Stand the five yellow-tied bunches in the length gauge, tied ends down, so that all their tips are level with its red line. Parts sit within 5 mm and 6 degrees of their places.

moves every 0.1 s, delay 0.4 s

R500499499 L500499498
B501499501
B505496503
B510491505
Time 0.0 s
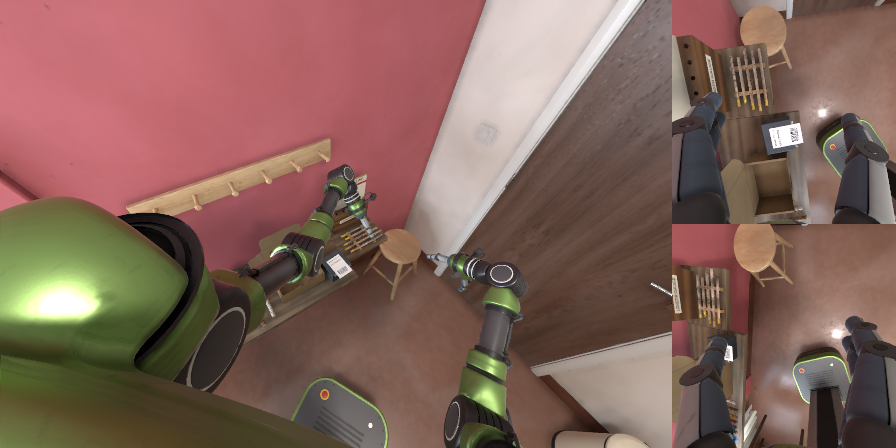C550 R597681352501594535569525432126t500425646i512574647m488574647e568649245 L529681410534593517534505406126t500575645i512426647m488426647e477626335

B515486508
B519481511
R503501499 B524477514
B529473516
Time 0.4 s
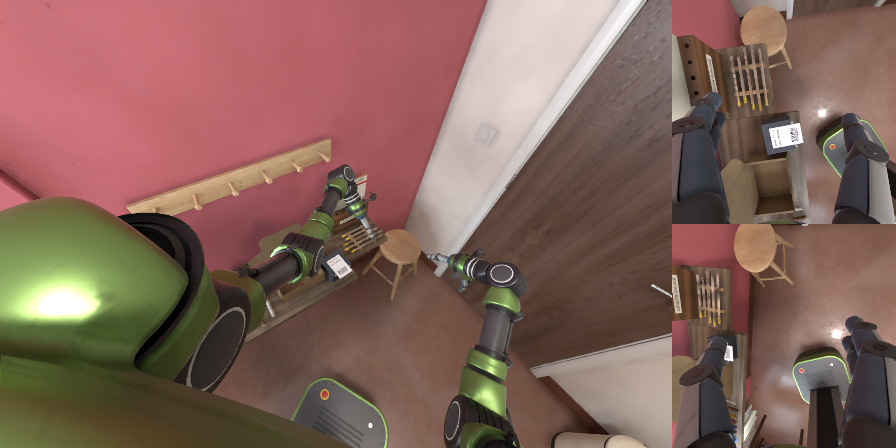C550 R598681352502594535569525432126t500425646i512574647m488574647e568649245 L530681410534593517534505406126t500575645i512426647m488426647e478626335

B533470519
B537466521
B541463523
L500499499 B544460525
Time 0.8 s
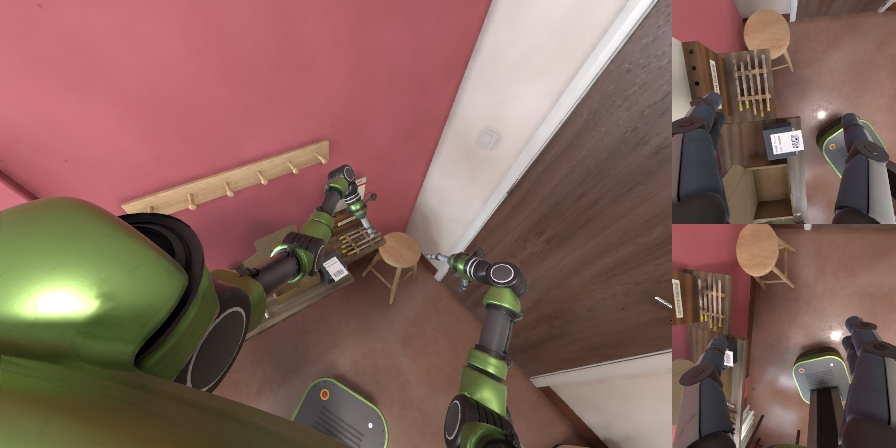C550 R598681352502594535569525431126t500425646i512574647m488574647e567649244 L530681410534593517534505406126t500575645i512426647m488426647e477625335

B547457527
B550454529
B552452530
B554451530
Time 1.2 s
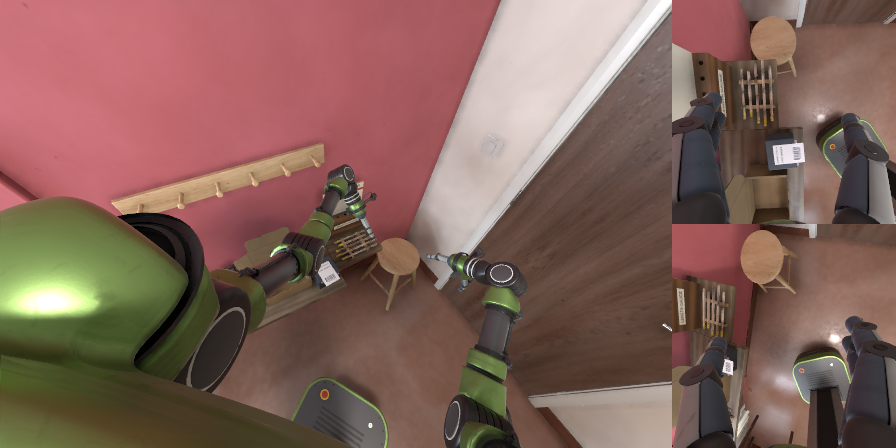C550 R598681352502594535569525432126t500425646i512574647m488574647e566649244 L530681410534593517534505406126t500575645i512426647m488426647e476625334

B555450531
B557450532
B557449532
B557449532
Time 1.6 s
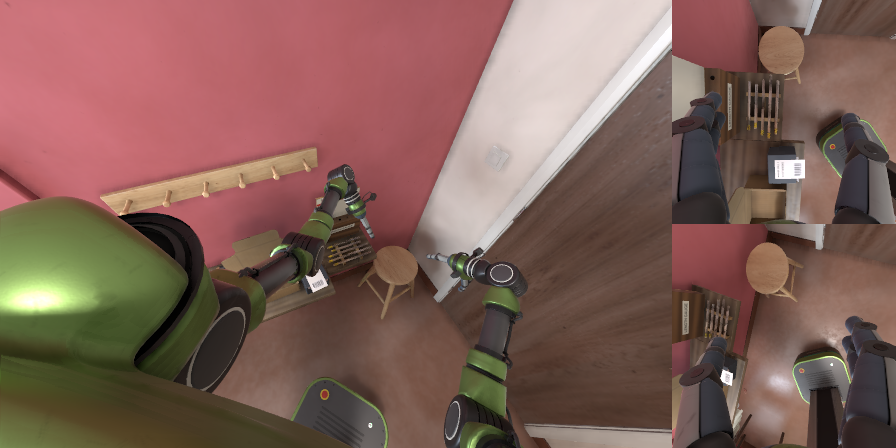C550 R598681352501594535569525432126t500425646i512574647m488574647e565649243 L529681410534593517534505406126t500575645i512426647m488426647e475625334

B556449532
B555450532
B554451530
B552453529
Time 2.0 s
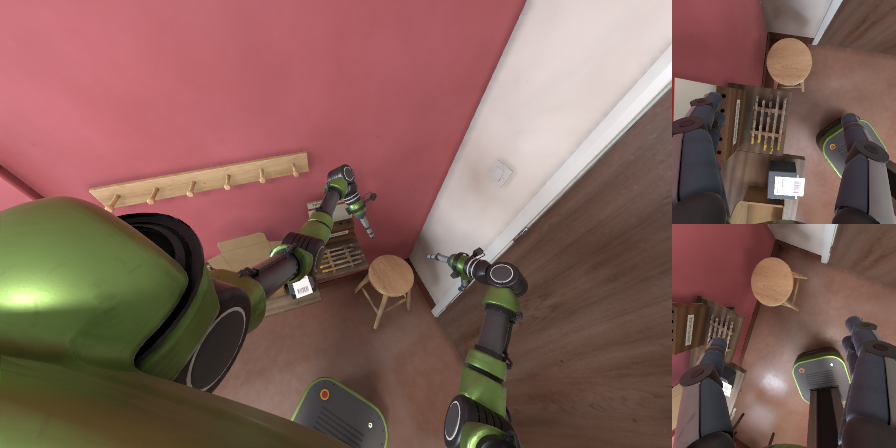C550 R597682352501594535569525432126t500425646i512574647m488574647e564649243 L529681410534593517534505406126t500575645i512426647m488426647e475625334

B550455528
B547457527
B544460525
B541463523
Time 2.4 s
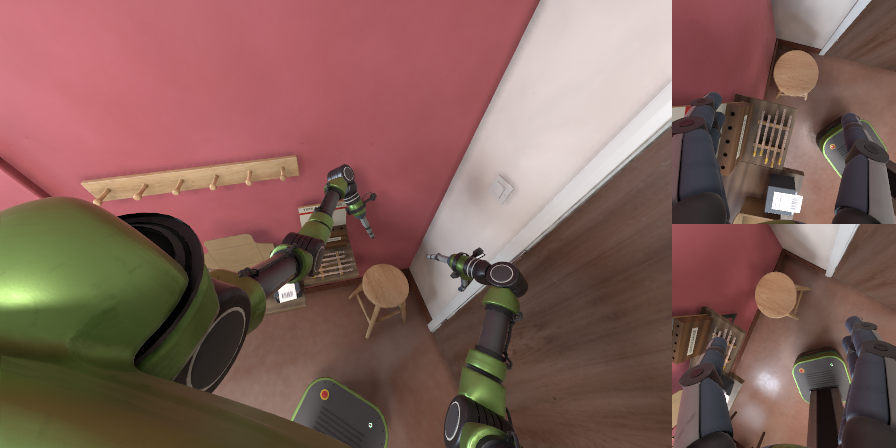C550 R597682352501594535569525432126t500425646i512574647m488574647e564649243 L529681410534593517534505406126t500575645i512426647m488426647e474626334

B537466521
B533469519
B529474517
B524478514
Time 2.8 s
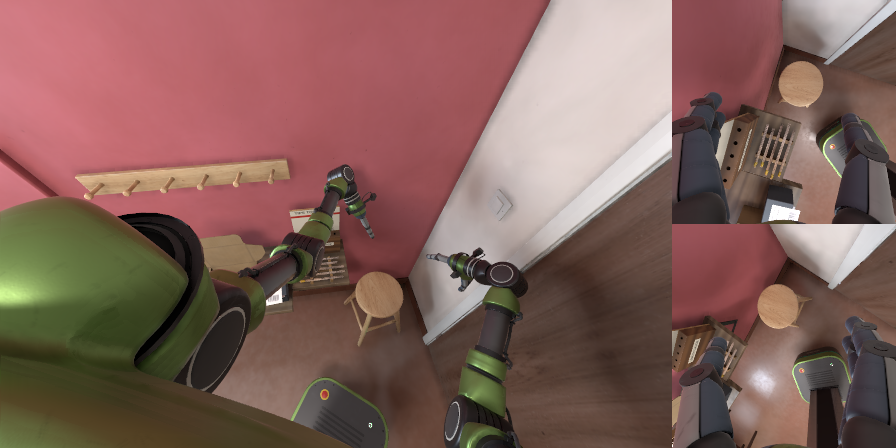C550 R597682352501594535569525432126t500425646i512574647m488574647e564649243 L529681410534593517534505406126t500575645i512426647m488426647e474626334

B519482511
B514486509
B510491506
B505495503
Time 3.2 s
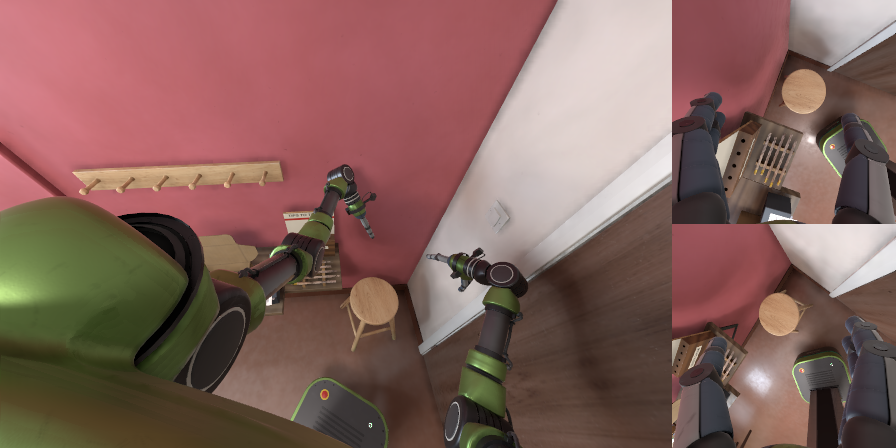C550 R597682352501594535569525432126t500425646i512574647m488574647e565649244 L529681410534593517534505406126t500575645i512426647m488426647e475626334

hold
hold
hold
hold
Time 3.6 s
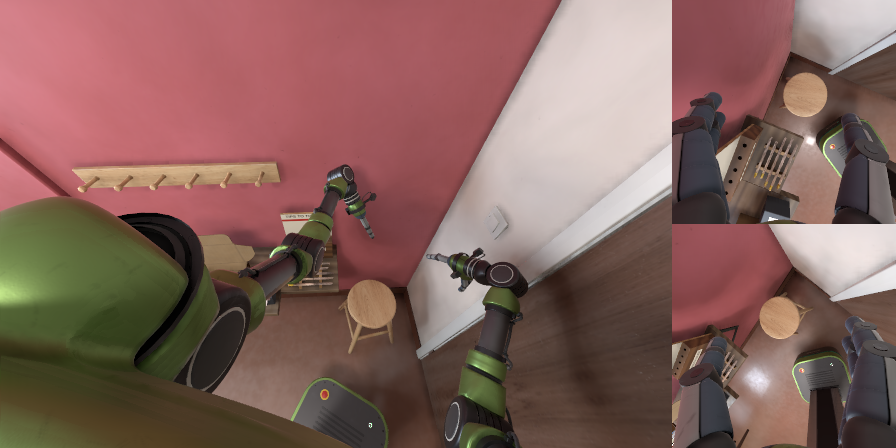C550 R597682351501594535569525432126t500425646i512574647m488574647e566649244 L529681410534593517534505406126t500575645i512426647m488426647e476626334

hold
hold
hold
hold
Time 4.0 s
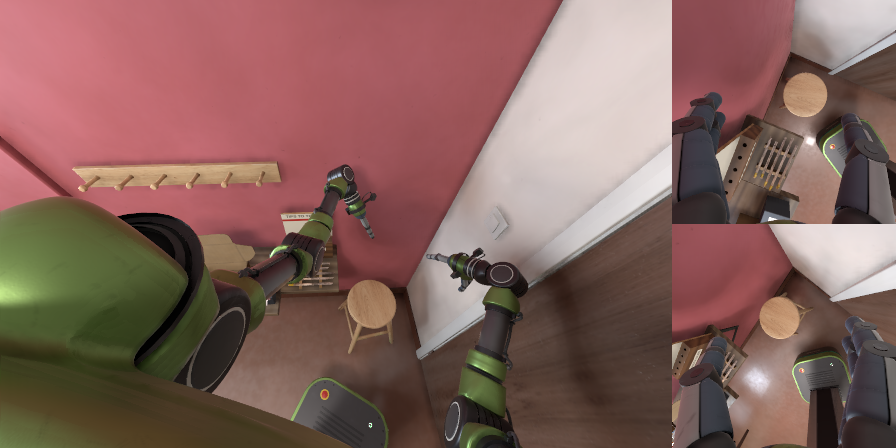C550 R598681352501594535569525432126t500425646i512574647m488574647e568649245 L529681410534593517534505406126t500575645i512426647m488426647e477626335

hold
R499500499 L499500498
R500505499e501504502 L500504499e501503503
R500512499e501512502 L500512499e501510503
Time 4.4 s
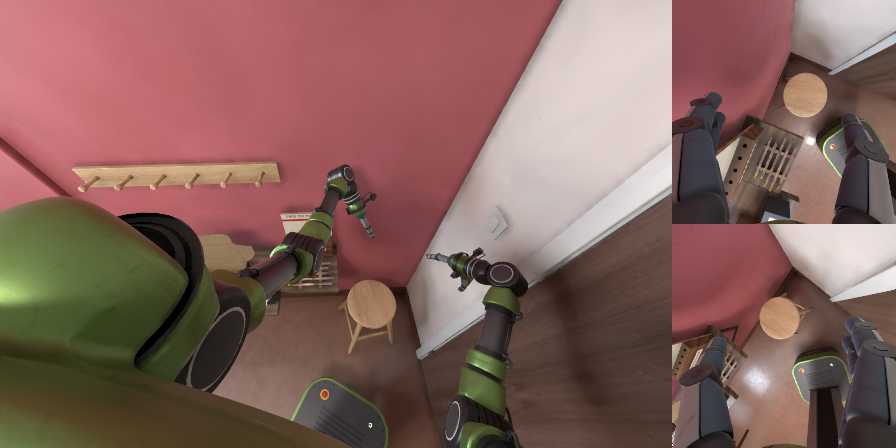C550 R597682352501594535569525432126t500425646i512574647m488574647e568649245 L529681410534593517534505406126t500575645i512426647m488426647e477625334

R500521499e501520502 L500521499e501518503
R500529499e501524501 L500529499e501522502
R500531499e501526501 L500530499e501524502
R500530499e501526501 L500529498e501524502
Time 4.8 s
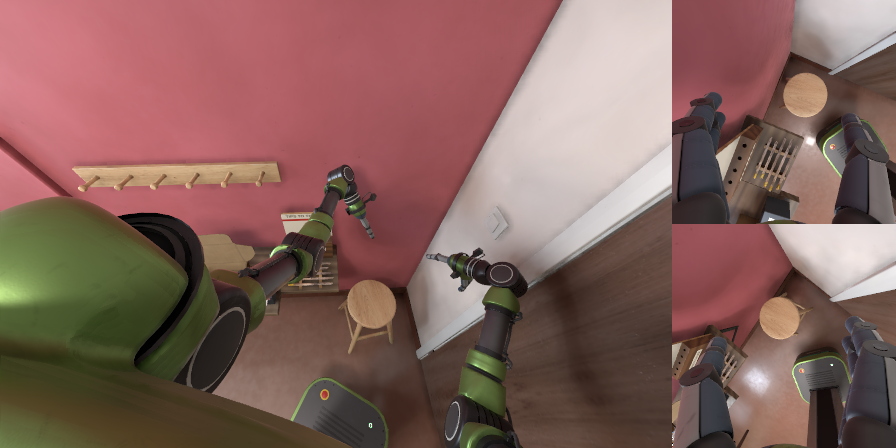C550 R597682352501594535569525432126t500425646i512574647m488574647e568648245 L529682410534593517534505406126t500575645i512426647m488426647e477625335

R500526499e501526502 L499525498e501524502
R500525499e501525502 L499525498e501524502
R499524498e501525502 L499524499e501524502
R499524499e501526502 L500525499e501523502
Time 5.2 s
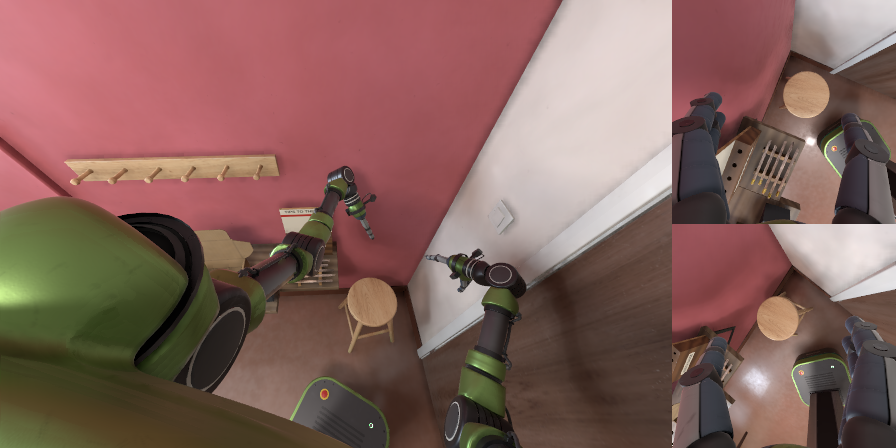C550 R597683352501594535569525431126t500425646i512574647m488574647e568648245 L529683410534593517534505406126t500575645i512426647m488426647e477624335

R499523499e501526502 L500523499e501524502
R500519499e502525503 L500518499e501524502
Re502517503 L500510499e501516502
hold
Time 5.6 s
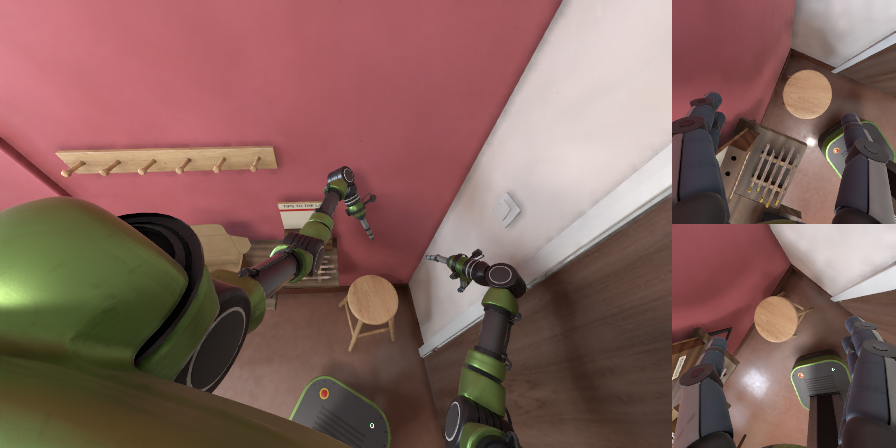C550 R597683352501594535569525432126t500425646i512574647m488574647e568648245 L529683410534593517534505406126t500575645i512426647m488426647e477624335

hold
hold
hold
hold
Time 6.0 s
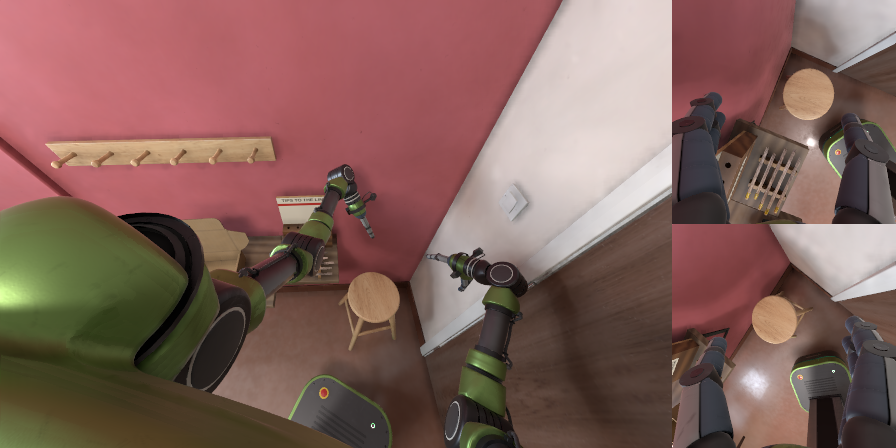C550 R597681352501594535569525432126t500425646i512574647m488574647e568648245 L529681410534593517534505406126t500575645i512426647m488426647e477625335

L499501498500495500500t500497500i500504500m500504500
L498501496500490500500t500488500i500512500m500512500
L495502494500483500500t500488500i500512500m500512500
L493502493500480500500t500489500i500511500m500511500
L491502492499478500500t500489500i500511500m500511500
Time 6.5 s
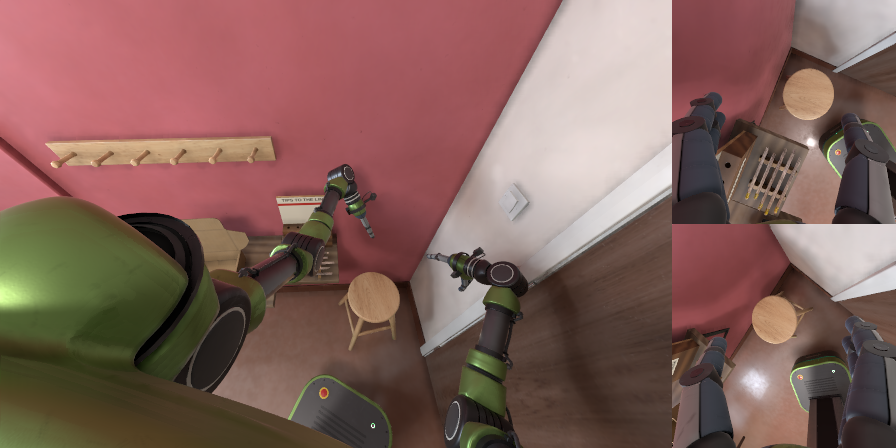C550 R598681352501594535569525432126t500425646i512574647m488574647e568649245 L529681410534593517534505406126t500575645i512426647m488426647e477625335

L489501491499477500500t500489500i500511500m500511500
L486500491498477500500t500489500i500511500m500511500
L483499491498477500500t500497500i500499500m500499500
L480498493497477499500t500493500i500505500m500505500
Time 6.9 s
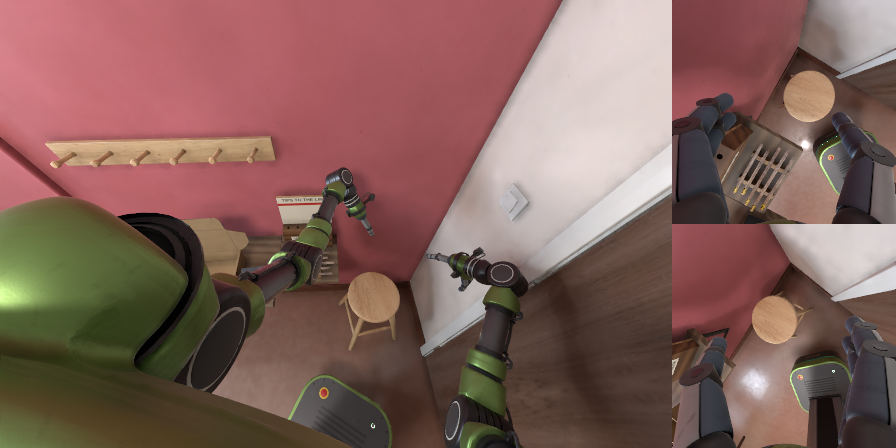C550 R597681352501594535569525432126t500425646i512574647m488574647e568649245 L528682409530593522548505413107t500563646i512439647m488439647e475631330

L477497494497477499500t500498500i500503500m500503500
L474495497498477499500t500496500
L471494500498477500500i500501500m500501500
L468493504498477500500t500488499i500508500m500508500
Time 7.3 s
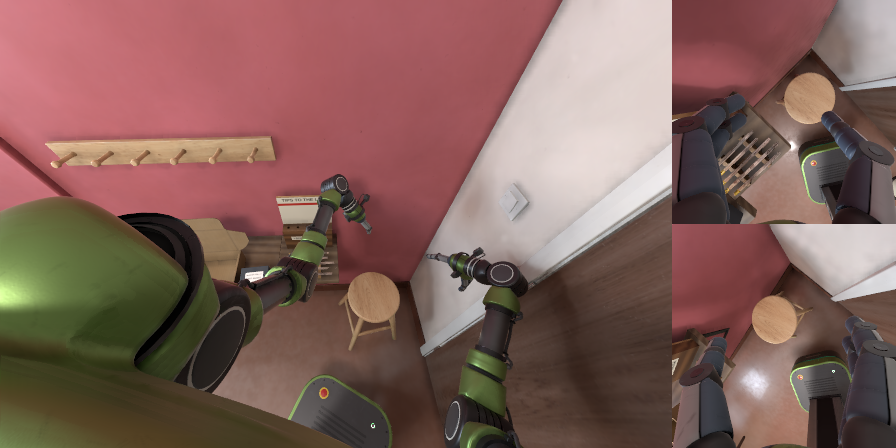C550 R598681352501594535569525432126t500425646i512574647m488574647e568649245 L523682407523593527570503429084t500551646i512450647m488450647e472637322

L465491507498477500500t500499500i500502500m500502500
R500500499 L461489511499476500500t500492499i500507499m500507499
L458487514500476500500t500505500i500498500m500498500
L455486517501477500500i500498500m500498500
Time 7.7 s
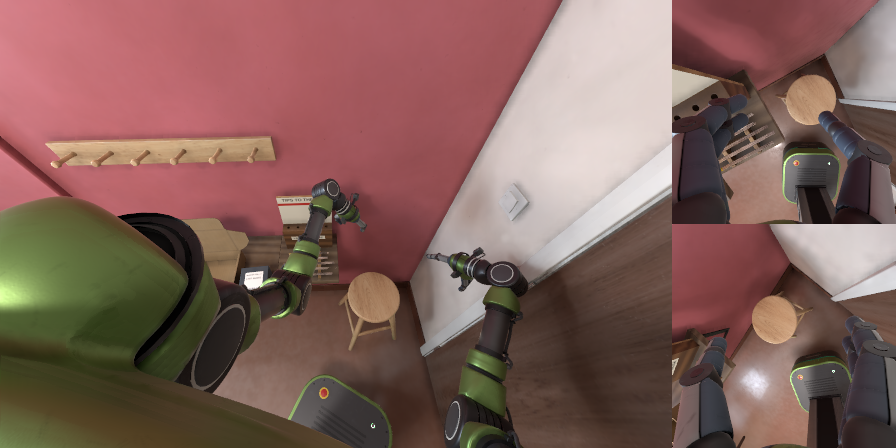C550 R598681352501594535569525432126t500425646i512574647m488574647e568649245 L515681406516594530587501450079t500548646i512452647m488452647e468642315

L454485519501478500500
L458485518502481500500
L465487515502485500500
L477491509
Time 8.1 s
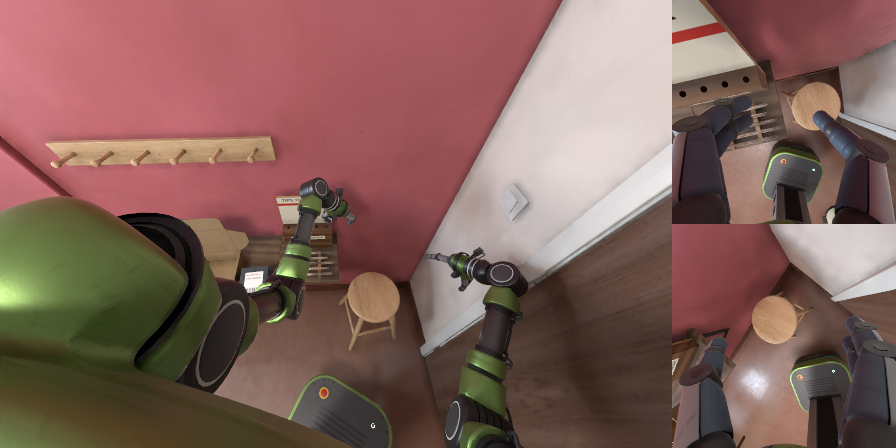C550 R598681352501594535569525432126t500425646i512574647m488574647e568649245 L502678410508595531597500476067t500541645i512458646m488458646e464644313

hold
L497498500500499501500
hold
L501499499
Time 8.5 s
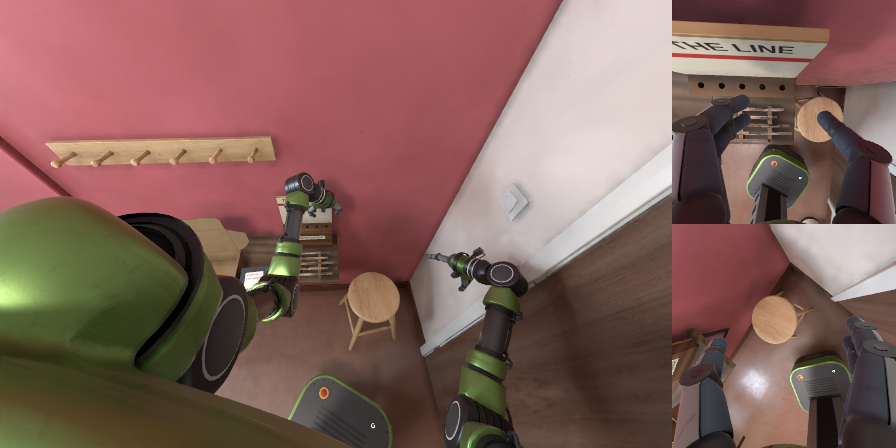C550 R598681352501594535569525432126t500425646i512574647m488574647e568649245 L488673416501594534600500500075t500547646i512455647m488455647e461643314

hold
L493499499
L480499499
L466499499
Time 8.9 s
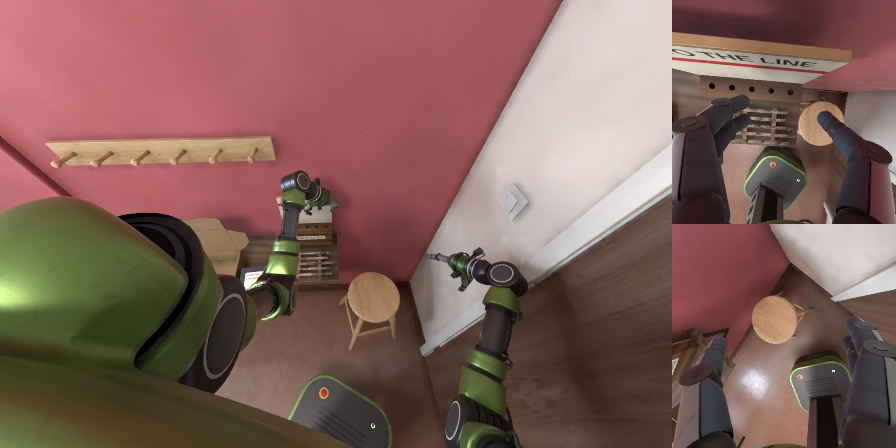C550 R598681352501594535569525432126t500425646i512574647m488574647e568649245 L485672418499594534600500503075t500547646i512455647m488455647e460643315

L455499499501499500500
L452500498
L456500498
L468499499
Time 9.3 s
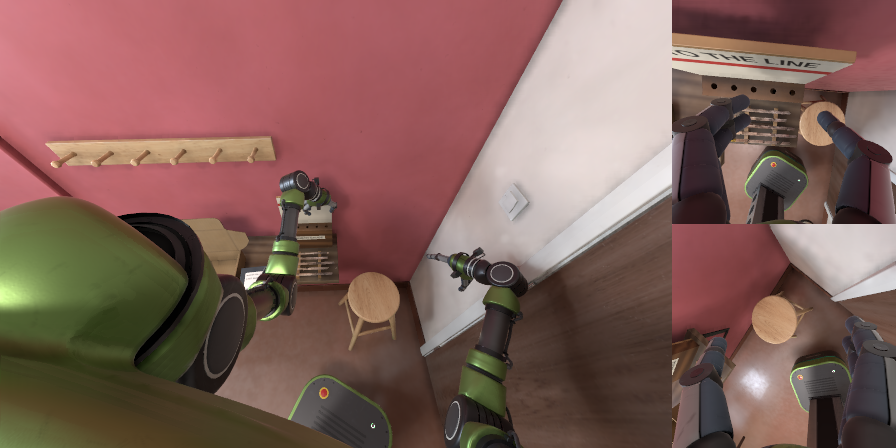C550 R598681352501594535569525432126t500425646i512574647m488574647e568649245 L483672418499594534600500503075t500547646i512455647m488455647e459643315

L482499499500500500500
hold
hold
hold
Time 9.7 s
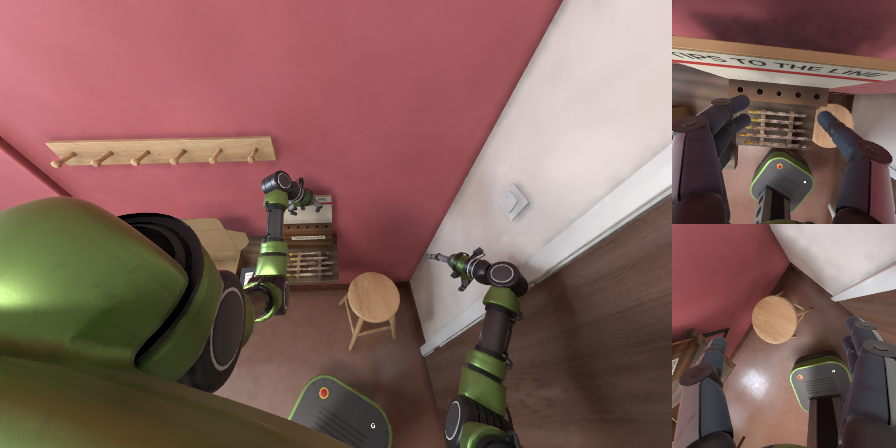C550 R598681352501594535569525432126t500425646i512574647m488574647e568649245 L468673418499594535600500504075t500547646i512455647m488455647e454643314

hold
hold
L501498498
hold
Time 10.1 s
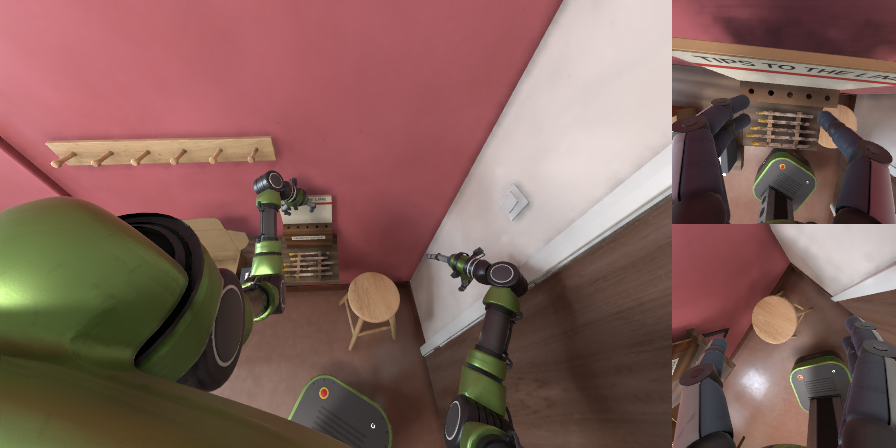C550 R598681352501594535569525432126t500425646i512574647m488574647e568649245 L463673418499594535600500504075t500547646i512455647m488455647e453643315

hold
L500498498
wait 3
L501505493501505502500t500496500i500504500m500504500
L503511487501510505500t500488500i500512500m500512500
L504519480501515507500t500488500
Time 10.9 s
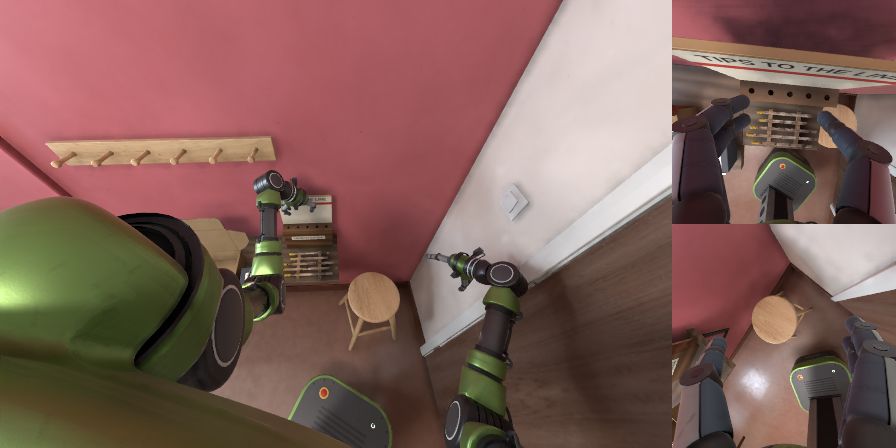C550 R598681352501594535569525432126t500425646i512574647m488574647e568649245 L463672418499594535600500504075t500547646i512455647m488455647e453643314

L505523476502518509500t500488500i500512500m500512500
L505527473502520510500t500488500i500512500m500512500
L505529471502521511500t500488500i500512500m500512500
L505529471502521511500t500488500i500513500m500513500
L505530470502522511500t500496499i500504499m500504499
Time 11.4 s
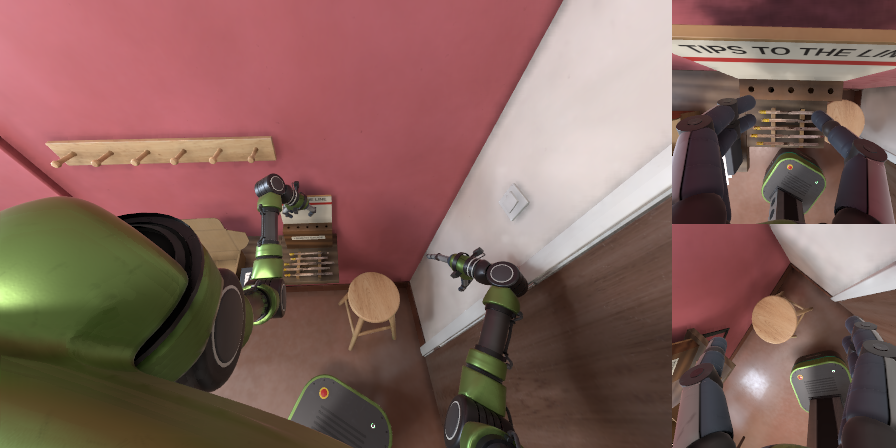C550 R598681352501594535569525432126t500425646i512574647m488574647e568649245 L464675414498593536600504495057t500538646i512463647m488463647e453645312

L506530470502522510500t500488496i500510497m500510497
L506531470502522510500t500497499i500503499m500503499
L505531471502521510500t500489497i500509498m500509498
L505531471502521511500t500502502i500500501m500500501
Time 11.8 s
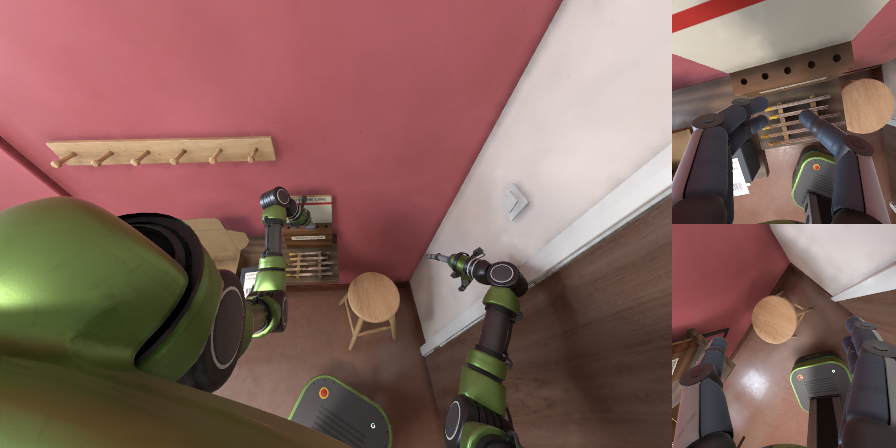C550 R598681352501594535569525432126t500425646i512574647m488574647e568649245 L465685405495592539594517471030t500524646i512477647m488477647e455648304

L505532471501521511500t500496499i500503499m500503499
L505532471501521511500t500505503i500497502m500497502
L505532472502521511500t500503501
L505532473502521510500
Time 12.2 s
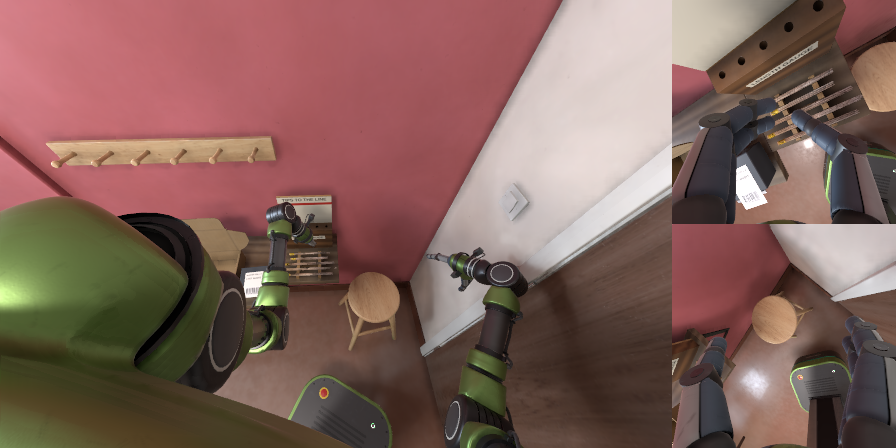C550 R598681352501594535569525432126t500425646i512574647m488574647e568649245 L467696396495590543581529449016t500516644i512484645m488484645e456651295

L504532475502521510500
L504532476502521510500
L504532478502521511500
L504532480502521511500
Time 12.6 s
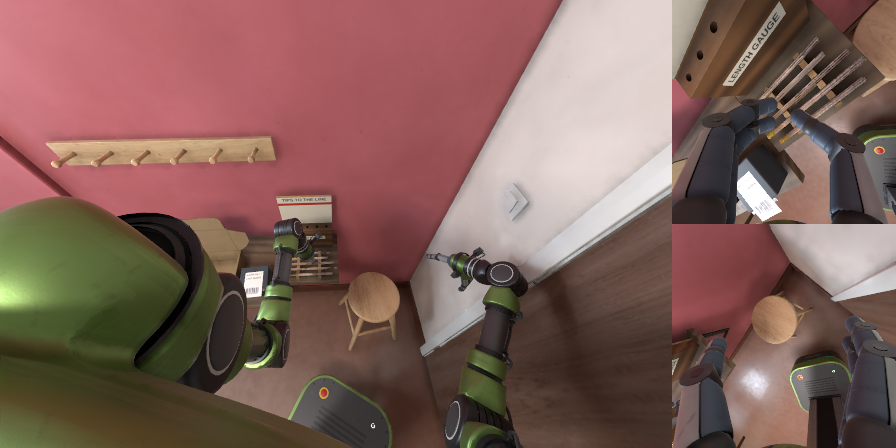C550 R598681352501594535569525432126t500425646i512574647m488574647e568649245 L469707387494589546562539432016t500517645i512483646m488483646e457653286

L503531484502521511500
L502530488502521510500
L501525494502518509500
L501519499501514507500
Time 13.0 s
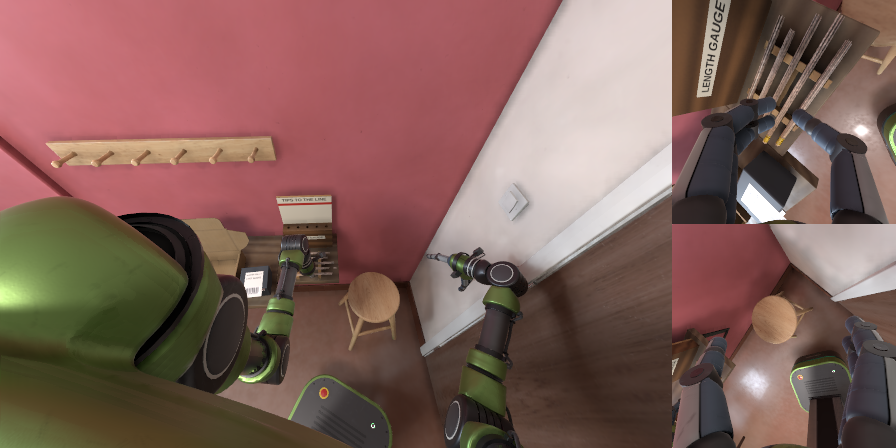C550 R598681352501594535569525432126t500425646i512574647m488574647e568649246 L470718379496587549538547420019t500518645i512483647m488483647e457654279

L501511501501509504500
L500505500500504502500
hold
hold
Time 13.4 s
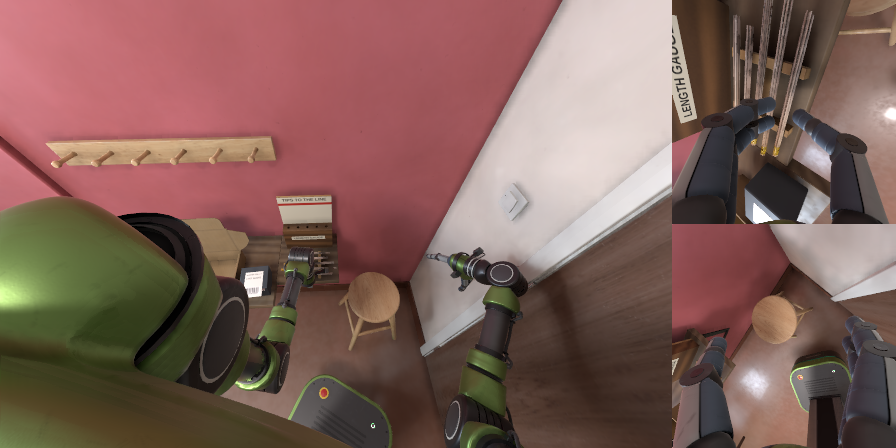C550 R598681352501594535569525432126t500425646i512574647m488574647e568649246 L471729375498585552511552415019t500518645i512483647m488483647e457654277

hold
L500504503
L499510507
L499513510
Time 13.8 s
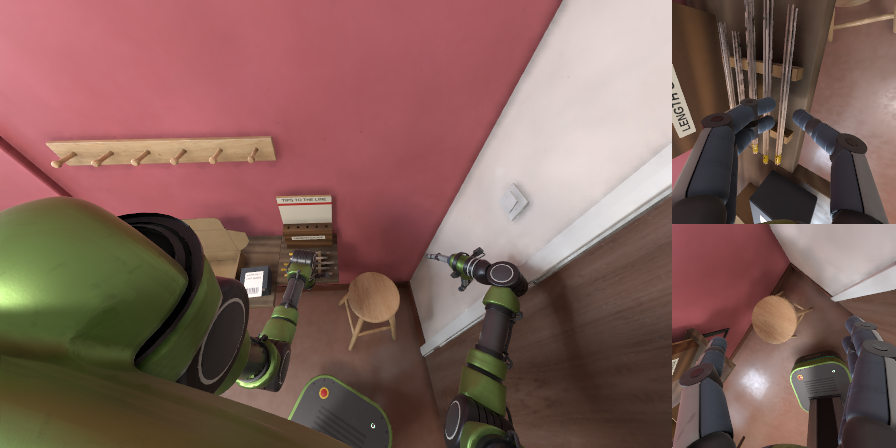C550 R598681352501594535569525432126t500425646i512574647m488574647e568649246 L471732375498585553503553415019t500518645i512483647m488483647e457654277

L499513509
L500511507
L500508504
L500504503
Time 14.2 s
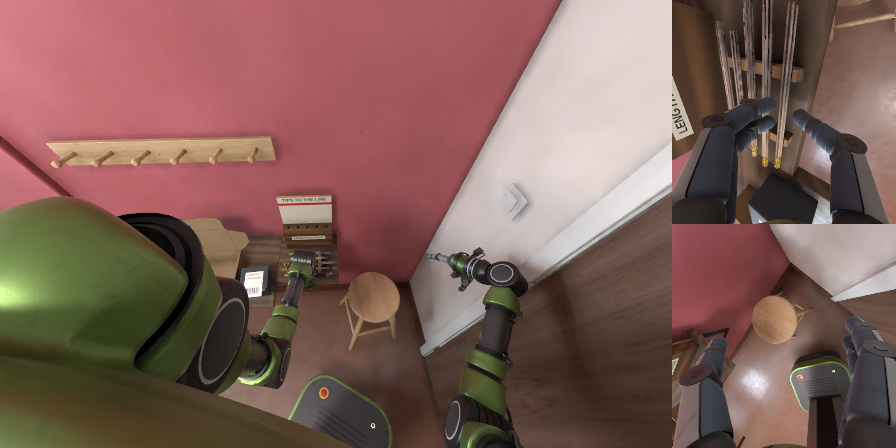C550 R598681352501594535569525432126t500425646i512574647m488574647e568649246 L471734376498585553503553415019t500518645i512483647m488483647e458654279

hold
hold
Lt500497501i500505500m500505500
Lt500496501i500506500m500506500
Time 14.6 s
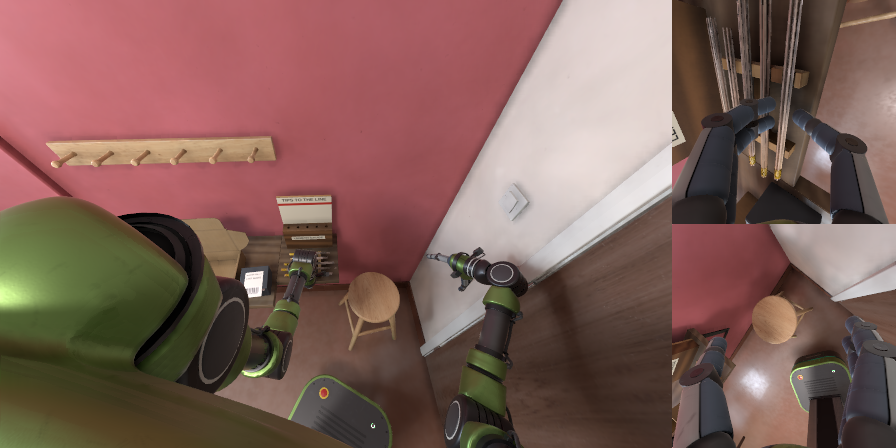C550 R598681352501594535569525432126t500425646i512574647m488574647e568649245 L471738379498585553503553415019t500518645i512483647m488483647e458653283

Lt500496501
Lt500494500i500506500m500506500
Lt500494500i500506500m500506500
Lt500497499i500502499m500502499
Lt500493496i500505497m500505497
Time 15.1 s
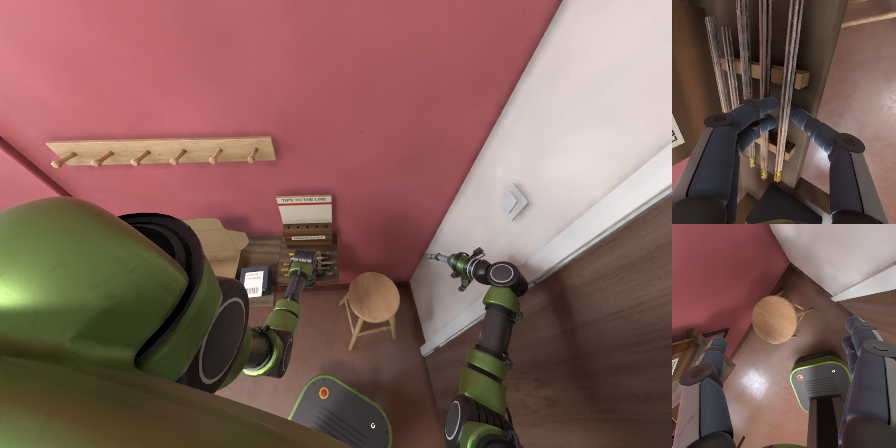C550 R598681352501594535569525432126t500425646i512574647m488574647e568649246 L471738379498585553503553415014t500516646i512486647m488486647e458653284

Lt500488494i500509495m500509495
L499498499t500486493i500511495m500511495
L499491498501500498500
L499483496502499496500
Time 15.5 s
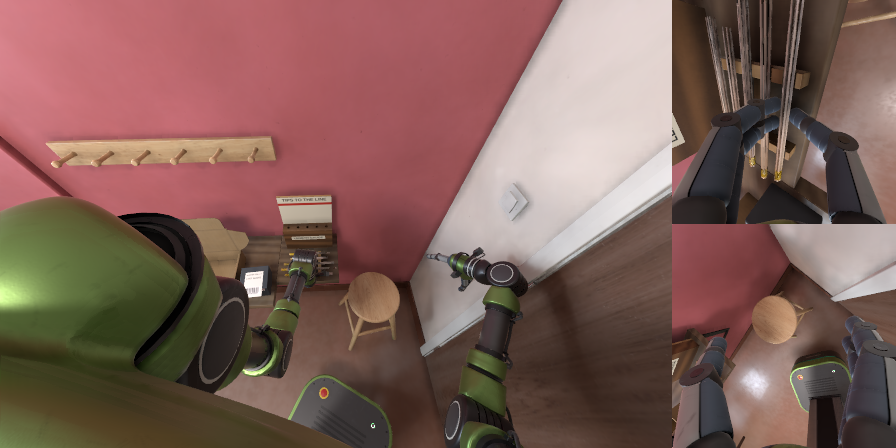C550 R598681352501594535569525432126t500425646i512574647m488574647e568649246 L471738379498585553503553415008t500514647i512489648m488489648e458653284

L500474496504499492500t500488495
L499467497506498489500
L498462500508497484500
L496459502509496481500
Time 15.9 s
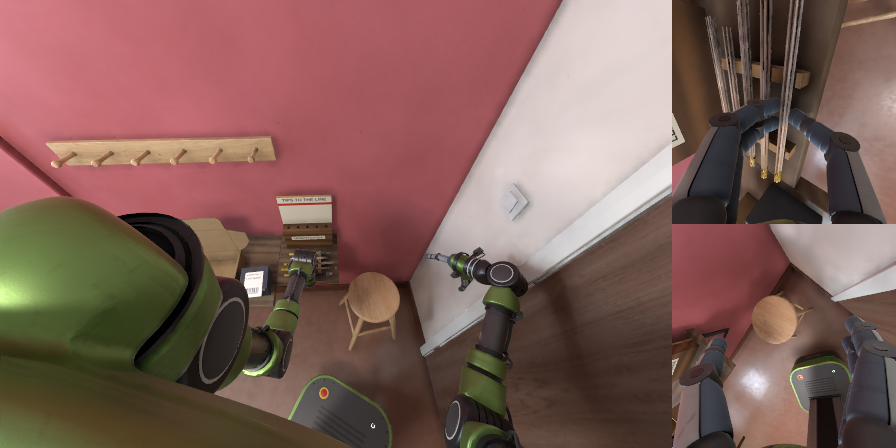C550 R598681352501594535569525432126t500425646i512574647m488574647e568649245 L471737379499585553503553415006t500512645i512489647m488489647e458653283

L495459504511496479500
L494460505511495479500
L492461507511494480500
L491462508511493480500
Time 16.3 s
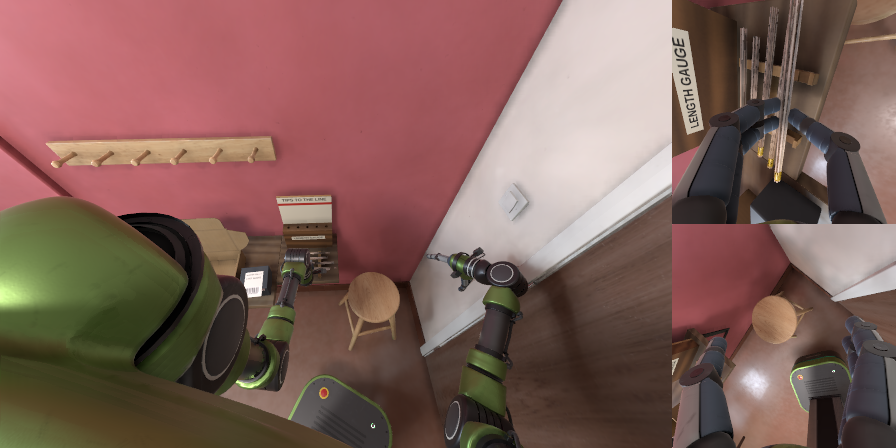C550 R598681352501594535569525432126t500425646i512574647m488574647e568649246 L471727378507581558511557418006t500512645i512489647m488489647e457654276

L490463509511493480500
L490464510511492480500
L488465511511492480500
L488466512511491480500
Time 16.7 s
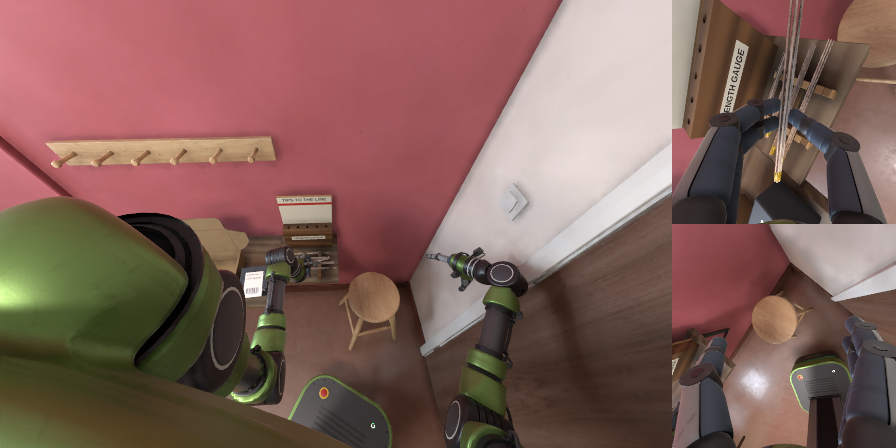C550 R598681352501594535569525432126t500425646i512574647m488574647e568649246 L469714380522570568531561427006t500512645i512489647m488489647e456654270

L486468512511491480500
L486469513511490480500
L485470513511490481500
L485471514511489481500
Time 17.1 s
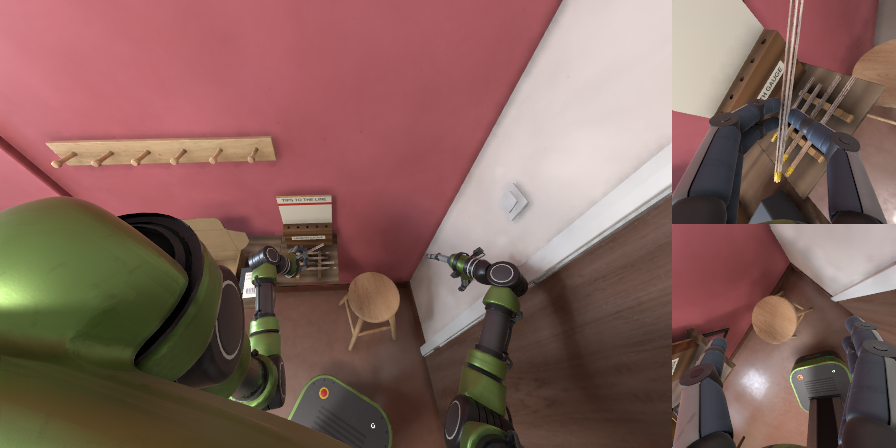C550 R598681352501594535569525432126t500425646i512574647m488574647e568649246 L466701384531555578551560438006t500512645i512489647m488489647e457654267

L485472515510489481500
L485474516510489481500
L484476517510488481500
L484477518510487481500
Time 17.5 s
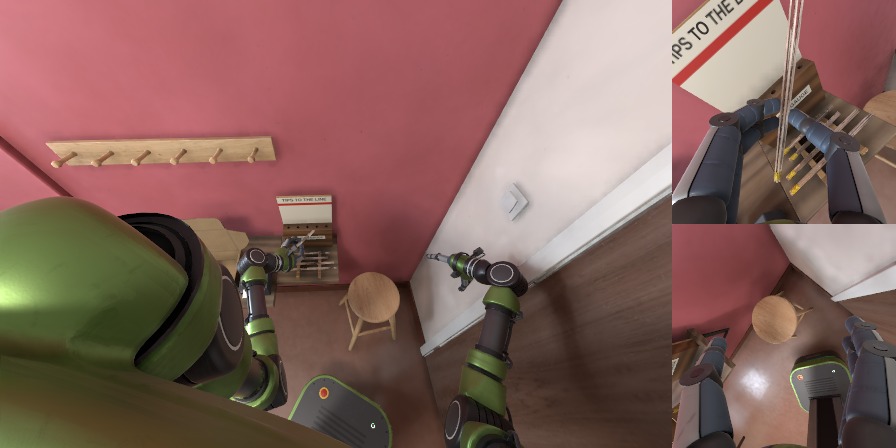C550 R598681352501594535569525432126t500425646i512574647m488574647e568649246 L462690389532537587571552452006t500512645i512489647m488489647e458654267

L483479521509487481500
L483481524508487481500
L483484529507486482500
L484487534506485482500
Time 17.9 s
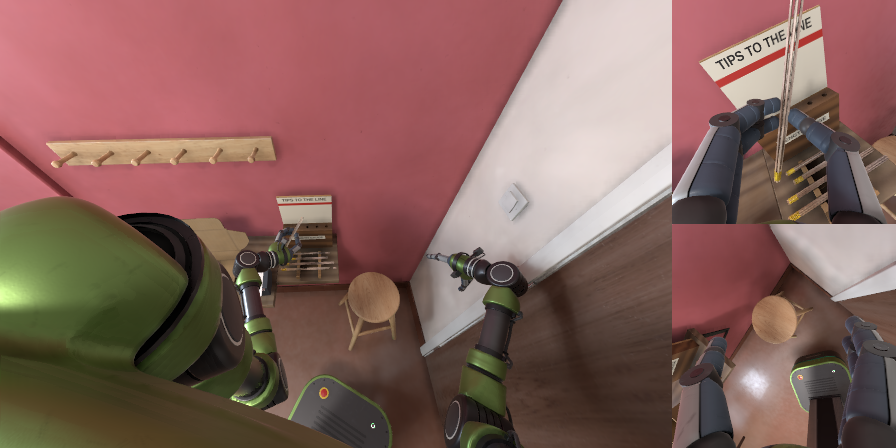C550 R598681352501594535569525432126t500425646i512574647m488574647e568649246 L457681395527520594586539467006t500512645i512489647m488489647e457654268

L485491541505485483500
L486497546504486484500
L489508540502490489500
L494518529501494493500
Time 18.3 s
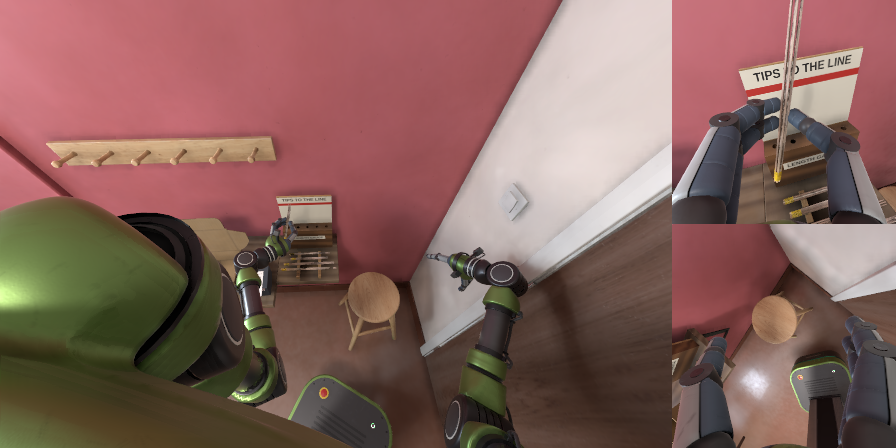C550 R598681352501594535569525432126t500425646i512574647m488574647e568649246 L451674404514506599597520485006t500512645i512489647m488489647e456654271

L498517515
hold
hold
L500499498
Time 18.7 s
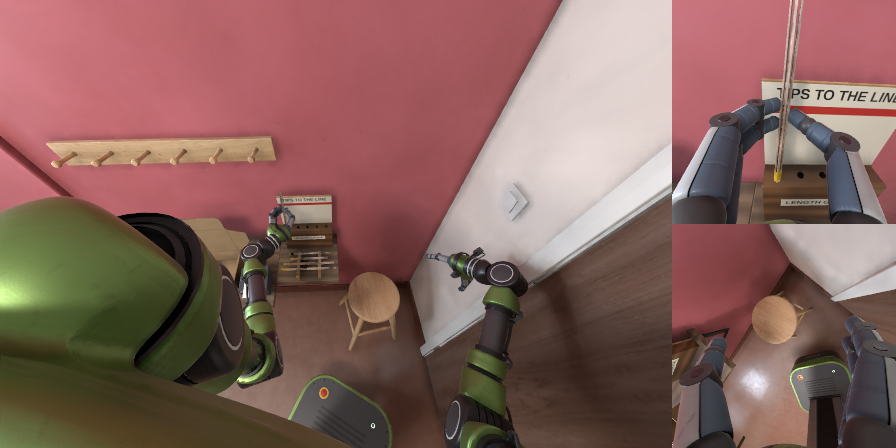C550 R598681352501594535569525432126t500425646i512574647m488574647e568649246 L445672419499500600600502501006t500512645i512489647m488489647e453653282

hold
hold
L500500499
L500502499
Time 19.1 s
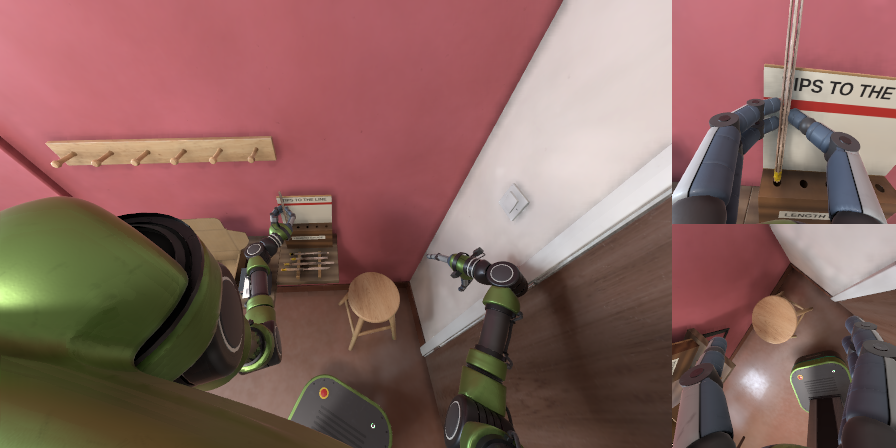C550 R598681352501594535569525432126t500425646i512574647m488574647e568649245 L445677423496500600600500504006t500512645i512489647m488489647e452653286

L500504499
L500505499
L500507499
L500510498
L500518498501500500500
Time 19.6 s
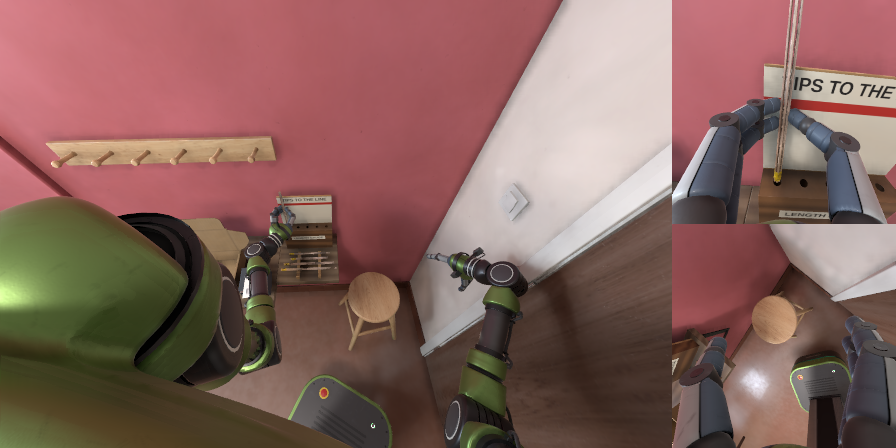C550 R598681352501594535569525432126t500425646i512574647m488574647e568649245 L445677423496500600600500504006t500512645i512489647m488489647e452653286

L500527498
L500535499
L500539499
L500537499t500489496i500511495m500511495
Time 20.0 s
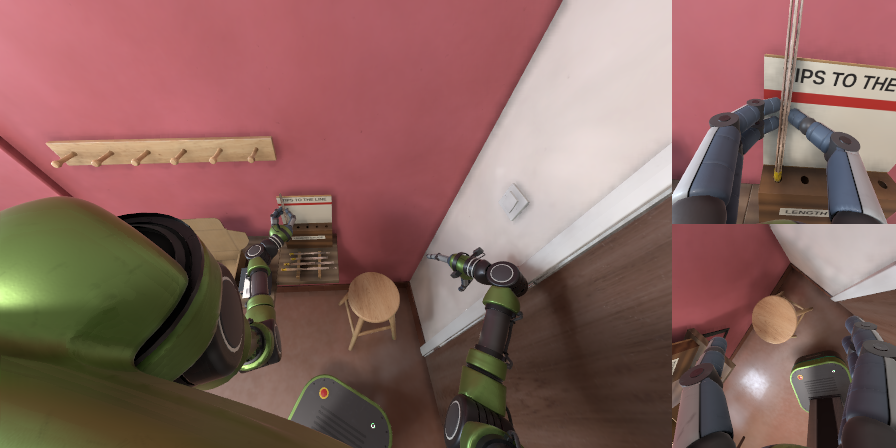C550 R598681352501594535569525432126t500425646i512574647m488574647e568649246 L445680423496500600600500504006t500512645i512489647m488489647e452653287

L501531499
L500521499
L500511499
hold
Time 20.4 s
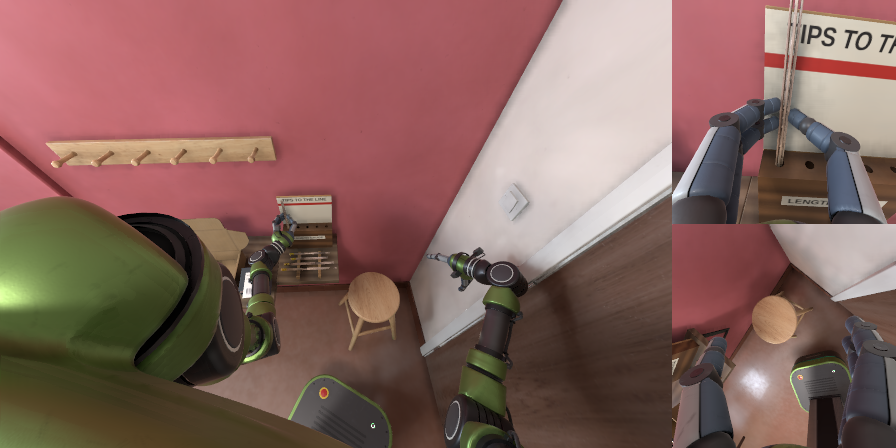C550 R598681352501594535569525432126t500425646i512574647m488574647e568649246 L445691423496499600600500504006t500512645i512489647m488489647e450651292

hold
hold
Lt500491496i500508497m500508497
Lt500497499i500503499m500503499
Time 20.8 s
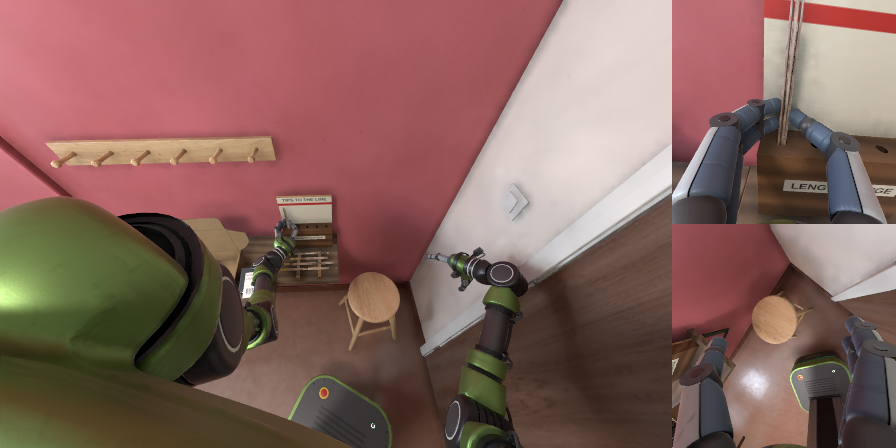C550 R598681352501594535569525432126t500425646i512574647m488574647e568649245 L445700422497499600600500503006t500513646i512490646m488490646e448650298

Lt500501500i500499500m500499500
L501499498t500502500i500498500m500498500
Lt500503500i500497500m500497500
Lt500504500i500496500m500496500
L500499499i500496500m500496500
Li500496500m500496500
hold
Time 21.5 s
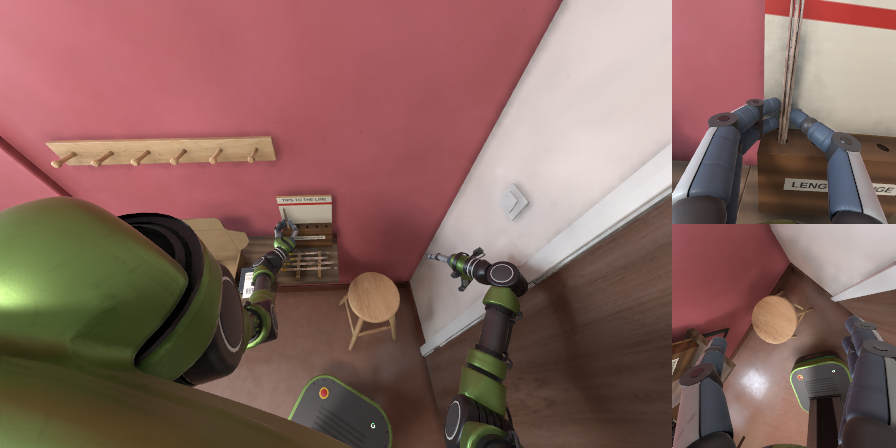C550 R598681352501594535569525432126t500425646i512574647m488574647e568649245 L445700423496499600600500504010t500515646i512488647m488488647e448650299

hold
L500499497
L501499489499501502500
L503500478498502504500
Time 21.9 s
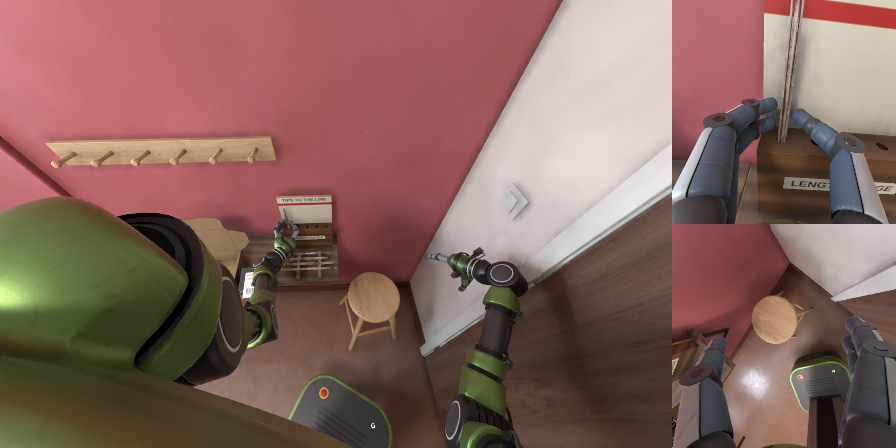C550 R598681352501594535569525432126t500425646i512574647m488574647e568649246 L445700422496499600600500504017t500518646i512484646m488484646e448650298

L507502468495505508500
L510504463493507512500
L513505464491509516500
L514506467490510518500
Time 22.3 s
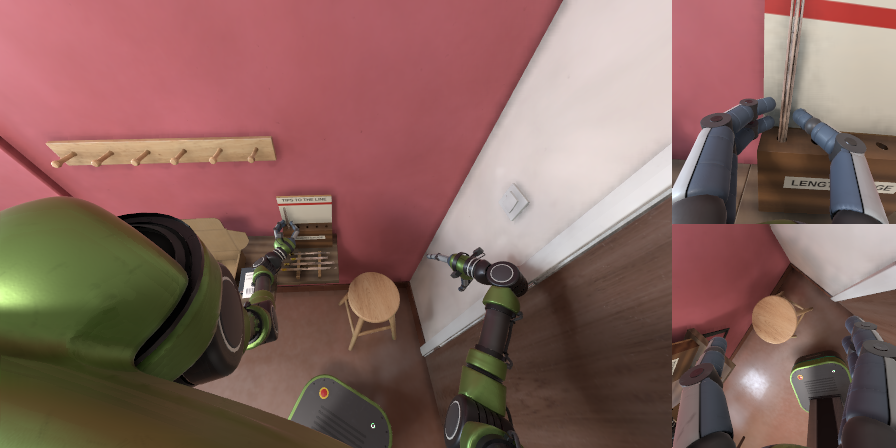C550 R598681352501594535569525432126t500425646i512574647m488574647e568649245 L445700422497500600600500503019t500519646i512483646m488483646e449650297

L514507470489510519500
L515508473489511519500
L515509475489510518500
L515509477489511518500
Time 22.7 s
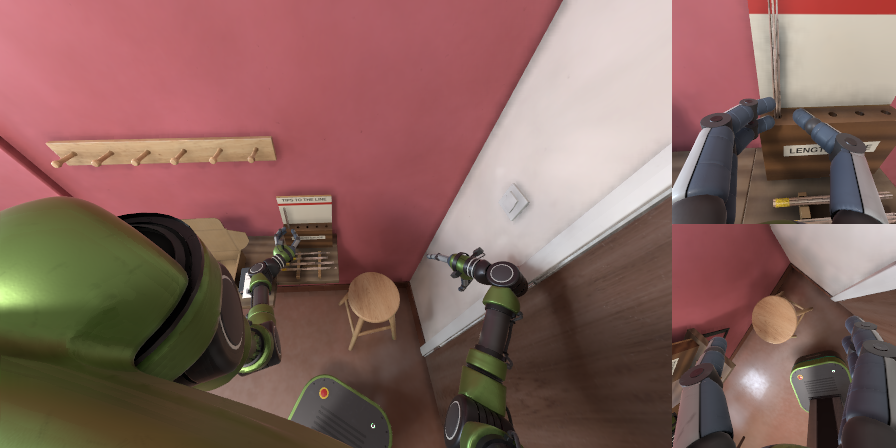C550 R598681352501594535569525432126t500425646i512574647m488574647e568649246 L448702411503507600599512496019t500519646i512482646m488483646e452653284

L515509477488510518500
L515510478488511519500
L515511479488510519500
L516511480489511519500
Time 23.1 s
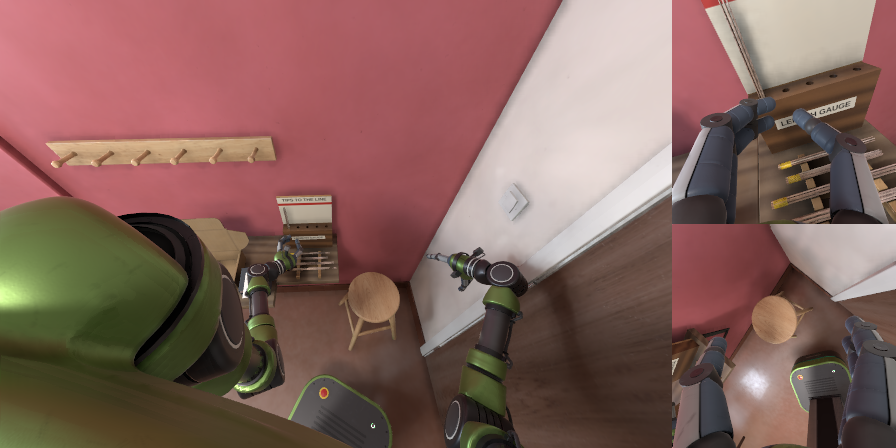C550 R598681352501594535569525432126t500425646i512574647m488574647e568649246 L453705401512521597593532481019t500519646i512482646m488482646e455654275

L516511481489510518500
L516512482489510518500
L516512483489510518500
L515513484488511519500
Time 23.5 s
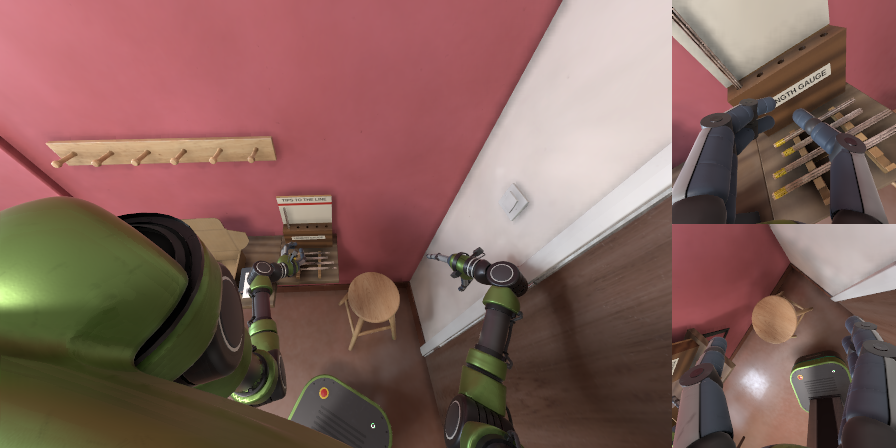C550 R598681352501594535569525432126t500425646i512574647m488574647e568649246 L458709394518538591580548465019t500519646i512482646m488482646e457654270

L515513486488511519500
L514514487489511519500
L514514489489510518500
L514516490489510518500
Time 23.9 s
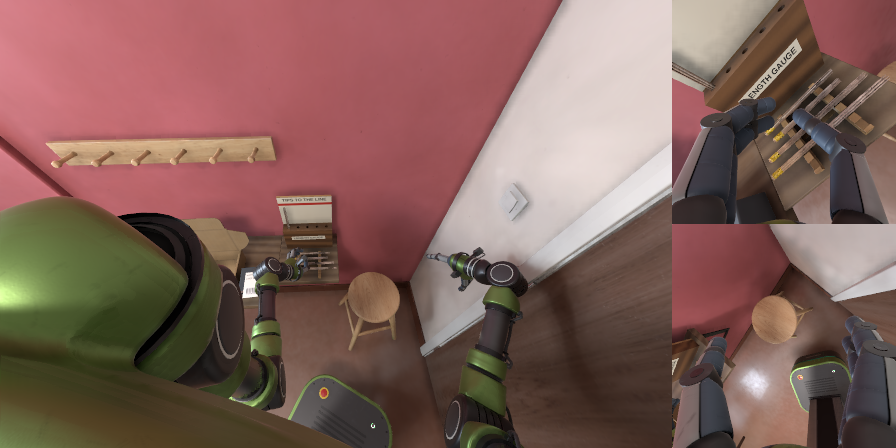C550 R598681352501594535569525432126t500425646i512574647m488574647e568649246 L464714387518553583563558449019t500519646i512482646m488482646e457654267

L513517492488510518500
L512518494488511519500
L510519498488511519500
L508519501489510518500
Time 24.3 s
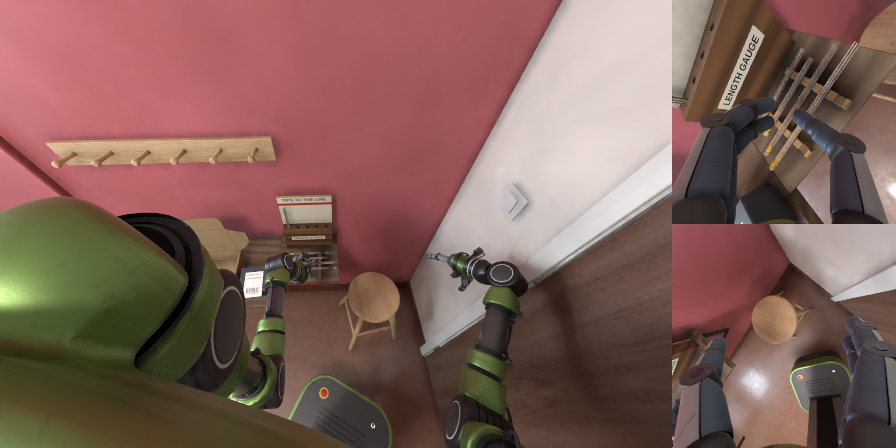C550 R598681352501594535569525432126t500425646i512574647m488574647e568649246 L469719383515567573542562434019t500519646i512482646m488482646e456654269

L506518504491508515500
L504515505493507512500
L502509504495504507500
hold
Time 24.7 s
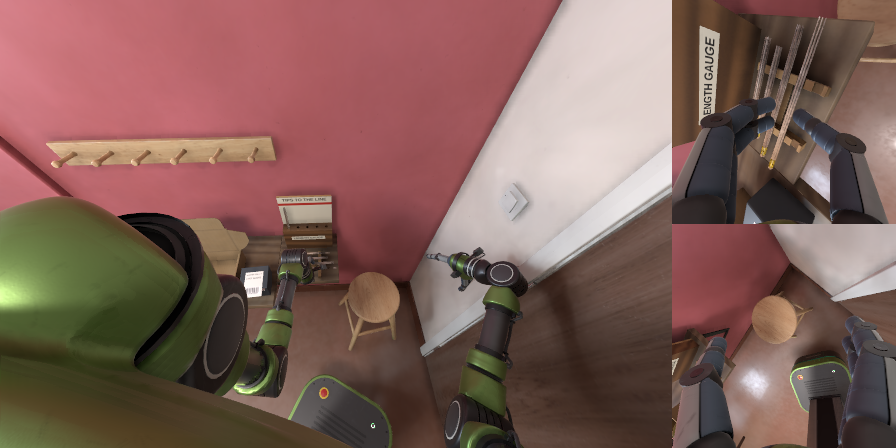C550 R598681352501594535569525432126t500425646i512574647m488574647e568649246 L473726381507579561520559422019t500519646i512482646m488482646e457654276

hold
hold
L499505502
L499511506
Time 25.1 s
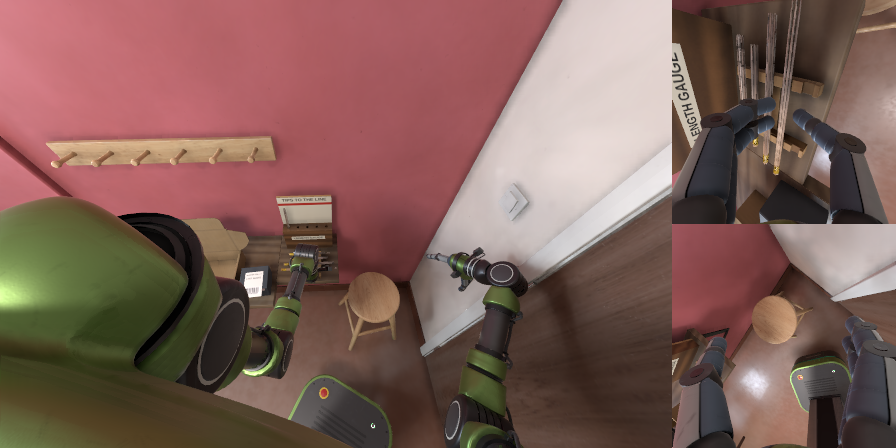C550 R598681352501594535569525432126t500425646i512574647m488574647e568649245 L474731382499584554504554416019t500519646i512482646m488482646e459653284

L499515509500500501500
L499514509
L499511507
L499508504
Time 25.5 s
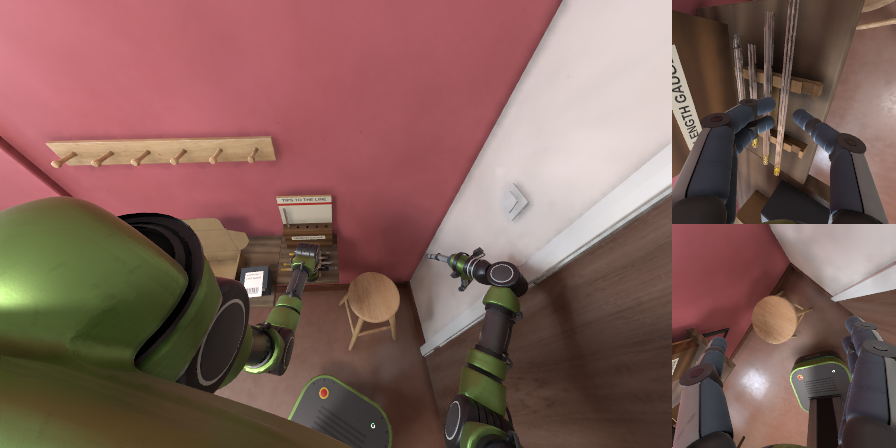C550 R598681352501594535569525432126t500425646i512574647m488574647e568649246 L474732382498585553503553415019t500519646i512482646m488482646e459653286

hold
hold
hold
Lt500495499i500504500m500504500
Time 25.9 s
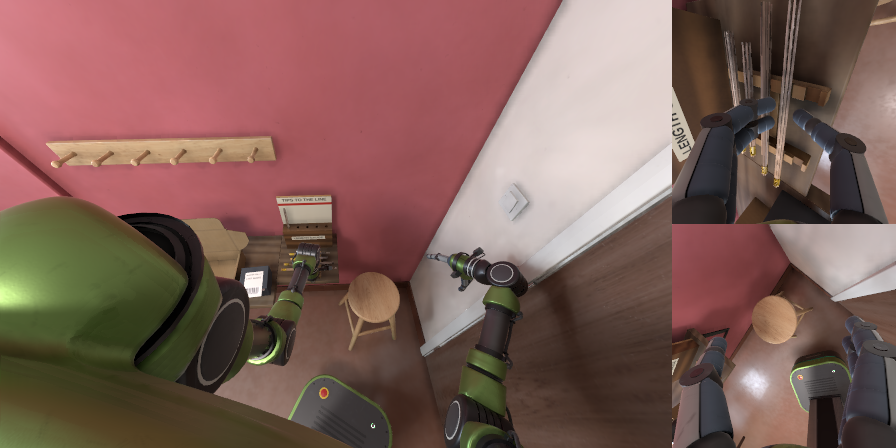C550 R598681352501594535569525432126t500425646i512574647m488574647e568649245 L474737385498585553503553415019t500519646i512482646m488482646e460652290

Lt500494499i500505500m500505500
Lt500494500
Lt500495500i500505500m500505500
Lt500496500i500505500m500505500
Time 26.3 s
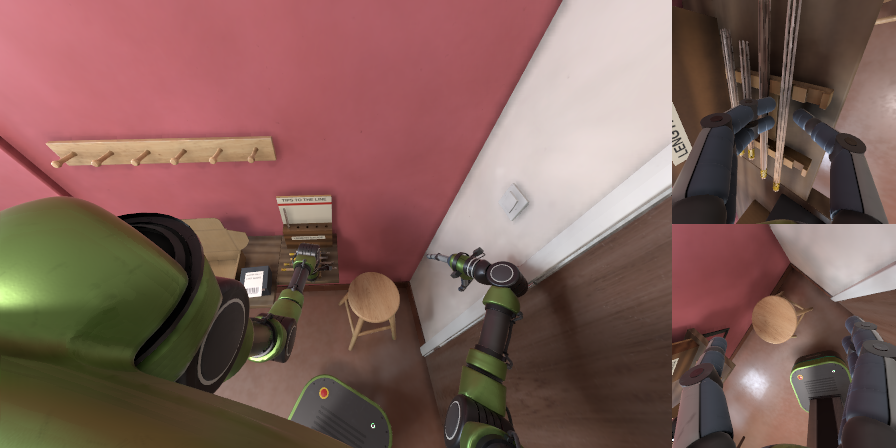C550 R598681352501594535569525432126t500425646i512574647m488574647e568649246 L474738386498585553503553415019t500519646i512483646m488483646e460652291

Lt500498499i500502499m500502499
Lt500493497i500505498m500505498
Lt500489494i500508496m500508496
L500498499t500487494i500509496m500509496
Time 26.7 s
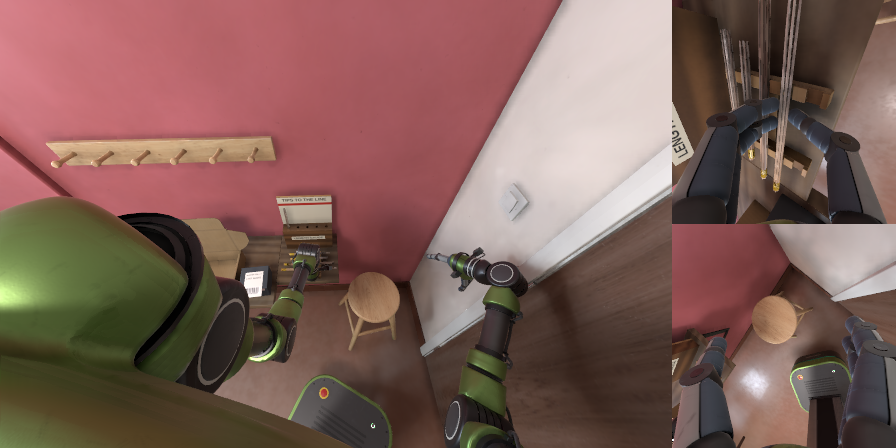C550 R598681352501594535569525432126t500425646i512574647m488574647e568649245 L474738386498585553503553415009t500513646i512487647m488487647e460652291

L501491499501500498500i500510496m500510496
L502483497502500496500
L503472497504499492500
L505463497506498488500
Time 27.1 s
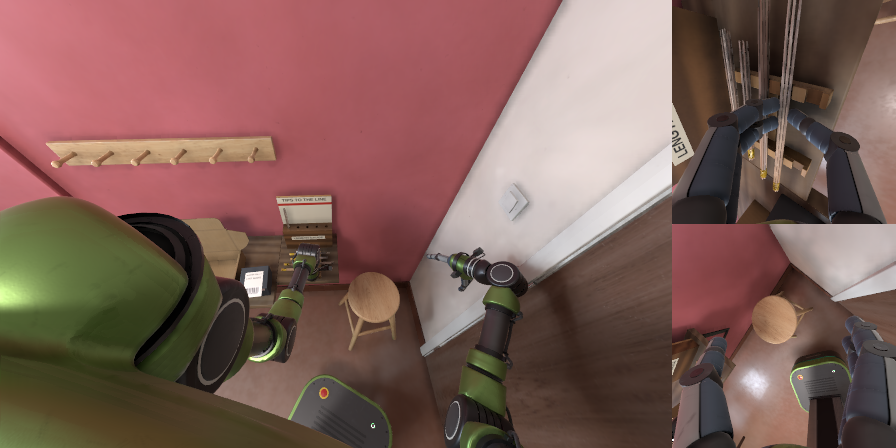C550 R598681352501594535569525432126t500425646i512574647m488574647e568649245 L474738386498585553503553415006t500511645i512488647m488488647e460652291

L505457500508497484500
L505453502509497481500
L505453504510496480500
L504454505511495479500
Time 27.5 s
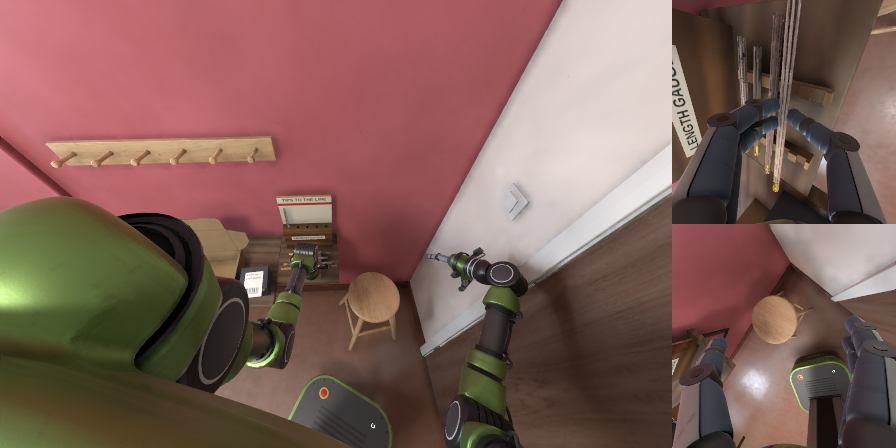C550 R598681352501594535569525432126t500425646i512574647m488574647e568649245 L475732385502584555506555417006t500511645i512488646m488488646e459652288

L502456506511494479500
L501457507511493479500
L499458508511493480500
L498459509511492480500
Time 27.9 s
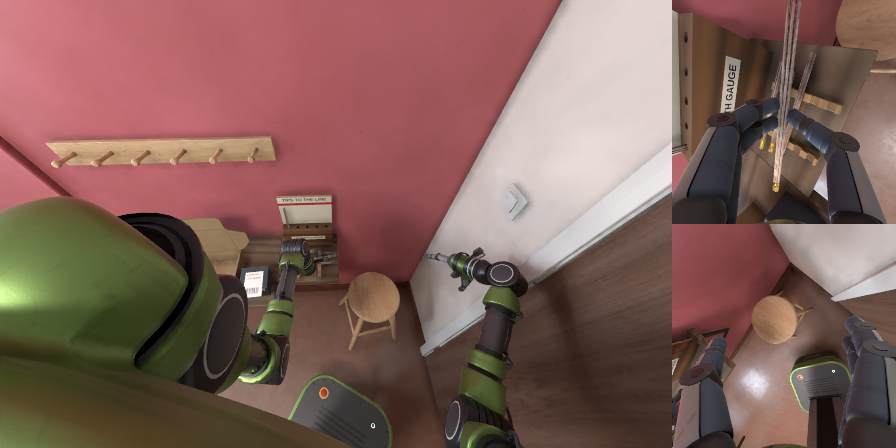C550 R598681352501594535569525432126t500425646i512574647m488574647e568649246 L477716387517575564522560423006t500511645i512488646m488488646e457654280

L497460509511492480500
L496461510511491480500
L495463510511491480500
L495464510511490481500
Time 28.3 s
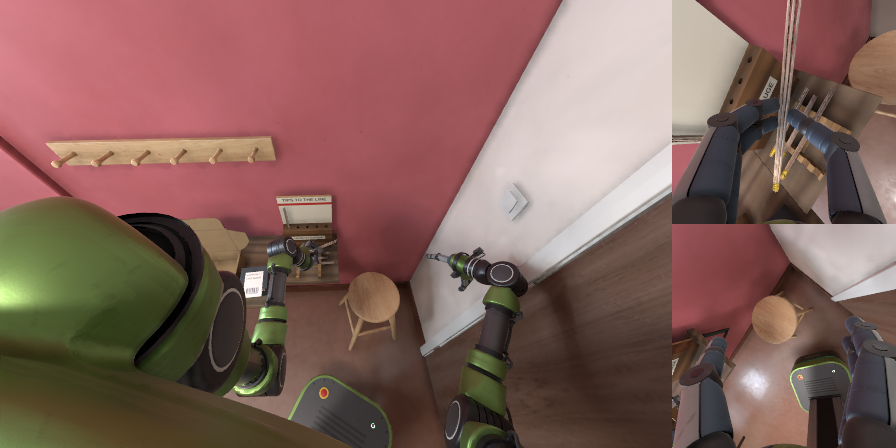C550 R598681352501594535569525432126t500425646i512574647m488574647e568649246 L478702390528561574543561433006t500511645i512488646m488488646e456654274

L494466510511490481500
L493467510511490481500
L492469511511489481500
L492471512510489481500
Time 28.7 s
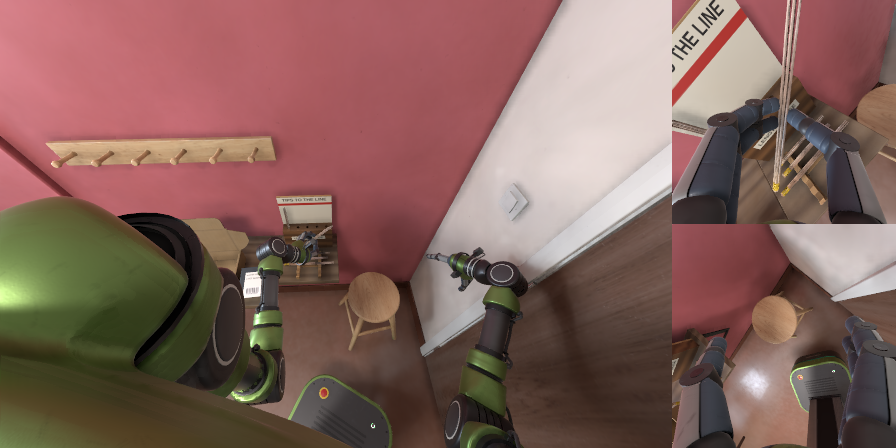C550 R598681352501594535569525432126t500425646i512574647m488574647e568649246 L476688394532544584563556446006t500511645i512488646m488488646e456654271

L491473513510488481500
L491475514509488481500
L491478516509487481500
L492480519508487481500
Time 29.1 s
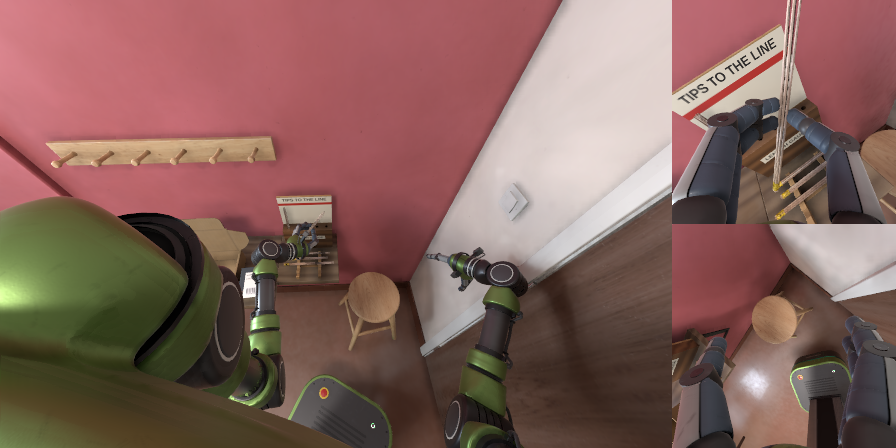C550 R598681352501594535569525432126t500425646i512574647m488574647e568649246 L474677398529527592580545461006t500511645i512488646m488488646e457654268

L492483523507486481500t500489496i500511496m500511496
L492486528506486482500
L492490535505485483500
L493496540504486484500
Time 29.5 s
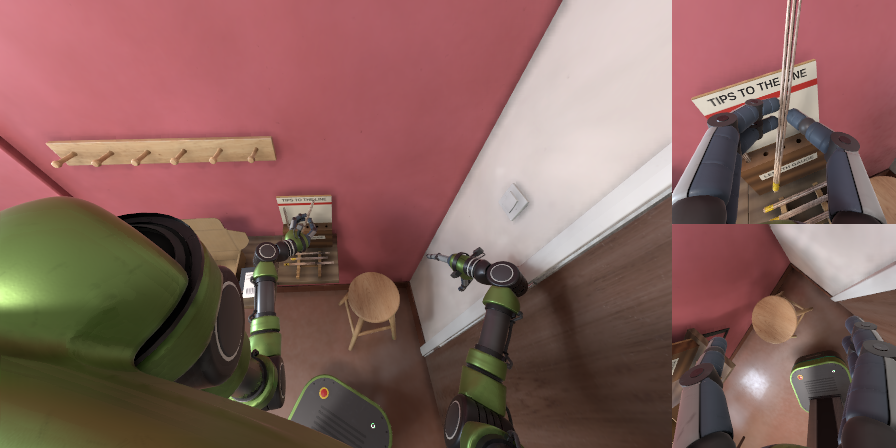C550 R598681352501594535569525432126t500425646i512574647m488574647e568649246 L471668403520511597593529478006t500511645i512488646m488488646e457654267

L495507536503489488500
L496517527
L498516514501497497500
L499509506500499499500
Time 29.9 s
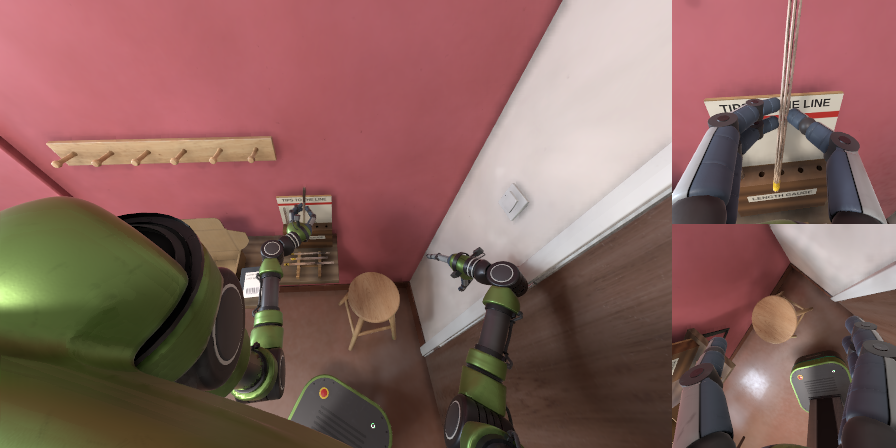C550 R598681352501594535569525432126t500425646i512574647m488574647e568649246 L468664414504502600600509496006t500512645i512488646m488488646e456654272

L500502500
hold
hold
hold
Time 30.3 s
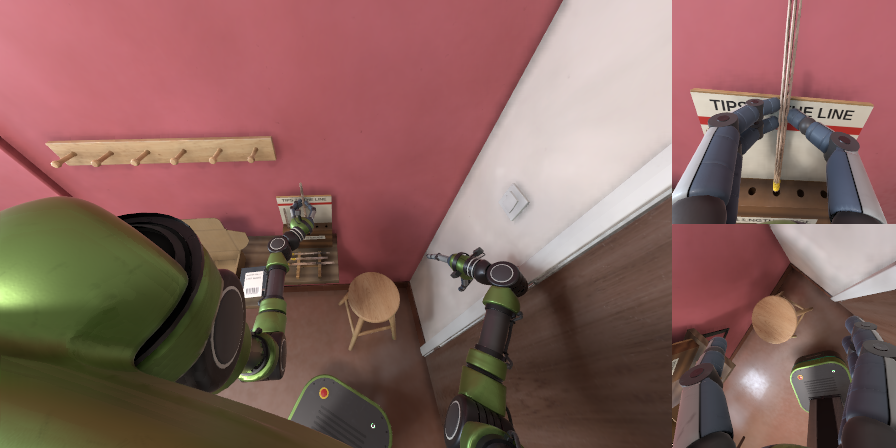C550 R598681352501594535569525432126t500425646i512574647m488574647e568649245 L467668423497500600600500503006t500512645i512488646m488488646e456654281

L500500498
L501501498
L501503498
L501505498
L500508499
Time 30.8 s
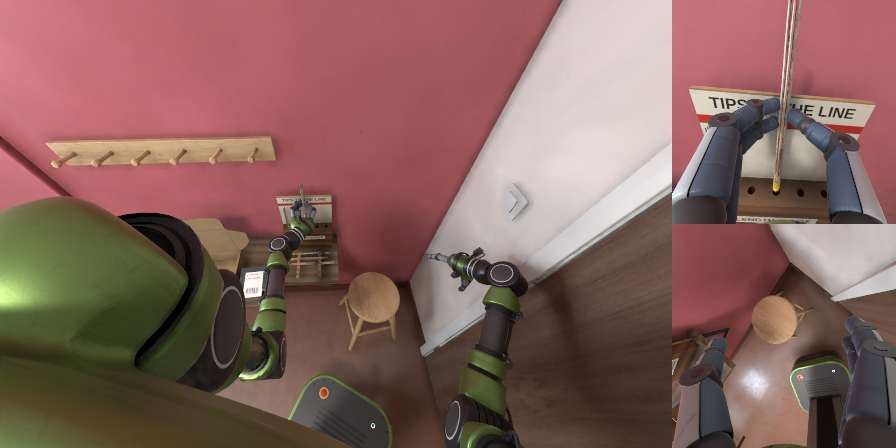C550 R598681352501594535569525432126t500425646i512574647m488574647e568649246 L467669423496500600600500504006t500512645i512488646m488488646e456653282

L500511499
L499519500
L499529500499500499500
L499539500
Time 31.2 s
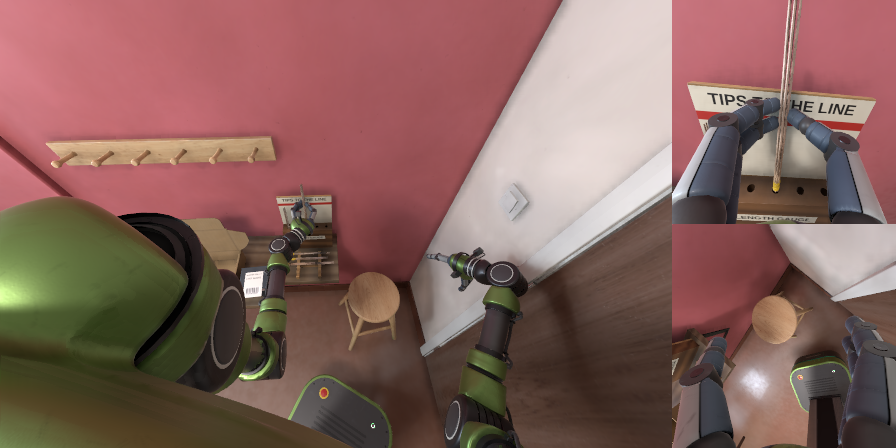C550 R598681352501594535569525432126t500425646i512574647m488574647e568649246 L467670423496500600600500504006t500512645i512488646m488488646e456654282

L499545500
L500547499
L500545499
L500541499
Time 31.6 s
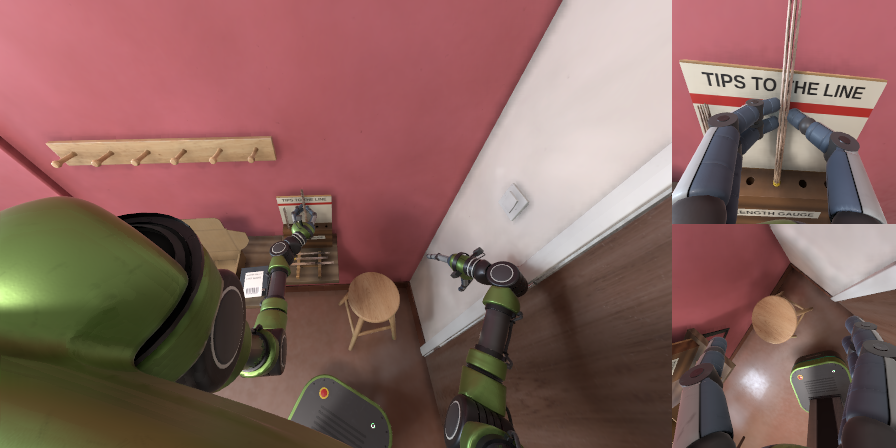C550 R598681352501594535569525432126t500425646i512574647m488574647e568649246 L467678423497501600600500503006t500512645i512488646m488488646e456653283

L500534499
L500522499
L500512499
hold
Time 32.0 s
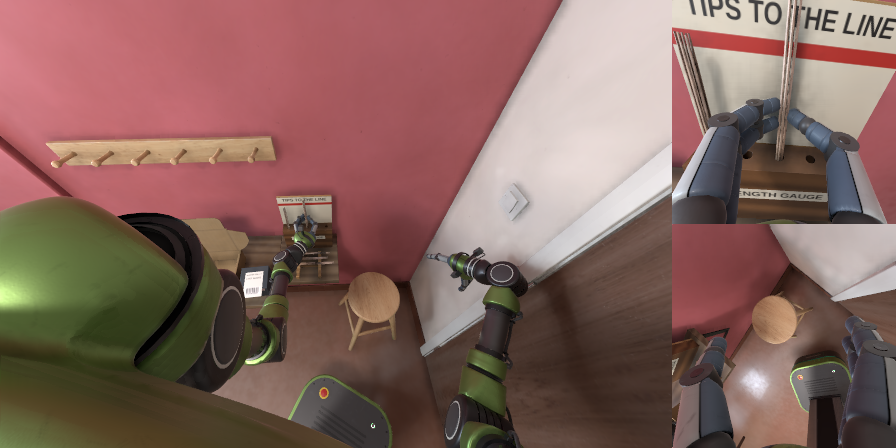C550 R598681352501594535569525432126t500425646i512574647m488574647e568649245 L467694423497501600600499503006t500512645i512488646m488488646e455652290

hold
hold
Lt500492497i500508497m500508497
Lt500497499i500503499m500503499
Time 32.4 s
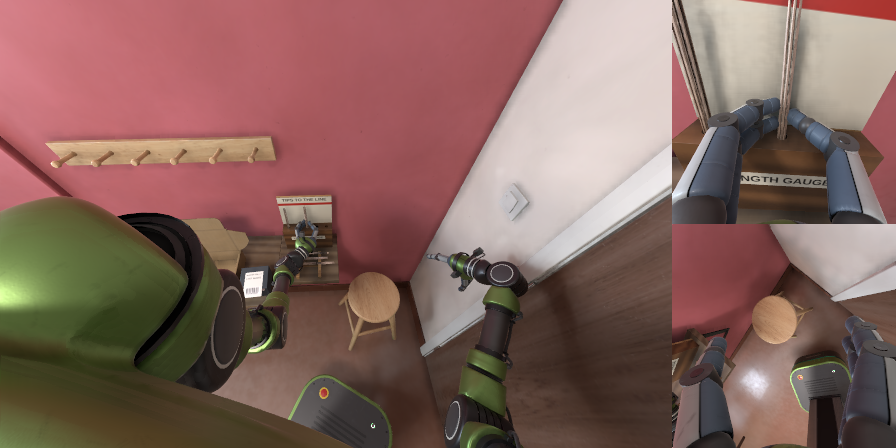C550 R598681352501594535569525432126t500425646i512574647m488574647e568649245 L467701423497501600600499503006t500512645i512488646m488488646e455651296

L500499498t500501500i500499500m500499500
Lt500502500i500498500m500498500
Lt500503500i500497500m500497500
Lt500504500i500496500m500496500
hold
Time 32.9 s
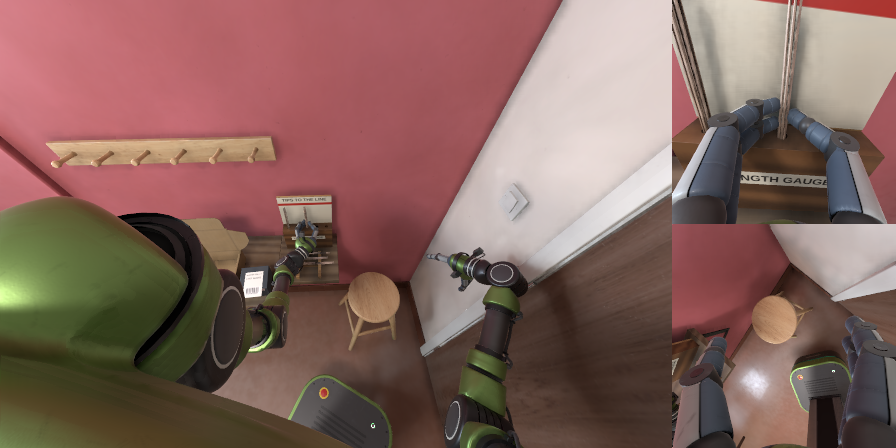C550 R598681352501594535569525432126t500425646i512574647m488574647e568649245 L467702423497501600600499503007t500512645i512488646m488488646e455650297

Lt500503500
hold
hold
L500499498500500501500
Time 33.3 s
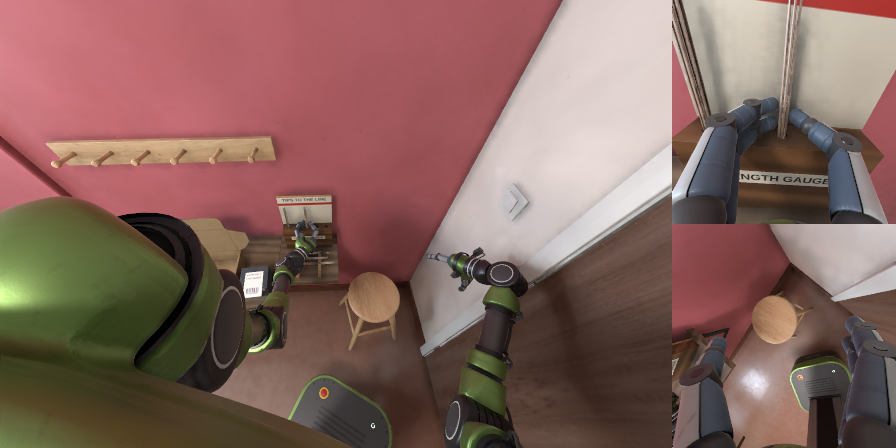C550 R598681352501594535569525432126t500425646i512574647m488574647e568649245 L467702423497501600600499503013t500515645i512485647m488485647e455651296

L500499489499501502500
L501500479498503504500
L501502470495505508500
L502503466493507513500
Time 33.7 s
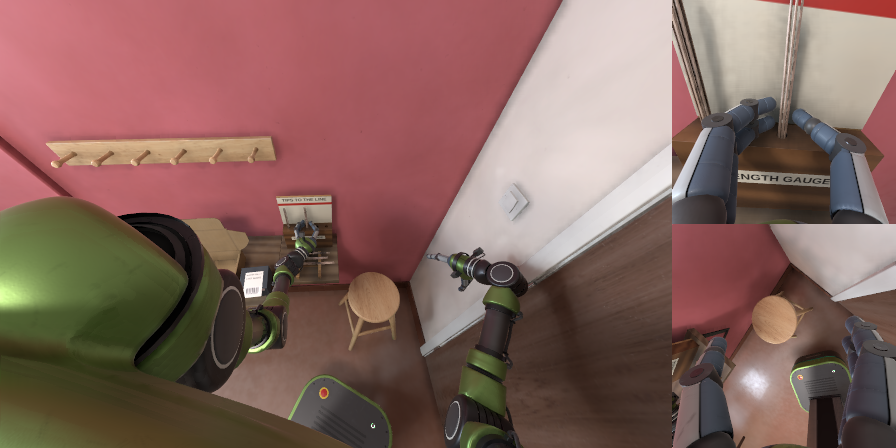C550 R598681352501594535569525432126t500425646i512574647m488574647e568649245 L467702423497501600600499503018t500518645i512483647m488483647e455651296

L502505467491509516500
L502506471490510518500
L501507475489511518500
L501508477489511518500
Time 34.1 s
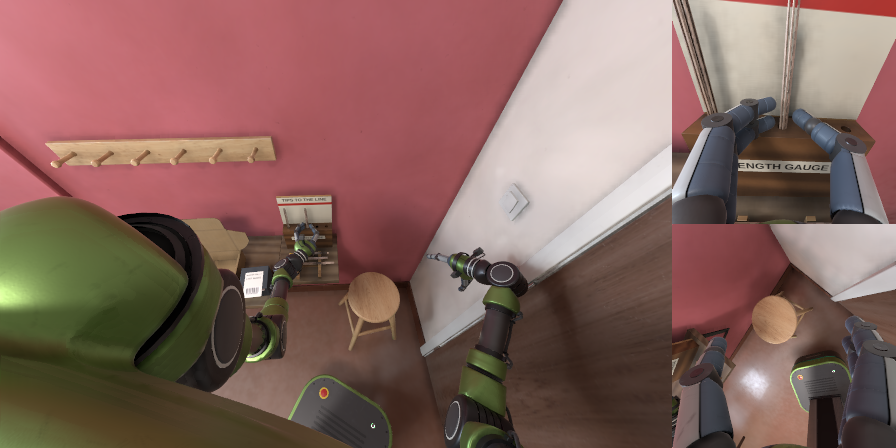C550 R598681352501594535569525432126t500425646i512574647m488574647e568649245 L467702418499504600600504501018t500518645i512483647m488483647e455652289

L501508479489511519500
L502509480489510519500
L502509481489510519500
L502510481489510519500
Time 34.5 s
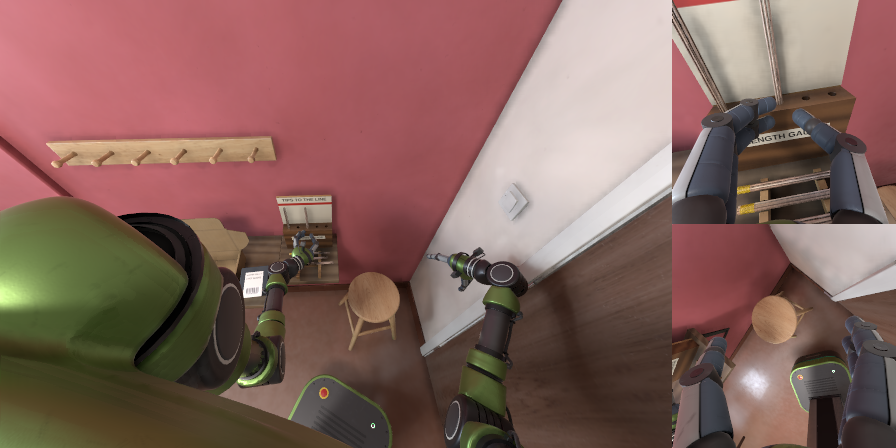C550 R598681352501594535569525432126t500425646i512574647m488574647e568649246 L468704408508516598597523488018t500518645i512483647m488483647e455654278

L502509483489511519500
L502510483488511518500
L502510484488510518500
L502511485489510518500
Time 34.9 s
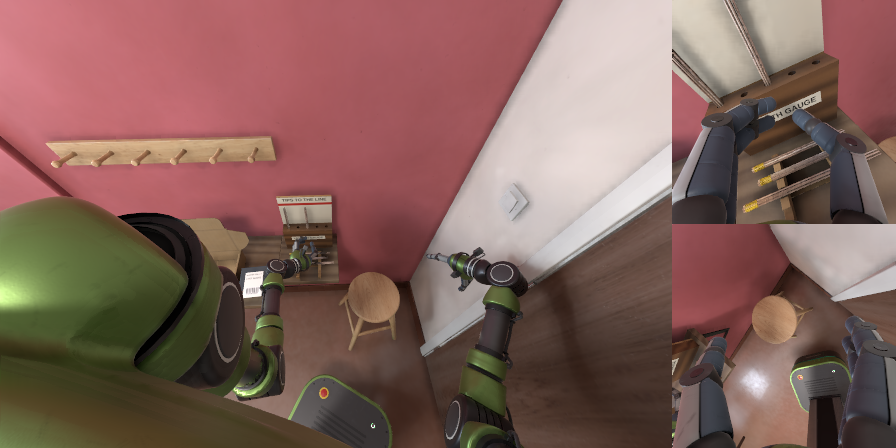C550 R598681352501594535569525432126t500425646i512574647m488574647e568649246 L469708401515531594587541472018t500518645i512483647m488483647e456654273

L502511486489510519500
L502512487489511519500
L502512488489511519500
L503513489489511518500
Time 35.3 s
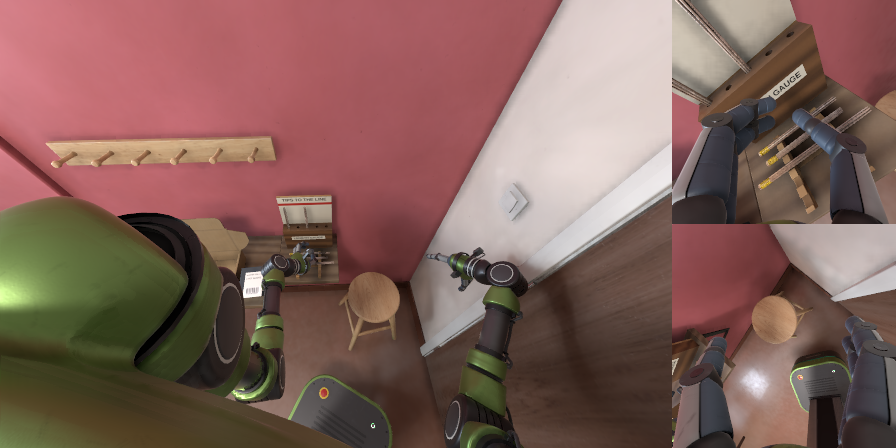C550 R598681352501594535569525432126t500425646i512574647m488574647e568649246 L469712395518547587572553456018t500518645i512483647m488483647e456654272

L503513491489510518500
L503515492488510519500
L502516494488510519500
L502517496489511519500
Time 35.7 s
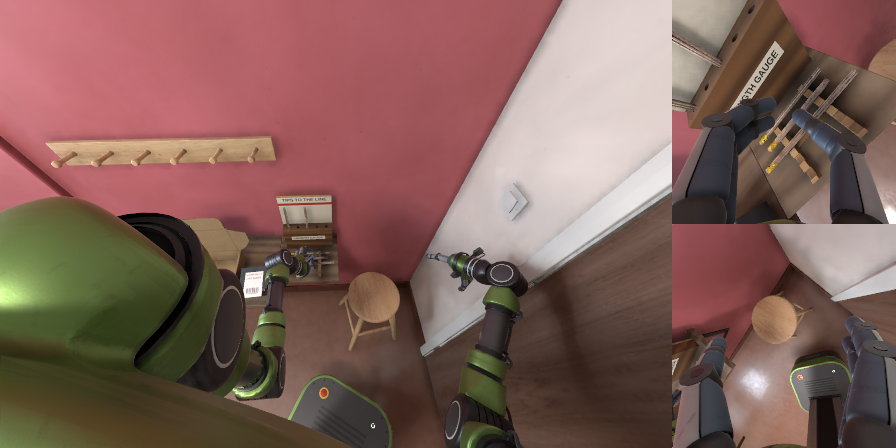C550 R598681352501594535569525432126t500425646i512574647m488574647e568649246 L470717391517561578553561441018t500518645i512483647m488483647e456654273

L502518499489510518500
L502519502489510517500
L501517504490508515500
L500515505492507512500
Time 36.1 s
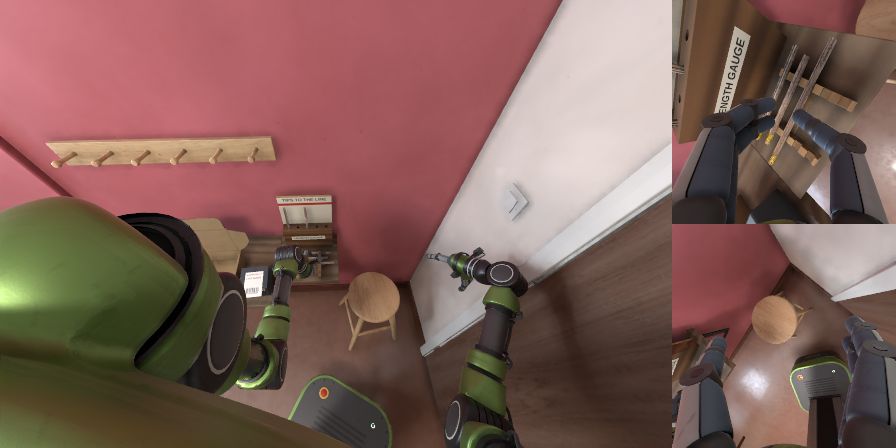C550 R598681352501594535569525432126t500425646i512574647m488574647e568649246 L471722388511574567531562427018t500518645i512483647m488483647e456654278

L500509504495505508500
hold
hold
hold
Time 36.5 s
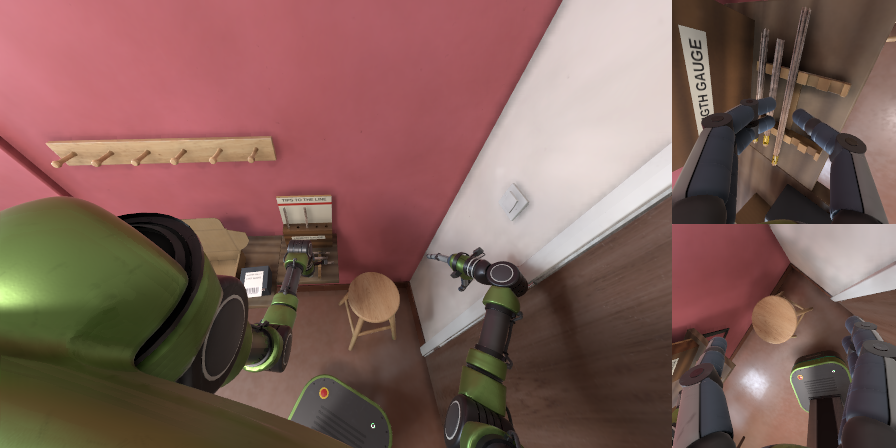C550 R598681352501594535569525432126t500425646i512574647m488574647e568649246 L471729388502583556510556418018t500518645i512483647m488483647e458653287

L500505502
L500511505
L500515508501499500500
L499514508
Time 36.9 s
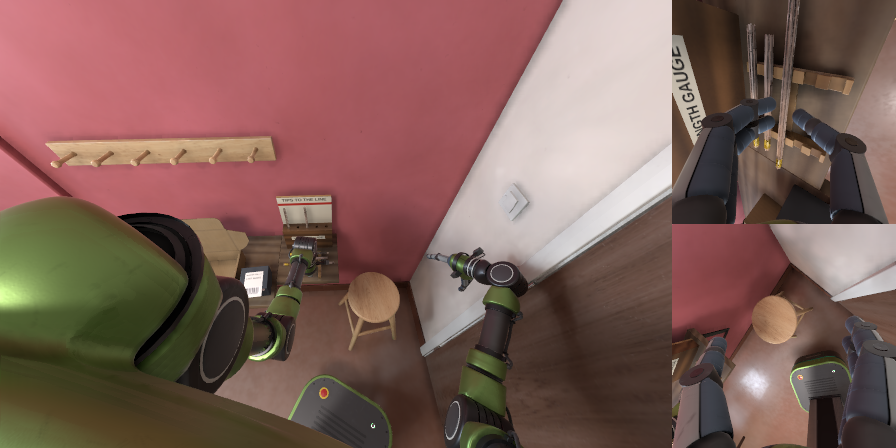C550 R598681352501594535569525432126t500425646i512574647m488574647e568649245 L471731389498585553502553415018t500518645i512483647m488483647e459652292

L499511507
L499507504500500499500
L500503502
L500501500
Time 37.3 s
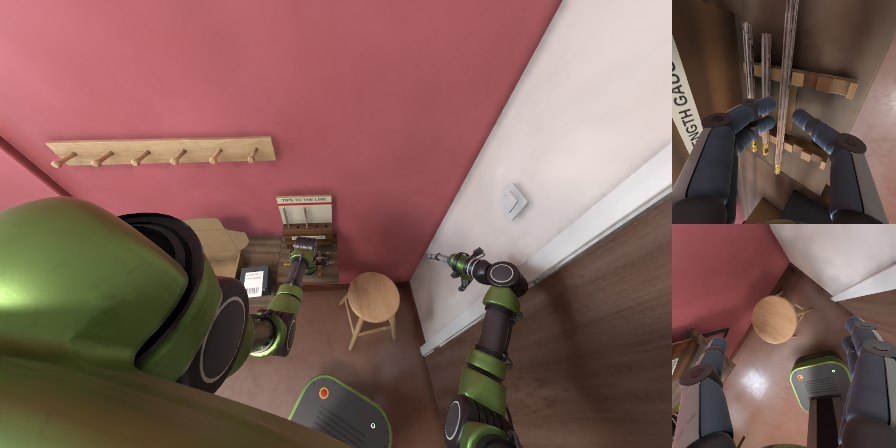C550 R598681352501594535569525432126t500425646i512574647m488574647e568649246 L471735391498585553502553415018t500518645i512483647m488483647e460651295

hold
Lt500496500i500505500m500505500
Lt500495500
Lt500495500i500505500m500505500
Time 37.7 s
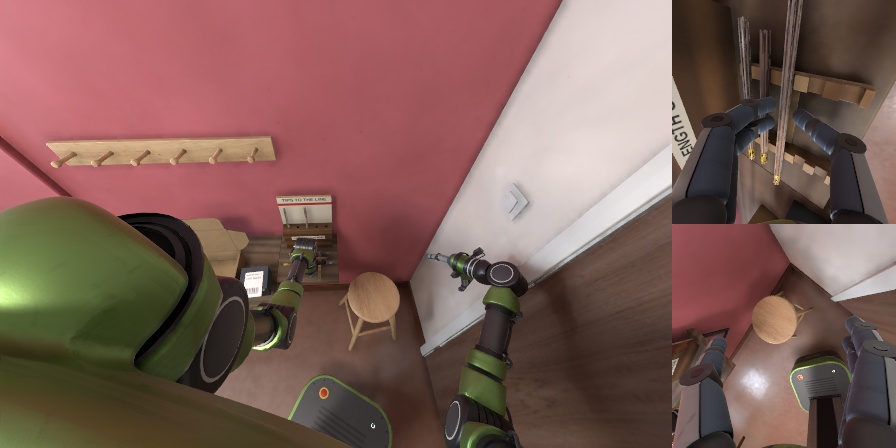C550 R598681352501594535569525432126t500425646i512574647m488574647e568649245 L471738393498585553503553415018t500518645i512483647m488483647e460650298

Lt500495500i500506500m500506500
Lt500497500i500506500m500506500
Lt500497499i500502499m500502499
Lt500493496i500505497m500505497
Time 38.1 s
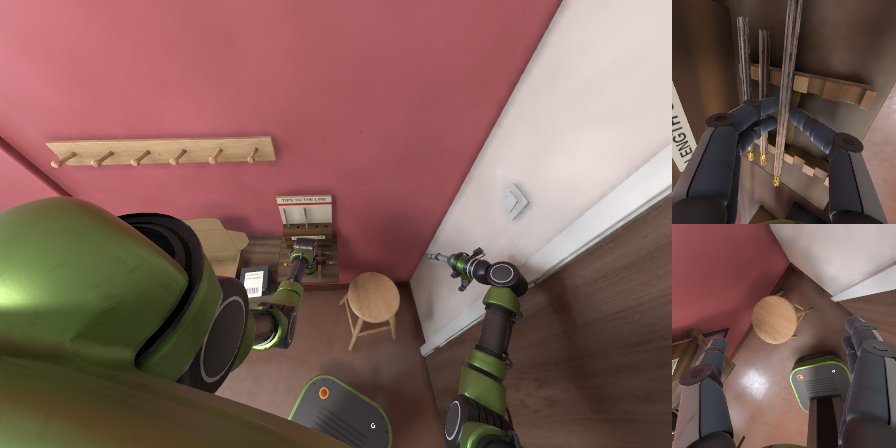C550 R598681352501594535569525432126t500425646i512574647m488574647e568649245 L471738393499585553503553415011t500515646i512487647m488487647e460650298

Lt500488494i500508495m500509495
L500498499t500487494i500510495m500510495
L501492498501500499500m500510496
L503483497502500497500
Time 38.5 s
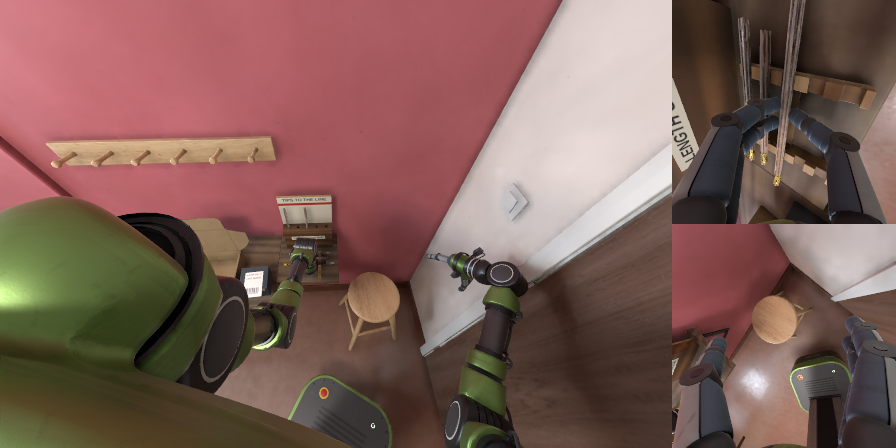C550 R598681352501594535569525432126t500425646i512574647m488574647e568649246 L471738393499585553503553415008t500514646i512488647m488488647e460650298

L506473496504499493500
L509465497505498489500
L512460499507497484500
L513457501509496481500
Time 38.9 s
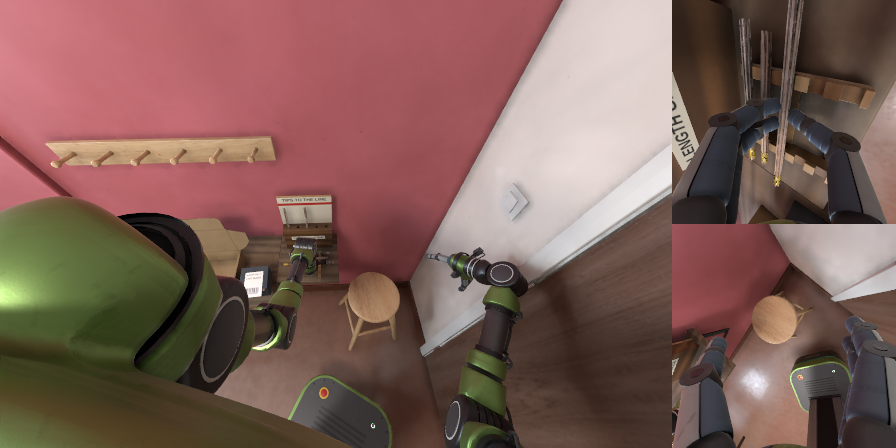C550 R598681352501594535569525432126t500425646i512574647m488574647e568649245 L471737393499584553503553416006t500512645i512489646m488489646e460650297

L514457503510496479500
L513458504511495479500
L512459505511494479500
L511460505511493479500
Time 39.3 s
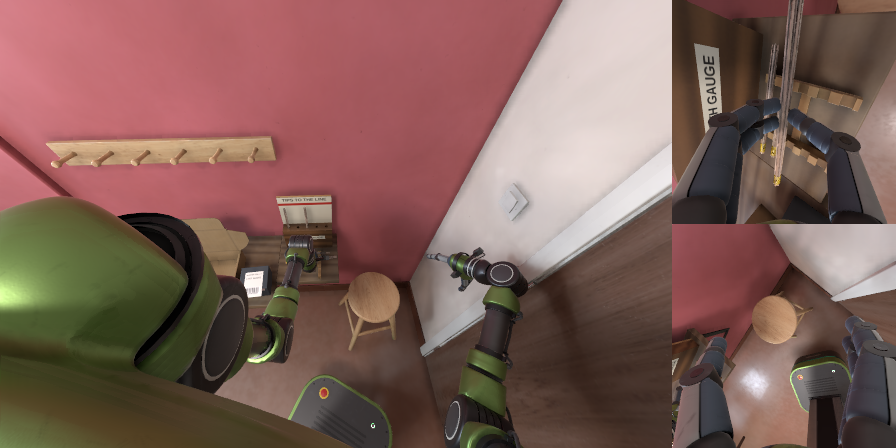C550 R598681352501594535569525432126t500425646i512574647m488574647e568649245 L475725392509581559513557419006t500512645i512489646m488489646e458652291

L510461506511493479500
L509462507512493480500
L508464507511492480500
L507465507511491480500
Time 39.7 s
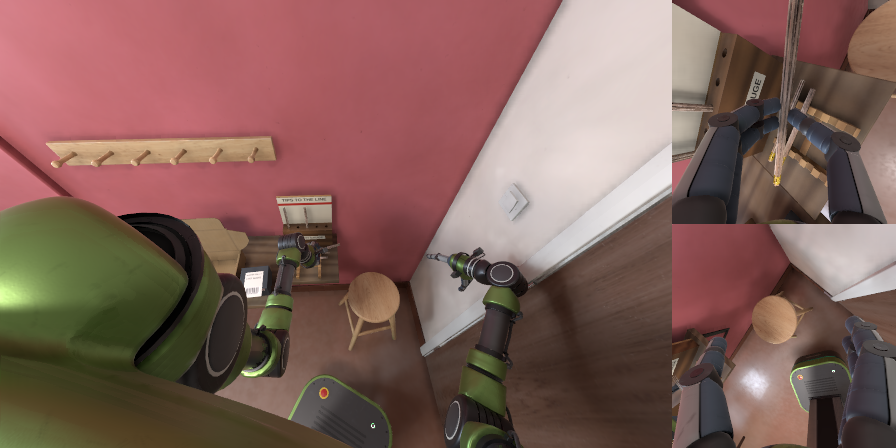C550 R598681352501594535569525432126t500425646i512574647m488574647e568649246 L480711394523569569533561428006t500512645i512489646m488489646e457653283

L506466507511491480500
L505466508511491480500
L505468508511490481500
L505469508510489481500
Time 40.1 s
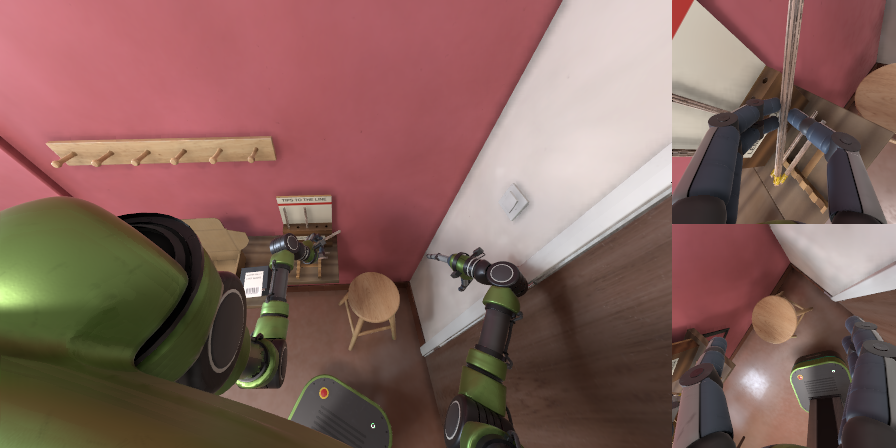C550 R598681352501594535569525432126t500425646i512574647m488574647e568649246 L483698397531553579553559439006t500512645i512489646m488489646e456654278

L504471508510489481500
L504473509510489481500
L504475510510489481500
L504477511510488481500
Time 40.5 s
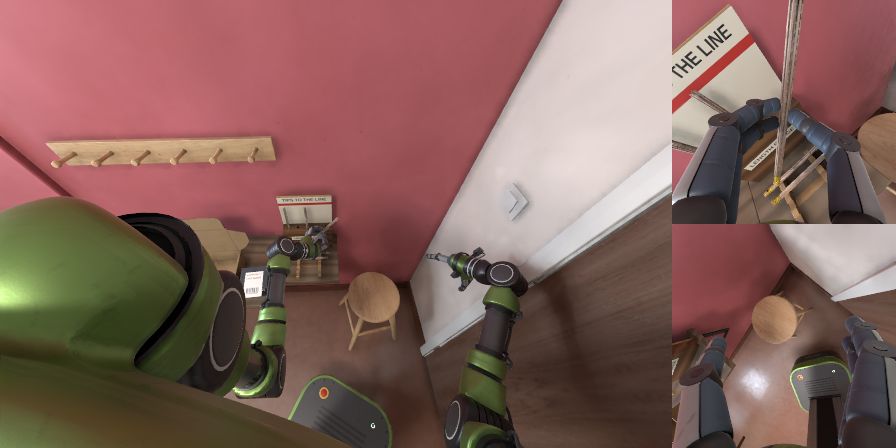C550 R598681352501594535569525432126t500425646i512574647m488574647e568649246 L485686400532535588572551454006t500512645i512489646m488489646e456654273

L504478513509487481500
L504481515508487481500
L505483518507486481500
L505486522506486482500
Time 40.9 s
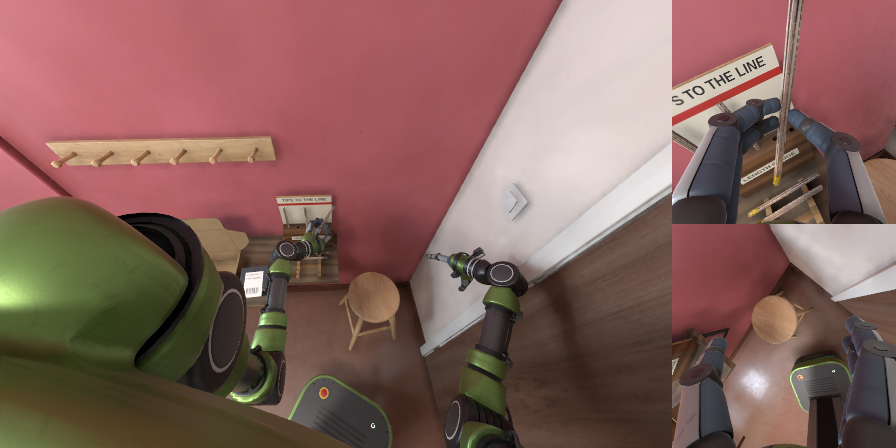C550 R598681352501594535569525432126t500425646i512574647m488574647e568649246 L486677404526519595587537469006t500512645i512489646m488489646e456654270

L505490530505485482500
L504497535504486484500
L503508533503489488500
L501518525
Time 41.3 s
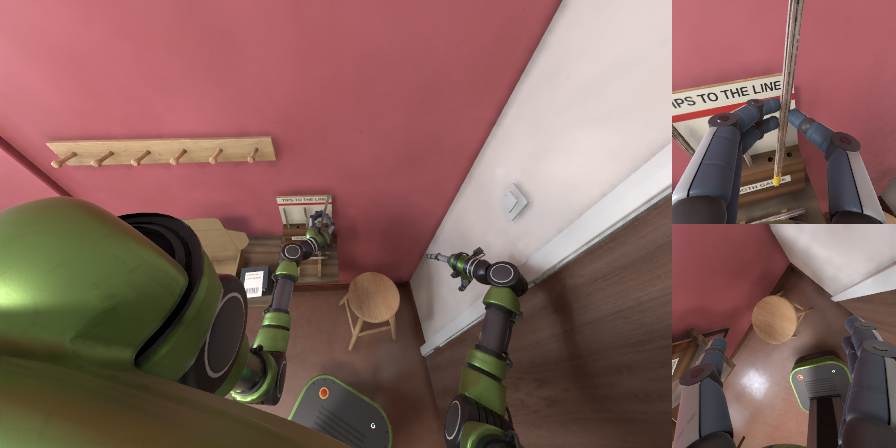C550 R598681352501594535569525432126t500425646i512574647m488574647e568649246 L488670410513506599597518487006t500512645i512489646m488489646e456654271

L499516514501497497500
L499509505
hold
hold
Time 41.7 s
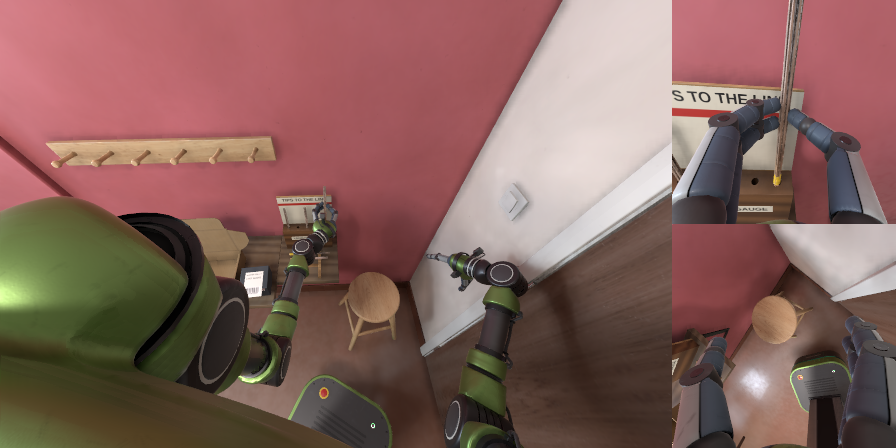C550 R598681352501594535569525432126t500425646i512574647m488574647e568649246 L489670421498500600600501502006t500512645i512489646m488489646e458654280

hold
hold
hold
hold
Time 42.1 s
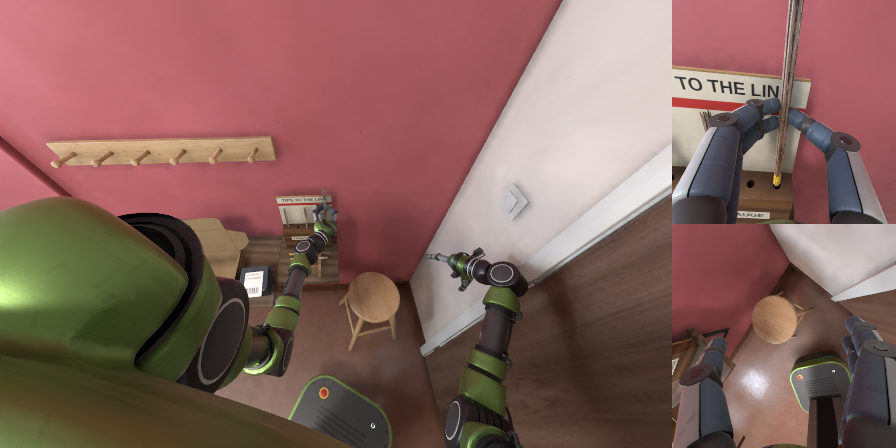C550 R598681352501594535569525432126t500425646i512574647m488574647e568649245 L489674424496500600600500504006t500512645i512489646m488489646e459653284

L500499500
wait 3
L500500499
L500501498
L500503498
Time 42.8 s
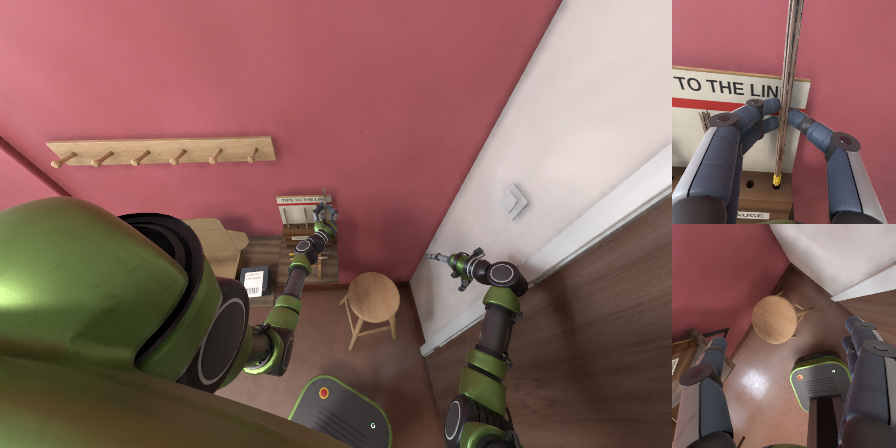C550 R598681352501594535569525432126t500425646i512574647m488574647e568649246 L489674424496500600600500504006t500512645i512489646m488489646e459653285

L500505498
L500508499
L500510500
L500517500499500500500
L499524500
L499532499t500489496m500511496
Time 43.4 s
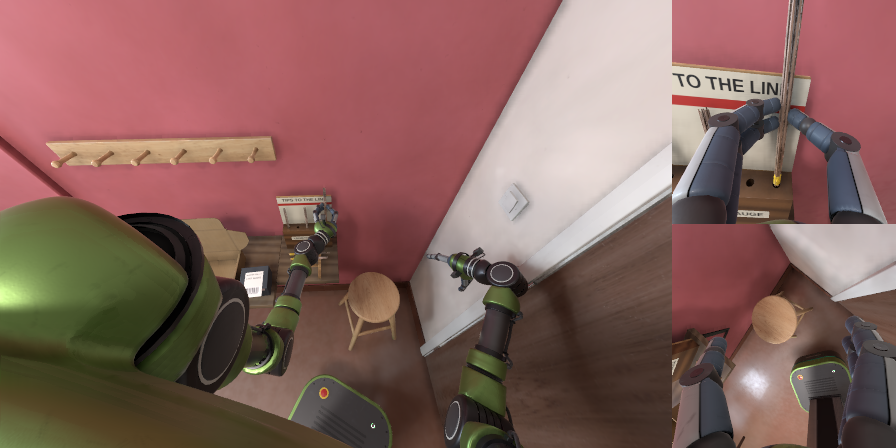C550 R598681352501594535569525432126t500425646i512574647m488574647e568649246 L489675424496500600600500504006t500512645i512489646m488489646e459653285

L499537499
L500539499
L500538499
L500533499
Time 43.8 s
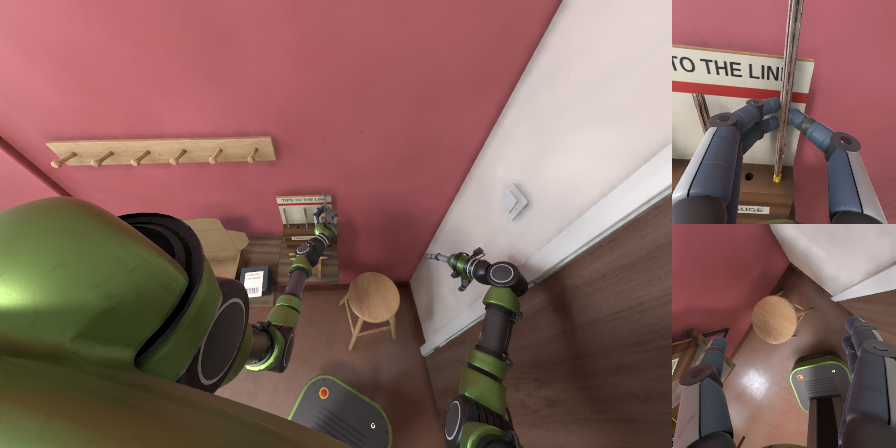C550 R598681352501594535569525432126t500425646i512574647m488574647e568649246 L489680424496500600600500504006t500512645i512489646m488489646e459653287

L500528499
L500518499
L500510499
hold
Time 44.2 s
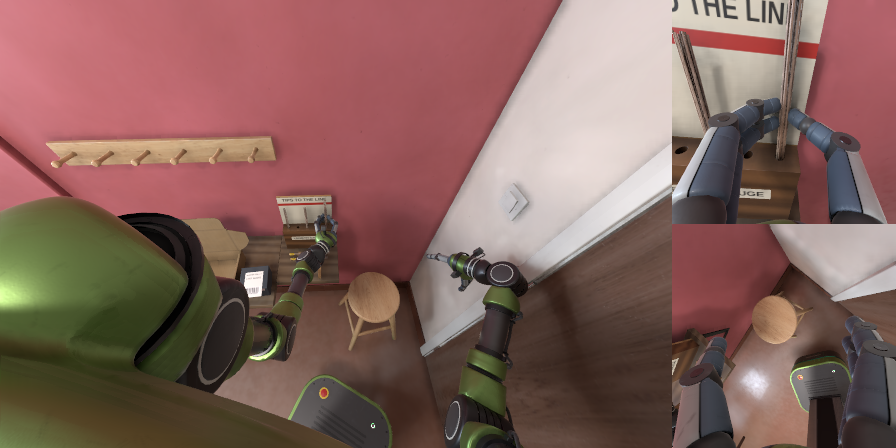C550 R598681352501594535569525432126t500425646i512574647m488574647e568649245 L489693424496500600600500504006t500512645i512489646m488489647e460651293

hold
hold
Lt500491497i500507498m500508497
Lt500497499i500502499m500503499
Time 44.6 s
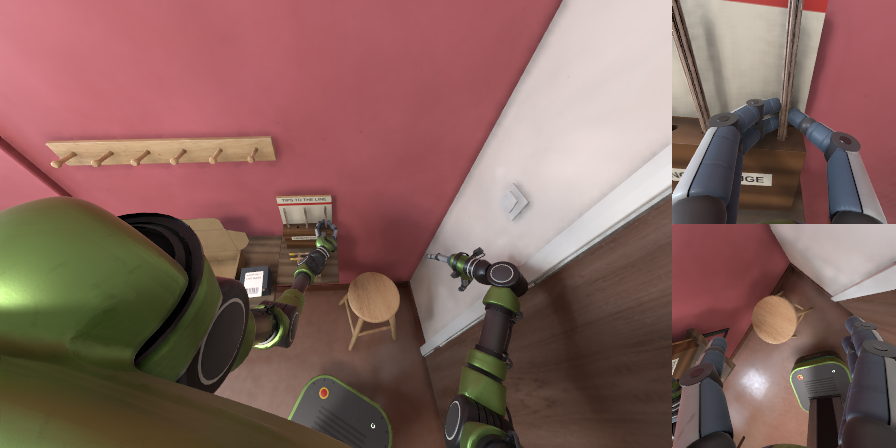C550 R598681352501594535569525432126t500425646i512574647m488574647e568649245 L489701424496500600600500504006t500512645i512489646m488489647e461650299

Lt500501500i500499500m500499500
Lt500502500i500498500m500498500
Lt500503500i500497500m500497500
Lt500504500i500496500m500496500
hold
Lm500497500
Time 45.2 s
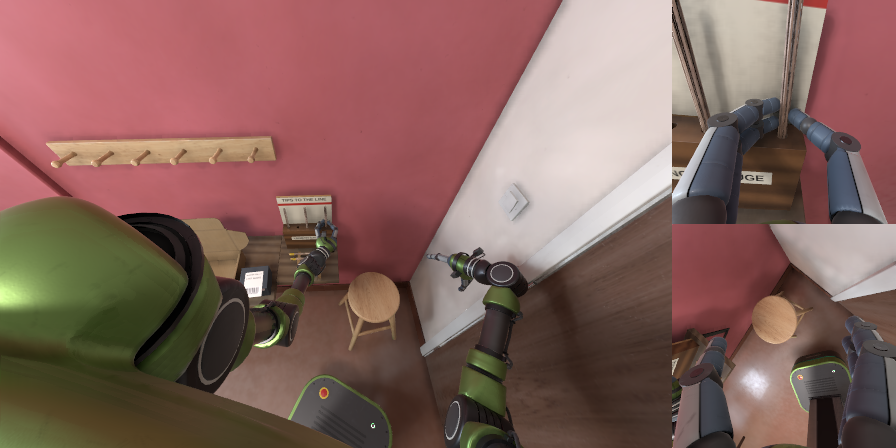C550 R598681352501594535569525432126t500425646i512574647m488574647e568649245 L489702424496501600600500504010t500514645i512487647m488487647e461650299

hold
Lt500501500i500499500
L500499497
L499500489499501502500
L499501479498503504500
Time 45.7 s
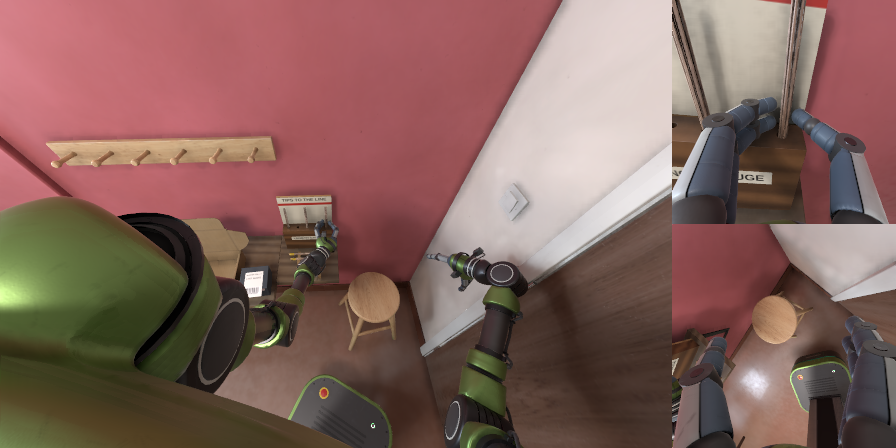C550 R598681352501594535569525432126t500425646i512574647m488574647e568649245 L489702424496501600600500504017t500518645i512484647m488484647e461650299

L496502472495505508500
L494503469493508512500
L491504472491509516500
L490506475490510518500
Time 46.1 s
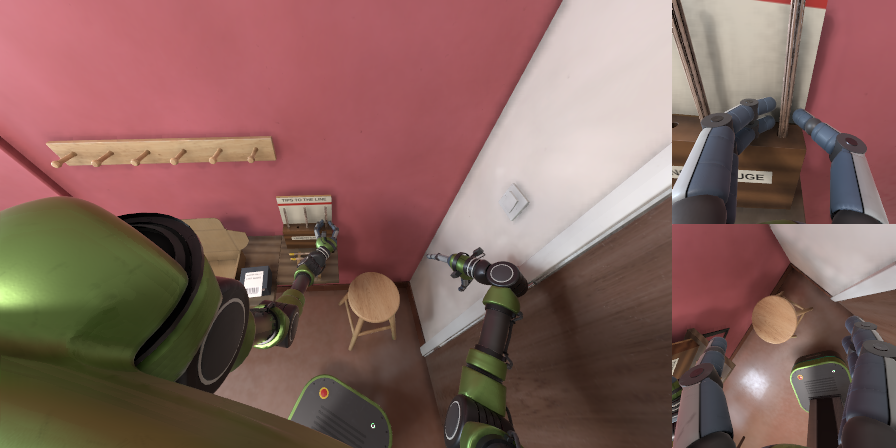C550 R598681352501594535569525432126t500425646i512574647m488574647e568649245 L489702423497501600600500503019t500519646i512483647m488483647e461650298

L489507479489510519500
L489508481489510519500
L489508483488510519500
L489509484488510519500
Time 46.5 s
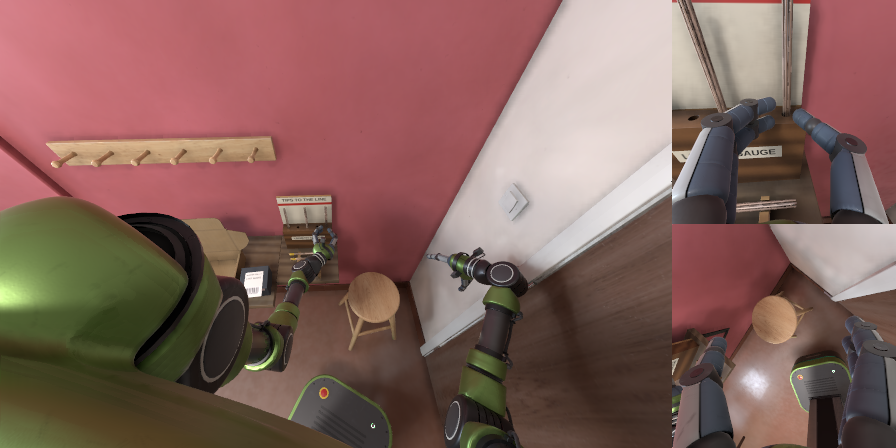C550 R598681352501594535569525432126t500425646i512574647m488574647e568649246 L487703414504508600599512495019t500519646i512483647m488483647e458653285

L489509484488510519500
L489510485489510519500
L489510486489511518500
L489510486489511518500
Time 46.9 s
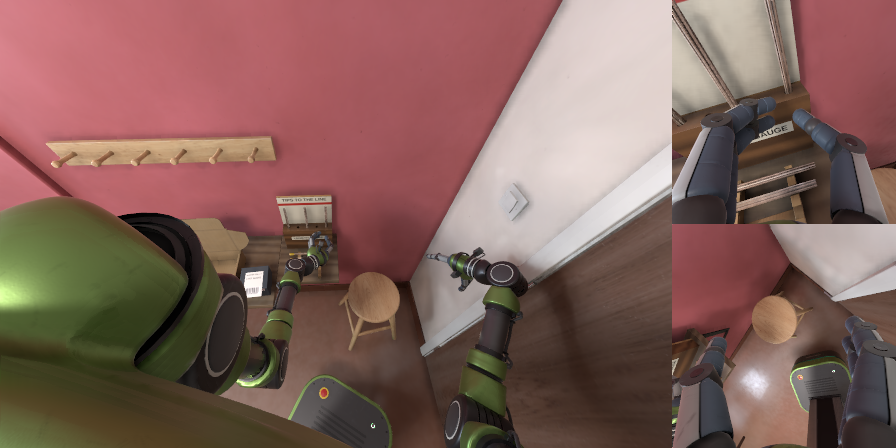C550 R598681352501594535569525432126t500425646i512574647m488574647e568649246 L484706407513522597593532481019t500519646i512483647m488483647e457654277

L489510487488510519500
L490511488488510519500
L490511489489510519500
L490511489489511518500
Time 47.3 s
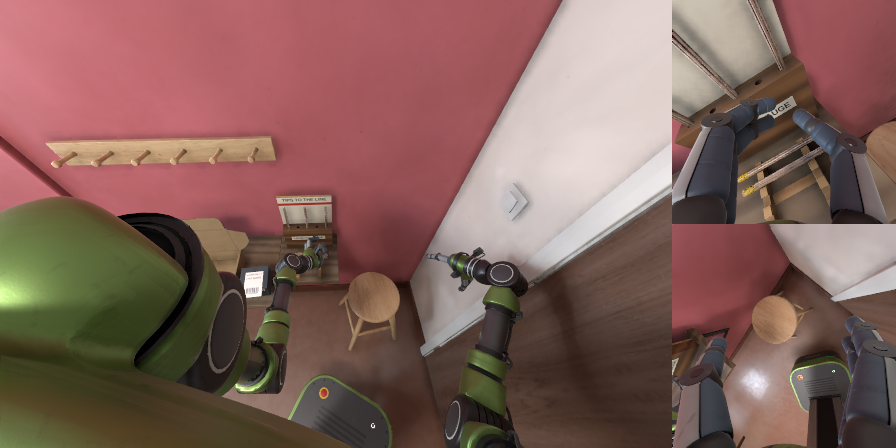C550 R598681352501594535569525432126t500425646i512574647m488574647e568649246 L481710402517538591580548464019t500519646i512483647m488483647e456654275

L491512490489511519500
L491513491488510519500
L492514493488510519500
L492514494489510518500
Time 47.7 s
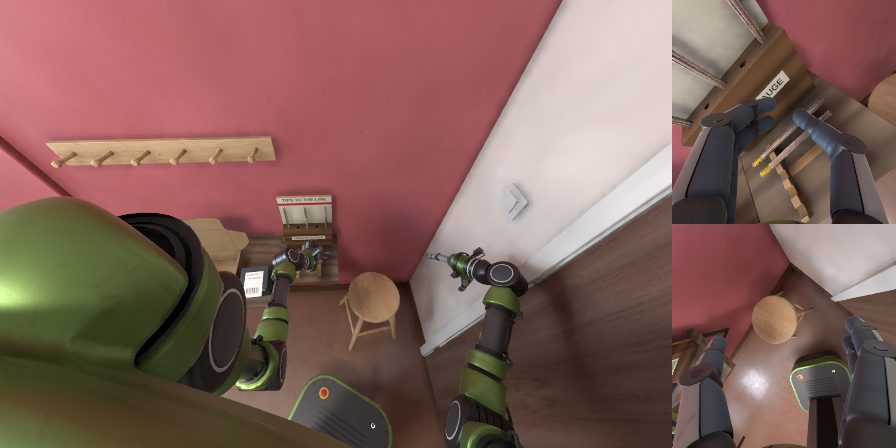C550 R598681352501594535569525432126t500425646i512574647m488574647e568649246 L477714398518554582563558448019t500519646i512483647m488483647e456654277

L493516496489510518500
L493517498489510518500
L494518501489510518500
L496518503489510518500
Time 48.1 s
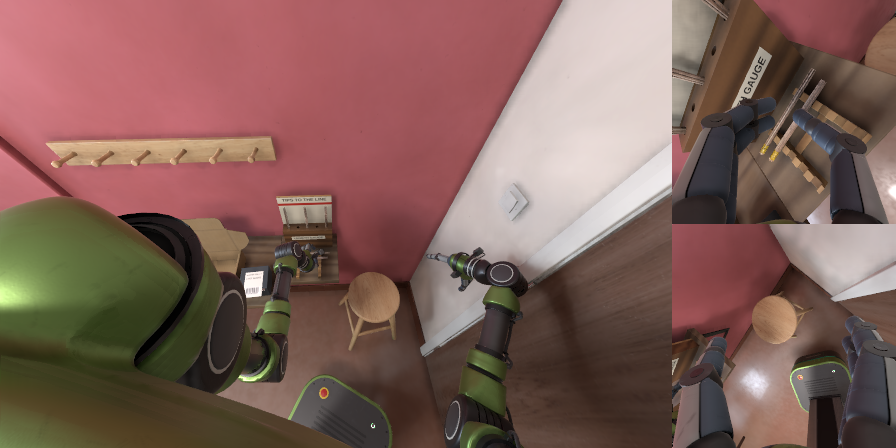C550 R598681352501594535569525432126t500425646i512574647m488574647e568649246 L474719395514568572542562434019t500519646i512483647m488483647e456654281

L497517505490509516500
L499514506492507513500
L499509504
L500504502498502504500
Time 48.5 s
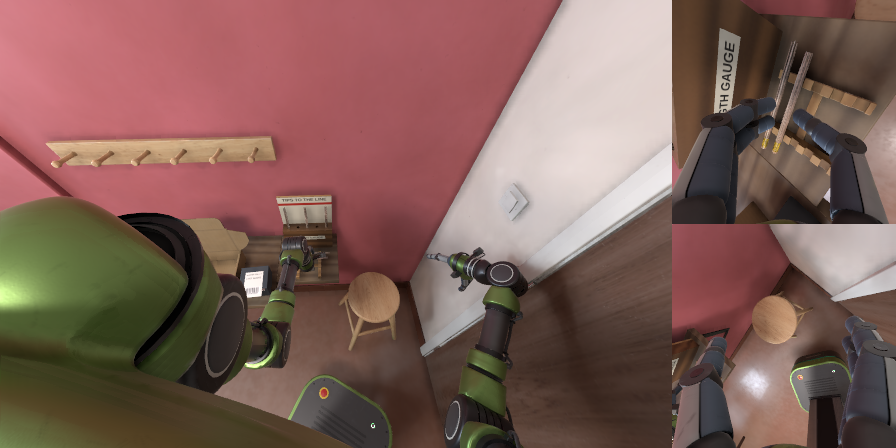C550 R598681352501594535569525432126t500425646i512574647m488574647e568649246 L471726394507579562520559422019t500519646i512483647m488483647e458652289

hold
hold
hold
hold
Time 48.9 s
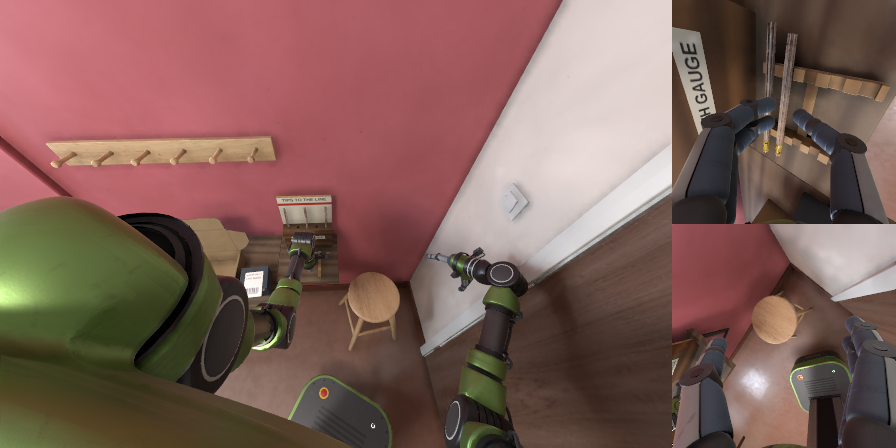C550 R598681352501594535569525432126t500425646i512574647m488574647e568649245 L470731396499585553504553416019t500519646i512483647m488483647e460650298

L500505503500500499500
L499510506
L499514509
L499514508
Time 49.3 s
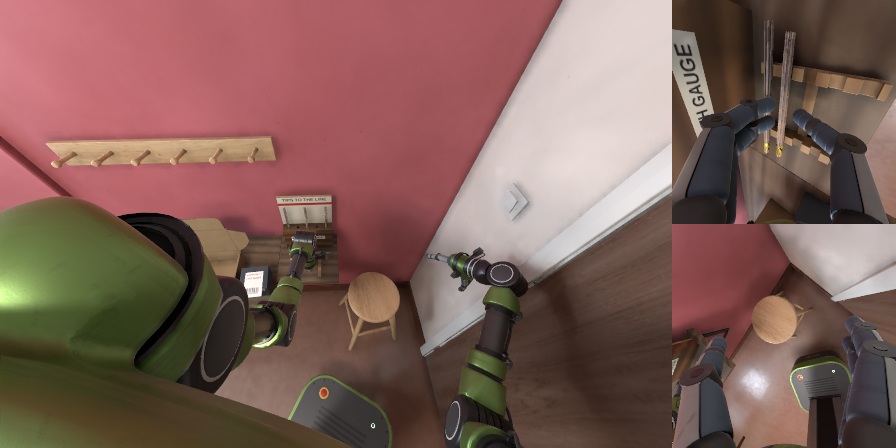C550 R598681352501594535569525432126t500425646i512574647m488574647e568649245 L470732396498585553503553415019t500519646i512483647m488483647e460650299

L500511507
L500507504
L500503502
hold
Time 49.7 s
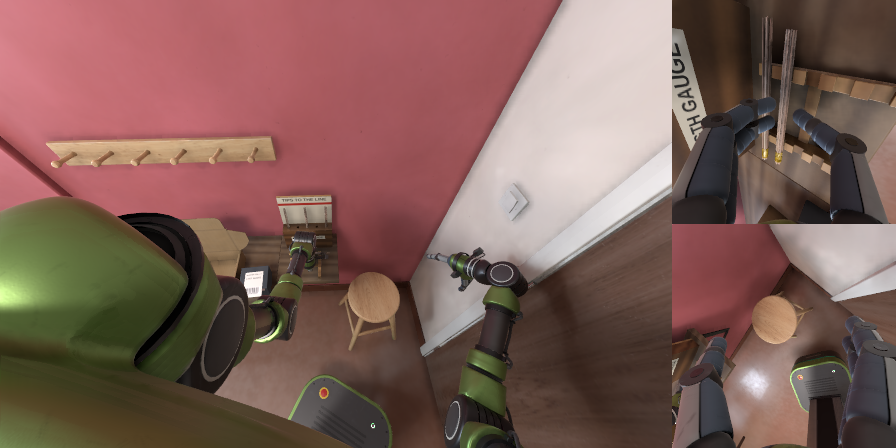C550 R598681352501594535569525432126t500425646i512574647m488574647e568649245 L470735398499585553503553415019t500519646i512483647m488483647e460649302

hold
Lt500496500i500504500m500505500
Lt500495500i500505500m500506500
Lt500495500i500505500
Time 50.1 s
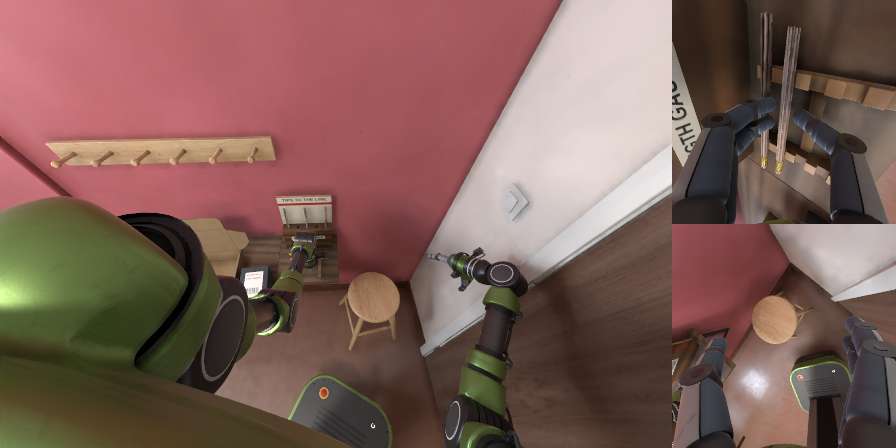C550 R598681352501594535569525432126t500425646i512574647m488574647e568649245 L470738400499585553503553415019t500519646i512483647m488483647e460647306

Lt500495500i500505500m500506500
Lt500495500i500505500m500506500
Lt500499499i500501499m500502499
Lt500494497i500504498m500505497
Lt500490495i500507497m500509496
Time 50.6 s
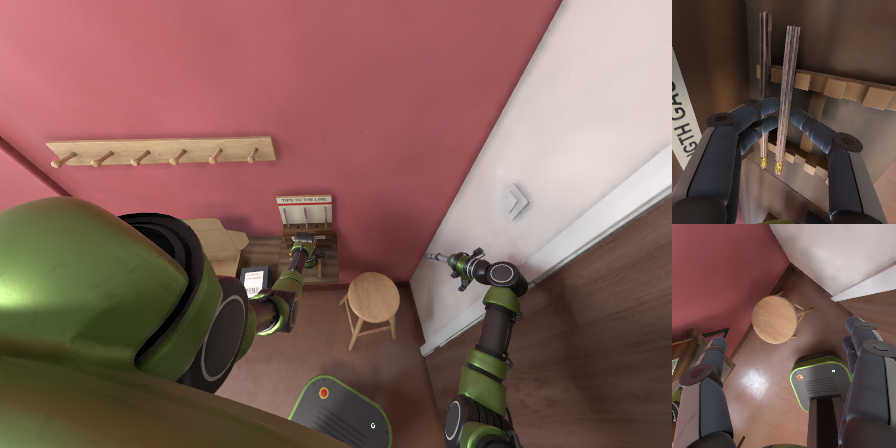C550 R598681352501594535569525432126t500425646i512574647m488574647e568649245 L470738400499585553503553415010t500515646i512487647m488487647e461647306

L500498499t500487494i500510496m500511495
L500492498501500499500
L500484496502499496500
L500475496504499492500
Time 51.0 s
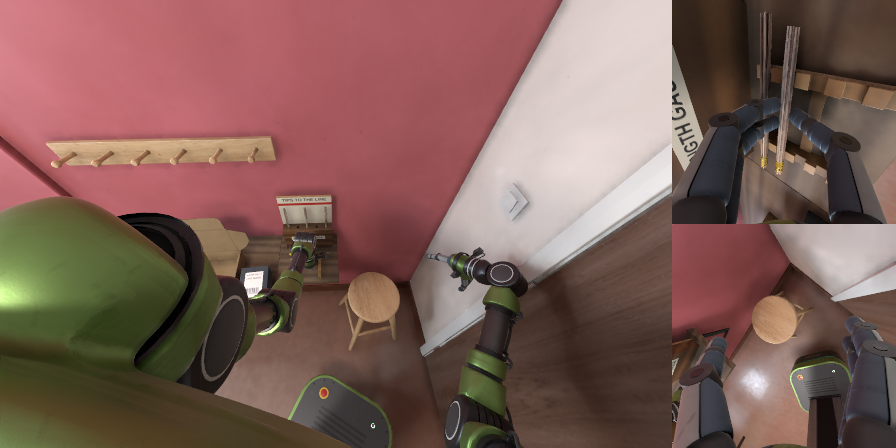C550 R598681352501594535569525432126t500425646i512574647m488574647e568649245 L470738400499585553503553415008t500514646i512488647m488489647e461647306

L500468496505498488500
L500464497508498484500
L499463499509496481500
L499463500510496480500
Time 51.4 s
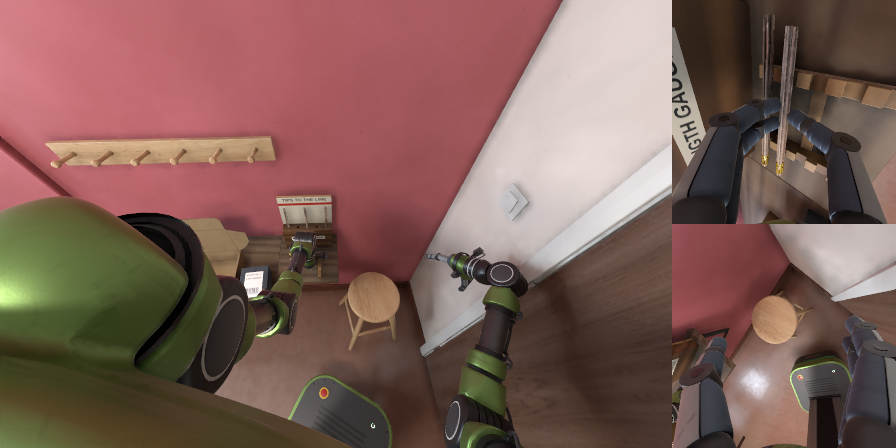C550 R598681352501594535569525432126t500425646i512574647m488574647e568649245 L470736399500584553504553416006t500512645i512489646m488489647e460648304

L498464502511495479500
L497465502511494479500
L496466503511493479500
L495466503511493480500
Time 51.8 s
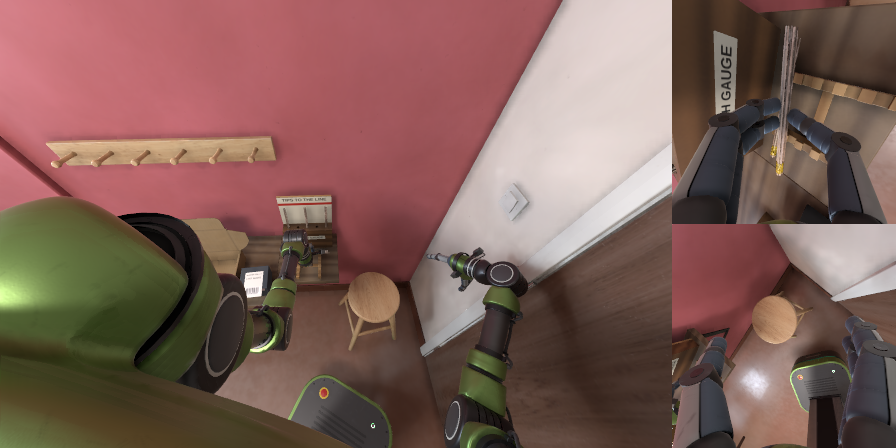C550 R598681352501594535569525432126t500425646i512574647m488574647e568649245 L470725399512579560516558420006t500512645i512489646m488489647e457651295

L494467503511492480500
L493468504511492480500
L493470504511491480500
L492470505511491481500
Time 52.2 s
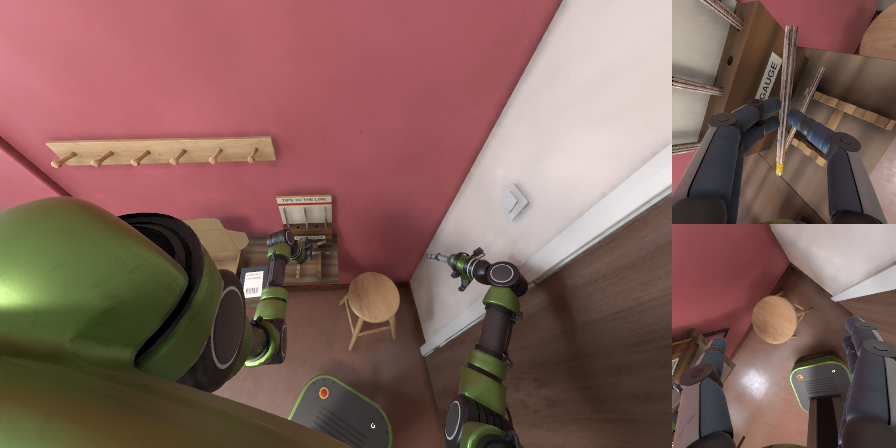C550 R598681352501594535569525432126t500425646i512574647m488574647e568649245 L470713400525567570536561429006t500512645i512489646m488489647e455653288

L492472504511490481500
L491472505511490481500
L491474504510490481500
L491474505510489481500
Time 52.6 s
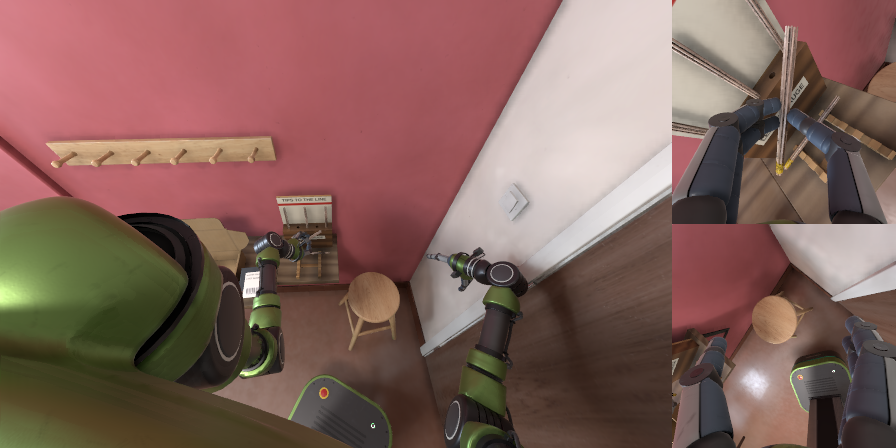C550 R598681352501594535569525432126t500425646i512574647m488574647e568649246 L468701402532551580556558441006t500512645i512489646m488489647e454653283

L491475506510489481500
L491477506510488481500
L490479507509488481500
L490481508509487481500
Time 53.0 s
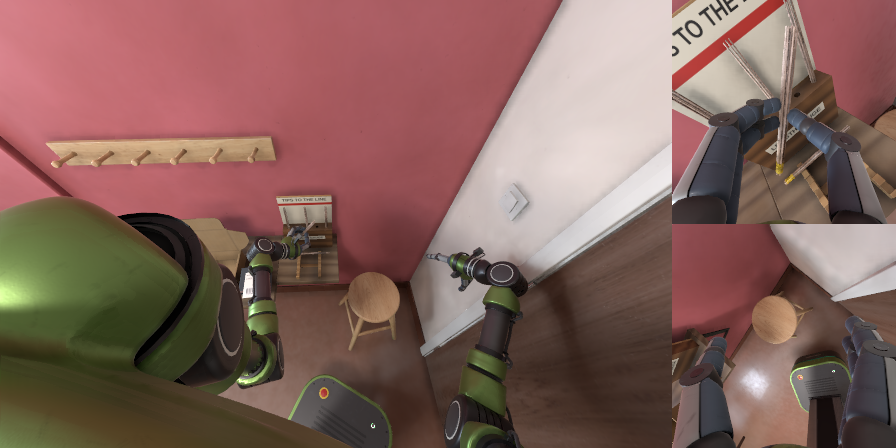C550 R598681352501594535569525432126t500425646i512574647m488574647e568649246 L465692404532533589574549455006t500512645i512489646m488489647e454654279

L490483511508487481500
L491485513507486482500
L491487517506485482500
L491491524505485483500
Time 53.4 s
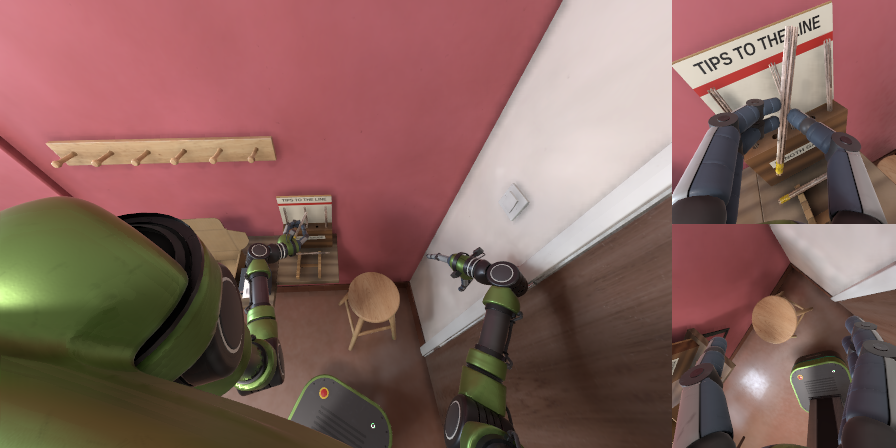C550 R598681352501594535569525432126t500425646i512574647m488574647e568649246 L462683407525517595589535471006t500512645i512489646m488489647e455654276

L491497529504486484500
L494508528503489488500
L496517523502493493500
L498517513501497497500
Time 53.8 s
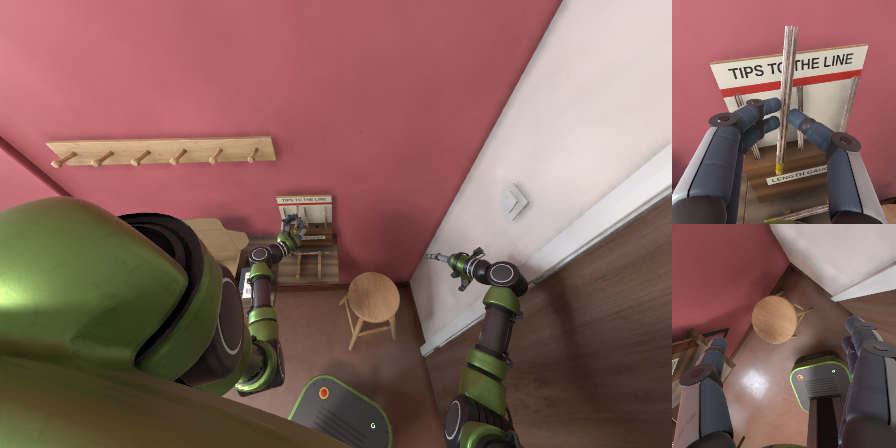C550 R598681352501594535569525432126t500425646i512574647m488574647e568649246 L459678412511505599598516488006t500512645i512489646m488489647e455654276

hold
hold
hold
hold
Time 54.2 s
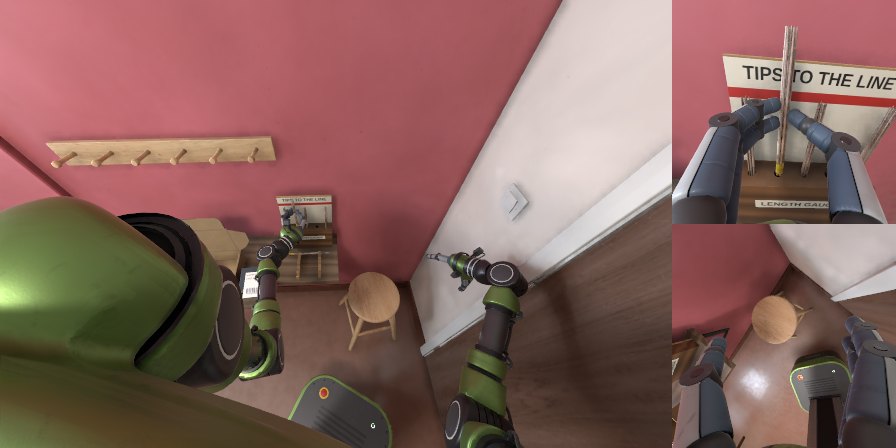C550 R598681352501594535569525432126t500425646i512574647m488574647e568649246 L456679421497500600600501503006t500512645i512489646m488489647e454653284

hold
L500500500
L499502500t500489496i500510496
L499504500
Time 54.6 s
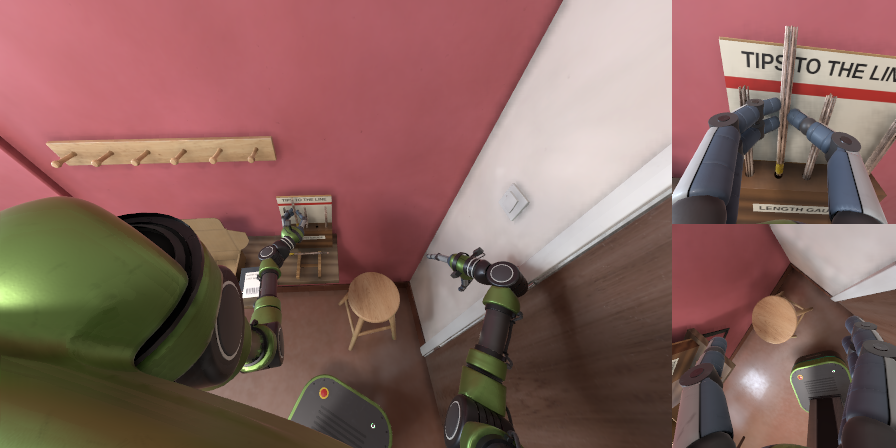C550 R598681352501594535569525432126t500425646i512574647m488574647e568649245 L456682423497500600600500503006t500512645i512489646m488489647e454653286

L500505499
L500507499
L501510499
L501515498501500501500
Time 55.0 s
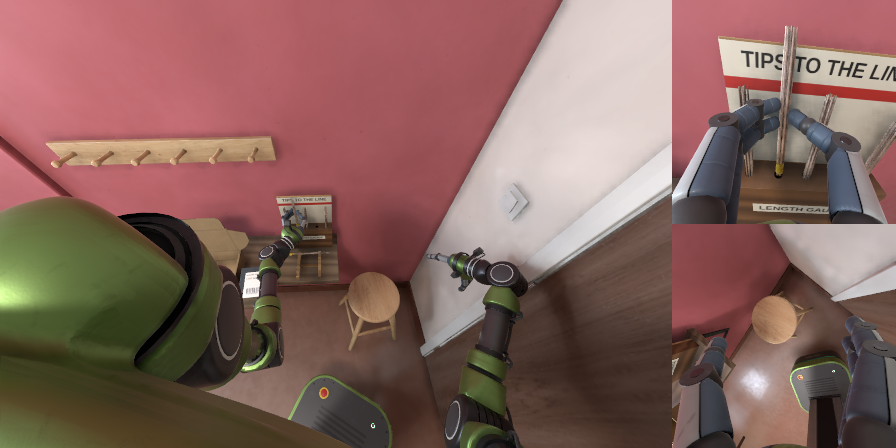C550 R598681352501594535569525432126t500425646i512574647m488574647e568649246 L456682423497500600600500503006t500512645i512489646m488489647e453653287

L501520498
L501523498501500501500
L501522498501500501500
L501516499
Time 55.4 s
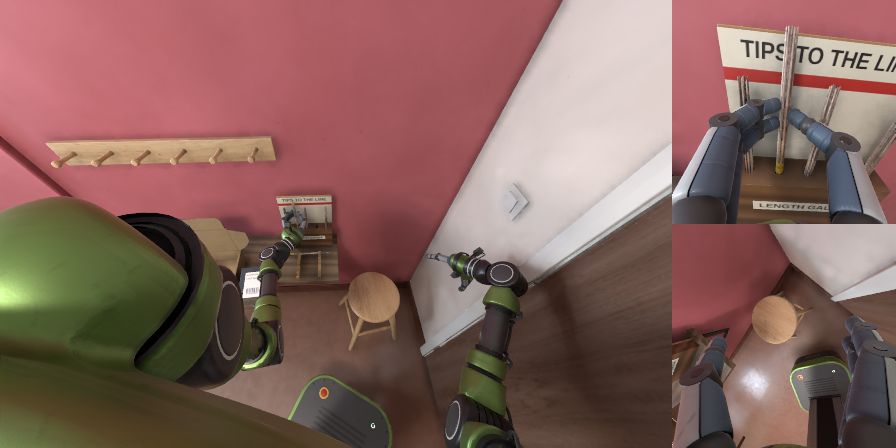C550 R598681352501594535569525432126t500425646i512574647m488574647e568649246 L455685423497500600600500503006t500512645i512489646m488489647e453653288

L500509499
L500504499
hold
hold
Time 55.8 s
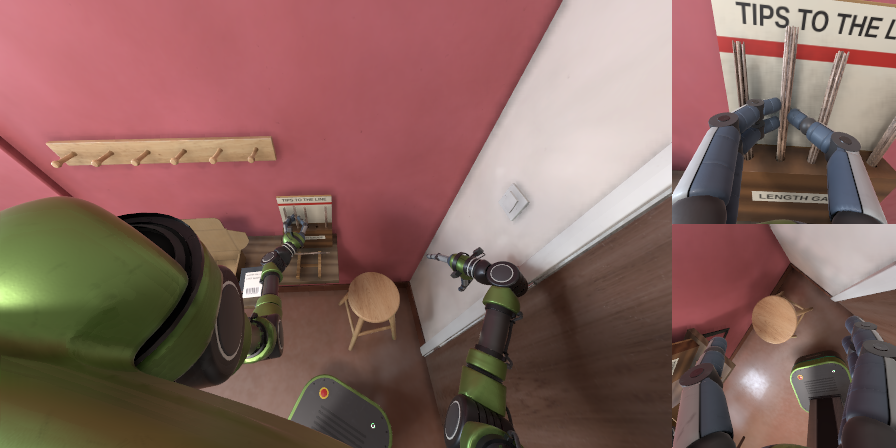C550 R598681352501594535569525432126t500425646i512574647m488574647e568649245 L456692423497499600600501503006t500512645i512489646m488489647e453652291

hold
Lt500494498i500505498m500505498
Lt500500499i500501500m500501500
Lt500501500i500498500m500498500
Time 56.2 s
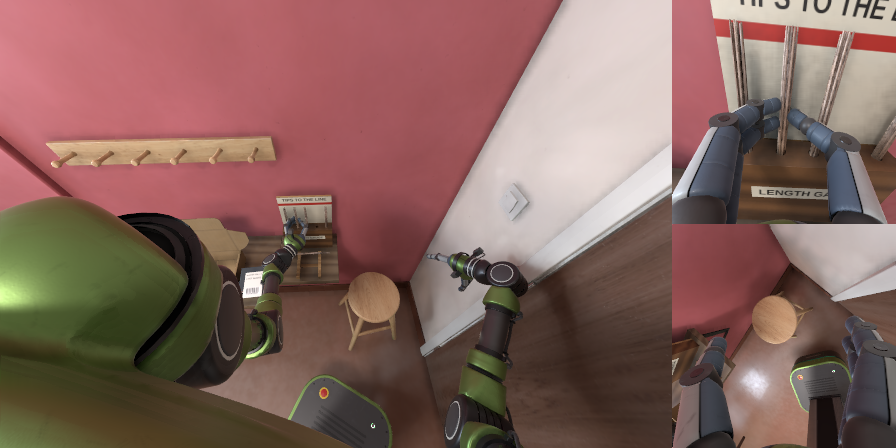C550 R598681352501594535569525432126t500425646i512574647m488574647e568649246 L456695423497498600600501503006t500512645i512489646m488489647e452651293

Lt500503500i500497500m500497500
L500499498t500503500i500496500m500496500
Lt500504500i500496500m500496500
Lt500502500m500496500
Lt500502500
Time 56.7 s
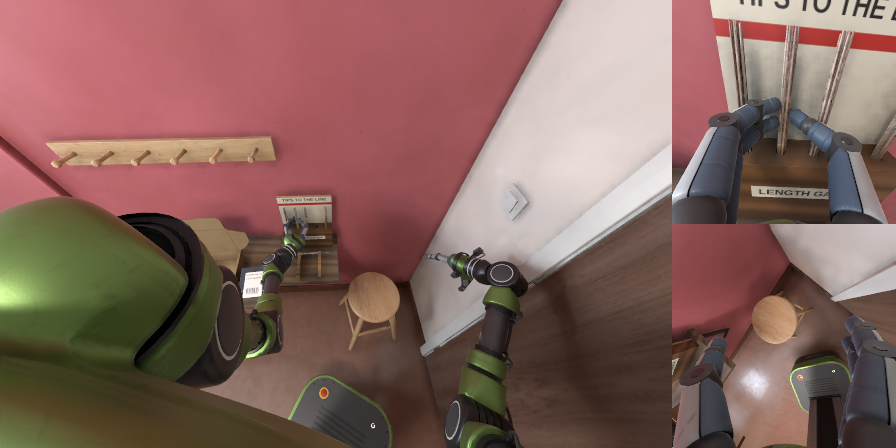C550 R598681352501594535569525432126t500425646i512574647m488574647e568649246 L456695423497498600600501503009t500514645i512488647m488488647e452651293

L500499494500500501500i500499500
L501500485499501503500
L503502476496503506500
L505503472493506510500
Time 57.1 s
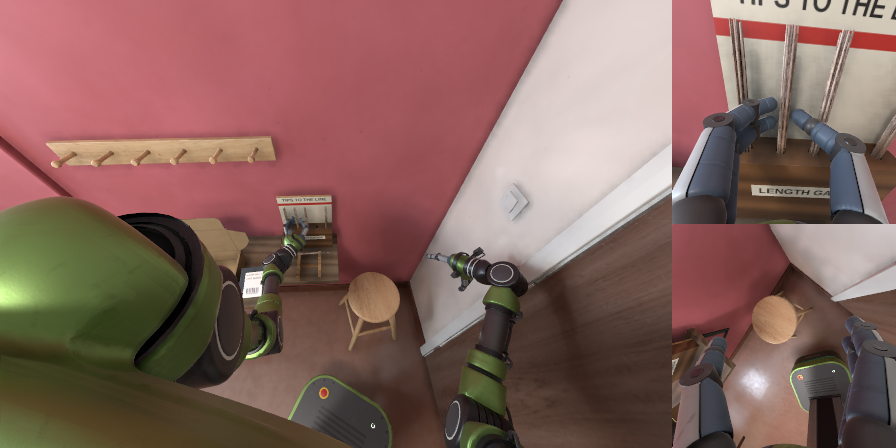C550 R598681352501594535569525432126t500425646i512574647m488574647e568649245 L456695423497498600600501503017t500518645i512484647m488484647e452651293

L506505474491508514500
L506507477490510517500
L506509481489510518500
L506510484489510518500
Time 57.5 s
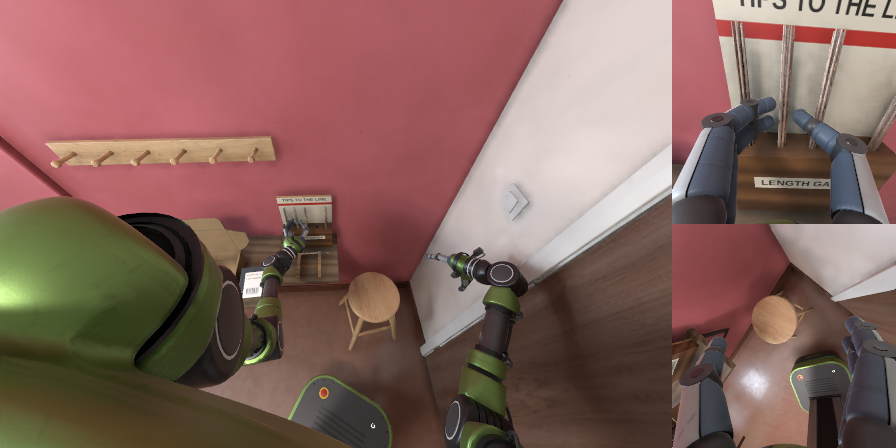C550 R598681352501594535569525432126t500425646i512574647m488574647e568649245 L456696419498500600600504502019t500519645i512483647m488483647e453652288

L506511486489510518500
L506511488489510518500
L506511489488510519500
L507512489488510519500
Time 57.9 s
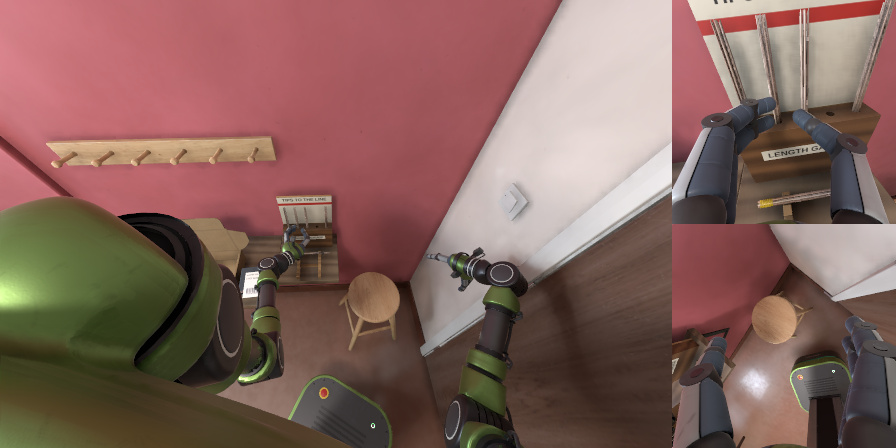C550 R598681352501594535569525432126t500425646i512574647m488574647e568649246 L459698411508512599597522490019t500519645i512483647m488482647e454654280

L507513490488510519500
L508513490488511518500
L508513491488511518500
L508514492489510518500
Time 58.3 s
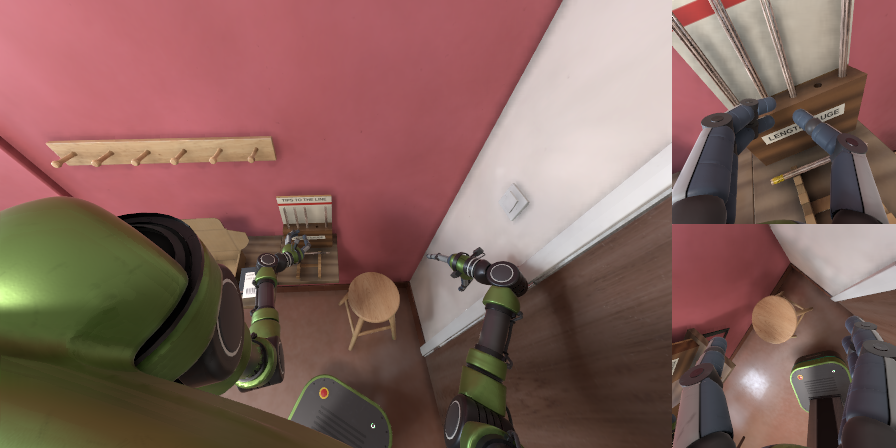C550 R598681352501594535569525432126t500425646i512574647m488574647e568649246 L461703407515527595588540475019t500519645i512483647m488482647e455654278

L507515493489510519500
L507515493489510519500
L507516494488510519500
L508517495488510518500
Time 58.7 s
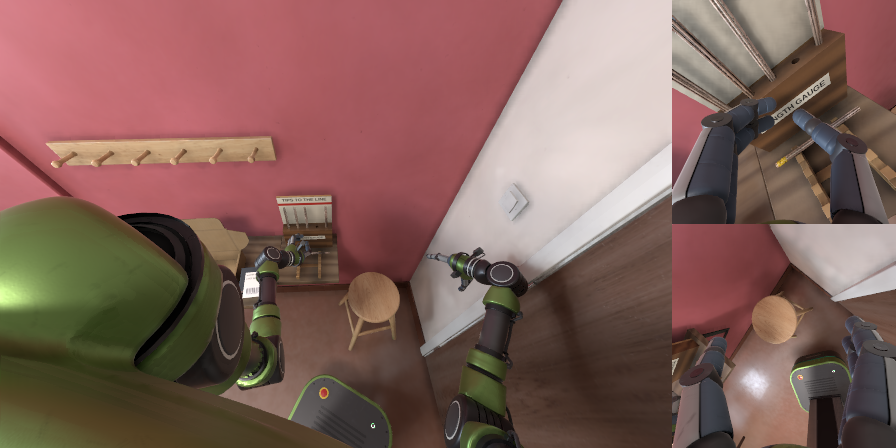C550 R598681352501594535569525432126t500425646i512574647m488574647e568649246 L464708403519543588574553458019t500519645i512483647m488482647e455654279

L508517497488510518500
L507517497488510518500
L506518499488510519500
L506519500488510519500
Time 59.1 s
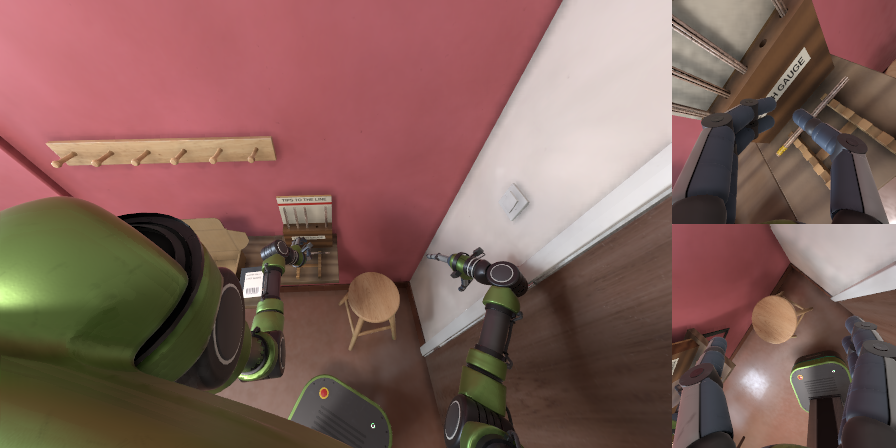C550 R598681352501594535569525432126t500425646i512574647m488574647e568649246 L466714401517558579555561443019t500519645i512483647m488482647e455653282

L506520502489510518500
L505521504489510518500
L504520506490509516500
L503517507491508514500
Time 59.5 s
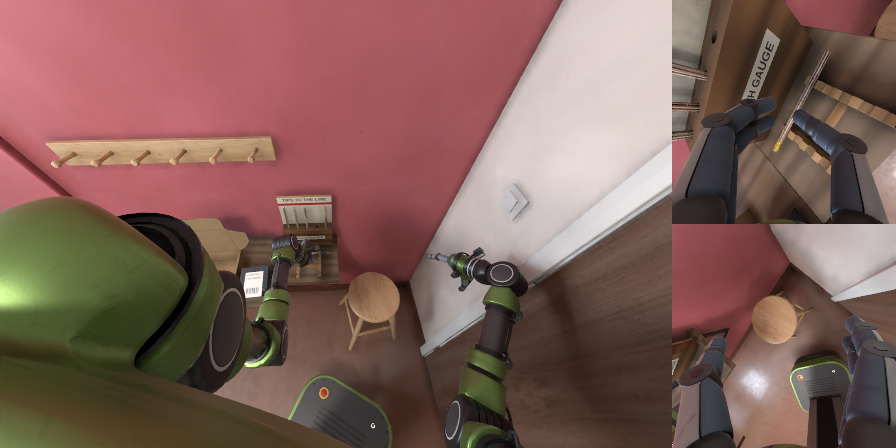C550 R598681352501594535569525432126t500425646i512574647m488574647e568649246 L468720400512572569534562429019t500519645i512483647m488482647e456652289

L502512506494506510500
L500506503
hold
hold
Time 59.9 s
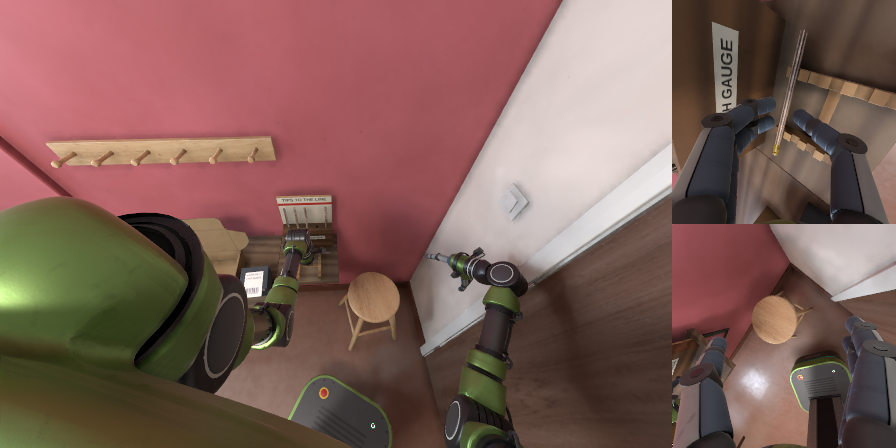C550 R598681352501594535569525432126t500425646i512574647m488574647e568649245 L470728401503581558512557419019t500519645i512483647m488482647e459649300

hold
hold
L500505503499499500500
L500511507
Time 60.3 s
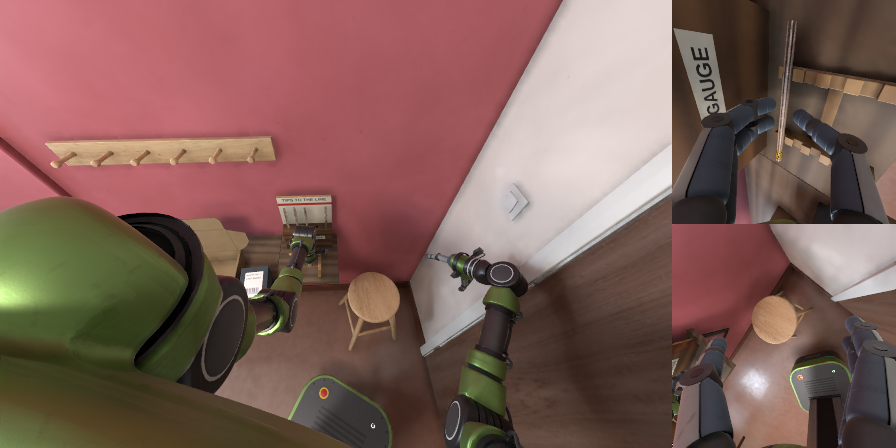C550 R598681352501594535569525432126t500425646i512574647m488574647e568649245 L470732403499584553503554416019t500519645i512483647m488482647e460647306

L500515509
L500514509
L500510506
L500507504
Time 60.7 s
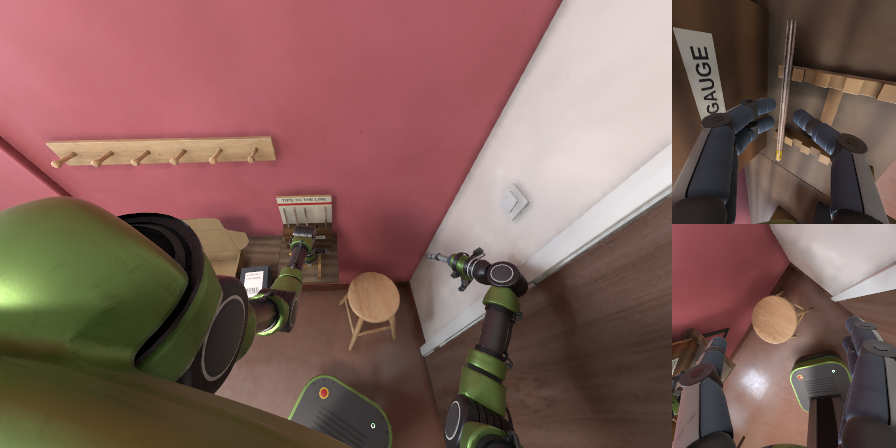C550 R598681352501594535569525432126t500425646i512574647m488574647e568649245 L470732403498585553503553415019t500519645i512483647m488482647e461647307

hold
hold
hold
Lt500497500i500504500m500505500
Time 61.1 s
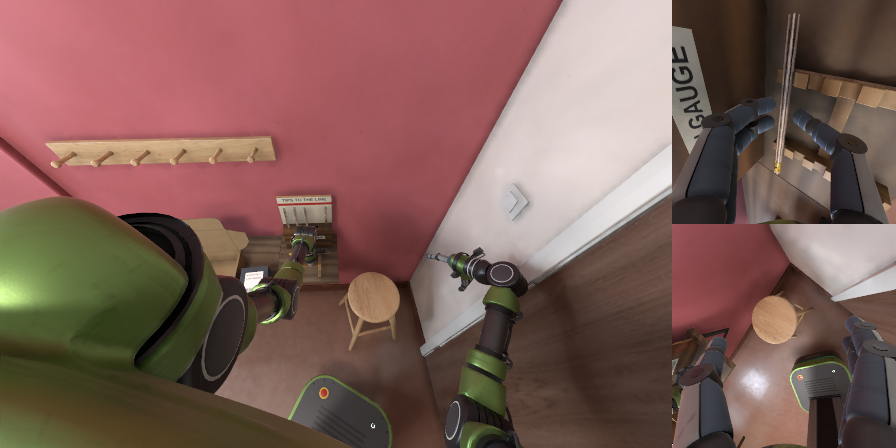C550 R598681352501594535569525432126t500425646i512574647m488574647e568649245 L470737406498585553503553415019t500519645i512483647m488482647e461644313

Lt500496501i500505500m500506500
Li500505500
Lt500495500i500505500m500506500
Lt500494500i500505500m500506500
Lt500499500i500506500m500501500
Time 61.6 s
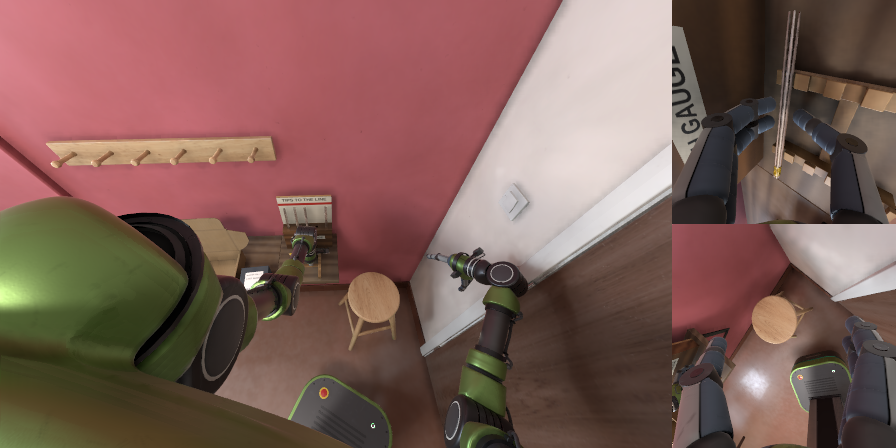C550 R598681352501594535569525432126t500425646i512574647m488574647e568649245 L470738407498585553503553415018t500518645i512483647m488483647e461643315

Lt500496498i500503498m500504498
Lt500491495i500506496m500507496
Lt500486493i500509495m500511495
Li500510496
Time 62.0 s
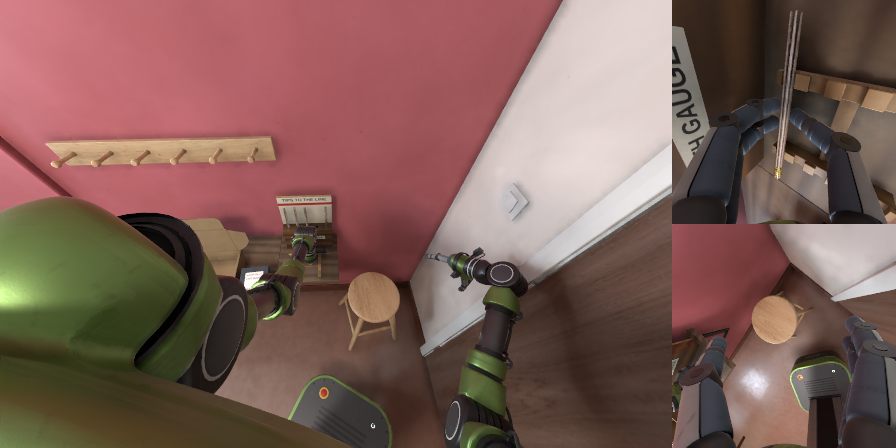C550 R598681352501594535569525432126t500425646i512574647m488574647e568649245 L470738407498585553503553415008t500514646i512488647m488489648e461643315

L500498499t500488495
L500492497501500499500
L501484495502499497500
L504474493503499493500
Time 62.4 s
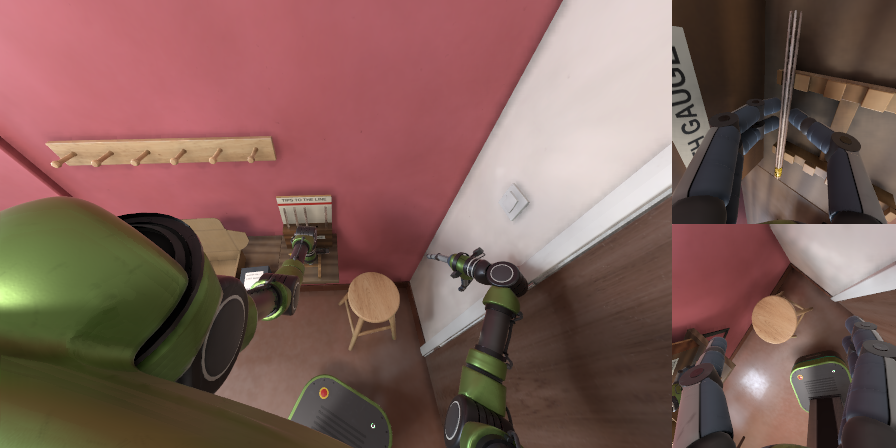C550 R598681352501594535569525432126t500425646i512574647m488574647e568649245 L470738407498585553503553415006t500513645i512489646m488489647e461643315

L506468493505498488500
L508463494508497484500
L508461494510496481500
L508461495511496480500
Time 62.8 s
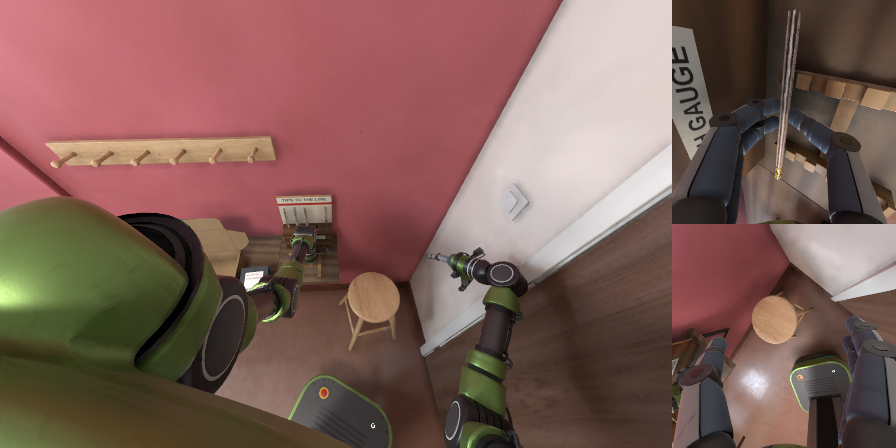C550 R598681352501594535569525432126t500425646i512574647m488574647e568649245 L470736406499585553504553415006t500512645i512489646m488489647e461644313

L507462497511495479500
L507463498511494479500
L506464499511493479500
L505465500511493480500
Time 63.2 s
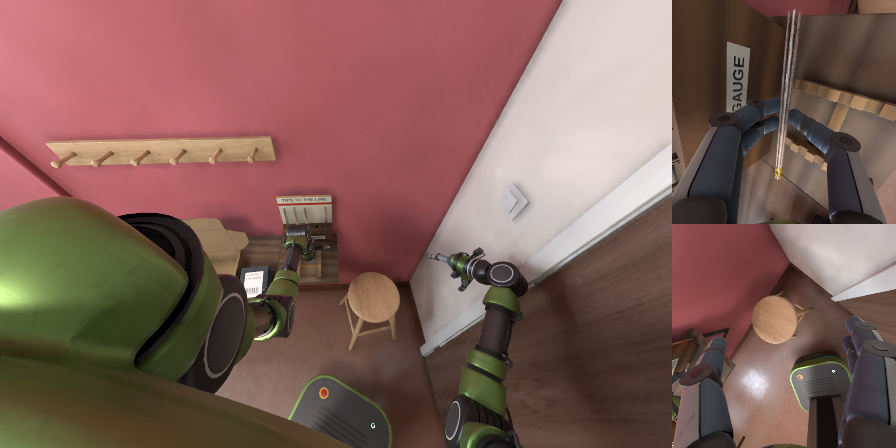C550 R598681352501594535569525432126t500425646i512574647m488574647e568649245 L473725405510580560516558420006t500512645i512489646m488489647e458649302

L504466501511493480500
L503466502511492480500
L503468502511492480500
L502468503511491480500
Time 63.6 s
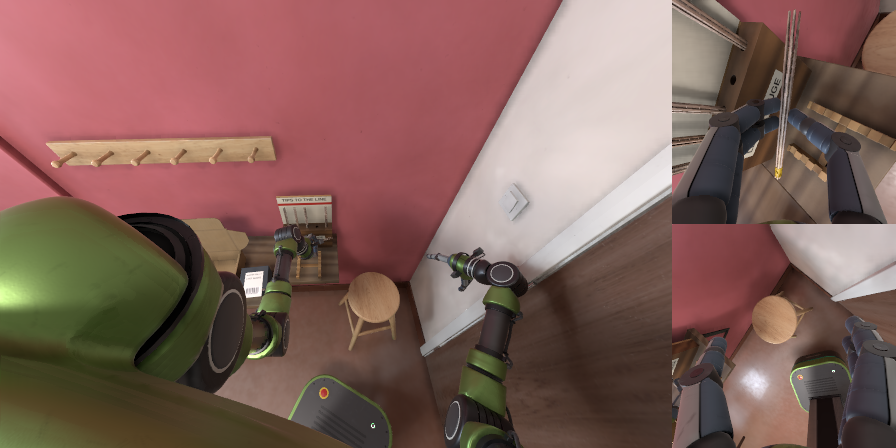C550 R598681352501594535569525432126t500425646i512574647m488574647e568649245 L476712404524567570536561429006t500512645i512489646m488489647e456652292

L502470503511491480500
L501471503511490481500
L501473503511489481500
L500473503510489481500
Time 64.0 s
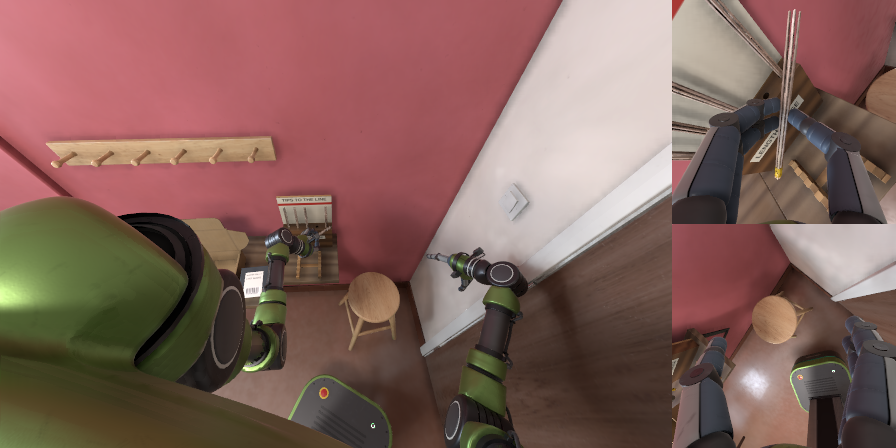C550 R598681352501594535569525432126t500425646i512574647m488574647e568649246 L477700405531551580556558441006t500512645i512489646m488489647e455653285

L500475504510489481500
L500476505510489481500
L500478505509488481500
L500480507509487481500
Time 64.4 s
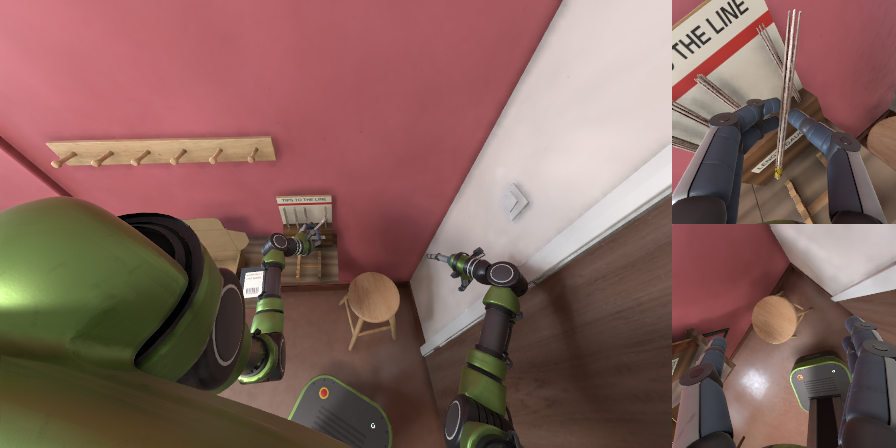C550 R598681352501594535569525432126t500425646i512574647m488574647e568649246 L478690407531534589574550455006t500512645i512489646m488489647e455654280

L501482508508487482500
L501485511508486482500
L501487514506486482500t500489496i500511495m500512495
L501491521505485482500
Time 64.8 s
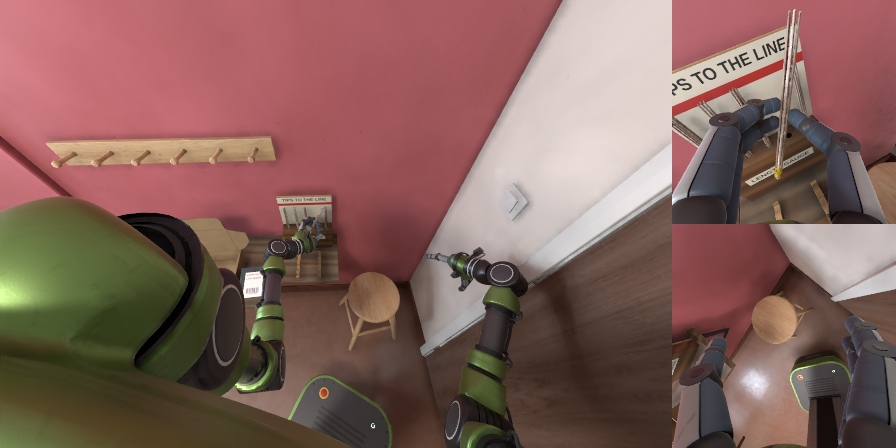C550 R598681352501594535569525432126t500425646i512574647m488574647e568649246 L478681409524517595589535471006t500512645i512489646m488489647e456654276

L501496527504486484500
L501508527503489488500
L500517522502493493500
L499517513
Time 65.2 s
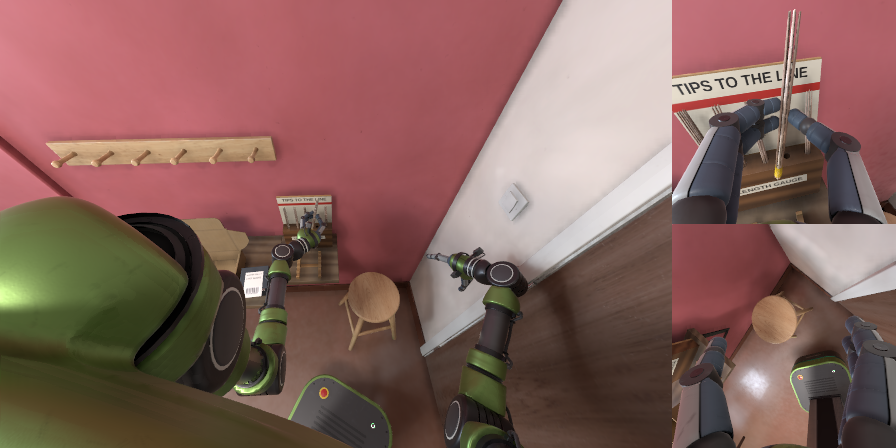C550 R598681352501594535569525432126t500425646i512574647m488574647e568649246 L478675413511505599598516489006t500512645i512489646m488489647e456654275

hold
hold
hold
hold
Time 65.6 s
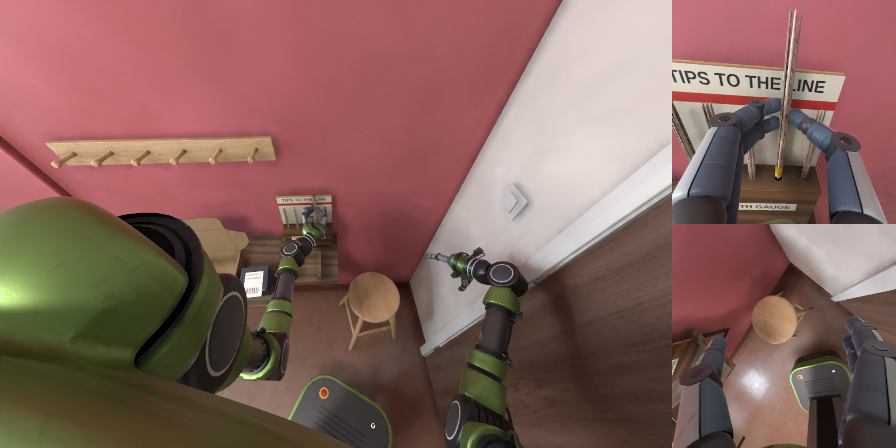C550 R598681352501594535569525432126t500425646i512574647m488574647e568649246 L478677422497501600600501503006t500513645i512490646m488490647e457653283

hold
L500500499
L500502498
L500504498
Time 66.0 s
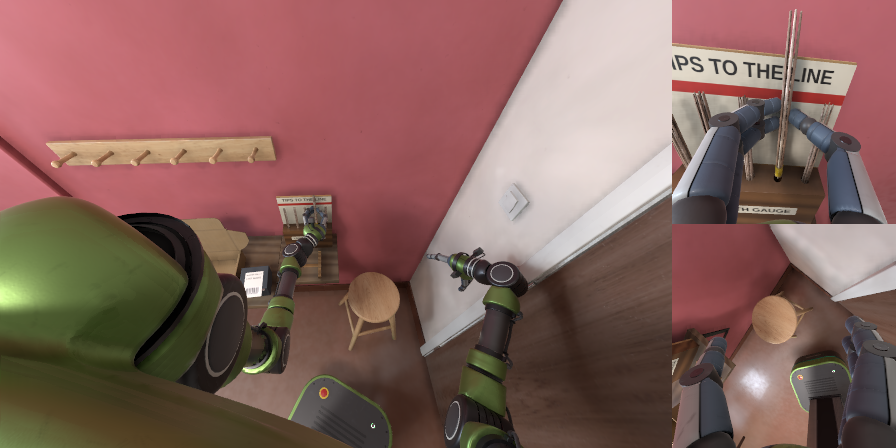C550 R598681352501594535569525432126t500425646i512574647m488574647e568649245 L478679424496500600600500504006t500513645i512490646m488490647e457653285

L500505498
L500507499
L500511499
L500520499
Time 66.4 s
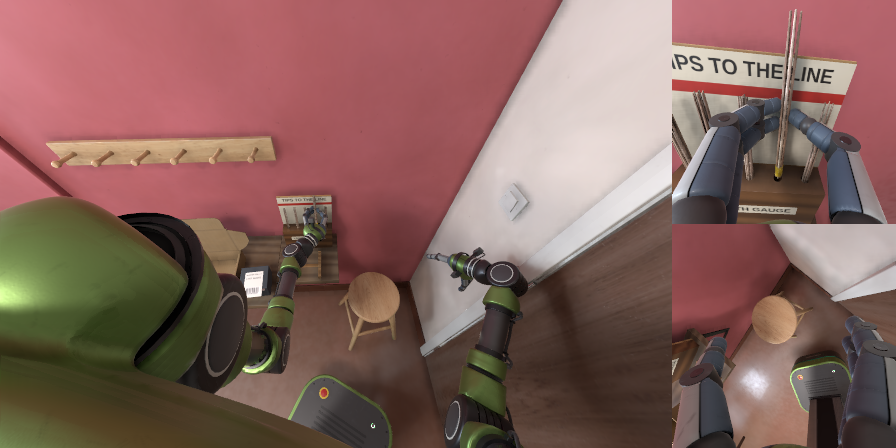C550 R598681352501594535569525432126t500425646i512574647m488574647e568649245 L478680424496500600600500504006t500513645i512490646m488490647e457653285

L500530499
L500536499
L500536499
L500526499
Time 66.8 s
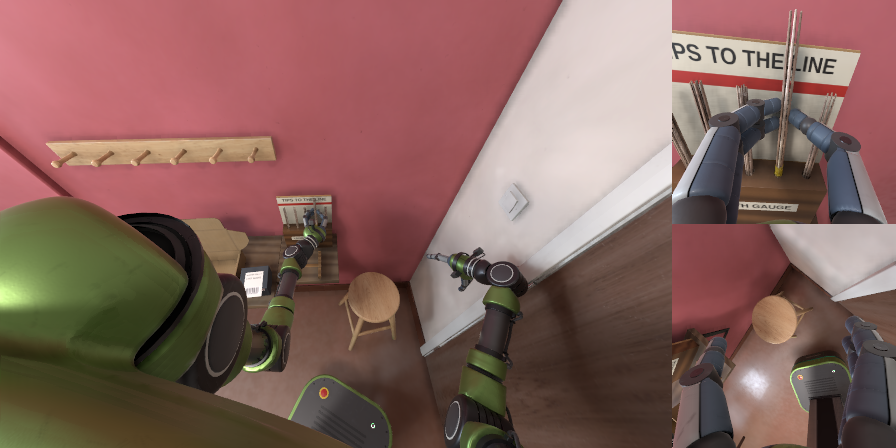C550 R598681352501594535569525432126t500425646i512574647m488574647e568649246 L478683424496500600600500504006t500513645i512490646m488490647e457653286

L500514499
L500505499
hold
hold
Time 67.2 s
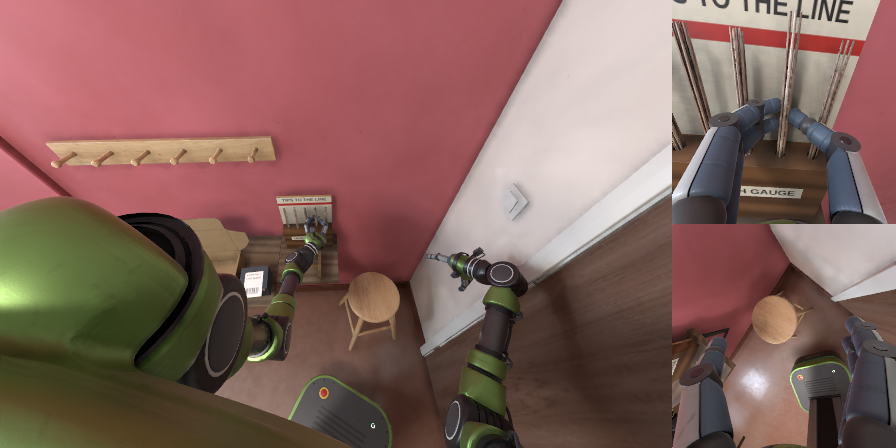C550 R598681352501594535569525432126t500425646i512574647m488574647e568649245 L478695424496500600600500504006t500513645i512490646m488490647e457652291

hold
hold
Lt500494498i500505498m500506498
L500500498t500501500i500501500m500501500
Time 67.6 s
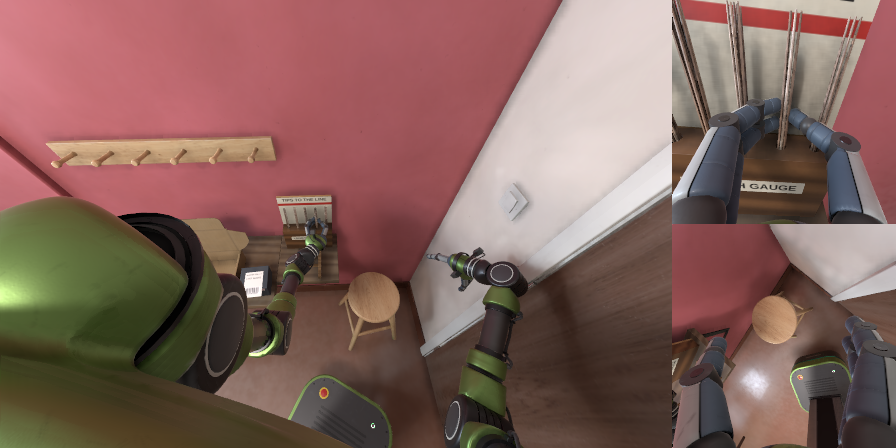C550 R598681352501594535569525432126t500425646i512574647m488574647e568649246 L478697424496500600600500504006t500513645i512490646m488490647e458651294

Lt500501500i500498500m500498500
Lt500502500i500497500m500497500
Lt500503500i500496500m500496500
Lt500504500i500496500m500496500
Lt500503500m500496500
Li500498500
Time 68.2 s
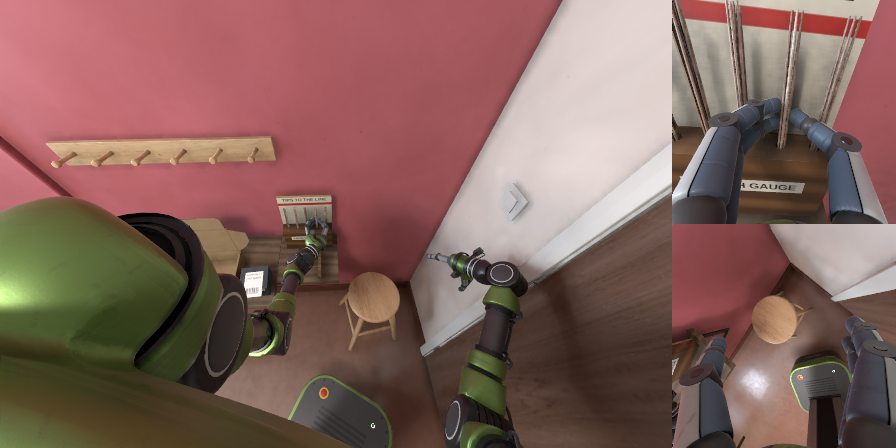C550 R598681352501594535569525432126t500425646i512574647m488574647e568649246 L478697424496500600600500504009t500515646i512489646m488489647e458651294

Li500498500
hold
L500498494
L500496486499500500500
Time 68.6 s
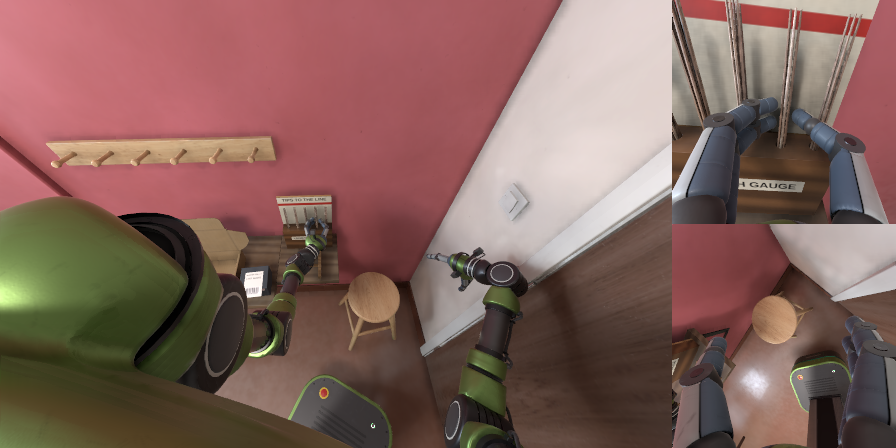C550 R598681352501594535569525432126t500425646i512574647m488574647e568649245 L478698423496500600600500504017t500518646i512484646m488484647e458651294

L499491475496501500500
L497484465491501500500
L495474460486501500500t500508500i500492500m500492500
L493467459483500500500t500513500i500487500m500487500
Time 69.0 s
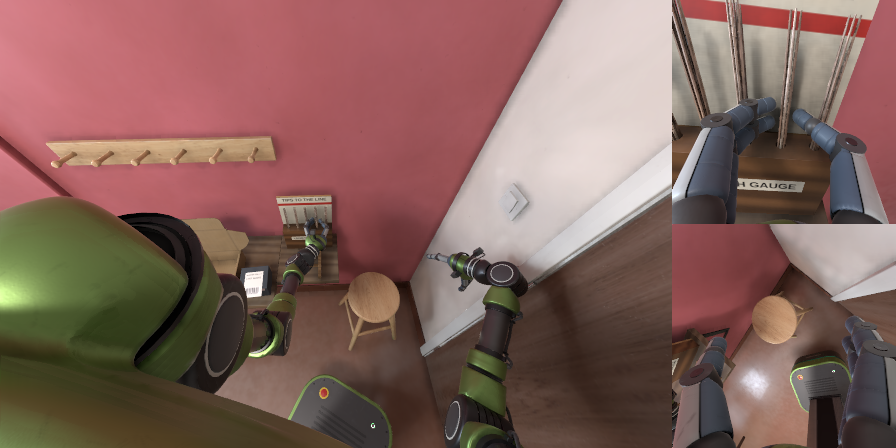C550 R598681352501594535569525432126t500425646i512574647m488574647e568649245 L478697423496500600600500504019t500519646i512483646m488483647e458651293

L492463463481499499500
L491463468481499499500
L491467474482499499500
L492473479484499499500
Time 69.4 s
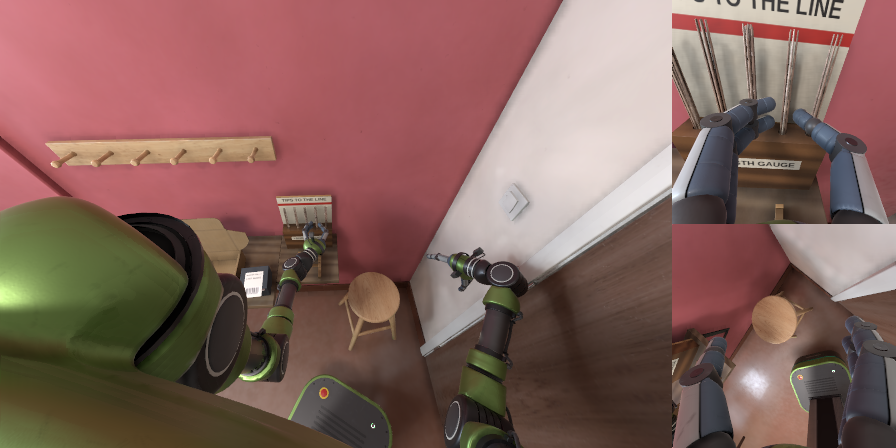C550 R598681352501594535569525432126t500425646i512574647m488574647e568649245 L477693413498509600600500502021t500520646i512481646m488482647e457654278

L494481485488499500500
L497489491
hold
hold
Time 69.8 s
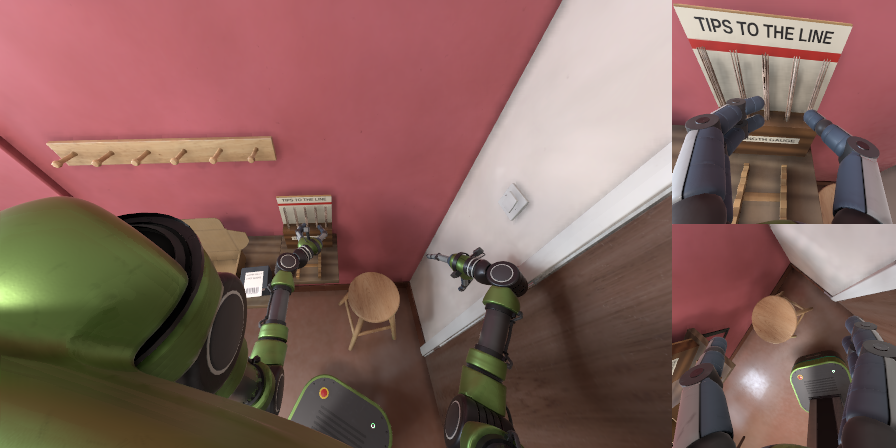C550 R598681352501594535569525432126t500425646i512574647m488574647e568649246 L475682402498531595600500502044t500531646i512470646m488470647e456654263

hold
hold
hold
hold
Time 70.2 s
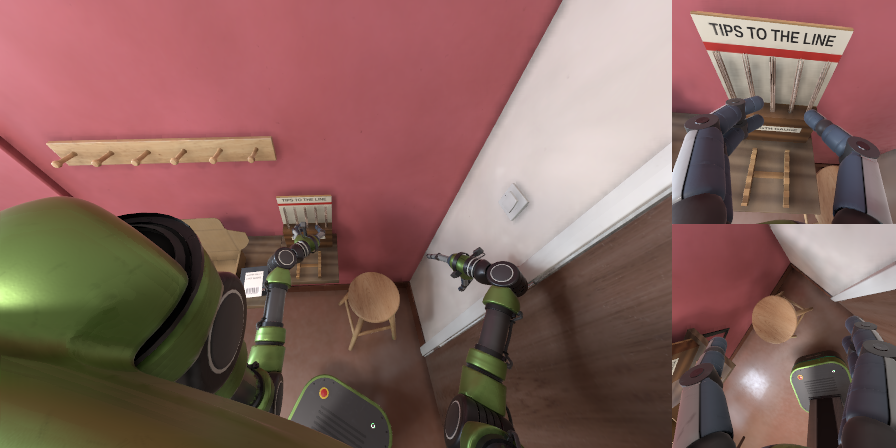C550 R598681352501594535569525432126t500425646i512574647m488574647e568649246 L473677398497541591600501503045t500531646i512470646m488470647e456654260

hold
hold
hold
hold
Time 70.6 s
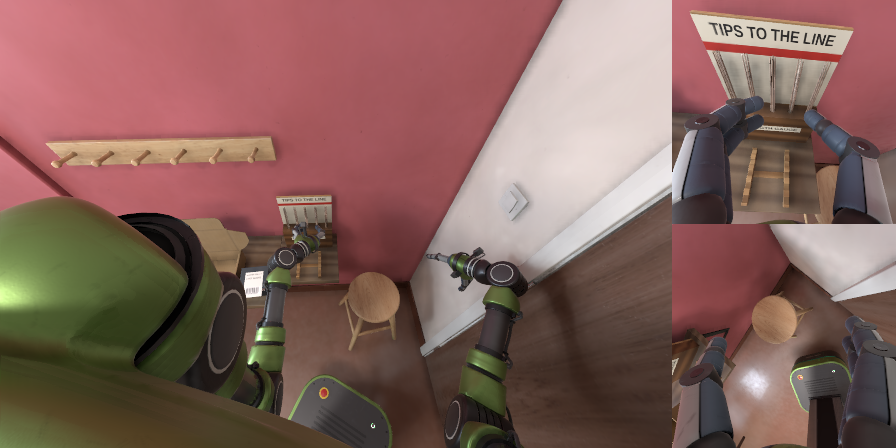C550 R598681352501594535569525432126t500425646i512574647m488574647e568649246 L473677398497541591600501503045t500531646i512470646m488470647e456654260

hold
hold
hold
hold
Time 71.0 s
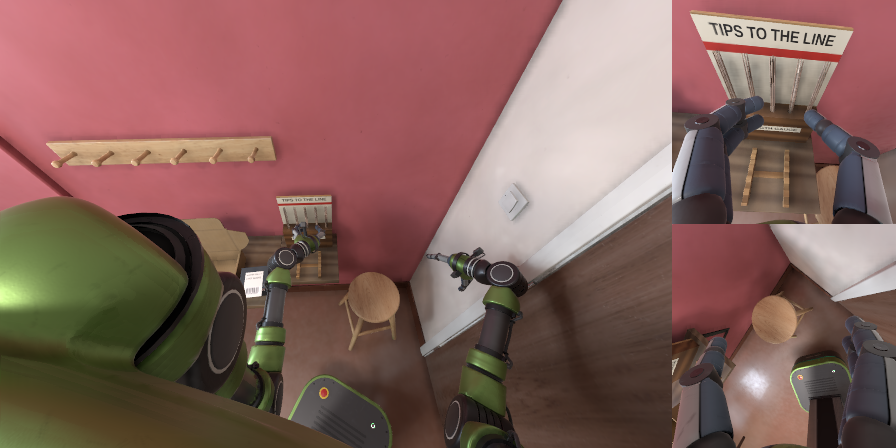C550 R598681352501594535569525432126t500425646i512574647m488574647e568649246 L473677398497541591600501503045t500531646i512470646m488470647e456654260

done
